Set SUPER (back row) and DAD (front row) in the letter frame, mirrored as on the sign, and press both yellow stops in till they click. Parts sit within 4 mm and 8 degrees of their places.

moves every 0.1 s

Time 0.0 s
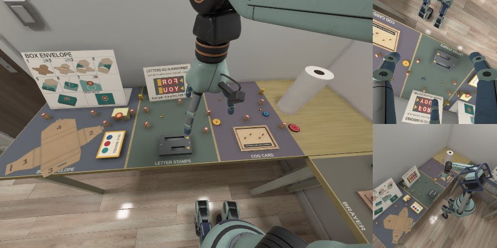C553 R511566312501600500400501504142t500418647i571541647m429541647e555506237

Rt500501500i499500500m501500500
R504503503500502500500t500512500i490494500m510494500
R510507507500504500500
R516512512500506500500t500511499i491495499m509495499
R521516515500509500500t500507499i491495499m509495499
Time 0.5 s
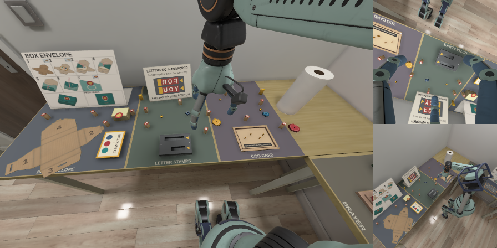C553 R515569314500600500400501510124t500430647i561535647m439535647e554506237

R523517517500510500500t500506500i490495500m510495500
R524517517500510500500t500505500i490494500m510494500
R524518518501511500500t500506500i489494500m511494500
R524518517501511499500t500507500i490494500m510494500
R524518517500511499500t500508500i490494500m510494500
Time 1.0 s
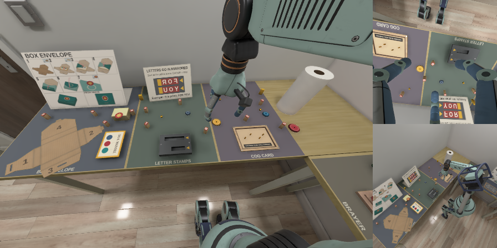C553 R528579323500600500404500529095t500440646i546527647m454527647e552506240

R524517517500511500500t500508500i490494500m510494500
R524517517501510500500t500508500i490494500m510494500
R524517517501510499500t500509500i490494500m510494500
R524518518500511499500t500510500i490494500m510494500
R524518518500511500500t500512500i490494500m510494500
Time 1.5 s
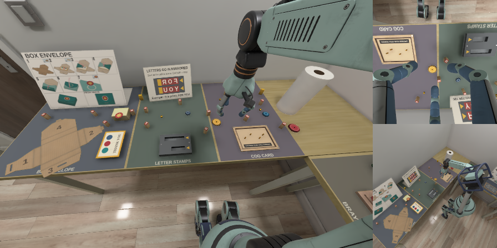C553 R542589333500600499413500549060t500455647i530517647m470517647e551508248

R524518517500510500500t500512500i496497500m504497500
R524517517501510499500t500512500i496497500m504497500
R523517517501511499500i499500500m501500500
R524518517500511500500t500507498i487493496m513493496
R524517517500510500500t500505500i499499500m501500500
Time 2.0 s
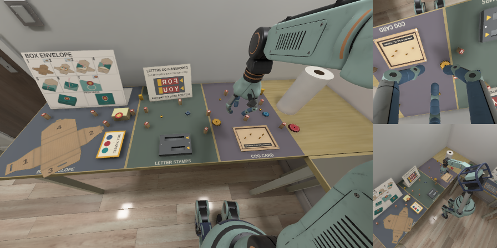C553 R554598342500600499423500564041t500469646i524514646m476514646e552511258

R524518517500510500500t500510497i488493495m512493495
R524518517501511499500t500519493i481489489m519489489
R524518517501511499500t500499501i504503501m496502501
R524517517500511500500
R524517518500510500500i515509507m485509507
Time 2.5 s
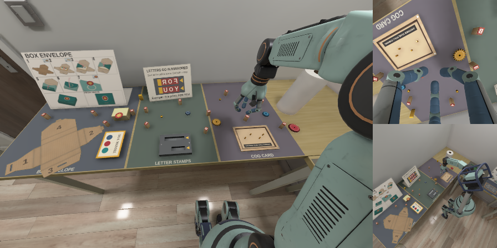C553 R569608351500600499439500579032t500474646i520512645m480511645e555516270

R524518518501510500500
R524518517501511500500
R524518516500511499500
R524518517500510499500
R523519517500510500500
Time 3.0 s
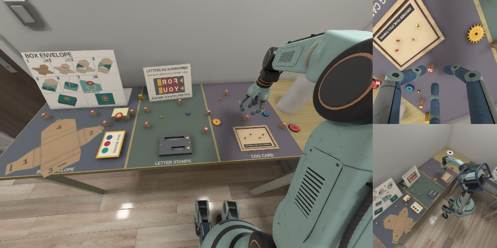C553 R582618361500600499455501590039t500472647i524514647m476514647e561524281

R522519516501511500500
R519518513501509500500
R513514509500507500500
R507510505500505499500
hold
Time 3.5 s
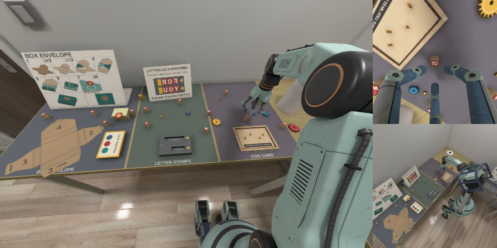C553 R589626366500600499468501595040t500472647i524514647m476514647e565531288

R500500500
hold
R500500500
R502505500
R507516499501502500500
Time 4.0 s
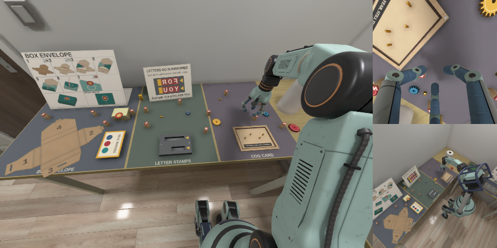C553 R590626366500600500468501595040t500472647i524514647m476514647e566531289

R510524498501503500500
R507524498
R503520499
R501514500
R500508500
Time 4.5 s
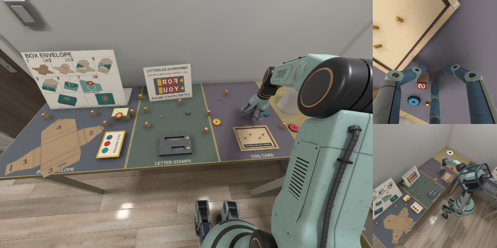C553 R593637365500600500470500596040t500472647i524514647m476514647e568535291

R499504500
hold
R500500500
hold
R500497500
R500489500
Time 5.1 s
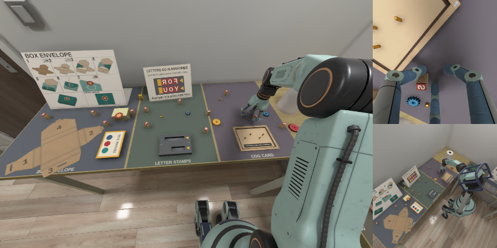C553 R592637365500600500470500596040t500472647i524514647m476514647e568535292

R501479500t500499500i501501500m499501500
R505471500500501500500
R511471501500502500500t500499500
R521480502500503500500i501500500m499500500
R525493502
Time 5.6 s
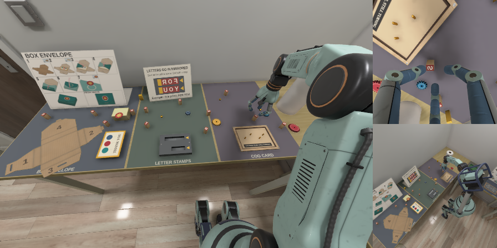C553 R599625366500600501473499596042t500471647i525515647m475515647e569532289

R520503501500502500500
R512506501
R505505501
hold
R500500500
hold
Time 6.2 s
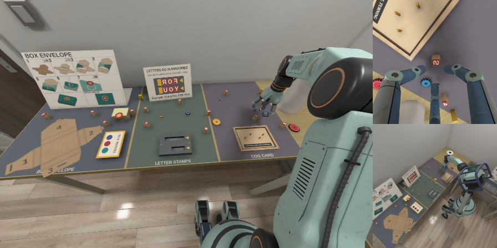C553 R603627366500600501475499597042t500471647i525515647m475515647e571534290

R499504499
R496513498
R495520498
R496522499
R498519500
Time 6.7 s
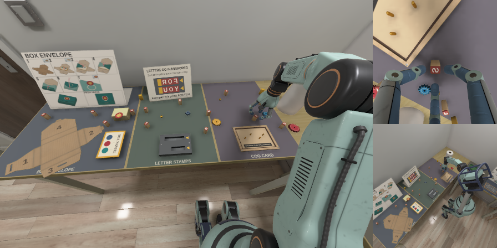C553 R602633365500600501475500597042t500471647i525515647m475515647e571535291

R500514500
R500509500
hold
hold
hold
Rt500510500i492495500m508495500
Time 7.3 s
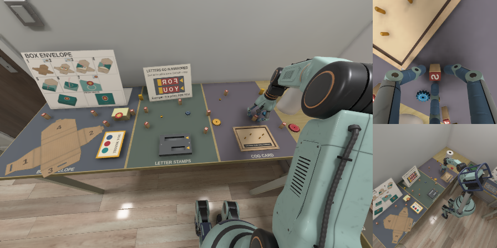C553 R602638365500600501475499597042t500471647i525515647m475515647e572537293

Rt500512500i490494500m510494500
Rt500509500i492496500m508496500
Rt500504499i494497498m506497498
Rt500506497i491495496m508495496
Rt500507496i491493495m509495495
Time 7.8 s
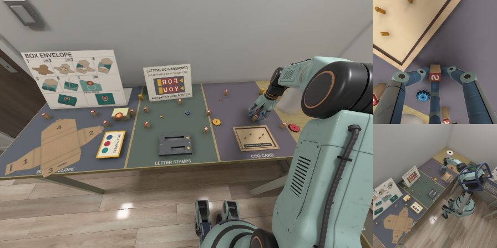C553 R602638365500600501475499597020t500481646i516511646m485509645e572537292

Rt500508497i492493496
hold
Ri494492497m501499500
Ri494491496
hold
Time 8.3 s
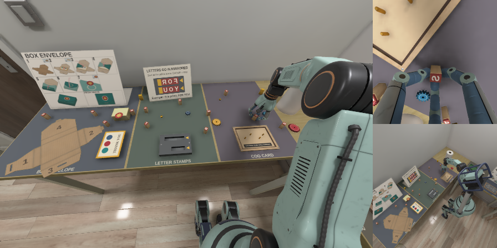C553 R602638365500600501475499597014t500483646i515511646m492505642e572537292

R500497500t500509496i491488494m504498498
R500488500t500511494i488487492m507496496
R496477499500497500500t500513494i487486491m507496496
R487467495500490500500
R474466491501482499500t500511496i489486493m503498499
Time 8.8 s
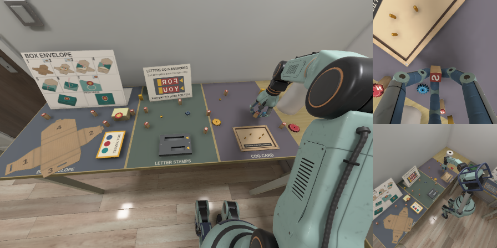C553 R599629364500600501468499595012t500483646i515511646m494503641e569533289

R461474487502474499500t500508497i492488495m500500501
R451482483501469499500
R448491482501468499500t500510495i491487494m502499499
R447496482501467499500m503498498
R447499482501467499500t500511495i490486493m504498497
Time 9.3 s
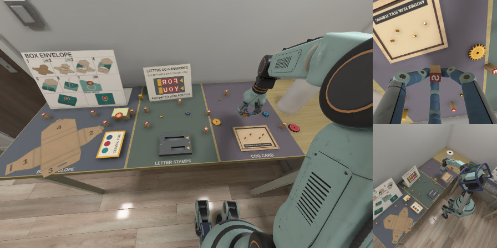C553 R577621357501600504427498568012t500483646i515510646m494504642e558520276

R447500482501468499500t500512494i488485491m505497496
R446500482501467499500t500513494i487484491
R447500482501468499500
R448500482501468498500m504498498
R447500482502467498500
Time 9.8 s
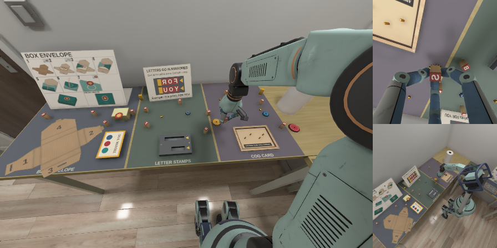C553 R545621347501600508400501507012t500483646i515510646m495503641e549515267

R447500482502467498500
R447500482501468498500
R447501482501468498500i488483491
R446501482502467497500
R447501481502468497500
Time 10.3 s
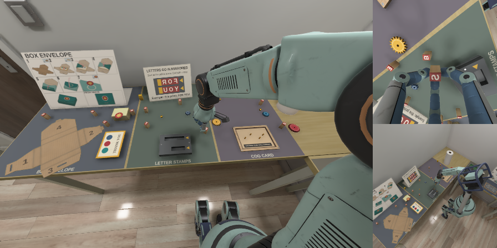C553 R516621338501599512415507448012t500483646i516509646m495503641e544513262

R449502482501468497500
R455504485501468496500
R465507489501470497500
R480511494501475498500
R493512497501483498500
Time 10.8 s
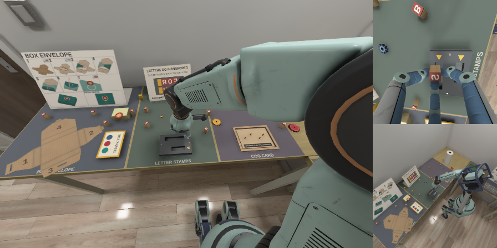C553 R495624331501599514456513411012t500483646i516509646m495503641e538514263

R499508499501492499500
hold
hold
hold
R499501500500502500500
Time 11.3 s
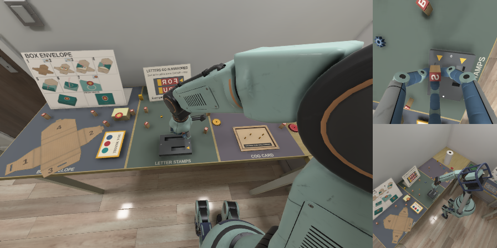C553 R494626331500599515463514408012t500483646i516509646m495503641e537514264

R497503499500503498500
R496505499500504497500i488483491m503499499
R496505500500504498500
R497505500500504498500
R497505499500504498500
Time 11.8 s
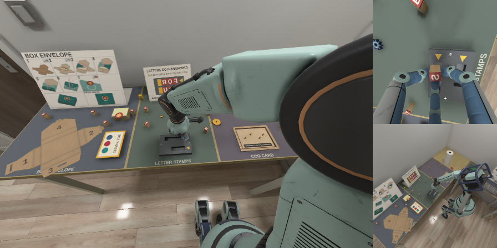C553 R493628331505599515457516411012t500483646i517509647m495503642e534516266

R497505499499503498500
R498505499499502498500
R500506500m502498498
R500506500
R500505500
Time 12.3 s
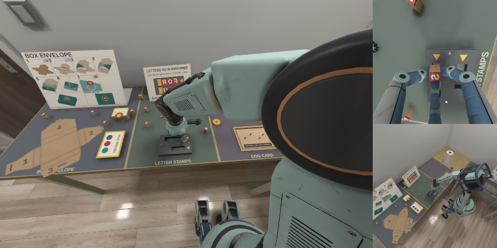C553 R492631330508599514455516412012t500483646i517509647m495503642e532517268

R500504499
R500504499
R500503498
R500501498
R500501498499500500500
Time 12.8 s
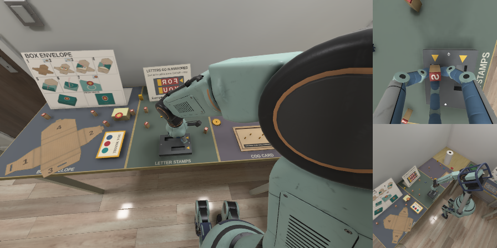C553 R492633330508599514455516412012t500483646i517509647m495503641e532518268

R500501500496500500500
R501502501493500500500
R501504502492500499500i487485491m501498499
R501505502493500499500
R501505502494500500500
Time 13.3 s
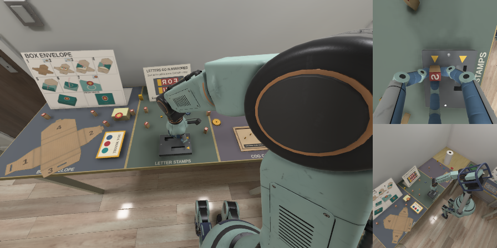C553 R492634330509600503455507411012t500482647i517509647m495503641e530520272

hold
R501501501
hold
R501501500
hold
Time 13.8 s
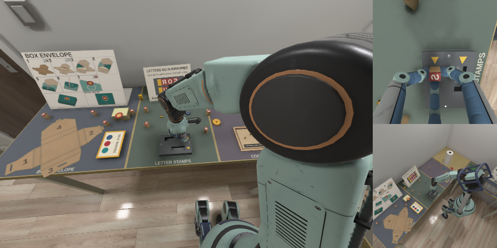C553 R493635330508600500455504411012t500483646i516509646m494503642e530521274

hold
Rt500507497i493492496m501499499
Rt500499500i500499500m501500500
Rt500498500i502501500m498501500
Rt500496500i504502500m496502500
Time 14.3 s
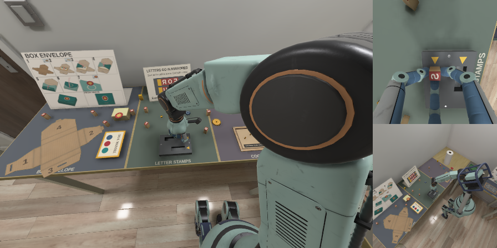C553 R493635330508600501455504411015t500480647i517510647m494503642e530521273

Rt500494500i506503500m490506502
Rt500494500i506503500m489507504
Rt500494500i506503500m490506504
Rm493504503
R500495500i503502501m496503502
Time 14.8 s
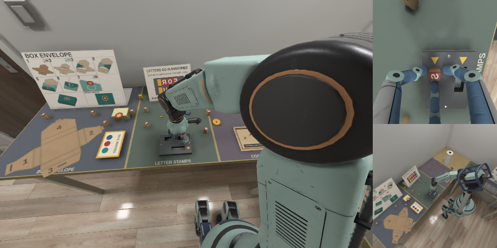C553 R493635330508600501455504411034t500473646i524513646m481511646e530521273

R500486500t500501500i500500501m497502501
R494477500499498500500t500501500
R483472499499495501500t500500501i499500500m497501500
R468475498499491501500t500498500i500501500m497502500
R456480498499487502500m497502500
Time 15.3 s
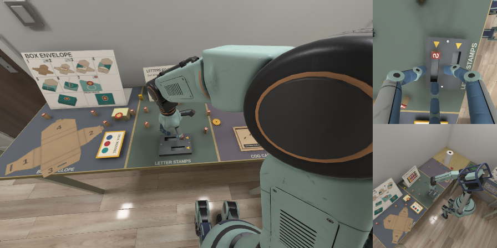C553 R486624330508600500461503408037t500473647i523514647m478513646e529520271

R448487498499485502500
R445492498499484502500
R446496497499484503500
R445496497499485503500
R448496497500485503500
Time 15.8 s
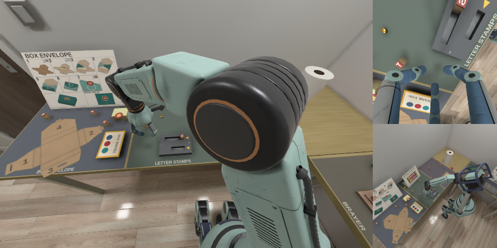C553 R454619329504600500492500400040t500472646i524514647m476514647e515527274

R456497498500485503500
R465498499500486503500
R475499499500489502500
R485499499500493502500
R493499499500497501500
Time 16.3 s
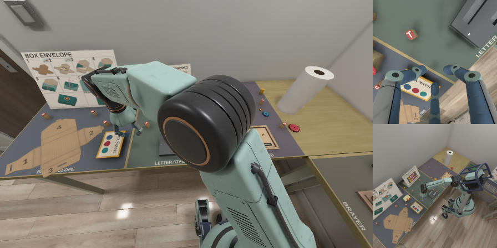C553 R439618328500600500512500401040t500472646i524514647m476514647e506534276

R499500500
hold
hold
B504502500
B514508500
B528516500
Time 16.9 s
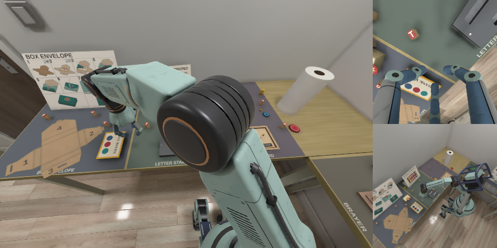C553 R439617329500600501512501401040t500472646i524514647m476514647e505534277

B540522500
B546525500
B545525500
B539521500
B527515500
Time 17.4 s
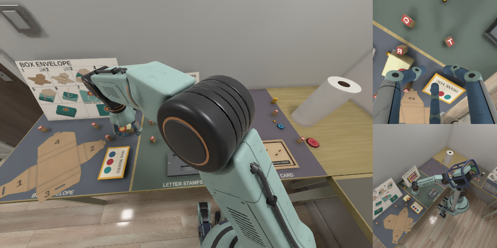C553 R439618328500600500512500401040t500472646i524514647m476514647e505534278

B512507500
hold
hold
hold
hold
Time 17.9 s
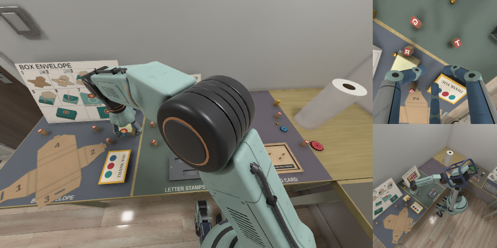C553 R439618329500600500512500401040t500472646i524514647m476514647e505534276

hold
hold
R492501499
R481502499501500501500
R469503499502500502500
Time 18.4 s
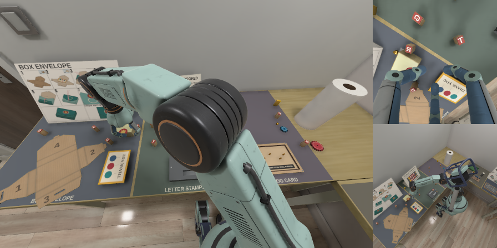C553 R435618328500600501512501401040t500472646i524514647m476514647e503536276

R460504498503500502500
R454505497503499502500
R450506497503499503500
R456507498503500503500
R463508498502500503500
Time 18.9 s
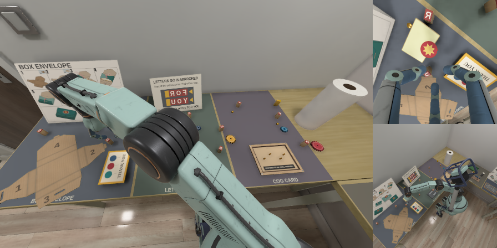C553 R412621328496600506512506401040t500472646i524514647m476514647e487552277

R474509498502500502500
R484510499502500502500
R493506500
hold
hold
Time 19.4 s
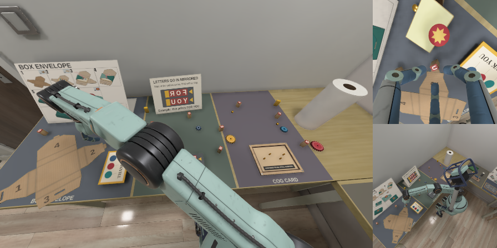C553 R404625327494599508512509401040t500472646i524514647m476514647e481560276

hold
R499509501
R498519501
R498523501
R499520500
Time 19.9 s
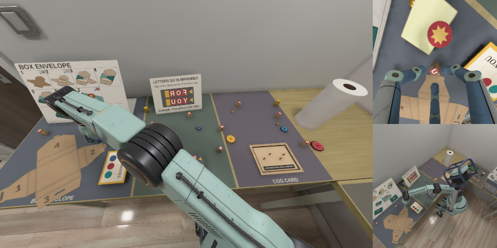C553 R403631327494599508512509401040t500472646i524514647m476514647e481562277

R500516500
R500510501
R500505501
hold
hold
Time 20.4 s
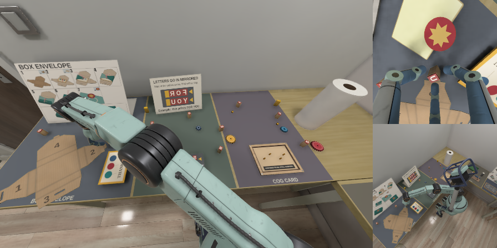C553 R403636328493599508512509401040t500472646i524514647m476514647e481563277

hold
Rt500512500i489493500m510494500
hold
Rt500512500m510494500
Rt500503499i495497498m505497498
Rt500506497i492495495m508495495
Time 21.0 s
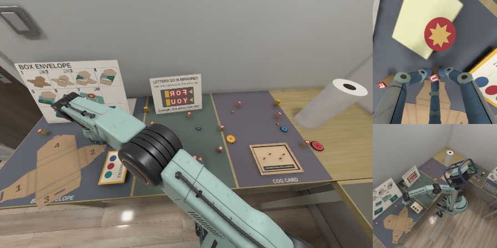C553 R403636328493599508512509401018t500483647i514508647m484509647e481563277

Rt500507496i491495494m510494494
Rt500506497i494497496m507495496
Rt500504498i496498499m505496498
hold
hold
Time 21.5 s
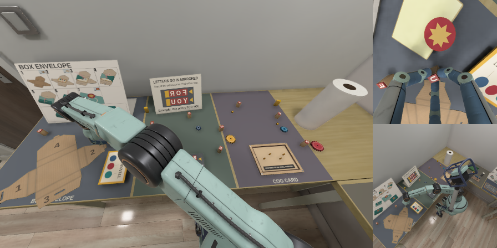C553 R403636328493599508512509401016t500484646i512507646m485509646e481563277

R500491500t500507497i492496496m509493495
R501482500t500508496i491495495m510493494
R507472497
R514467495m510493495
R527469491t500508497
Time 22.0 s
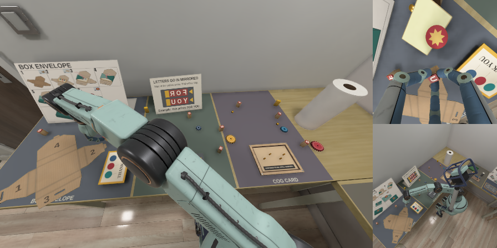C553 R406625327493599508512509401014t500484646i512506646m486508646e484556276

R539476486500499500500
R547484484m511492494
R549491483500500501500t500510495i490494494m512491493
R549497483t500511495i488494493m514490492
R549499483500500500500t500512494i487493493m514490491
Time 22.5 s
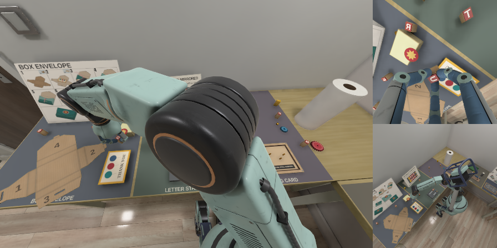C553 R429617318491599509513510401014t500484646i511506645m486508646e506529269

R549501483i488493493
R549502483500500500500m514489491
R549504483
R547508483
R544516485500500499500
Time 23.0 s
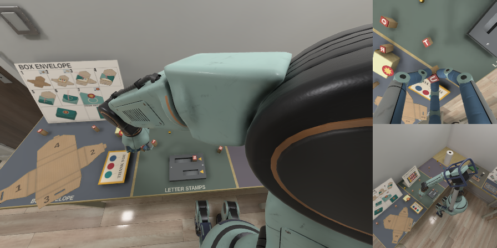C553 R456619308490599510513511401014t500484646i511506645m486508646e526515261

R538524487t500510495i491495495m511491493
R527530491500500500500t500508496i492496496m510491494
R515531495t500510495i491495495m511490493
R505525498500500500500t500509496i492496496m510491494
R501519499i493496497m509492495
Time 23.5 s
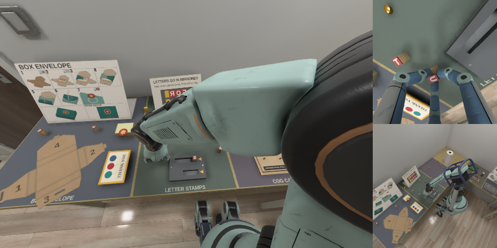C553 R468633304490599510513511401014t500484646i511506645m486508646e529515260

R500509500
Rt500508496
hold
R500500500
Rt500506497i495497497m507494496
Rt500502499i498499499m503498499
Rt500499500i501501500m499501500
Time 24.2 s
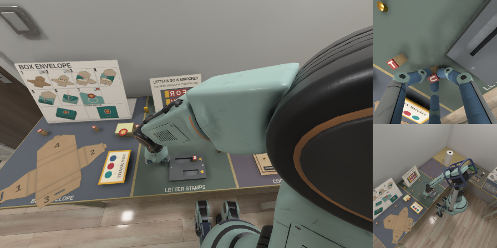C553 R468636304490599510513511401015t500483646i512506646m485508646e528515261

Rt500497500i503502500m497502500
Rt500495500i504503500m496502500
Rt500492500i508505500m494503500
Rt500495500m496502500
Ri505503501
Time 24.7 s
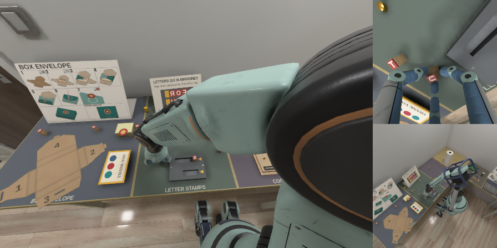C553 R468636304490599510513511401030t500476646i518511646m480511646e528515261

Rt500500501m499501500
R500498500
R500495500t500497500i504502500m497502500
R500493500
R500493500500502500500t500497500
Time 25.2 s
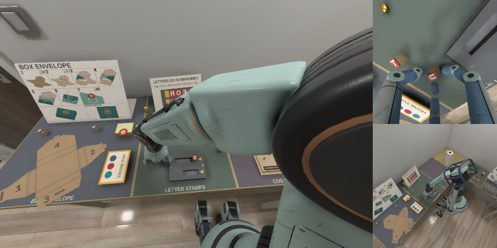C553 R468634304490599510513511401035t500474647i522513647m478513646e529515261

R500494500499508501500
R500494500498516501500
R500494500497524501500
R499494500496531502500
R499494500495534502500
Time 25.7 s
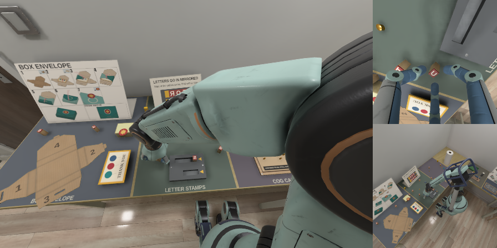C553 R468631304491599509479507403039t500472647i524514647m476514646e530514260

R500494500495534501500
R500494501496533501500
R500494500496534501500
R500494500496534501500
R499494500496534501500
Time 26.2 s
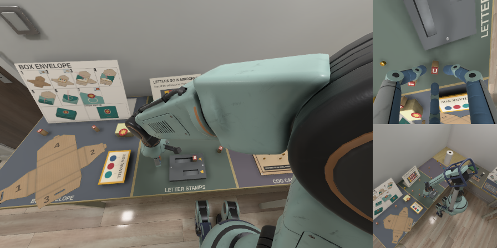C553 R468628304494600507429500430039t500472647i524514647m476514646e530514259

R499494500496534501500
R500494501497534500500
R500494501497534500500
R500494501497534500500
R500494500497535500500
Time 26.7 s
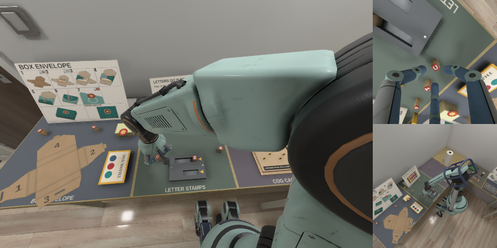C553 R468624304496600504401497487039t500472647i524514647m476514646e530514259

R500494501497534500500
R499495502498534499500
R499497503498534499500
R499501502498535499500
R499504502498533499500
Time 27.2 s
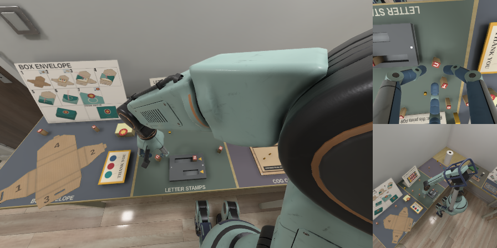C553 R468622305499600502416499555039t500472647i524514647m476514646e529515260

R500506501499527499500
R500506501499521500500
R500504500500512500500
R500502500500504500500
hold
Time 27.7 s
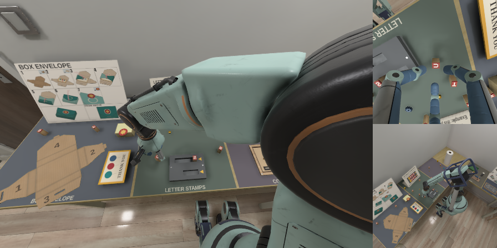C553 R468624305500600500438500578039t500472647i524514647m476514646e527516262

R500500500
R500501500
R499509501500499500500
R499518502
R499521502
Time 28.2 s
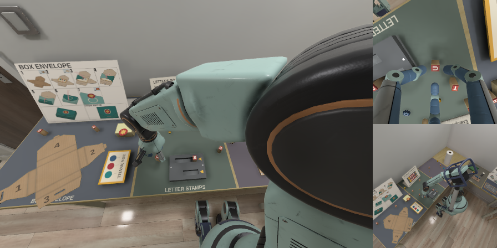C553 R468630306501600500437500578039t500472647i524514647m476514646e526517263

R500520501
R500515501
R500510501
R500505500
hold
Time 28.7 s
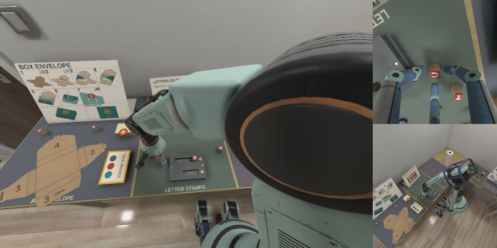C553 R468636306500600500437500578039t500472647i524514647m476514646e523519266

hold
R500500500t500506500i495497500m505497500
Rt500512500i490494500m510494500
Ri490494500
Rt500503499i496497499m504498499
Rt500506497i492495496m507496496
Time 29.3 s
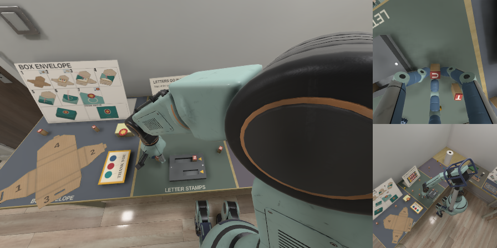C553 R468636306500600500437500578021t500481647i517510647m485509646e523519266

Rt500507496i491494494m508496495
Ri492494496
Rt500507497i493493496
Ri494492497m502499500
hold
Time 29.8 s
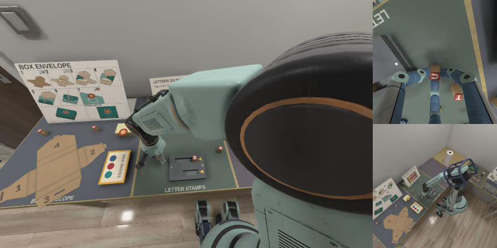C553 R468636306500600500437500578016t500482646i515511646m490506643e523519266

hold
R500492500t500510495i490489493m506496496
R500483500500498500500t500512495i488488492m508495495
R502478499501492500500t500513495i487487492m508495495
R504477499501484499500t500509497i493490496m503498499
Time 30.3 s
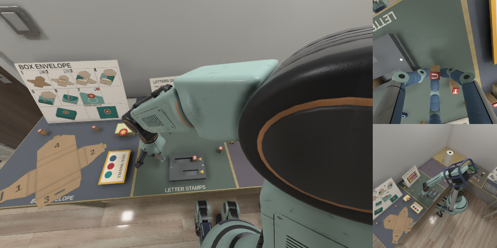C553 R468630306500600501433499575014t500483646i515510646m491505643e526517264

R508477499502476498500
R512479499502470498500i493489495
R517483497502466498500t500509496i491489494m504497498
R521487497502466498500t500511495i489488493m506496496
R523491497502466497500t500512494i488487492m507495495
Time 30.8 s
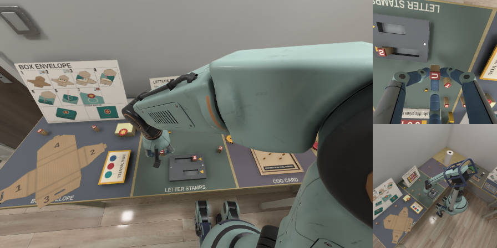C553 R474620305502600505406500535015t500482646i516510646m491505643e534512257

R525494497502465497500t500513494i487486491m507495495
R524497497502466496500
R524498497502467496500
R525500497502466496500
R525501497502467495500
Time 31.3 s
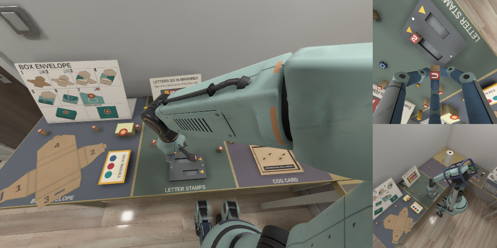C553 R489618303503599510406506466014t500482646i515509646m492505643e544509250

R525501496502466495500
R525501496501466494500i488485491
R524503497501467494500
R522506498502467494500
R515510498501472495500
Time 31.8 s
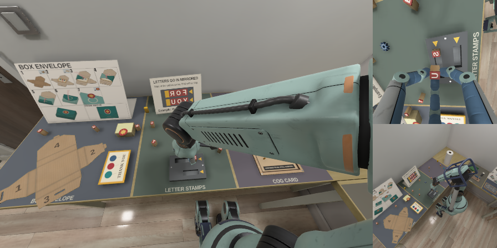C553 R502619302505599515445515418014t500482646i516509646m492505642e551507243

R506513499501480496500
R502509500501489497500t500511495i490487493m503497498
R500503500500497499500t500509496i492489495m500499500
hold
Rt500510495
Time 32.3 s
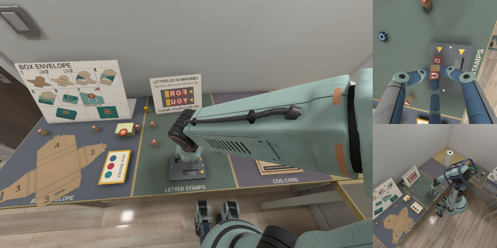C553 R503623301505598517462518409015t500482646i516509646m491505643e550507244

Rm501498499
R500502500500501500500
R499505500500502500500
R499506500500503499500
R499506500500503499500
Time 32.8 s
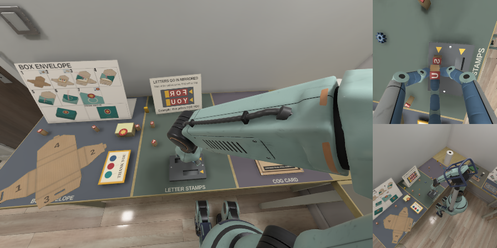C553 R503624301507598516460518410015t500482646i516509646m491505643e549507246

R499506500500503499500
R499506499500503500500
R499505499500502500500
R500505500
R500506500
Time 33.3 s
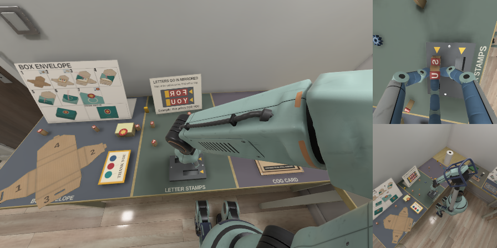C553 R503628301508598516457518412015t500482646i516509646m491505643e547508248

R500506500
R500505500
R500504500
R500502499
R500501498
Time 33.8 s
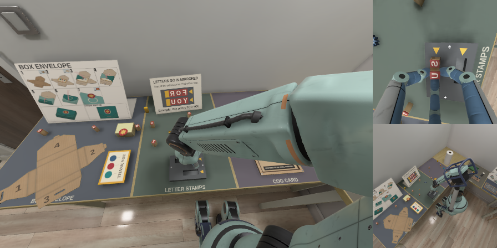C553 R503630301508598516457518412015t500482646i516509646m491505643e545508249

R501501498
R501501499498500499500
R501502501494500499500
R500503503492500499500
R500504504492500500500
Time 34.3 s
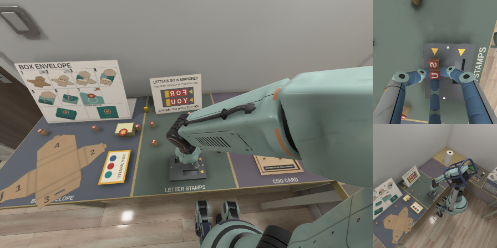C553 R503631301509599511457514411015t500482646i516509646m491505643e544509251

R501504504494500500500
R501505503496500500500
R501505501
R501504500
Ri490489494m501497499
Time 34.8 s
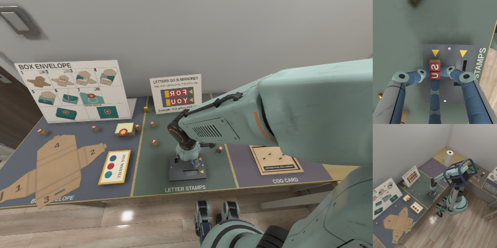C553 R504633302509600503457506410015t500482646i516509646m491505643e542510255

hold
hold
Rt501508497i493492496m501498499
Rt500502499i498498499m500499500
Rt500499500i501501500m499501500
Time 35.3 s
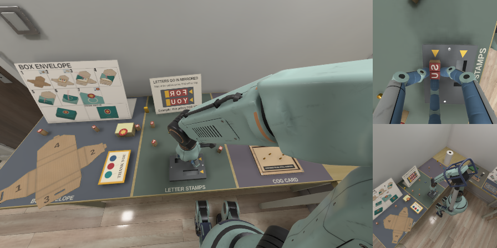C553 R504633302509600503457506410015t500482646i516510647m491505643e542510255

Rt500497500i503501500m497502500
Rt500495500i505502500m494504501
Rt500494500i505502500m492505502
Rt500497500i503502500m492505503
Ri501501500m494504502
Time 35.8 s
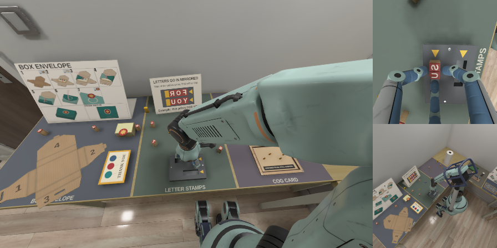C553 R504633302509600503457506410030t500475647i521512647m483510645e542510255

R500498500m496503502
R500490500
R503482501500502500500t500497500i503501500m495503501
R512478506500507500500m496502500
R523478512501513501500t500497500
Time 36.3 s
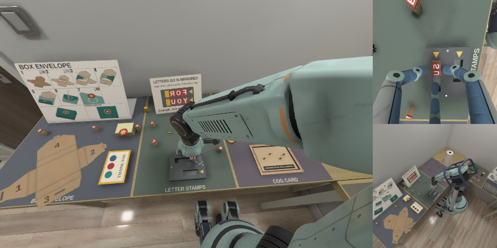C553 R507626304509600502450506413038t500473647i524513647m477514647e545509251

R535483519501519501500i501501500
R543490523501524501500
R547495525502526501500
R548498526502527501500
R549500526502527500500
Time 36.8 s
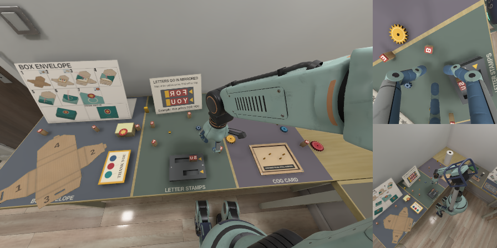C553 R531621316506600502417506444039t500472647i524514647m476514646e550508247

R548501526502526500500
R548501526502526501500
R549500526501527501500
R549500526501527500500
R548500526501526500500
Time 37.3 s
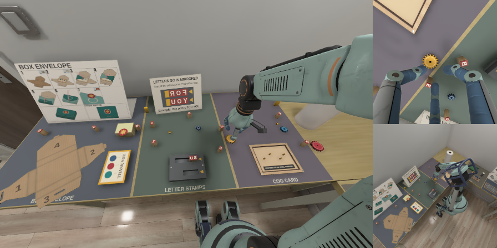C553 R557621329505600501401505490039t500472647i524514647m476514646e551510255

R549501526502527500500
R549501526501527500500
R548501526501527500500
R549501526501526500500
R549500526501526501500
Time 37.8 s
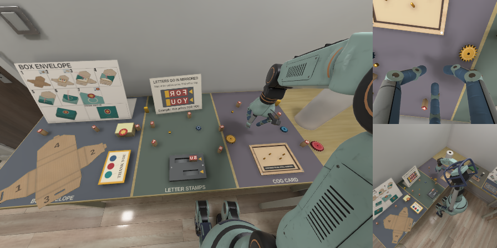C553 R583622342503600500408503539039t500472647i524514647m476514646e558516268

R548500526501526501500
R548500525501526500500
R547500525501526500500
R547500525501526500500
R547501525501526500500
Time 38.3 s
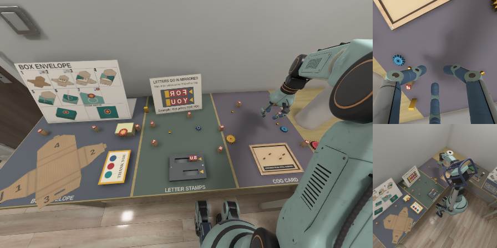C553 R610621356502600500438501578039t500472647i524514647m476514646e570527282

R547501525501526500500
R545502524501526501500
R541503522500526501500
R534504518500525500500
R524506513501521500500
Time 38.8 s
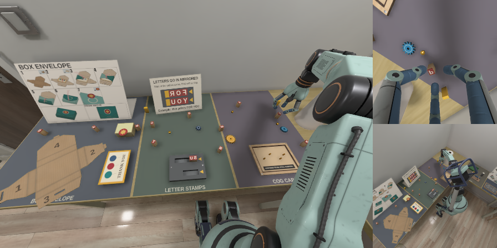C553 R630623366500600499477501597039t500472647i524514647m476514646e585545294

R515506508501515500500
R507503504500508500500
hold
hold
R500501500
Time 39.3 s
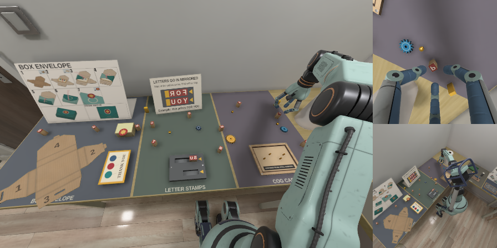C553 R634624368500600499492501600039t500472647i524514647m476514646e588550296

R500510500
R500519500
R500522500501499500500
R500520501
R500515500
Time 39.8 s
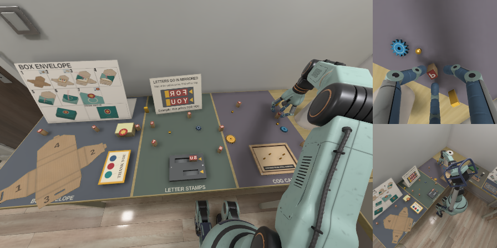C553 R634634368500600500491500600039t500472647i524514647m476514646e589551297

R500510500
R500505500
hold
hold
Rt500506500i495497500m505497500
Rt500512500i489494500m510494500
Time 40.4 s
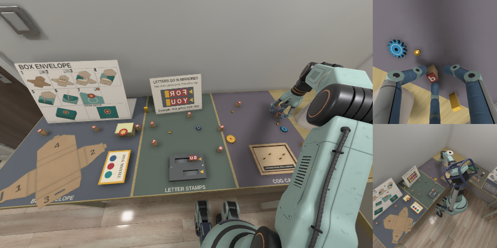C553 R634635368500600500491500600034t500475647i522513647m478513647e589552297

Rt500509500i492495500m508495500
Rt500504499i494497498m505497498
Rt500506497i492495496m508495496
Rt500507496i492495495m509494495
Rt500508497i493496497
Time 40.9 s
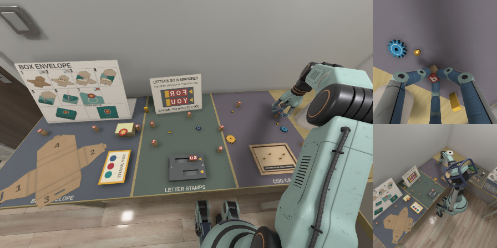C553 R634635368500600500491500600016t500482646i511506644m485511646e589552297

Rm507493496
Ri497498499m506492497
Rt500504498i501500500m503493498
hold
R500499500t500506498i498499499m505492497
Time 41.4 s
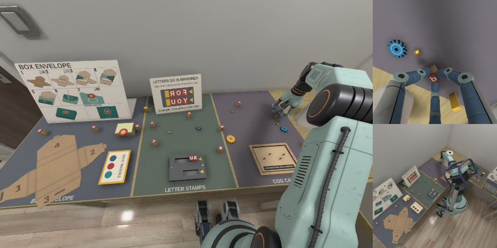C553 R634635368500600500491500600017t500482646i511506644m484510646e589552297

R500492500t500508496i495497497m508491495
R498482499t500509496i494497497m509491495
R492472496500499499500i495497497
R484466492500498499500t500508497i496497498
R471469485500497500500
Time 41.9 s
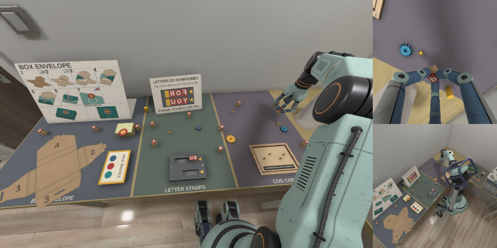C553 R631625367501600500489500599015t500482646i509506643m485510646e585545294

R460477479501497500500
R455486476501496500500
R452493475501496500500t500510496i495497497m510490494
R453498476501496500500t500511495i493496496m511488493
R453499476500496500500t500512494i492495495m513487492
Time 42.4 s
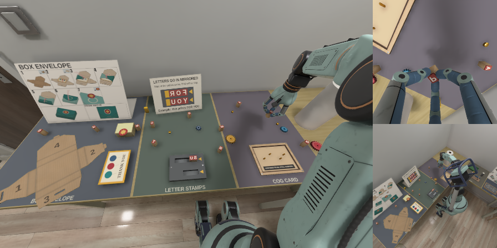C553 R604618354502600503482497598015t500482646i509505643m485510646e570525280

R453499475500496500500
R452500475501496500500
R454500476501496501500m512487492
R453500476500496501500
R452500475500496500500
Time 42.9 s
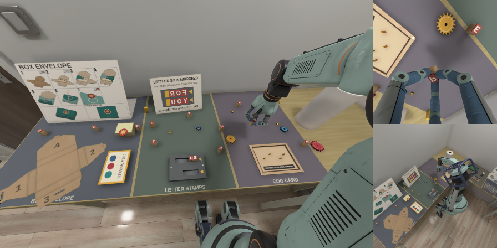C553 R578618341502600505474496597014t500482646i509505643m485509646e558514265

R452500475501496500500
R453500476501496500500
R453500475501496500500
R452500475500496500500
R453500475500496501500
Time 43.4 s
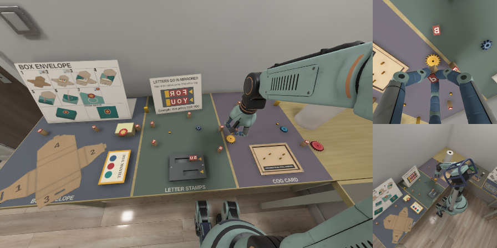C553 R555618329503600507468494594014t500482646i509505643m485509646e551509251

R453500477501496501500
R453500476501496500500
R453500476500496500500
R452500476500496500500i493495496m512486492
R453500476501496500500
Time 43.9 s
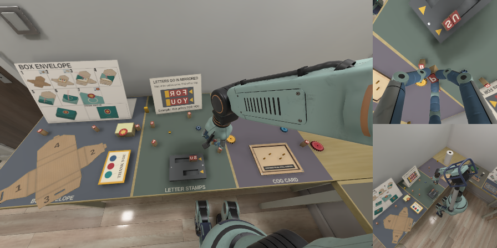C553 R527618315504599510460493591014t500482646i509505643m485509646e551507242

R452500475501496501500
R451501475500496501500
R454502477500496500500
R458504479500496500500
R467506483500497500500
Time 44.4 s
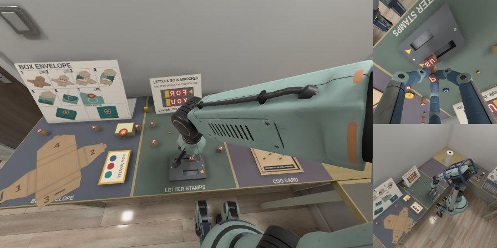C553 R503619303504599512453491588014t500482646i509505643m484509646e551507243

R479510490501497500500
R491513496t500511495i497497498m510488493
R498509499500499501500t500509496i499499499m507489495
hold
Rt500510496
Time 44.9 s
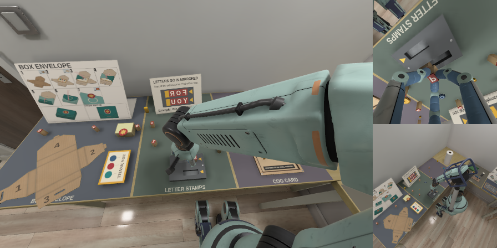C553 R499623301504599513451491587015t500482646i509505643m484509646e548508246

Rm508490495
hold
R499502500500498499500
R499505500500497498500
R499506500501497498500
R500506500501497499500
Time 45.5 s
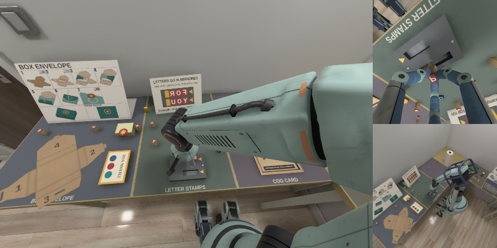C553 R499625301505599513448491585015t500482646i509505643m484509646e547508248

R500505500501497499500
R500505500501497498500
R500506500
R500506500
R500506500500499500500
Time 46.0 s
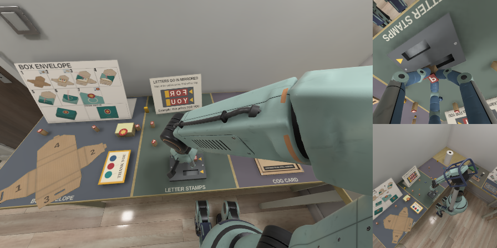C553 R499628301507599515445491583015t500482646i509505643m484509646e545508249

R500506500
R500505500i499498499
R500503499
R500502498
R500501498
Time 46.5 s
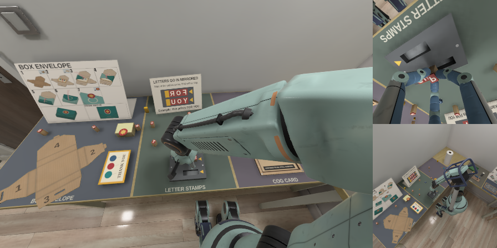C553 R499630301506599515444491582015t500482646i510505643m484509646e544509250

R500501498499500500500
R501502500497500499500
R501502502494501499500
R500503503492500499500
R500504503493500500500
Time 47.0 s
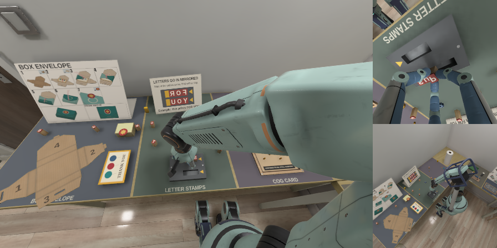C553 R499631301507599509444497583015t500482646i510505643m484509646e542510253

R501505503494500500500t500511495i498497499m509489494
R501505502496500500500
R501505501
Ri498497498
R501501500
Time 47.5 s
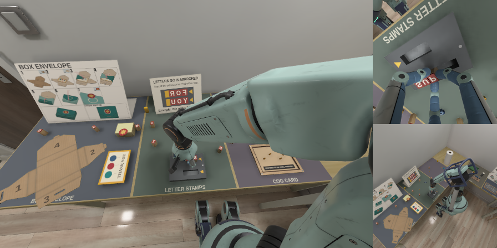C553 R500633301507600501444503583015t500482646i510505643m484509646e540511256

hold
hold
Rt500510495i499498499m508490494
Rt500505498i500499500m504495498
Rt500500501i499500500m500500501
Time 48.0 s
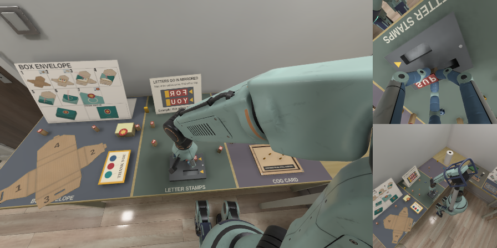C553 R500633301507600501444503583016t500482646i510505643m484509646e540511256

Rt500498500i502501500m498501500
Rt500496500i504502500m496502500
Rt500495499i505502500
Rm497501500
Rt500498500i505503502m498501500
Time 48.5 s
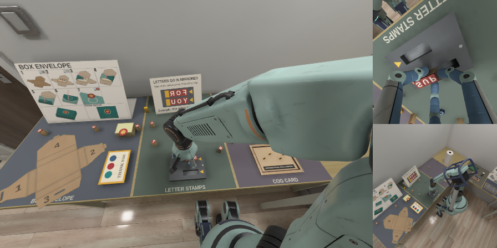C553 R500633301507600501444503583024t500477646i513507643m480511647e540511256

Ri505504502
R500495500i505504502
R500486500i504503502
R505480505500498500500t500496500i506504501m497502500
R514478513499495500500i505503501
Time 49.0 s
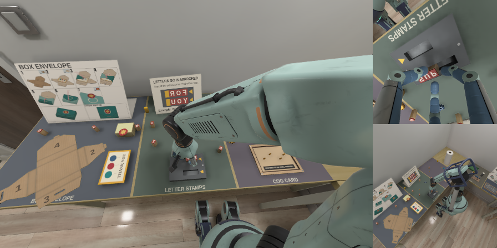C553 R500629302507600501444503583031t500476646i520511646m479512647e542510253

R523481523499491501500t500497500
R532487533499487501500
R538493538499486501500
R539497539499485501500
R540499539500485500500
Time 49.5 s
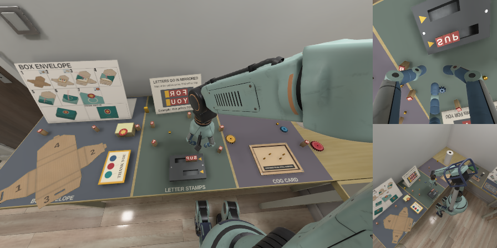C553 R515622317505600500428503570039t500472646i524514647m476514647e546510254

R540500539500485500500
R540501539500485501500
R539501539500485501500
R536502536500485500500
R532504531500485500500
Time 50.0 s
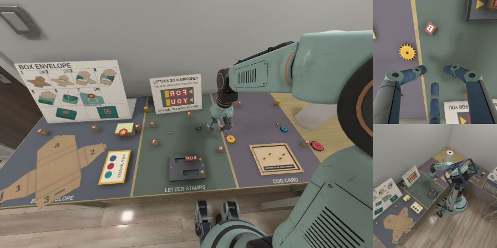C553 R537622337502600500412502547039t500472646i524514647m476514647e548514265

R526505525500486501500
R518506517500489501500
R510506510501493500500
hold
hold
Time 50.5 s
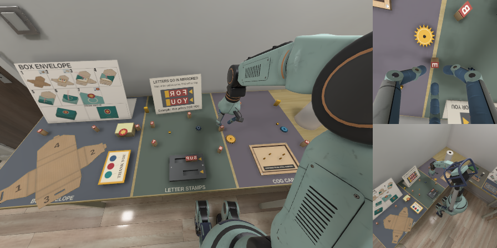C553 R547625347501600500404501529039t500472646i524514647m476514647e550518272

R500500499500500500500
R500500500
hold
R500505500
R500514500500501500500
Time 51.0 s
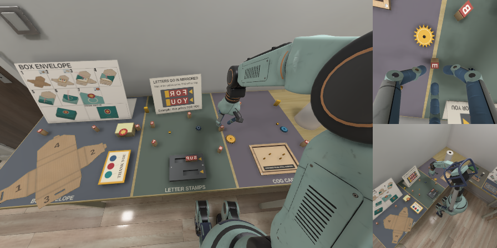C553 R547626347500600500404501529039t500472646i524514647m476514647e550518273

R500520500
R500521500
R500518500
R500513500
R500508500
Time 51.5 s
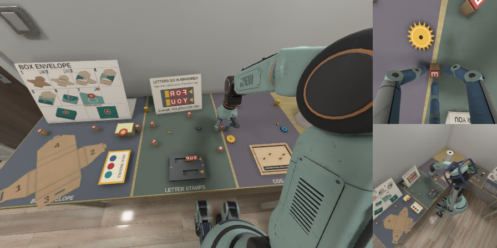C553 R547635347500600500404501529039t500472646i524514647m476514647e550521277

hold
hold
hold
Rt500512500i490494500m511494500
hold
Rt500506500i495497500m505497500
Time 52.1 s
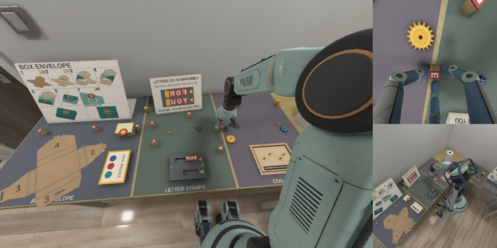C553 R547636347500600500404501529024t500480647i518510647m482510647e550521277

Rt500503498i494497497m505497497
Rt500506497i491494495m507496496
Ri491494495m508495495
Rt500507497i493493496m506496497
Rt500507497
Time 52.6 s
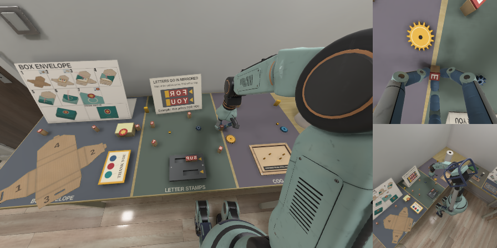C553 R547636347500600500404500529016t500482646i514511646m490506643e550521277

Ri494492497m503499499
Rt500505498i497494498m500500501
Ri497493498
R500495500t500507497i493491496m503498498
R500487500t500508497i492490495m505497497
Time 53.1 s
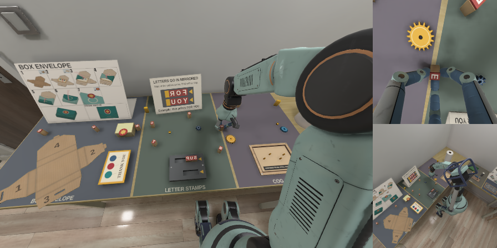C553 R547636347500600500404501529016t500482646i515510646m490506644e550521277

R496477496500497500500t500509497i491490495m506496497
R490468491501491500500m505497498
R481467483502483499500t500509496i492490495m504497498
R472473473502476499500
R465482467502473499500
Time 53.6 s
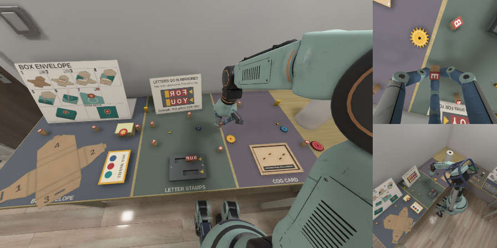C553 R540621340501600502400501507015t500482646i515509646m491505644e548514264

R461490464502471498500t500510495i491489494m504497497
R460496464502472498500t500511495i490488493m506496496
R460499464502472498500t500512494i488487492m507495495
R460500463502472498500t500513494i487486491m508495495
R461500464502472498500t500512495i489487493m506496497
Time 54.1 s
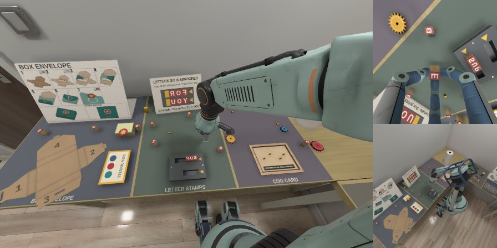C553 R518618321503600508411507455014t500482646i515509646m492505643e548508250

R461501464502472497500t500513494i487486492m507495496
R461502464501472497500
R464504467501473497500
R468506471501472496500
R477509479501475496500
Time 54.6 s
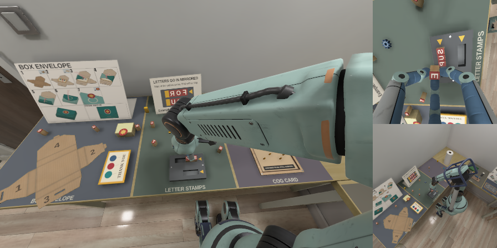C553 R498619303505599514446514417014t500482646i515509646m492505643e548508246

R488513489501480497500t500511495i490487493m504496497
R496511497500487499500t500510496i492488494m502498499
R500505500500495500500t500509496i492489494m501498499
Rt500510495
R500500500
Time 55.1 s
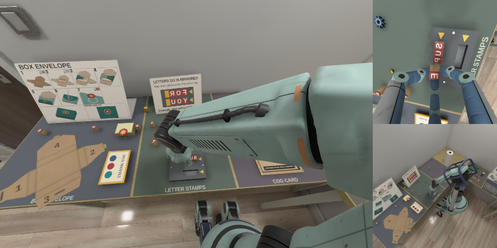C553 R495623301504599516465517408015t500481646i516508646m491505644e546508248

hold
R500501500500501500500
R500504500500503500500
R500506500500504500500
R499506500500504500500
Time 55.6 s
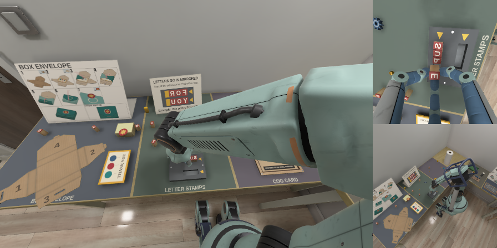C553 R495625301505599516462517409015t500481646i516509646m491505644e545508249

R499505500500505500500
R499505500500505500500
R500506500
R500506499
R500506499
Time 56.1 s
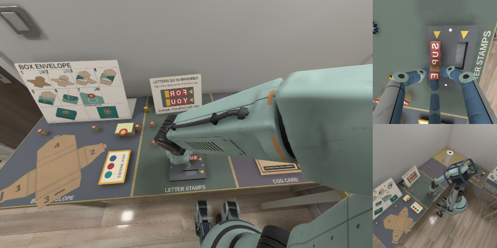C553 R495627301506599516456517412015t500481646i516509646m491505644e543509250

R500505500
R500505500
R500504500
R500502499
R501501498
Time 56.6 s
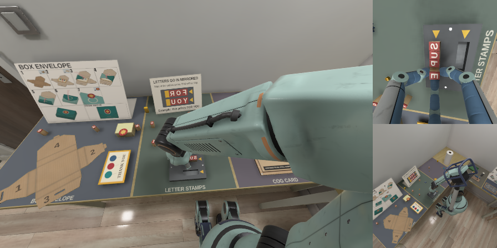C553 R495630300506599516456517412015t500481646i516509646m491505644e542509251

R500501498499500500500
R500501499497500499500
R501502502494500499500
R501503503492500499500
R501504503492501500500m501497499
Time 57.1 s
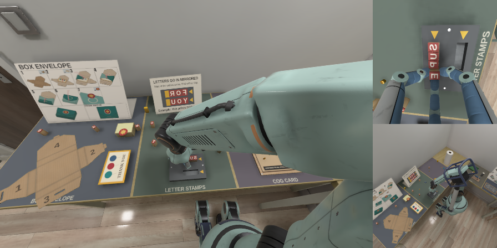C553 R495631300507599508456510411015t500481646i516508646m491505643e540510254

R500505503494500500500
R501505502496500500500
R501505501
hold
hold
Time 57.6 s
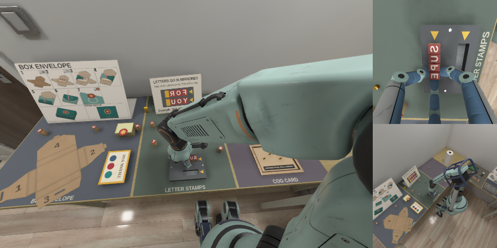C553 R495633301507600502456504410015t500481646i516508646m491504644e538511257

hold
Rt500507497i495494497m501498499
Rt500501500i499499500m500499500
Rt500498500i501501500m498501500
Rt500496500i503501500m496502500
R501501500t500495499i504502499m496503500
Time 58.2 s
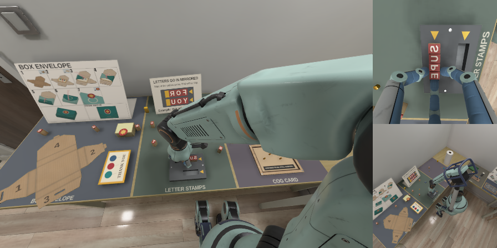C553 R495633301507600502456505410020t500478646i518510647m489506644e538511257

Rt500496500
R500500500t500499500i503502500m494504501
Rm494504502
R500496500m494504502
R500488500t500500501m496503502
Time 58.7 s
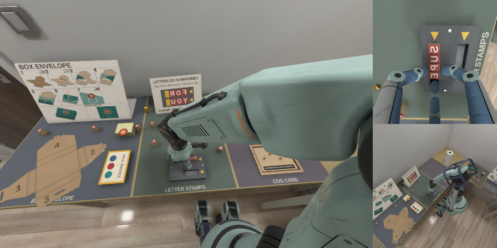C553 R496632301507600502456504410030t500476646i521512646m481511646e539511256

R496481503500501500500t500501500i498499500m500500501
R488477510500505501500t500504499i494497498m505497499
R478480518500509502500t500501500i499500500m499500500
R467486527499514503500t500499500
R461492532499516503500
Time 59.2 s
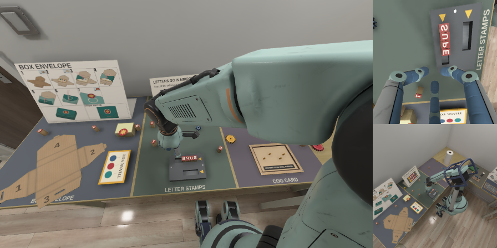C553 R484622310504600500442502419029t500477646i519511646m481511646e536512258

R459496534499517504500i502501501
R458498534499517504500
R458500535499517504500
R458501534499517504500
R458501534499517504500
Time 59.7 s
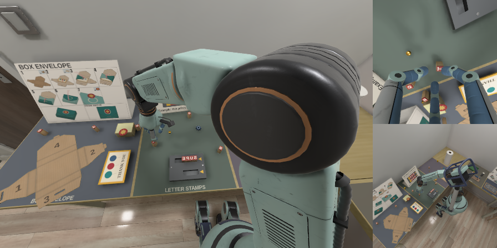C553 R462622329498600498419497441031t500476646i520512647m479512646e522523272

R458501534499517504500
R458501534499517504500
R461502532498517504500
R465503529498517504500
R472505523498516504500
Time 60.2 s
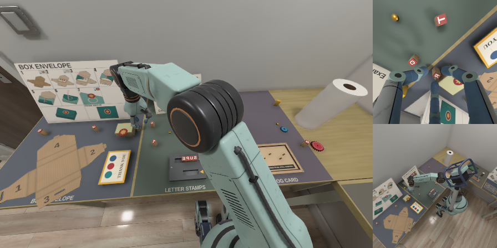C553 R441623346491599496405490470031t500476646i520512647m479512646e507542286

R481507516499513503500
R489506510499509502500
R496503504
R499501501
hold
hold
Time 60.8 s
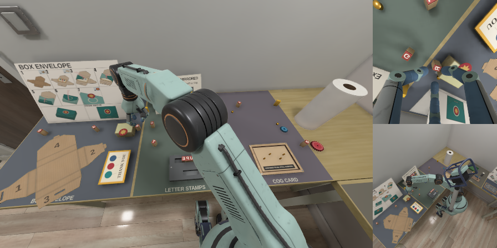C553 R437625350488599495403487480031t500476646i520512647m479512646e503549289

R499509500
R499519500501499500500
R499522500
R499519499
R499515499
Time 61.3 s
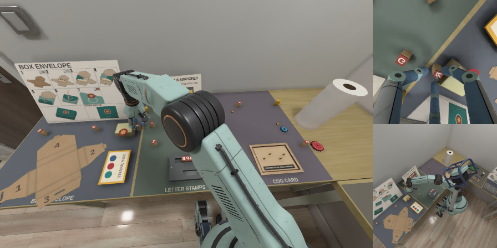C553 R437633349488599496403487479031t500476646i520512647m479512646e502551290

R500511500
hold
R500502500
hold
hold
Rt500505501i495497500m505498501
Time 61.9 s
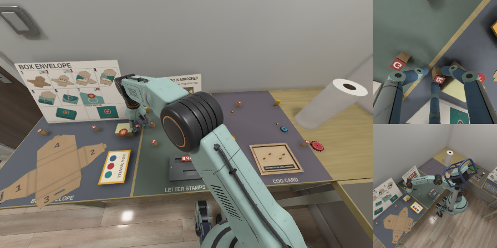C553 R436636349488599496403487479031t500476646i520512647m479512646e502552290

Rt500509501m508496501
Rt500505500m504498500
Rt500505499i495497499m505497499
Rt500503498i495497498m504497497
Rt500506497i492495496m509495496
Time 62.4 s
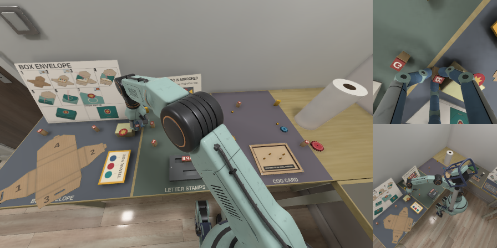C553 R436636349488599496403487479016t500485646i515508647m485507646e502552290

Rt500507497i490495495m510495495
Rt500505498
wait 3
Rm510498496
hold
hold
R503498500500499500500
R507496499500498500500
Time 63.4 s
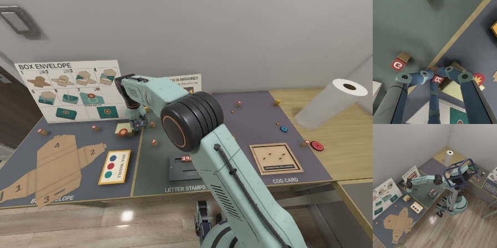C553 R437636349488599496403487479012t500489644i515506646m486505646e502551290

R514494493499495501500
R520494487498492502500
R521497481498489502500
R517501479498488502500
R511504483498489501500
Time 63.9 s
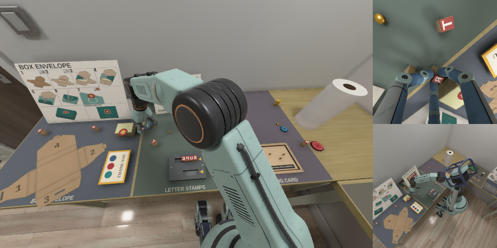C553 R445634343486599492407484466012t500489644i515506646m486505646e509541287

R506505489499492500500
R502505494
R500504498t500501499i493498497m507499497
Rt500501500i497499499m503499499
Rt500499500i501501500m499501500
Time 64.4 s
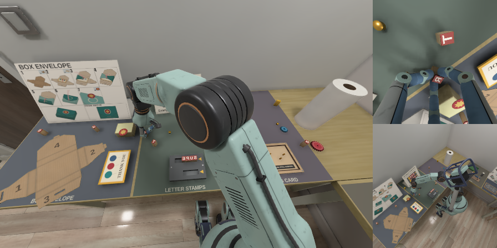C553 R447636338486598490411483458012t500489644i515506646m486505646e510540286

Rt500497500i503502500m497502500
Rt500495500i504503500m496503500
Rt500486501i510507500m490508500
Rt500487502i508506501m492507501
hold
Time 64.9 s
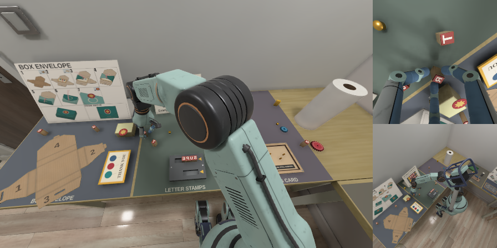C553 R447636338486598490411483458034t500477645i523512646m478512646e510540286

Rt500495501i502502500
hold
hold
hold
R498500500501507498500
R497499500502513496500
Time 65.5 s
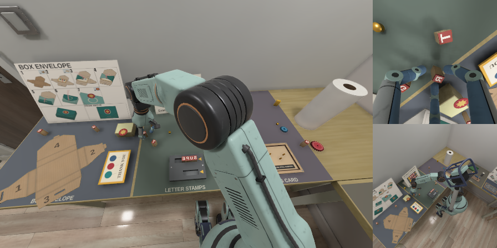C553 R447636339487599491408485464040t500472646i525514646m476514647e510540286

R497499499502516495500
R497499499502516494500
R497500500502517494500
R496500500502516494500
R496499500503516494500
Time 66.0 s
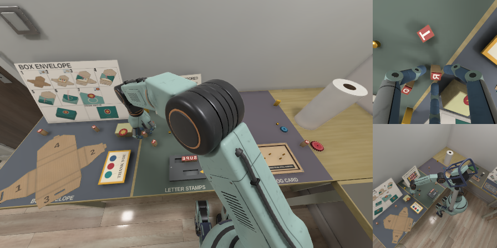C553 R445636339497600498400497493040t500472646i525514646m476514647e506541284

R497499500503515495500
R499499500501510497500
hold
R500500501500500500500
hold
Rt500506500i495498500m506497500
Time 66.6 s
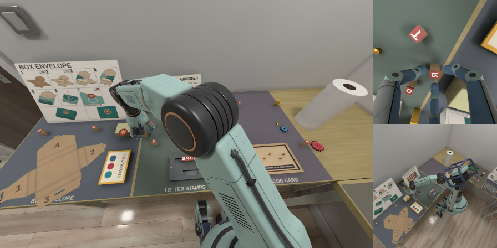C553 R445636339500600500400500505040t500472646i525514646m476514647e504542284

Rt500512500i490495500m511494500
Rt500512500i490495500
Rt500502499i497498499m504498498
Rt500504498i493496497m507496497
Rt500507496i491494495m508495495
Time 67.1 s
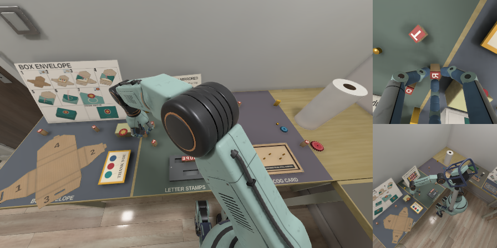C553 R445636339500600500400500504021t500481646i517510646m486508645e504542284

hold
Ri493493496
Rm503499499
Rt500504499i497494499m500500501
hold
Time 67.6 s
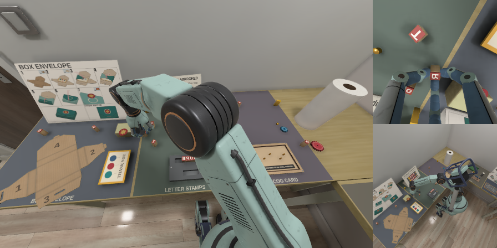C553 R445636339500600500400500504016t500482646i515511646m490506644e504542284

R500499500t500505498i496493497m502499499
R500491499t500508497i492491495m505497497
R501481498500499500500t500509496m506497496
R507471494501494500500i492491495m505497497
R515466488501488499500m504498498
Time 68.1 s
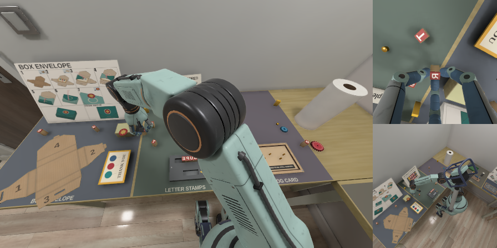C553 R445630338500600500400500503015t500482646i516510646m491505643e507538281

R526470479502481499500
R535478472503475498500i491490494m504497498
R541486467503473498500
R542494465502473497500t500510496i490489494m506496497
R542498466502474496500t500511495i489488493m507495496
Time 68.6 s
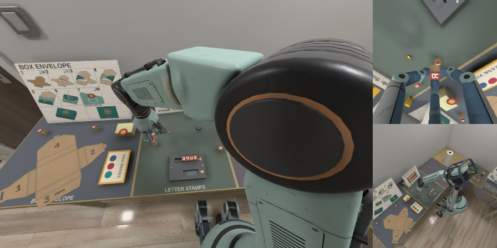C553 R464618323502600506409504458015t500482646i516510646m491505643e523519267

R542500466502474496500t500512494i488488492m508495495
R542501466501474497500m507495495
R541502467501473496500
R537504470502473495500
R529506475502474496500
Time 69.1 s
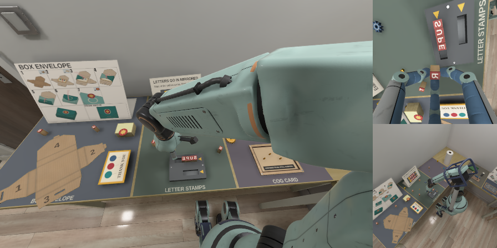C553 R486619305504599511442511420014t500482646i516509646m492505643e541509252

R517510486501479496500t500510496i490489494m504497498
R508513494500485497500t500508496i493490495m501498499
R502509499500492498500
R500503500
Rt500509496
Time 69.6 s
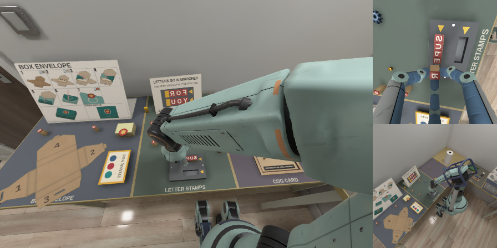C553 R491623301505599513463514408015t500482646i516509646m491505643e543509250

hold
hold
R500502500500501500500
R499505500500502500500
R499506500500502500500
R499506500500502500500
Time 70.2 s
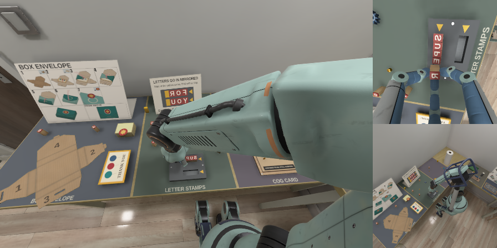C553 R491625301505599513461514409015t500482646i516509646m491505643e542509251

R500505500501502500500
R500505500501502501500
R499506499500502501500
R500506500
R500506500
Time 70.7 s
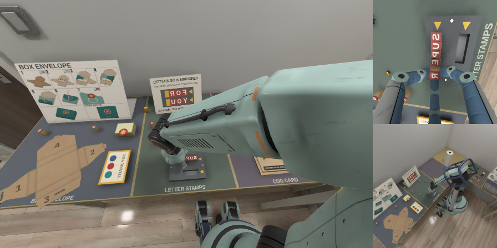C553 R491628300505599514458515411015t500482646i516509646m491505643e541510252

R500505500
R500505500
R500504500
R500502499
R500501498
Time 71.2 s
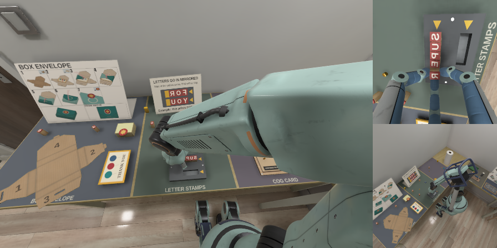C553 R491630300505599514458514411015t500482646i516509646m491505643e540510253

R500501498499500500500
R500501499497500499500
R501502502494500499500
R501503503493500500500
R501504503493500500500
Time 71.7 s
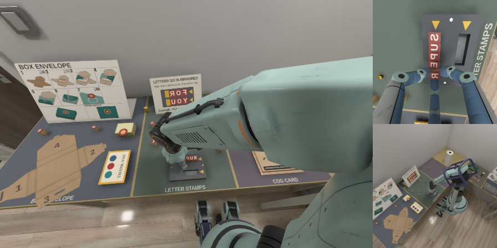C553 R491631300506600507458508410015t500482646i516509646m491504643e538511255

R501504503494500499500
R501505502496500499500
R501505501498500500500
R501504500
R501502500
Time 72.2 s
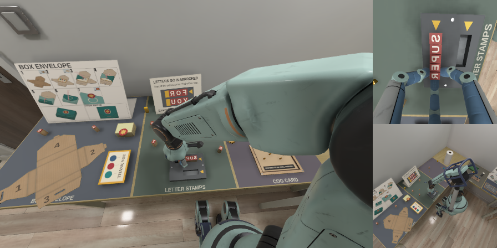C553 R491633301506600500458503409015t500482646i516509646m491505643e536512258

Rt500510496i493489495m502498499
Rt500512495i492488494m504497498
Rt500513494i490487493m506496497
Ri489486492m506495496
Rt500508497i493492496m504497498
Rt500501500i499499500m500499500
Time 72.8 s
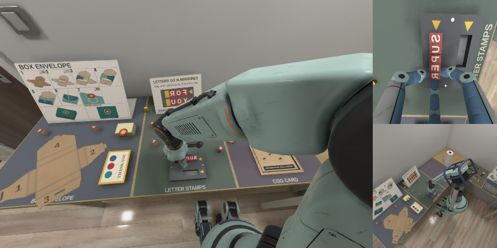C553 R491633301506600500458503409015t500482646i516509646m491504643e536512258

Rt500498500i502501500m498501500
Rt500496500i504502500m496502500
Rt500496500i504502500m496503500
hold
Ri501500500m494503501
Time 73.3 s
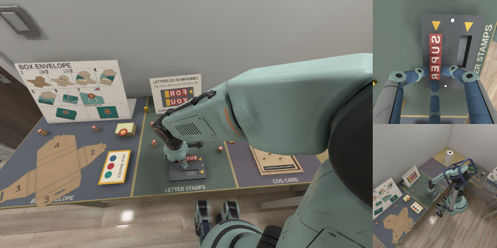C553 R492633301506600500458503409025t500477646i520512646m487507644e536512258

Rt500499500i501500500m494504502
R500497500t500499500m494504502
R500489500t500499500m495503502
R500482504500501500500t500495500i504502500m494504501
R502478513500504500500m495503501
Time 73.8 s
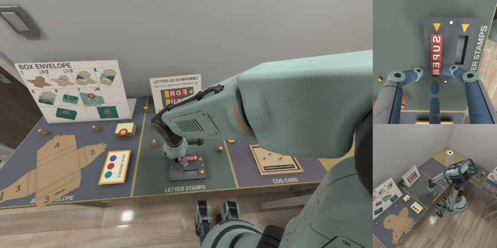C553 R492628302506600500457503410035t500474646i522513646m478513646e538511257

R505479525500508501500
R508484538501511501500t500499500
R510491546501513501500
R510496551501514501500
R510498551501514501500
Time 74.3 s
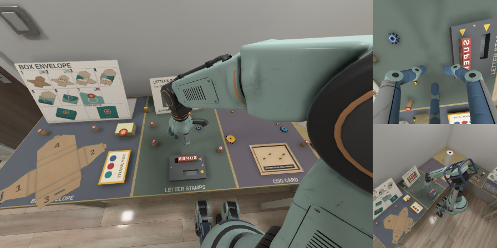C553 R496622325504600500438502422040t500472647i524514646m476514647e538514262

R510499551501514500500
R510500551501515500500
R510501551501515501500
R510501550501514501500
R510501550501514501500
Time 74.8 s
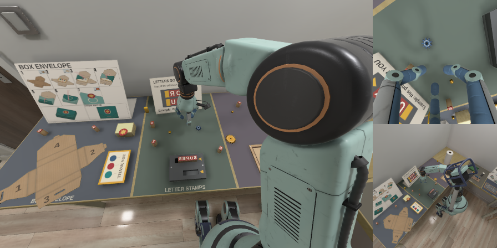C553 R502622352502600499419501441040t500472647i524514646m476514647e534523278

R509502548501514501500
R508503542501514501500
R506505533501513501500
R504506522501510501500
R503506513501507500500
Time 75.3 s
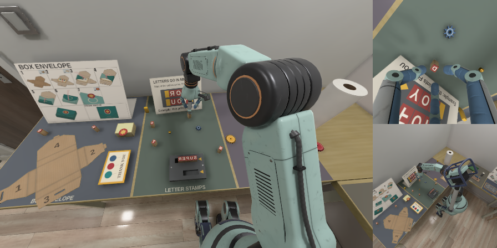C553 R506624370501600499408500461040t500472647i524514646m476514647e533535291

R501503506501504500500
hold
hold
hold
hold
R500510500
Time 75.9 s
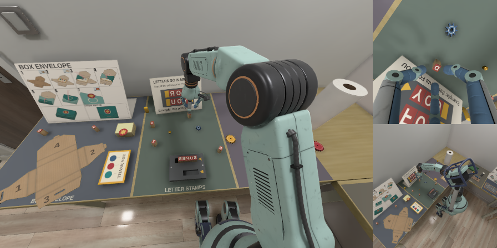C553 R506625371501600500407501464040t500472647i524514646m476514647e533536292

R500519499
R500522500
R500519500
R501515500
R501510500
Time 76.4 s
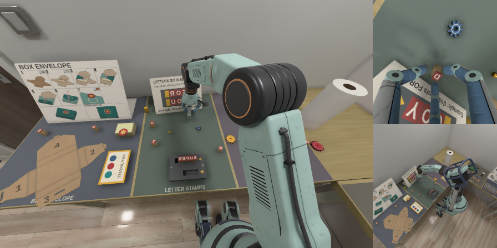C553 R506634371501600500407501463040t500472647i524514646m476514647e532538295

R500505500
hold
hold
hold
Rt500512500i490494500m510494500
hold
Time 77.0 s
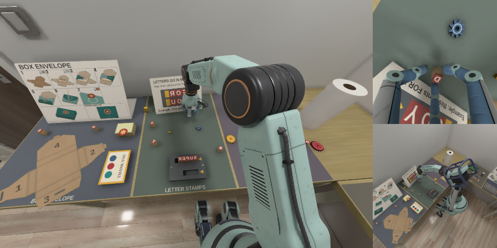C553 R506636371501600500407501463036t500474647i523513647m477513647e532539295

Rt500508500i493496500m507496500
Rt500503499i495497498m505497498
Rt500504497i492496495m509496495
Rt500505497i491495495m510495495
hold
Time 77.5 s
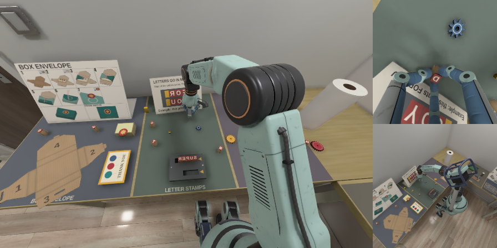C553 R506636371501600500407501463017t500486644i516507645m484507646e532539295

hold
hold
hold
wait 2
R500491500t500505498i487496494m513495494
R500482499500501500500t500507497i485495493m515494492
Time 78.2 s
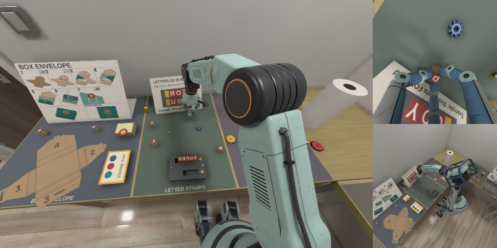C553 R506634371501600500407501463016t500486644i516506645m484506646e532538295

R500475495500508500500
R500473490500516500500i485495492
R501475484501525500500t500505497
R501480478501532500500m515495492
R501485473501535500500
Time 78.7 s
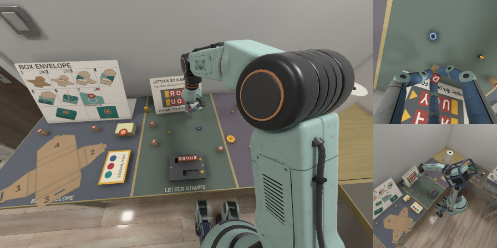C553 R506621362501600502400501505015t500487644i516506645m485506645e534529286

R501489470501535500500
R502493469501535501500i485496493
R502495469501535501500
R502497468501536501500
R501498469501535501500
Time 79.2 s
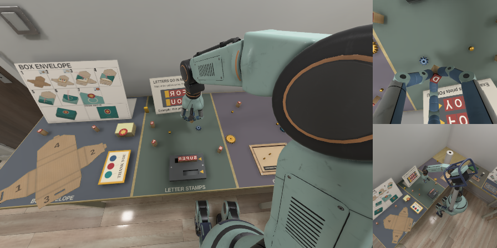C553 R507618347501600504420499560015t500487643i516506645m485506645e538519272

R501499469501535501500
R501500468502536502500
R502500468502536502500
R502500469501535502500
R502500469501535502500
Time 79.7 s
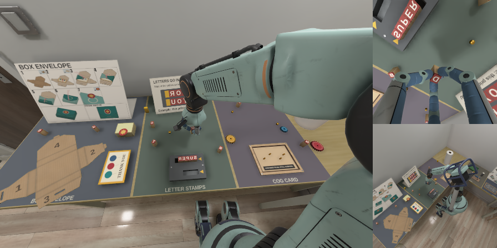C553 R508618330502600507474494596015t500487643i516506645m485506645e543512260

R501500468501535502500
R501500468501536503500t500505498i484496493
R502500469502535503500m516496492
R502500469502535503500
R501500468501536503500
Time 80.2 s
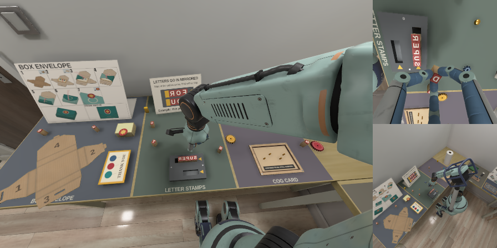C553 R508618311503599510545490589015t500487644i516506645m485506645e548508247

R501500469501535503500i484496492
R502501469502535503500
R502502468502536504500
R502502468502535504500
R501504470502534504500
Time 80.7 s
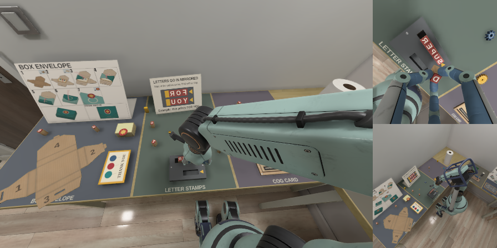C553 R509618296503599512587491549015t500487644i516506645m485506645e556506237

R501506472502534504500
R501510481501529504500
R500513491501522503500
R500509498500512502500m516496492
R500503500
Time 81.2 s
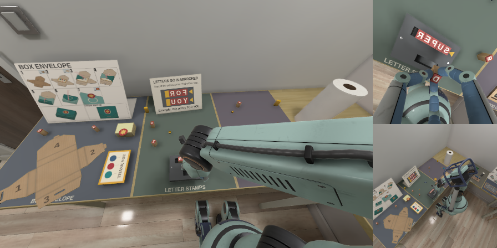C553 R509623288503599514600496505015t500487644i516506645m485506645e559506235

hold
hold
Ri483496492
R499502500500501499500
R499505499
R500506499
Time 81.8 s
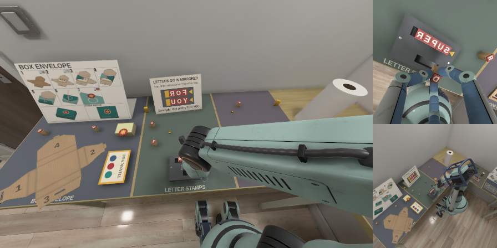C553 R509624288504599513600495504015t500487644i516506645m485506645e558506236

R500506500500501499500
R500506500
R499506500
R500506500500500499500m516497492
R500505500
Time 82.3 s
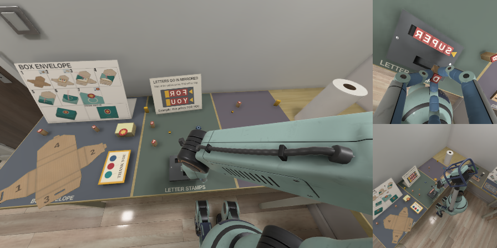C553 R509627287506599513600494503015t500487644i516506645m485507645e555506239

R500505500
R500506500
R500505500i483497492
R500504499
Rm517496492
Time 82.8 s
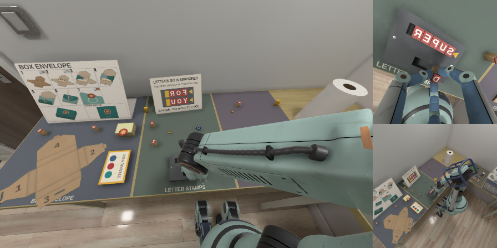C553 R509630287506599513600493503015t500488644i516507645m485507645e553506240

R500501498i483496492
R500501498t500504498
R500501499498500500500
R501502501494500500500
R501503503492500499500
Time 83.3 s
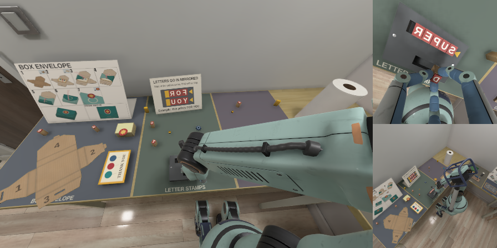C553 R509631287506599510600494504015t500488644i516507645m485507645e552507241

R501504504492500499500
R501505503493500500500
R501505502496500500500
R501505501
R501503501
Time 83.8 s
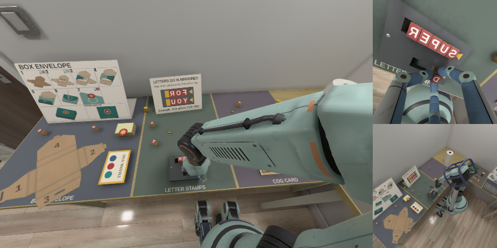C553 R510633288507600500600493504015t500488644i516507645m485507645e548508246

hold
R500501500
hold
Ri484495492m516495492
Rt500502499i492498497m508498497
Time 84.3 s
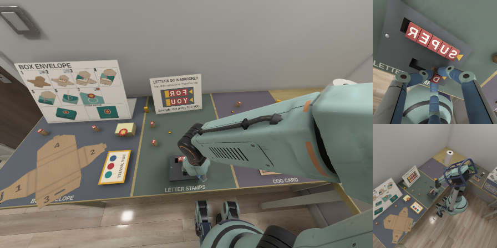C553 R510634288507600500600493504015t500488644i516507645m485507645e548508246

Rt500499500i500501500m500501500
Rt500498500i502501500m498501500
Rt500496500i503502500m496502500
Rt500496500i503502500m497502500
hold
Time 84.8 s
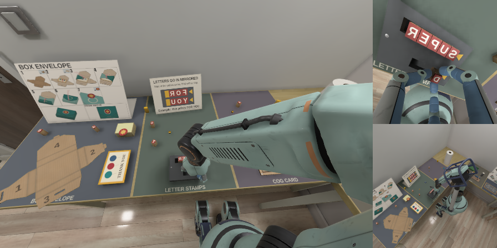C553 R510634288507600500600493504022t500484644i519508645m481509646e548508246

Rt500495501i501502500m498502500
Rt500495502i501503501m499502501
R500494500t500494503m499502501
R500485500t500495502i502503501m498502501
R505478506t500494501i504503500m496503500
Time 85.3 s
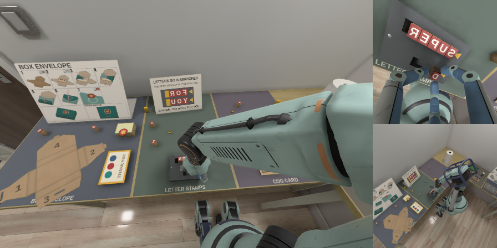C553 R510632288507600500600493504030t500477646i520511646m479511647e550507244

R512476516499498500500
R519480529499495500500t500497500m498502500
R526488539500493501500
R530494544500493501500
R532497546500493500500
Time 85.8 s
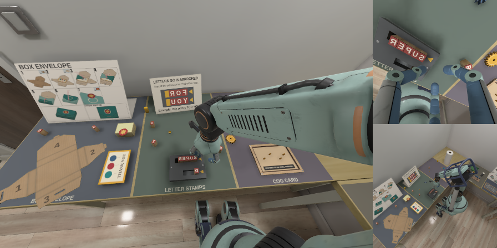C553 R521622304505600499599495513039t500472647i524514646m476514647e551507243

R532499546500492500500
R532500546500492500500
R531501546500493500500
R531501546501493500500
R531501546501492500500
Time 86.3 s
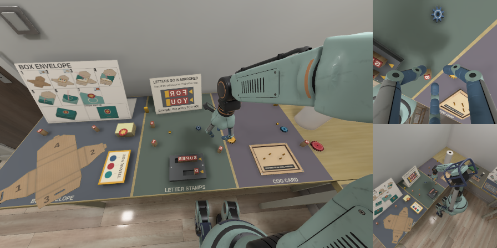C553 R538622328504600499596497527039t500472647i524514646m476514647e549511257

R532500546501492500500
R531500545500493500500
R531501546500492500500
R532501547501492500500
R532500546501493500500
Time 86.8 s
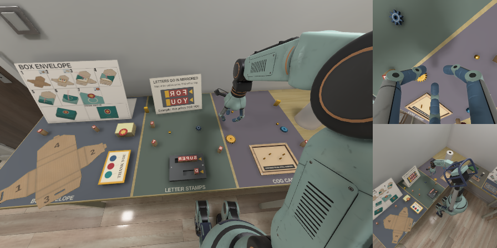C553 R554622350503600499592498539040t500472647i524514646m476514647e552520276

R531500545500493500500
R530501545500492500500
R531501546501492500500
R531501545501493500500
R529502542501493501500
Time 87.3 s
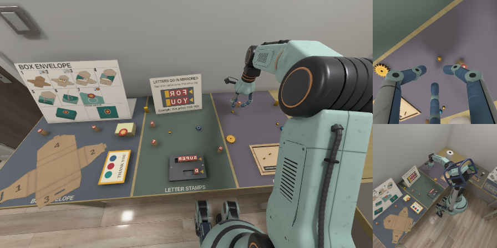C553 R573622377502600499585499553040t500472647i524514646m476514647e559537295

R524504537501493501500
R519505528501493500500
R513506520501494500500
R507504511
R503502504
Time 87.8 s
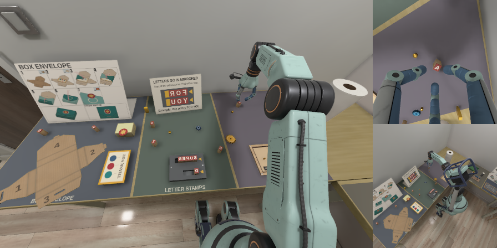C553 R582624390500600499579500561040t500472647i524514646m476514647e565553306

hold
hold
R499501500
R499510500
R500519500
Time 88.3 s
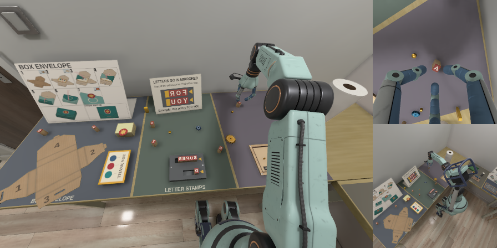C553 R582626391501600499579500561040t500472647i524514646m476514647e565554306

R500522500
R500519500
R500515500
R500510500
R500505500
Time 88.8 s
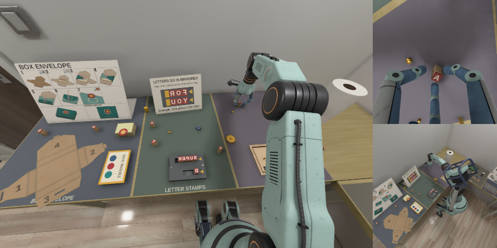C553 R582635391500600499579500561040t500472647i524514646m476514647e565556307

R500502500
hold
hold
Rt500506500i496498500m505497500
Rt500512500i490495500m511494500
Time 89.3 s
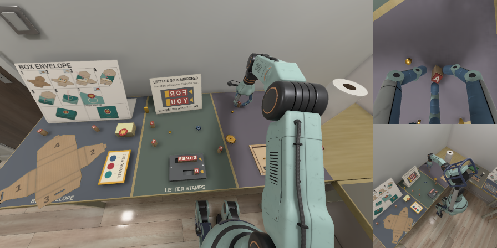C553 R582636391500600499579500561038t500473647i524514646m477514647e565556308

hold
Rt500505500i495497500m505497500
Ri499500500m502499499
Rt500503499i495498498m506497497
Rt500506497i491495496m510495495
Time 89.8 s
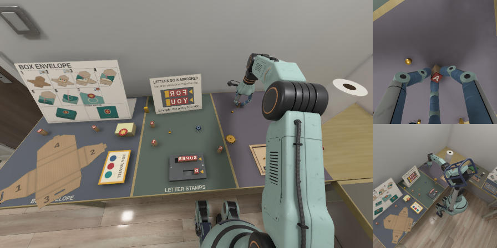C553 R582636391501600500579500561020t500484646i518510647m484508647e565556307

Rt500507497i490495495m511495495
Rm510496495
hold
hold
hold
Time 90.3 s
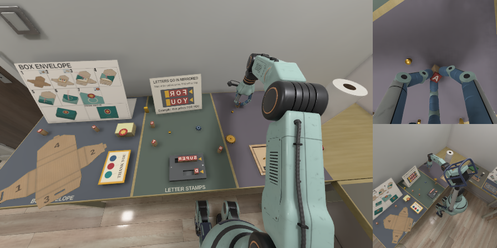C553 R582636391500600499579500561016t500487645i517508646m485506646e565556307

R500491500t500506497i486495493m514495493
R499480499t500508496i484494492m516494492
R494470492500501500500m516494491
R488466484501503500500
R481470473501504500500
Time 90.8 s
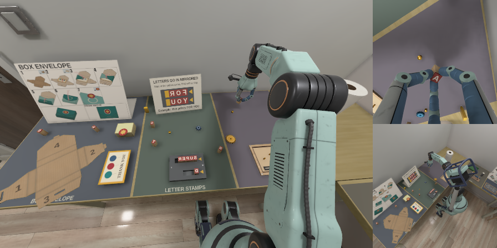C553 R579623386501600501581499559015t500488644i517508646m485506646e563547303

R474478464502505500500
R470486458502506500500
R469493456501507500500
R468497456501507500500
R469500456501506500500
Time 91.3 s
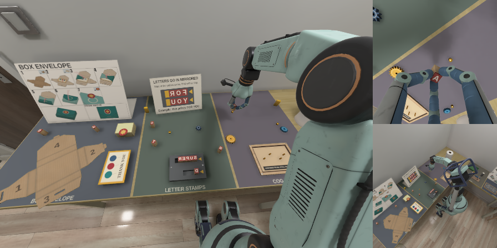C553 R562618364502600505587496549015t500488644i517508646m485506646e555524282

R469500456501506500500
R468500456501506501500
R468500455501506501500
R469500456501506500500
R469500457501506500500
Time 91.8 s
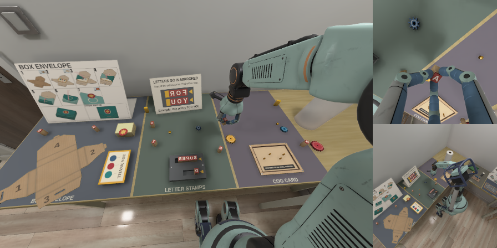C553 R547618343502600508591495540015t500488644i517508646m485506645e550513262

R468500456501506501500
R468500456501506501500
R468500456502506501500
R468500456502506501500
R468500456501507501500
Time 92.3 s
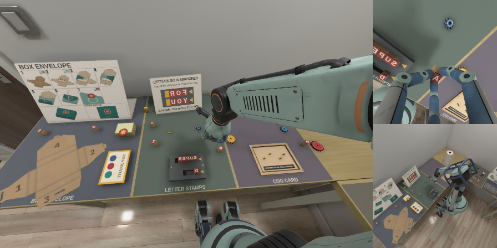C553 R527618317503599512596494528015t500488644i517508646m485506645e551507243

R468500456501507501500
R468500456501506501500i483495492m517495492
R468501456501506501500
R470503458501506501500
R472505462501506502500
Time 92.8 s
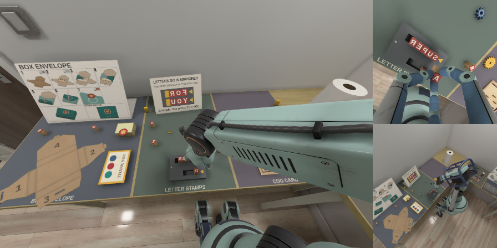C553 R510618294504599516598493516015t500488644i516508646m485506646e558506234

R477507468501506502500
R485510481500505501500
R493512493500504501500
R498509499
hold
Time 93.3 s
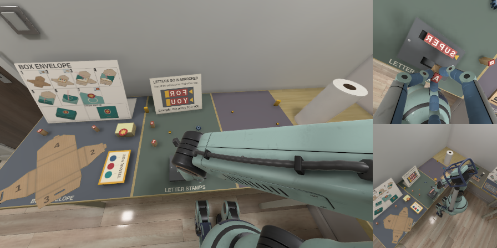C553 R505623287504598517599495510015t500488644i516508646m485507646e558506237

R500500500
hold
hold
R500502500
R499505500499500499500
R499506500499500498500t500506497m518495491
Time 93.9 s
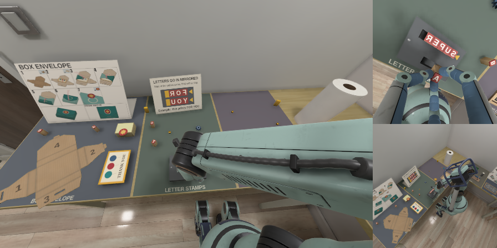C553 R505624287504599516599495510015t500488644i516508646m485507646e557506238

R499506501
R500506500500500499500
R500505500499500499500
R499505500
R500506500i483495492
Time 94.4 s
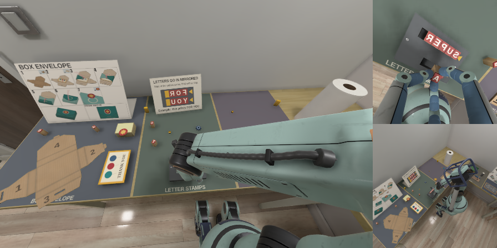C553 R504627287506599515599493510015t500488644i517508646m485507646e554506241

R500506500
R500505500
R500505500
R500504499
R500502498
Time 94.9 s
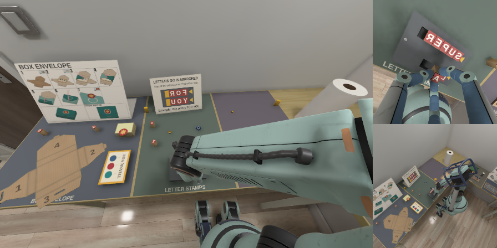C553 R505630287506599515599493509015t500488644i517508646m485507646e552507242

R500501498m518496491
R500501498499500500500
R500501500496500499500
R501502502493500499500
R501503503492500499500i483496492
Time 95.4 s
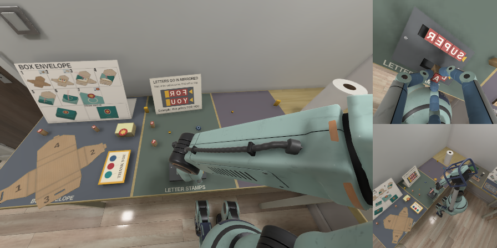C553 R505631286507599510599492510015t500488644i517508646m486507646e550507244

R501504503493500500500m518495490
R501505503495500500500t500505497
R501505502497500500500
R501505501
R501503500
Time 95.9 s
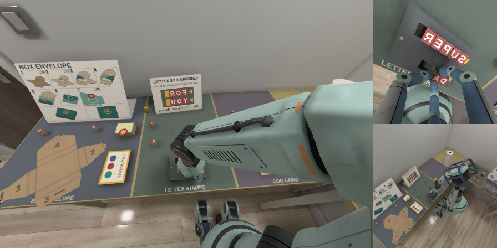C553 R505633287507600501599493510015t500488644i517508646m486507646e547508247

Ri482495492m518496491
hold
Ri483495492
Rt500504498i487496494m513496493
Rt500501499i495499498m505499498
Rt500499500i501501500m499501500
Rt500497500i503502500m498502500
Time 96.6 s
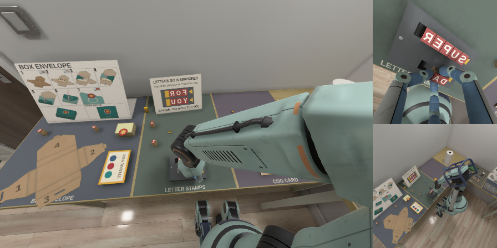C553 R505633287507600502599493510016t500488644i517509646m485507646e547508247

Rt500495500i504502500m496503500
Rt500491501i505504500m495504500
Rt500492502i503503501
Rt500494502i500501501
R500499500t500497501
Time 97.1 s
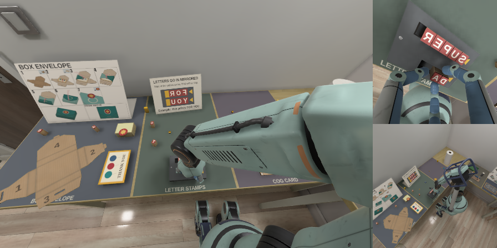C553 R505633287507600502599493510032t500478646i522513647m479511646e547508247

R500491500t500498501m500501501
R498481502t500495501i503502500m497503501
R491476510500502500500
R482476520500505501500
R472482530500507501500
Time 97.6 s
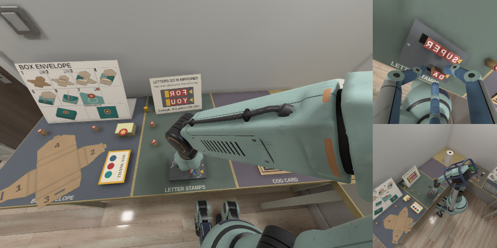C553 R501624292506600502600494507039t500472647i524514647m476514647e549507246

R465487538500509501500
R463492541500510502500
R462495542500510502500
R462496541500510502500
R464497539500509502500
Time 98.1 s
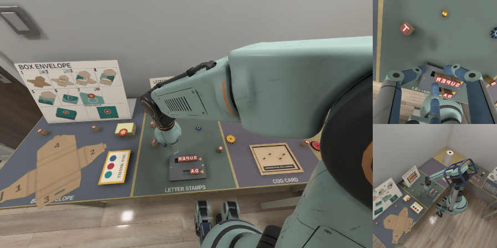C553 R482619313504600500599496489040t500472647i525514647m476514647e534514261

R467497536501509503500
R472497531501509503500
R479498523500508502500
R486499516500506501500
R493499509
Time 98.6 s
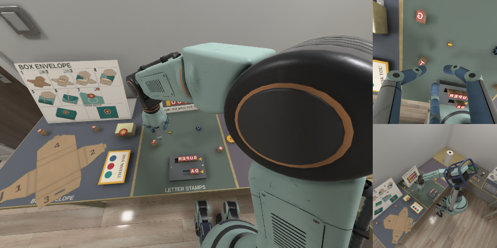C553 R469618328501600499597499474040t500472647i525514647m476514647e524521271

R498499502501501501500
hold
hold
hold
B499501500
B499503500
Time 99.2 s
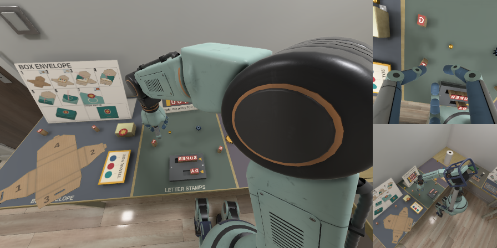C553 R468618329500600500596500474040t500472647i525514647m476514647e524521271

B499506500
B499509500
B499512500
B498514500
B498516500
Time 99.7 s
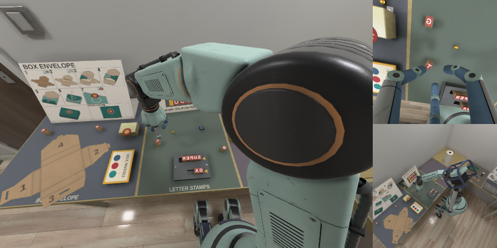C553 R468618329500600500596500474040t500472647i525514647m476514647e523521271

B498518500
B497521500
B497523500
B497525500
B496526500
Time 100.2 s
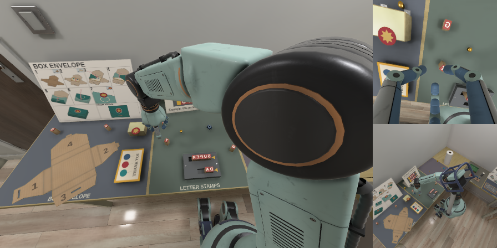C553 R468618329500600500596500474040t500472647i525514647m476514647e523521271

B496529500
B496531500
B496532500
B495533500
B495535500
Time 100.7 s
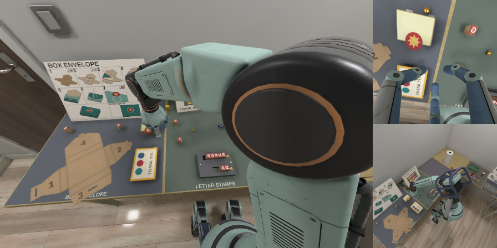C553 R468618329500600500596500474040t500472647i525514647m476514647e524521271

B495536500
B495538500
B495539500
B495539500
B495539500
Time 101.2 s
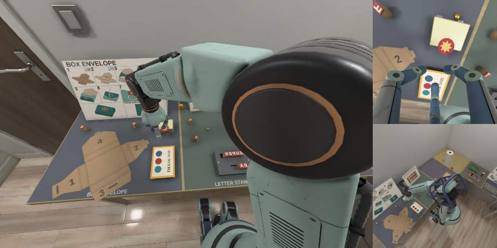C553 R468618329500600500596500474040t500472647i525514647m476514647e522521271

B495539500
B495540500
B495540500
B495540500
B495540500
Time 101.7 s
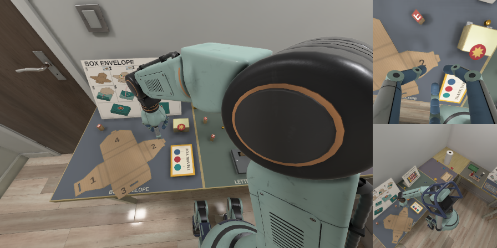C553 R468618329500600500596500474040t500472647i525514647m476514647e522521271

B494540500
B494539499
B495538499
B495537500
B495537501
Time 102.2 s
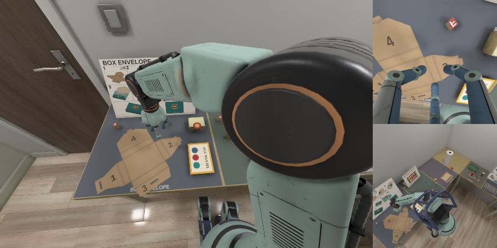C553 R468618329500600500596500474040t500472647i525514647m476514647e524521271

B496535500
B496534500
B496532500
B496531500
B496530500
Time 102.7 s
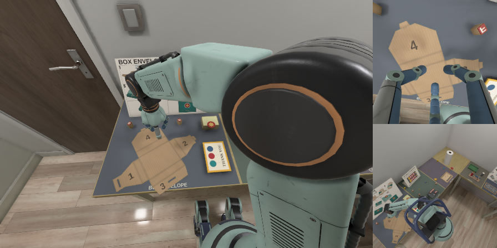C553 R468618329500600500596500474040t500472647i525514647m476514647e524521271

B496528500
B496525500
B497523500
R501500500 B497521500
B498519500
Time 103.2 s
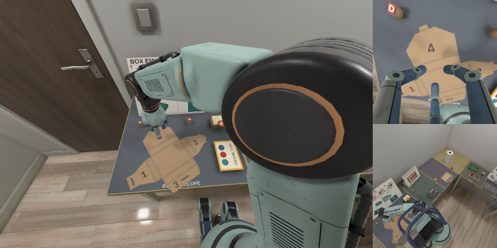C553 R468618329500600500596500474040t500472647i525514647m476514647e524521271

B498517500
B498515500
B498511500
B499509500
B499507500
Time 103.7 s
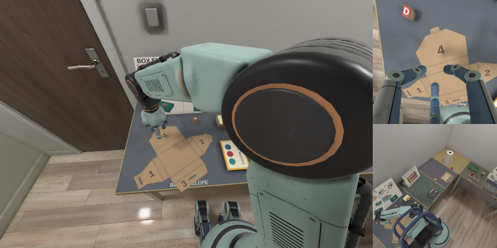C553 R468618329500600500596500474040t500472647i525514647m476514647e524521271

hold
B500501500
hold
hold
hold
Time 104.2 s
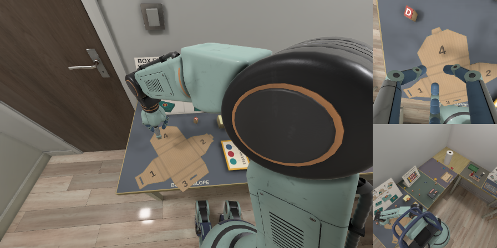C553 R468618329500600500596500474040t500472647i525514647m476514647e524521271

R500500500
hold
hold
hold
R494501507
R488502515
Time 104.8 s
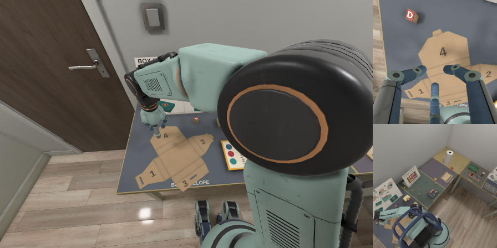C553 R467618330500600500596500474040t500472647i525514647m476514647e523522272

R480504524
R474504531
R469506537
R468507539
R471507535
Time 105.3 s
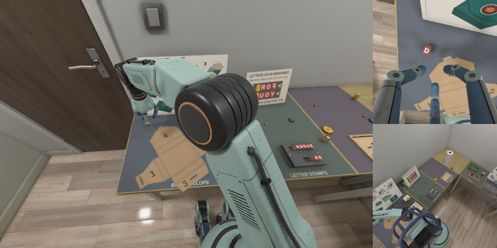C553 R452621349500600500596499473040t500472647i525514647m476514647e510538284

R475508530500500500500
R482509521
R489509513501500500500
R495504506
hold
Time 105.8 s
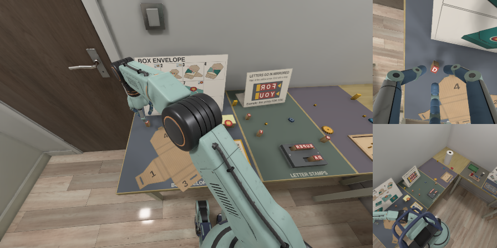C553 R446625357501600500596499474040t500472647i525514647m476514647e502554292

hold
R500500500
R500500500500499500500
R500497500500492500500
R500494500500483500500
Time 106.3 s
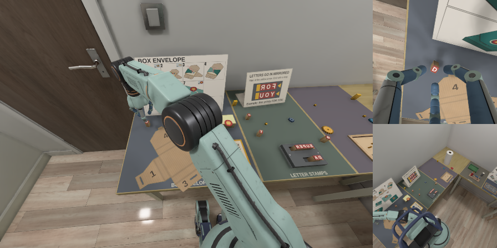C553 R446624357501600500598499482040t500472647i525514647m476514647e502554292

R501493499500474500500
R502495498500468500500
R503497496500465500500
R503499496500464500500
R503503496500464500500
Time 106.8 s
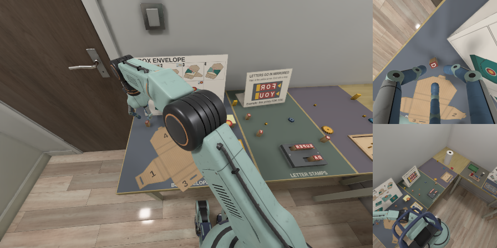C553 R447622356501600500593499536040t500472647i525514647m476514647e503551291

R503505498500465500500
R502506499500470500500
R501506499500478500500
R500503500500489500500
R500501500
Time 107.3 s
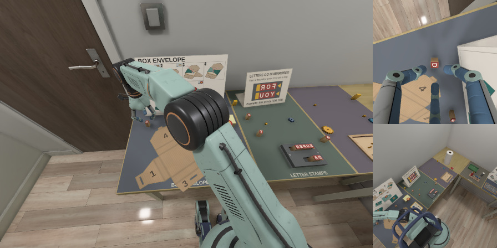C553 R447624355501600500567499574040t500472647i525514647m476514647e504549290

hold
R500500500500500500500
hold
R500502500
R500510500
R500518500
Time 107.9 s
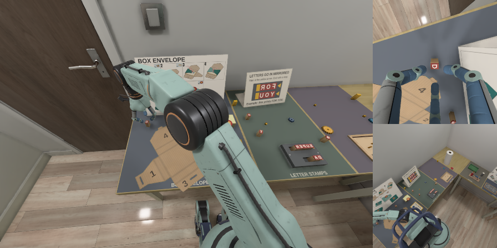C553 R447627355501600500567499574040t500472647i525514647m476514647e504550290

R500522500
R500520500
R500515500
R500510500
hold
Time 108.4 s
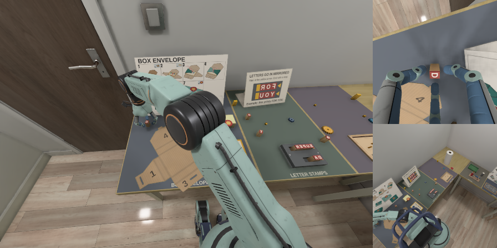C553 R447636355501600500567499574040t500472647i525514647m476514647e503552292

hold
R500500500
hold
Rt500507500i494497500m506496500
Rt500504499i497499499m503498499
Rt500506498i493496497m507496497
Rt500506500i495497500m505497500
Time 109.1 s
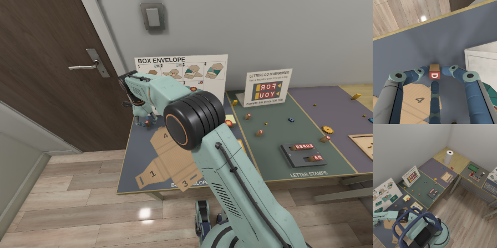C553 R447636355501600500567499574030t500477646i520512646m480512646e503552292

Rt500504501i497498501m503498501
Rt500503501i498499501m502499501
Rt500501500i500499500m502499500
Rt500504498i496497498m504497498
Rt500507497i491495496m508495496
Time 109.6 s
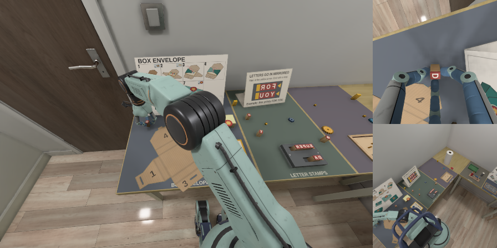C553 R447636355501600500567499574021t500482647i517510646m485508646e503552292

Rt500508496i490494495m508495495
Rt500508497m507496497
Ri493492496m504498498
hold
Rt500505498i496493498m501500500
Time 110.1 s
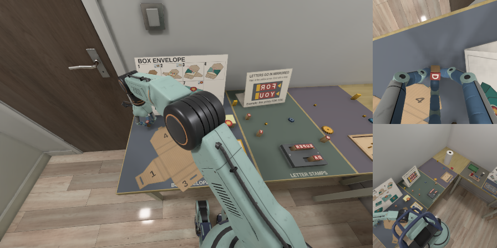C553 R447636355501600500567499574016t500483646i515511646m490506644e503552292

hold
R500498500t500506497i494492496m502499499
R500490500t500508496i491490494m505497497
R502481499t500509496
R510470497500505500500
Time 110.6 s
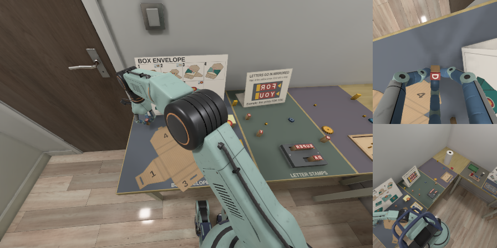C553 R448630355501600500568499574015t500483646i515511646m490506643e504551291

R521464494500510500500i491490495
R535469490500516500500
R546478487501520500500
R552488486501522500500t500510495i490488493m506497497
R554494485501522499500t500511495i488487492m507496496
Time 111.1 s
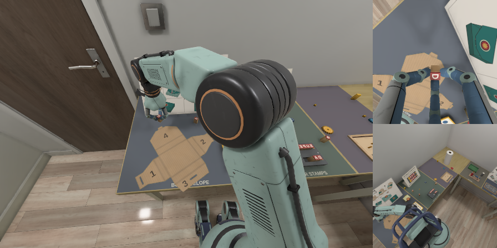C553 R467618349500600502586499551015t500483646i515510646m490506643e518532282

R555498485501522499500t500513494i487486491m509495495
R555500485501522500500
R555500485501522500500m508496496
R554499485500522500500m507496496
R554499485500522500500
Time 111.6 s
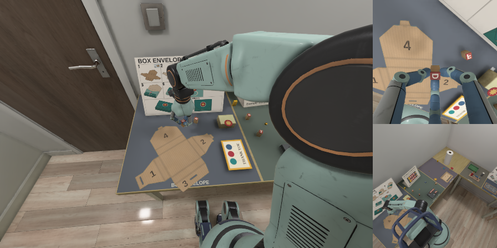C553 R497618341501600504599499511014t500483646i516510646m491505643e536518270

R553500485501521500500
R554500485501522499500
R554500485501522500500
R554500485501522500500
R554500485501522500500
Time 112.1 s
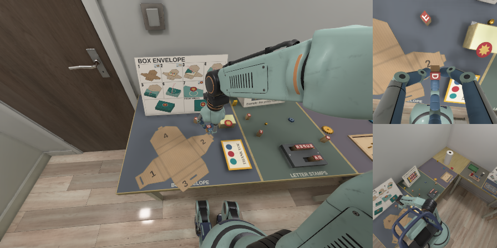C553 R526618332501600505596500471014t500483646i516510646m491505643e547511257

R554500485501521500500i487485491
R553500486501521500500
R554500486502521500500
R555500485502522500500
R555499485501522500500
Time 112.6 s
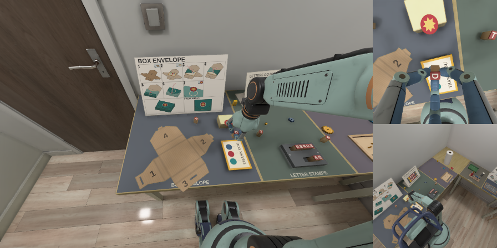C553 R558618322502600508573504432014t500483646i516509646m492505643e551507246

R554499486501522500500
R554500486501521501500
R555500485501522501500m506496497
R556500485502522501500
R555500486502521500500
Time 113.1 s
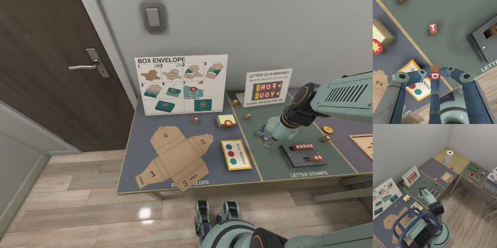C553 R587618314503599510540508409014t500483646i516509646m491505643e551507243

R555500486501521500500
R555500486501521501500
R555500486501521501500
R555500486502522501500
R556501486502522501500
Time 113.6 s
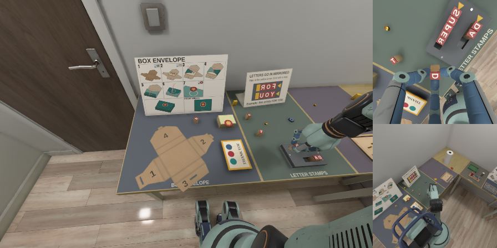C553 R613618306504599512504511401014t500483646i516509646m491505643e557508249

R555502486501522502500
R549504487501522502500t501513494m505496497
R540506490502520501500
R525510494502517501500
R511513497501513501500t501511495i489487492m502498498
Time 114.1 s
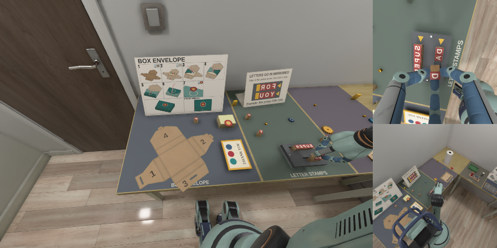C553 R636621299504599514464514408015t500483646i516509646m491505643e569512255

R504508500500507500500t501510496i490488494m500499500
R501503500t501510496i490489494m499499500
Rt501511495m500499500
Rt501511495
hold
R500502501500501500500
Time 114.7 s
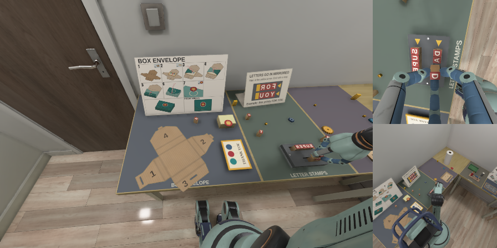C553 R637623299505599513461514409016t500482646i516509646m490505644e571512255

R500505501500502501500t501512495i490488493m502499499
R500506500501502502500
R500505500501502502500
R500506500t501512494i489487492m503498498
R500506500500502501500t501512494i488487492m503497498
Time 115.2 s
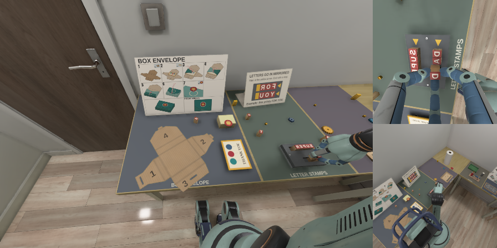C553 R637625300503599514457514411015t500483647i516509646m490506644e573513257

R500506500t501512494
R500506500t501511494
R500506500t501511495i488486492
R500505500
R500504500t501512495
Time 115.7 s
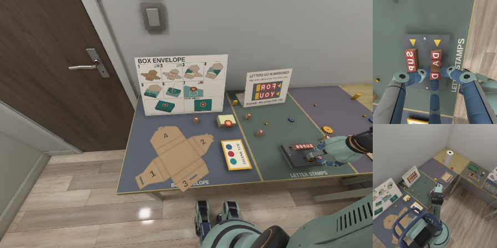C553 R637629299503599514456514411015t500482646i516509646m490505644e574514258

R500504499
R500503498
hold
R500501498499500500500
R500501499497500500500
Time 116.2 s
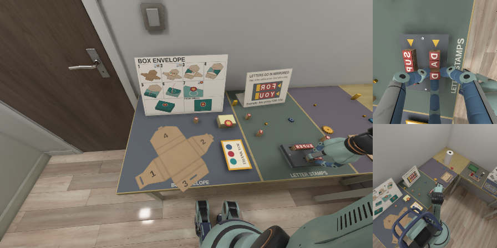C553 R637630299503599513456513411015t500482647i516509646m490505644e575514258

R500501502494500500500
R501503504492500500500
R501504504493500499500
R501504503494500499500
R501505502
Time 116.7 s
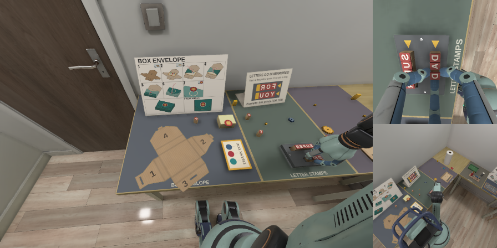C553 R637631300503600502456503410015t500482647i516509646m490505644e577516261

R501505501498500500500
R501504500t501513494i489486492m502499499
hold
Rt501512494
hold
Rt501511495i489490494
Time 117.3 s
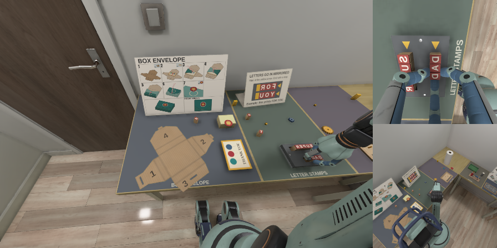C553 R638633300503600500456502410015t500483646i516509646m490505644e578517262

Rt500505498i496494497m501499499
Rt500499500i501500500m499500500
Rt500497500i502501500m498501500
Rt500495500i504502500m496502500
Rt500494500i505502500m493504501
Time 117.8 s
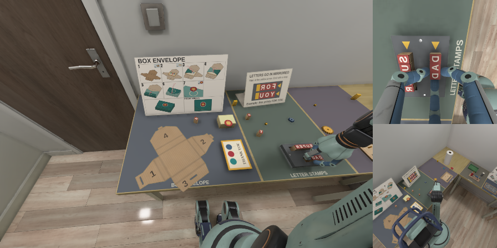C553 R638633300503600500456502410020t500480647i518511646m488506644e578517262

Ri505502500m492505502
Rt500498500i502500500m493504502
Rm495503502
R500494500
R500485501t500498500i502501500m496503501
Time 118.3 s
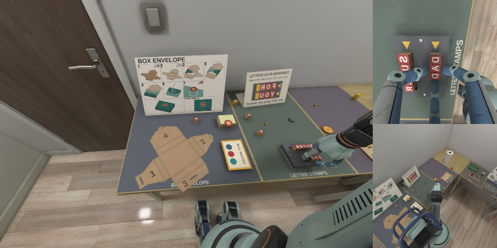C553 R638632300503600500456501410032t500475647i522512646m480511646e577517262

R496479505500494500500t500497500i503502500m496503500
R491479511500485500500t500497500m497502500
R487484517499476500500
R484490521499468500500
R481494523499464500500
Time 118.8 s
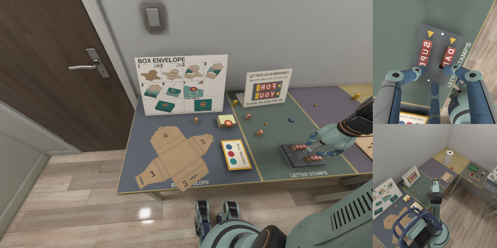C553 R633623307503600500488501401040t500472647i524514646m476514646e572515261

R481496523499463500500
R481497524499463500500
R481498524499463500500
R481500524499464501500
R481500523499464501500
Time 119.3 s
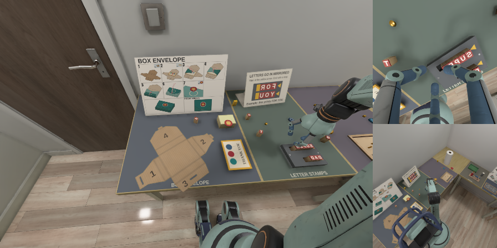C553 R624622318503600500549498413040t500472647i524514646m476514646e570516264

R481500524499463500500
R481500524500463500500
R481500524500463501500
R481500523499464501500
R481500524499463500500
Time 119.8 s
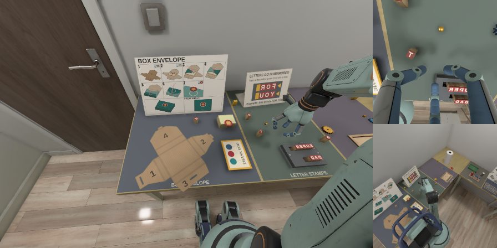C553 R612622333502600500595498470040t500472647i524514646m476514646e568518269

R482500524500464500500
R482500524500464500500
R482500524499463500500
R481500524499463501500
R481501525499463501500
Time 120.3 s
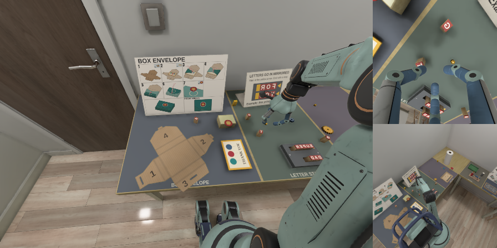C553 R603622346502600499593498538040t500472647i524514646m476514646e567521276

R482500525500463500500
R482500524500464500500
R482500525500463501500
R483501525500463501500
R483500525500463500500
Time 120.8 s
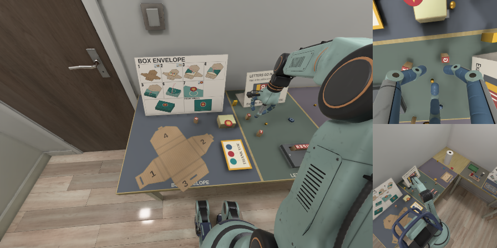C553 R593622360501600500547500588040t500472647i524514646m476514646e565527283

R483500525500463500500
R484500525499463500500
R485500526500463500500
R485500527500463501500
R486500527500463501500
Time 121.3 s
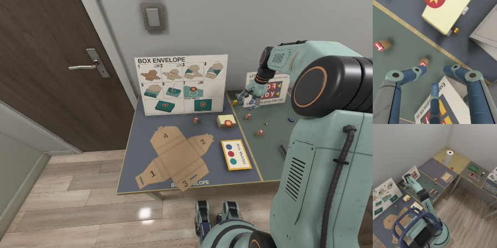C553 R585622374501600499480501598040t500472647i524514646m476514646e564535293

R488501528500463500500
R489501529500463500500
R490501529500463500500
R490501529500463501500
R492502525500468501500
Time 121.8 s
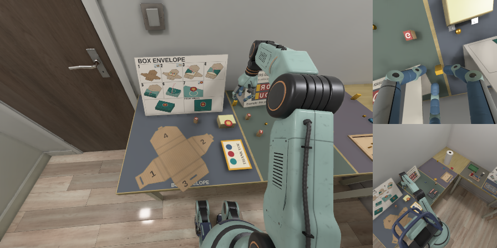C553 R579622388501600499426501568040t500472647i524514646m476514646e563550305

R494503519500475500500
R496503511501485500500
R499501504501494500500
hold
hold
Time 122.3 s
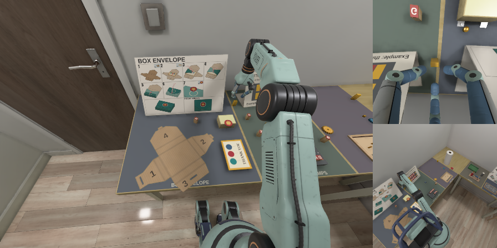C553 R577623395501600499409501541040t500472647i524514646m476514646e563559309

R500510500500499500500
R500520500500497500500
R500523500500497500500
R500520500
R500515500
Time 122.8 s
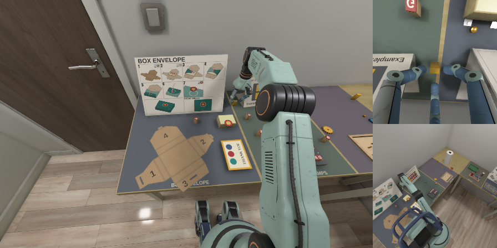C553 R577631395500600499407501538040t500472647i524514646m476514646e563559310

R500510500
hold
hold
R500500500
hold
Rt500506500i495497500m505497500
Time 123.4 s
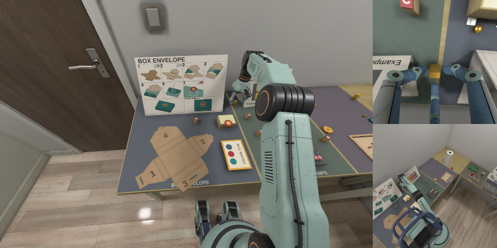C553 R577634395501600499407501538040t500472647i524514646m476514646e563560310

Rt500512500i490494500m510494500
Rm510494500
Rt500503499i497498499m503498499
Rt500505498i494496497m506497497
Rt500507496i491494495m507496495
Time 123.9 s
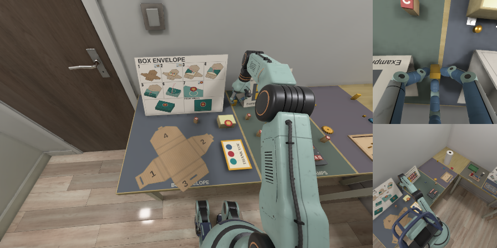C553 R577634395501600499407501538021t500481646i517510646m485509646e563560310

hold
Rt500507497i492493496m505497498
hold
Ri494492496
hold
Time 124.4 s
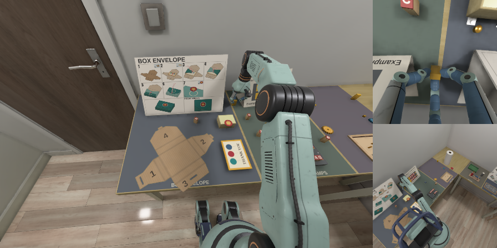C553 R577634395501600499407501538015t500483646i515511646m491505643e563560310

R500498500t500508497i492490496m503498499
R500491500t500511495i488488493m507496496
R500483499500501500500i488487492
R501477497500508500500t500512495i487487492m507496496
R504476494500517500500t500509497i492489495m502499499
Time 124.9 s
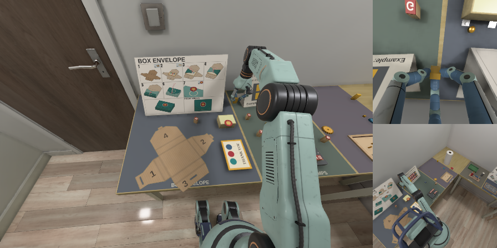C553 R577629394501600500408501540013t500483646i515510646m493504642e563558309

R507478489500526500500
R509480484501533500500
R510484481501537500500t500510495i491489494m503499498
R512488479501537501500t500511495i489487493m505498497
R513491478501537501500t500512494i488486492m507497496
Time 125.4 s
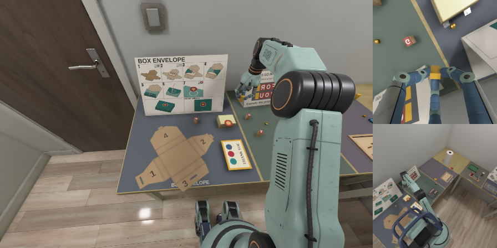C553 R582618386501600501449499586013t500483646i516510646m493505642e564544300

R513493477501536501500t500512494i487486491m507496496
R514495476500537501500
R514497476500537501500i487486491m506496496
R514498477501536501500
R513499477501536501500
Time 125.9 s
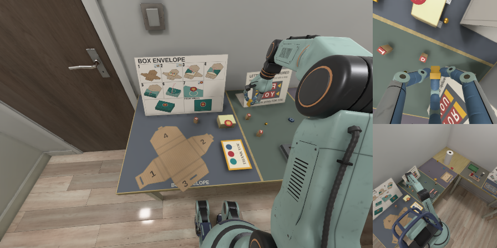C553 R589616373500600503514497599013t500483646i516510646m494504642e565532290

R514500476501537501500
R514500477501536501500
R514500477500536502500
R513500477500536502500i487485491
R514499476501537501500
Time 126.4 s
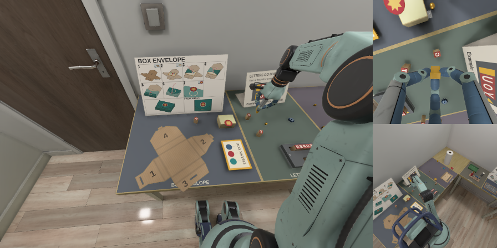C553 R597616360500600504574497567013t500483646i516510646m494504642e566525281

R514499476501537501500
R514500476501536502500
R513500477501536503500
R514500477501536502500
R514500477501536502500
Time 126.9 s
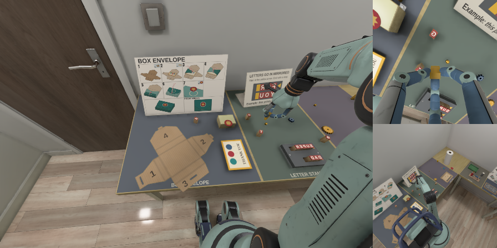C553 R604616347501600507600499506013t500483646i516509646m494504642e566519272

R513500476501537503500i488485491m505497497
R514500476501537503500
R514499477501536502500
R514500477501536503500
R513500477501536503500
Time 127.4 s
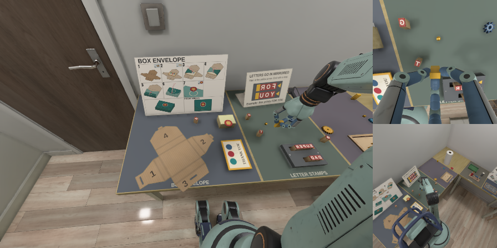C553 R611616335501600509581504441013t500483646i517509646m494504642e566515265

R514500476500536503500
R514500476500536503500
R514501477501536503500
R513502477501536503500
R513502476501536504500m503497497
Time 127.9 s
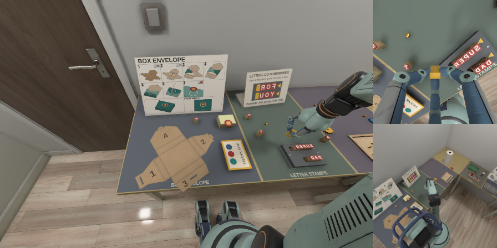C553 R618616322501600510525509404013t500483646i517509646m494504642e565513259

R514504477501536504500
R513506479501534503500
R508510486501529503500
R504512493501522502500
R501509497500512501500
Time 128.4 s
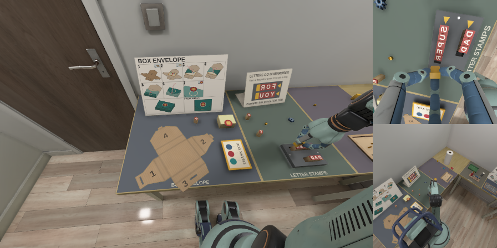C553 R623620312501599512468512406013t500483646i517509646m494504641e566512257

R500503500
hold
Rt501513494m503497498
R500501500500500500500
R500503500501502500500
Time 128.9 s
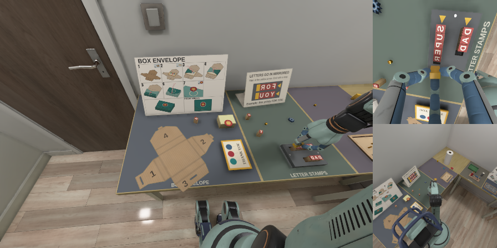C553 R623621312502599512465511407013t500483646i517509646m494504642e567512257

R500505500501504499500
R499505500501505498500
R499505500502506498500
R500505500502505498500
R500506500502505498500
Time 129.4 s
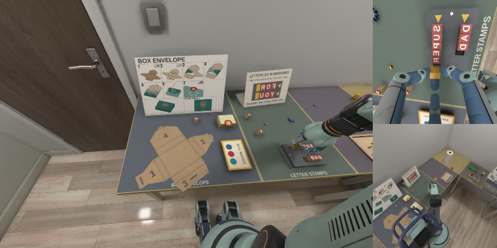C553 R623624312506599514456515411013t500483646i517509646m494504642e566512257

R500506500501504498500t501513494m502498499
R499506500
R499506500500501500500
R500505500
R501505500
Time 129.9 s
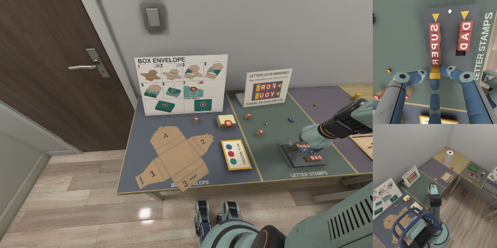C553 R623627312508599515453517413013t500483646i517509646m493504642e566512258

R501504500
R500503499
R500502498t501513494m502497498
R500501498499500500500t501513494i487486492
R500501499498500500500t501513494
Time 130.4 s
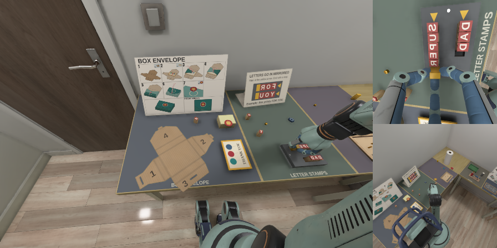C553 R623629312508599514453516413013t500483646i517509646m493504642e567513258

R500502501495500500500t501513494
R500502503492500499500t501513494i487486491
R500503504492500499500t501513494
R500504504494500499500t501513494
R501505503495500500500t501513494
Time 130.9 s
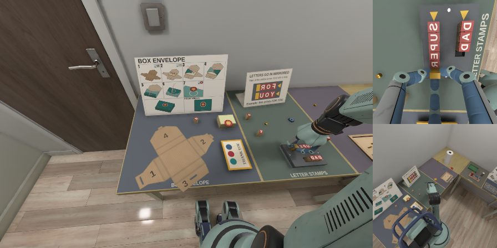C553 R623630313509600503454507412013t500483646i517509646m493504642e569515262

R501504501t501513494
R500504500t501513494
Rt501513494
Rt501513494
Rt501513494
Rt501513494
Rt501508496i492492495m501498499
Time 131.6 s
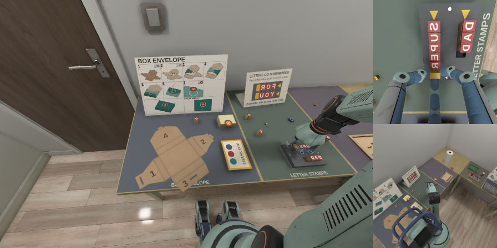C553 R624632313508600501454504412013t500483647i517509646m493504642e570516264

Rt500501500i499498500m500499500
Rt500498500i502501500m498501500
Rt500496500i503501500m497502500
Rt500496499i504502499m496503500
hold
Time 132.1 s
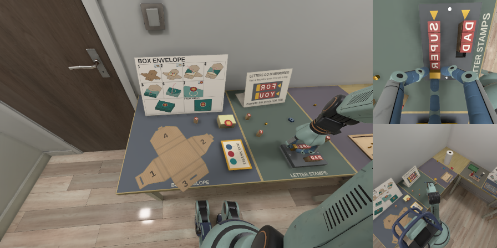C553 R624631313508600501454505412021t500478646i520511646m490506642e570516264

Rt500498500i501501500m495503502
Rm493504503
R500498500m493504503
R500494500m494503502
R500490500m496502502
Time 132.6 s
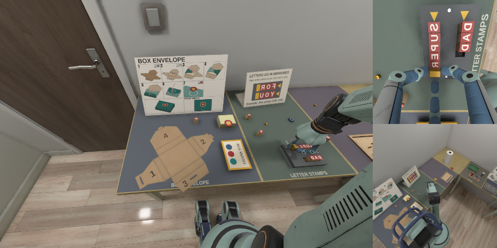C553 R624630313508600501454505412029t500477647i521511646m482510645e569515263

R500488500
R502489500500499501500t500505500i496498500m502499501
R505494500499498506500m503498500
R507499500498498508500t500505500i496498500m504498500
R505501501499499506500t500505500i496498500m504498500
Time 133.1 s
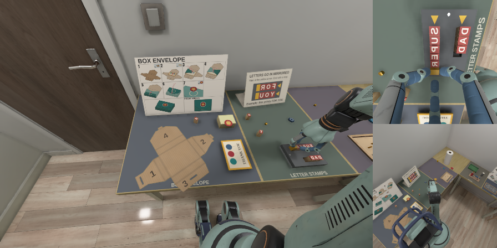C553 R625626313502600500455500411022t500481647i517510646m483510646e571516263

Ri496498500m504498500
Rt500506497i492496496m508496496
Rt500502500i498499500m502499500
Rt500504501i497498501m503498501
Rt500502501
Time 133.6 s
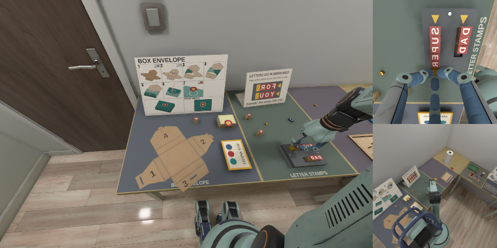C553 R625626313499600500455499410011t500487646i512507646m488507646e572516264

Rt500504501i497498501m503498501
Rt500505500i495497500m505497500
Rt500505500i495497500m505497500
Rt500505500i495497500m505497500
Rt500506497i493496496m507496496
Rt500506497i494497496m506496496
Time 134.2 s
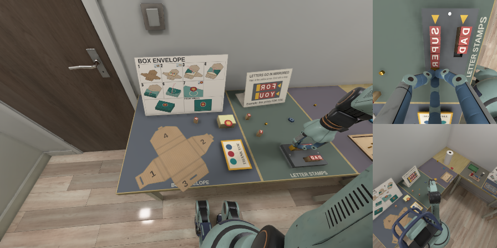C553 R625626313500600500455499410000t500493648i507504648m493504648e572516264

R500503500i494496496m506496496
R500506500
R500507500m506496497
R500507499t500508496i491495495m509495495
R500509499t500519489i478487484m522487484
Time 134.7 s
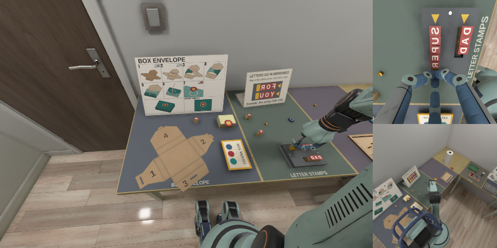C553 R626628313500600500455500410000t500493647i507504647m494504647e573516265

R500511500499500500500t500528481i467481470m533481470
R500513499t500530478i465479466m535479466
R500514499
hold
hold
R500508499
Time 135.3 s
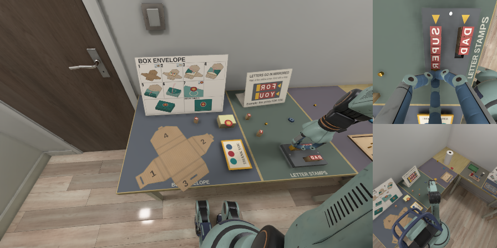C553 R626628314500600500456500410000t500495646i505504646m495504646e573517265

R500502499
R500497499
R500492499500499500500t500528479i467480467m534480467
R500488499500494500500t500517487i477486479m523486479
R500487500500488500500t500495497i499499495m500499495
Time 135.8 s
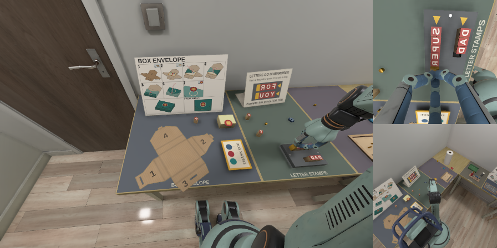C553 R625624313500600499461499408000t500495646i505503646m495504646e572516263

R500487500500485500500t500481500i517509500m483509500
R500487500500484500500t500481501i519511501m481511501
R500488500500484500500t500483502
R500489500501486500500
R500493500501491500500i503502501m497502501
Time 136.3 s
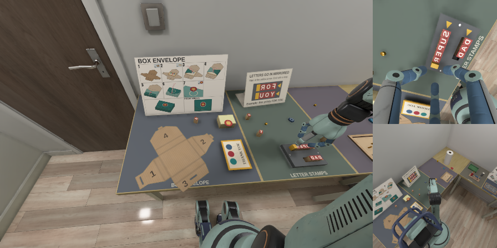C553 R625618313500600500487500401039t500473646i524514646m476514646e569514261

hold
hold
hold
hold
B500498500
B500495500
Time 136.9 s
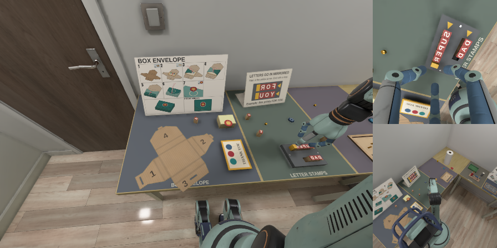C553 R626618313500600500489500401040t500472646i524514647m476514647e569514261

B501493500
B501491500
B501489500
B501486500
B502484500
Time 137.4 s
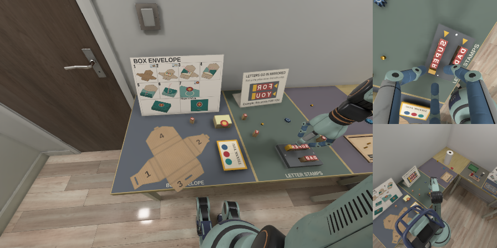C553 R626618313500600500488500401040t500472646i524514647m476514647e568514261

B502482500
B502480500
B502478500
B502476500
B502474500
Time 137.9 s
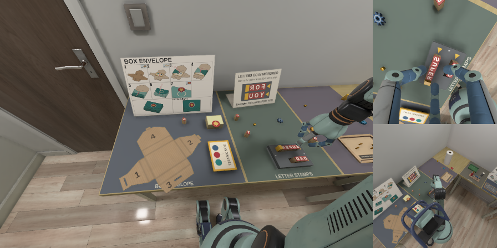C553 R625618313500600500488500401040t500472646i524514647m476514647e568514260

B503473500
B503471500
B503469500
B503468500
B503467500
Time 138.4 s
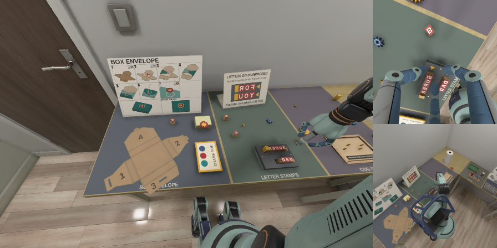C553 R625618313500600500488500401040t500472646i524514647m476514647e567514261

B503465500
B503464500
B504463500
B504462500
B504461500
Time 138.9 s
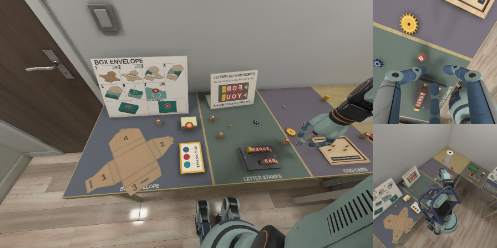C553 R626618313500600500488500401040t500472646i524514647m476514647e569514261

B504461500
B503460500
B503460500
B504459500
B504459500
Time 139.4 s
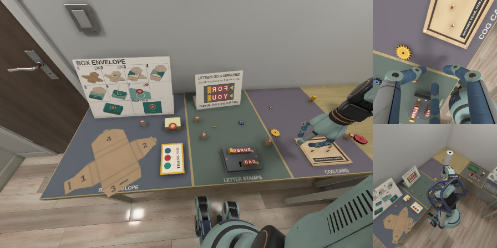C553 R625618313500600500488500401040t500472646i524514647m476514647e567514261

B504460500
B504460500
B504460500
B504460500
B504461500
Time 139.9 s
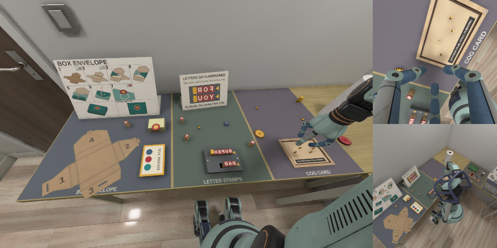C553 R625618313500600500488500401040t500472646i524514647m476514647e567514260

B503462500
B503463500
B503463500
B504464500
B504466500
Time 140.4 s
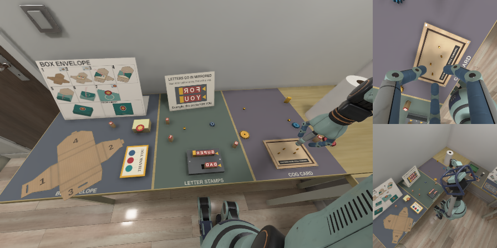C553 R625618313500600500488500401040t500472646i524514647m476514647e569514261

B503468500
B503468500
B503470500
B502472500
B502474500
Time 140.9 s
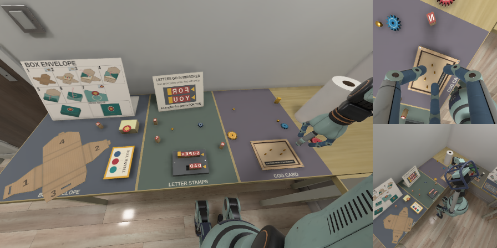C553 R625618313500600500488500401040t500472646i524514647m476514647e569514260

B502475500
B502477500
B502479500
B502481500
B502483500
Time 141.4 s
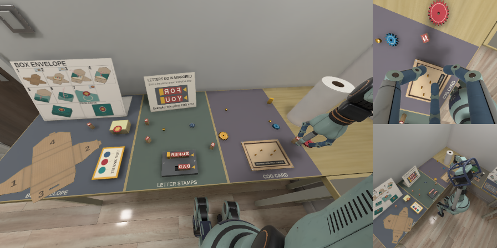C553 R625618313500600500488500401040t500472646i524514647m476514647e568514261

B502485500
B501487500
B501490500
B501493500
B501495500
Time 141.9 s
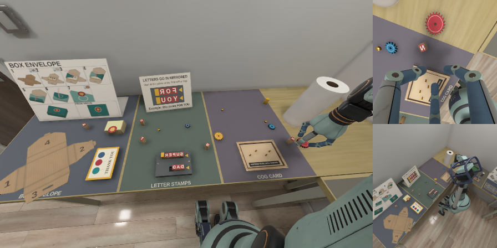C553 R625618313500600500488500401040t500472646i524514647m476514647e569514261

B500496500
R500500500
hold
hold
hold
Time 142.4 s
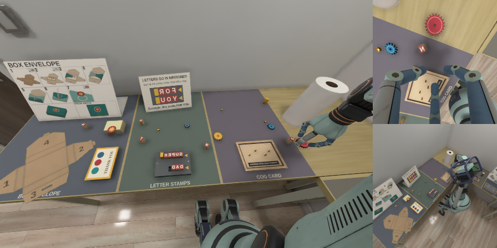C553 R626618313500600500488500401040t500472646i524514647m476514647e569514261

hold
R499500509501493499500
R497501519502485498500
R495502531503478497500
R493502541503473497500
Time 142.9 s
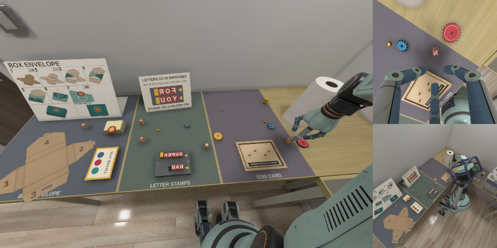C553 R624618323503600504513503401040t500472646i524514647m476514647e570515263

R492502548503470496500
R492502552504470495500
R493502553504470495500
R495502553503470495500
R499503553503470494500
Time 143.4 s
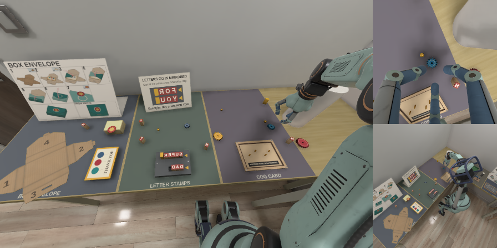C553 R621619351507599511565503424040t500472646i524514647m476514647e573523276

R501503553503470493500
R504503553502470493500
R506502553502470492500
R509503553502471492500
R510503551502471492500
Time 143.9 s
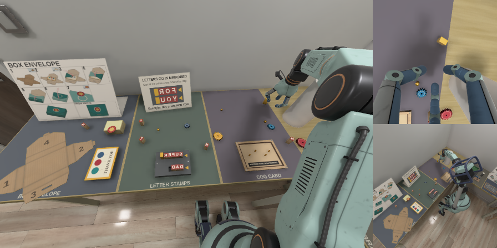C553 R625621380512598518595494470040t500472646i524514647m476514647e578538292

R510503544502471491500
R508503537501472490500
R506504528501477491500
R504504519501482494500
R502502509501490497500
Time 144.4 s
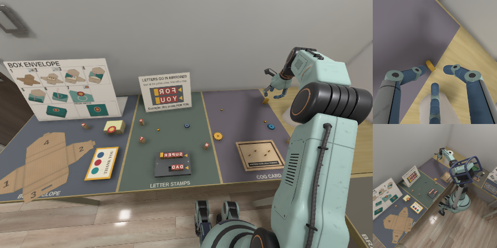C553 R628623396516595525597480512040t500472646i524514647m476514647e581554302

hold
hold
R501510502500498499500
R502519503499497499500
R502522503499498499500
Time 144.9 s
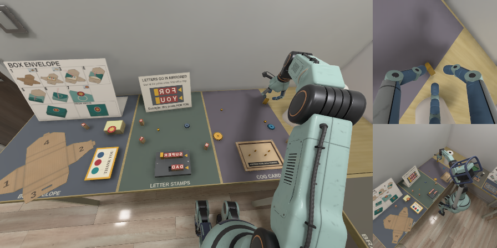C553 R629627397517595525597479516040t500472646i524514647m476514647e582556303

R502519503500499499500
R501515502
R500511501
R500505501
hold
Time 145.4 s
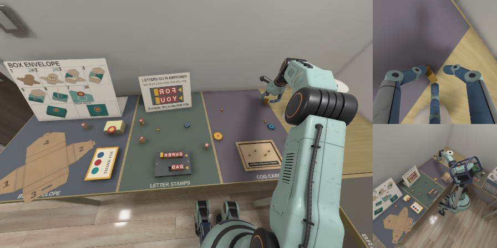C553 R629634398517595526596478516040t500472646i524514647m476514647e582559304

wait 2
Rt500511501i489494500m511494500
hold
Rt500508500i493496499m507496499
Rt500504498i494496497m506496497
Rt500506496i492495496m509493495
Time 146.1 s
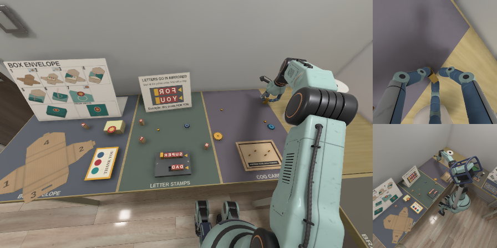C553 R629634398517595526596478516021t500481647i515509646m484511647e582559304

Rt500508496i492495496m509493495
hold
Rm507492496
Ri498499499m506491496
hold
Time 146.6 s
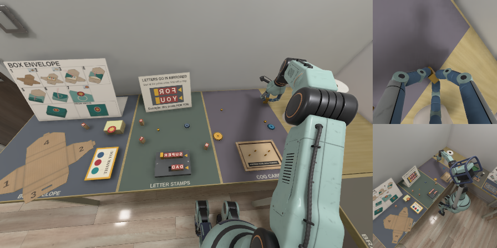C553 R629634398517595526596478516015t500482646i509505643m486511646e582559304

hold
R500491500t500511495i494497496m510488493
R499480498500499500500t500512494i492495495m512487492
R492469493499496500500t500513494
R483465487498493500500t500511496i496498498m510488494
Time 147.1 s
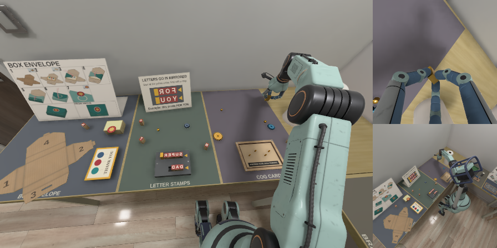C553 R629628397517595526596478518013t500482646i508504642m486510646e581555302

R472470479498489500500t500509496i499499499m507489495
R463479472497486500500m507488495
R457487468497485500500i497498499
R456494467497485500500t500511495i495497497m510487493
R455498466497484500500t500512494i494496496m511486492
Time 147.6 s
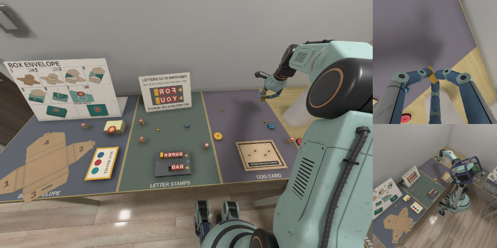C553 R608616383511596525588479543014t500482646i508504643m485510646e570532289

R456499467497485500500t500513494i493496496m512486492
R455500466497485500500m512485492
R456500467498485500500i494497497
R456500467498484500500
R455500466498484500500
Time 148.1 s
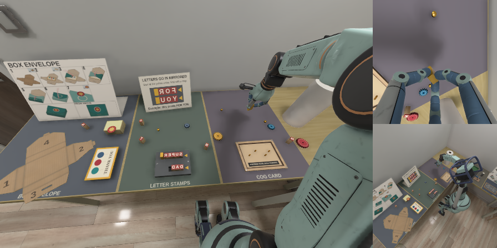C553 R586616367505597524574480564013t500482646i507504642m485509646e559519273

R455500467498484500500
R456500467498485501500
R455500467498485501500
R456500467499484500500
R455500467499484500500i496496497m512484491
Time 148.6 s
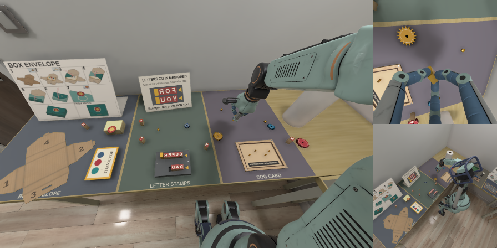C553 R561616349499597523552481583013t500482646i507504642m485509646e553511258

R455500466499484501500
R455500467500485501500
R455499467500484501500
R456499467500484501500
R455500467500484501500
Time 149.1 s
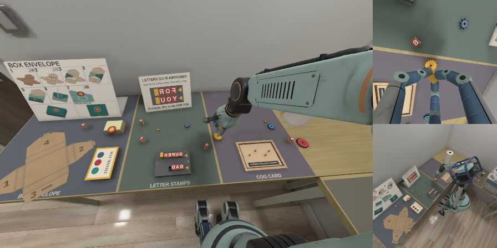C553 R537616331492597522525481595013t500482646i507504642m485509646e551507243

R455500468500485501500
R455500468500485501500
R455499467501485501500i496498498
R455499467501485501500
R454500467501484502500
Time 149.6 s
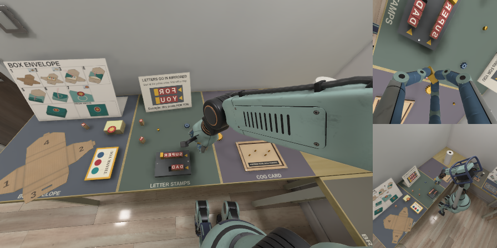C553 R510616311486597521495478598013t500482646i507504643m485509646e555506236

R454500467501484502500
R454500467501485501500
R455502468502485501500
R459504471502484502500
R467506476502485502500
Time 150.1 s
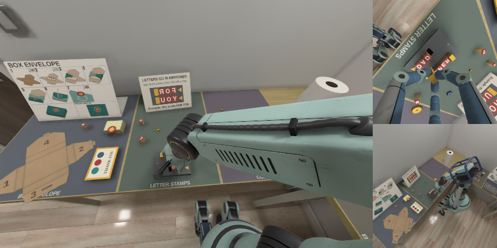C553 R486616294479596519467474591013t500482646i507504643m485509646e556506238

R479510486502488501500i497497498m512484491
R489513494501491501500
R497510498500495501500
hold
hold
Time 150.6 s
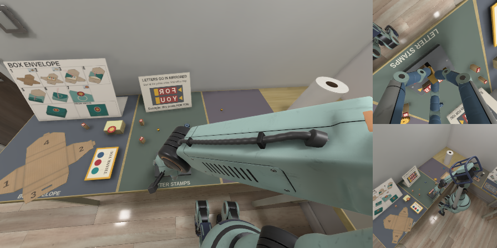C553 R481621290475595518455472585013t500482646i507504643m485509646e553507241

hold
R499500501500499500500
R499502501500498499500
R499504501501498498500
R499506501501498497500
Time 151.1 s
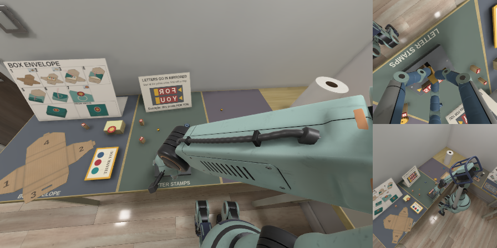C553 R480622290476595518453473584013t500482646i507504643m485509646e552507242

R499506501500498497500
R499506501500498497500
R499505501501498497500
R499505500501498497500
R499505500
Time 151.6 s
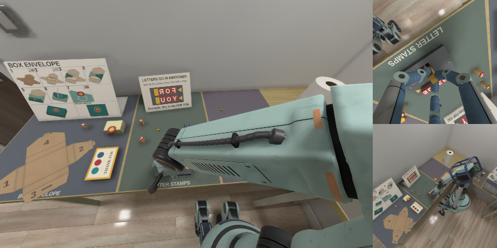C553 R480625291481596518448474582013t500482646i507504643m485509646e548507245

R500506500t499513494i498497498
R500506500
R500505500
R500505500
R501503499
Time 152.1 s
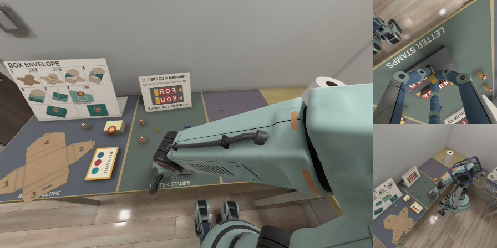C553 R480628291481597518448475582013t500482646i508504643m485509646e546508247

R501502498
R500501498499500500500
R500501499498500500500
R500501501495500500500
R500502503493500499500
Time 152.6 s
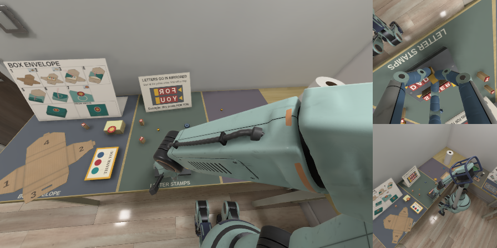C553 R480629290481597516448477582013t500482646i508504643m485509646e545508247

R500503504493500499500
R500504504493500499500
R500504504495500500500
R500505502
R500504500499500500500
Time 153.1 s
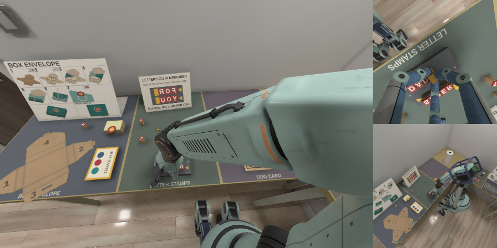C553 R480631292482598504448487584013t500482646i508504643m485509646e542509251

hold
hold
Rt499512494i499497499m513489492
R500500500t500506498i499499500m505494497
Rt500499500i501500500m499500500
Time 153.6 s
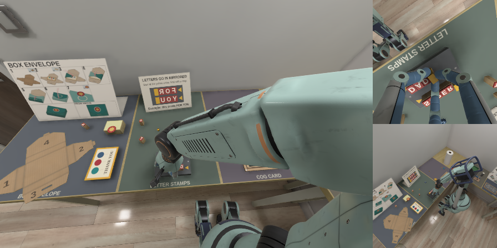C553 R480631292482598504448487584014t500482646i508504643m485509646e542509252

Rt500497500i502501500m497501500
Rt500496500i504502500m496502500
hold
Rt500498500
Ri506504502m498500500
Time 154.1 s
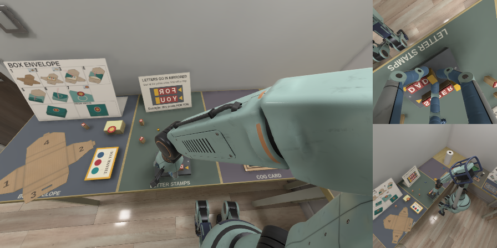C553 R480631292482598504448487584023t500477647i512506643m481511646e542509252

Ri507505502m499500500
R500496500i507505503
R500492500
R500489500
R500488500t500502500i499500501m502499500
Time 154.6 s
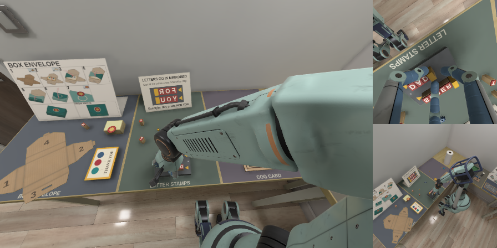C553 R480628292482598504448487584030t500477647i519511646m480511646e543509250

R501492500499499496500t500505500i496498500m504498500
R502497501498499491500
R502500502498499488500t500505500i495497500m504498500
R502500501498499487500t500504500i496498500m504498500
R502500500499499491500t500506498i493496497m507496497
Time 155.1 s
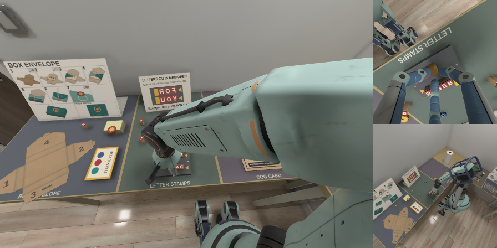C553 R482626292498600501445498584018t500483647i515508647m485509647e540510252

R501500500t500501500i499499500m501499500
Rt500505498i493496497m506496497
Rt500499501i502501501m498501501
Rt500503501i498499501m502499501
Rt500502501i499499502
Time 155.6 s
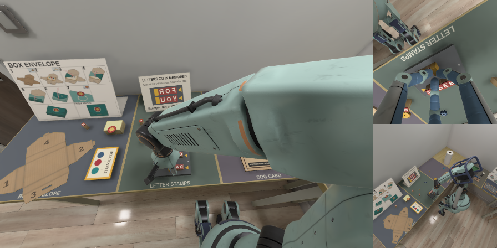C553 R482626292501600501445500583009t500487646i510506645m489506645e539510253

Rt500504500m502499501
Rt500505500i496498500m504498500
Rt500505500i495497500m504498500
Rt500505500i495497500m504498500
Rt500504500m504498500
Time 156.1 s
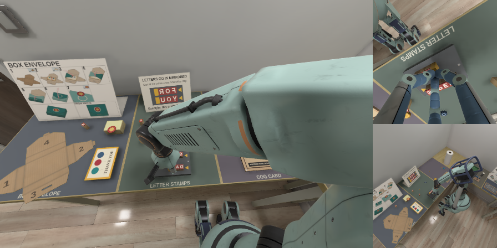C553 R482626292501600501445500583001t500492647i507504648m492505647e539510253

Rt500503499i496498498m503498499
R500502500t500505498i493496496m506496497
R500504500t500506497i492495495
R500506500499500500500i493495496
R500507500
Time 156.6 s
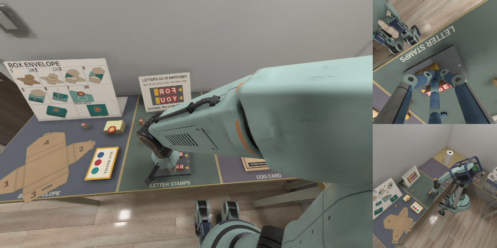C553 R482627292501600501445500583000t500493647i506504647m493504647e538510253

R500508500t500512493i485491490m514492491
R500510500t500523485i472484477m527485478
R500512500t500531477i464479464m535480465
R501514500t500530478
hold
Rm534480467
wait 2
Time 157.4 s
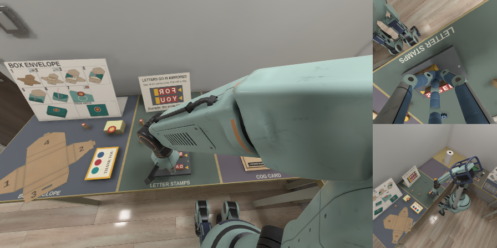C553 R481628292500600500445500583000t500495646i505504646m495504646e537511254

R501508501
R502501501
R503493501
R504484503t500528479i466479466m533481468
R510473508t500514489i478487481m520488482
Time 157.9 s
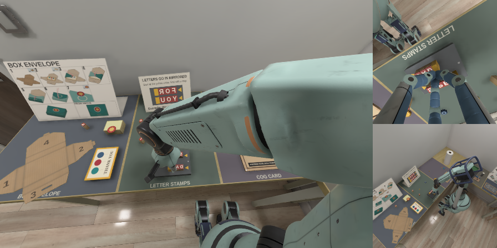C553 R483623293500600500445500583000t500495646i505504646m495503646e540510252

R517467514t500485499i508504497m492504497
R524465520t500466501i530516501m472516501
R527466523i532518501m470518502
R525469521t500475501i526515502m475515503
R522474518
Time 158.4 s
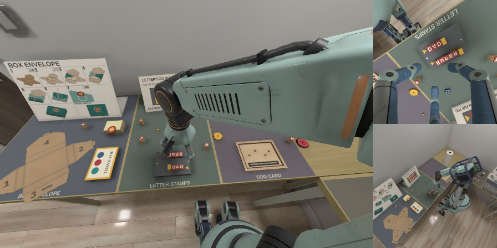C553 R494607302500600500445500583059t500462647i532518647m468518647e549507245

R517481514m495503500
R511488510
R505494505501500500500
hold
hold
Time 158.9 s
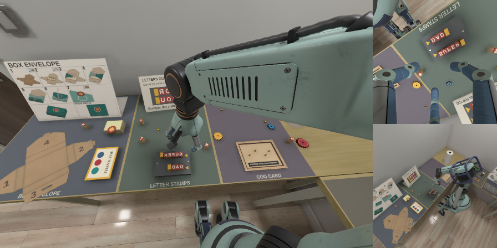C553 R500601307500600500445500583069t500457646i537521646m463521647e551507243

hold
hold
hold
hold
hold
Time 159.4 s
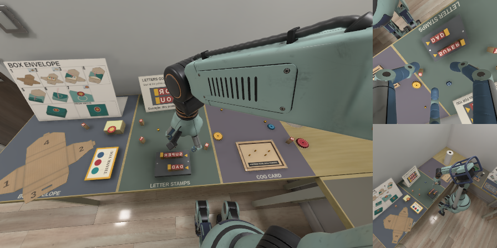C553 R500601307500600500445500583069t500457646i537521646m463521647e551507243

hold
hold
hold
hold
hold
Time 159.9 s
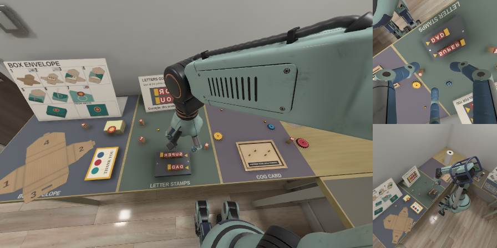C553 R500601307500600500445500583069t500457646i537521646m463521647e551507243

done
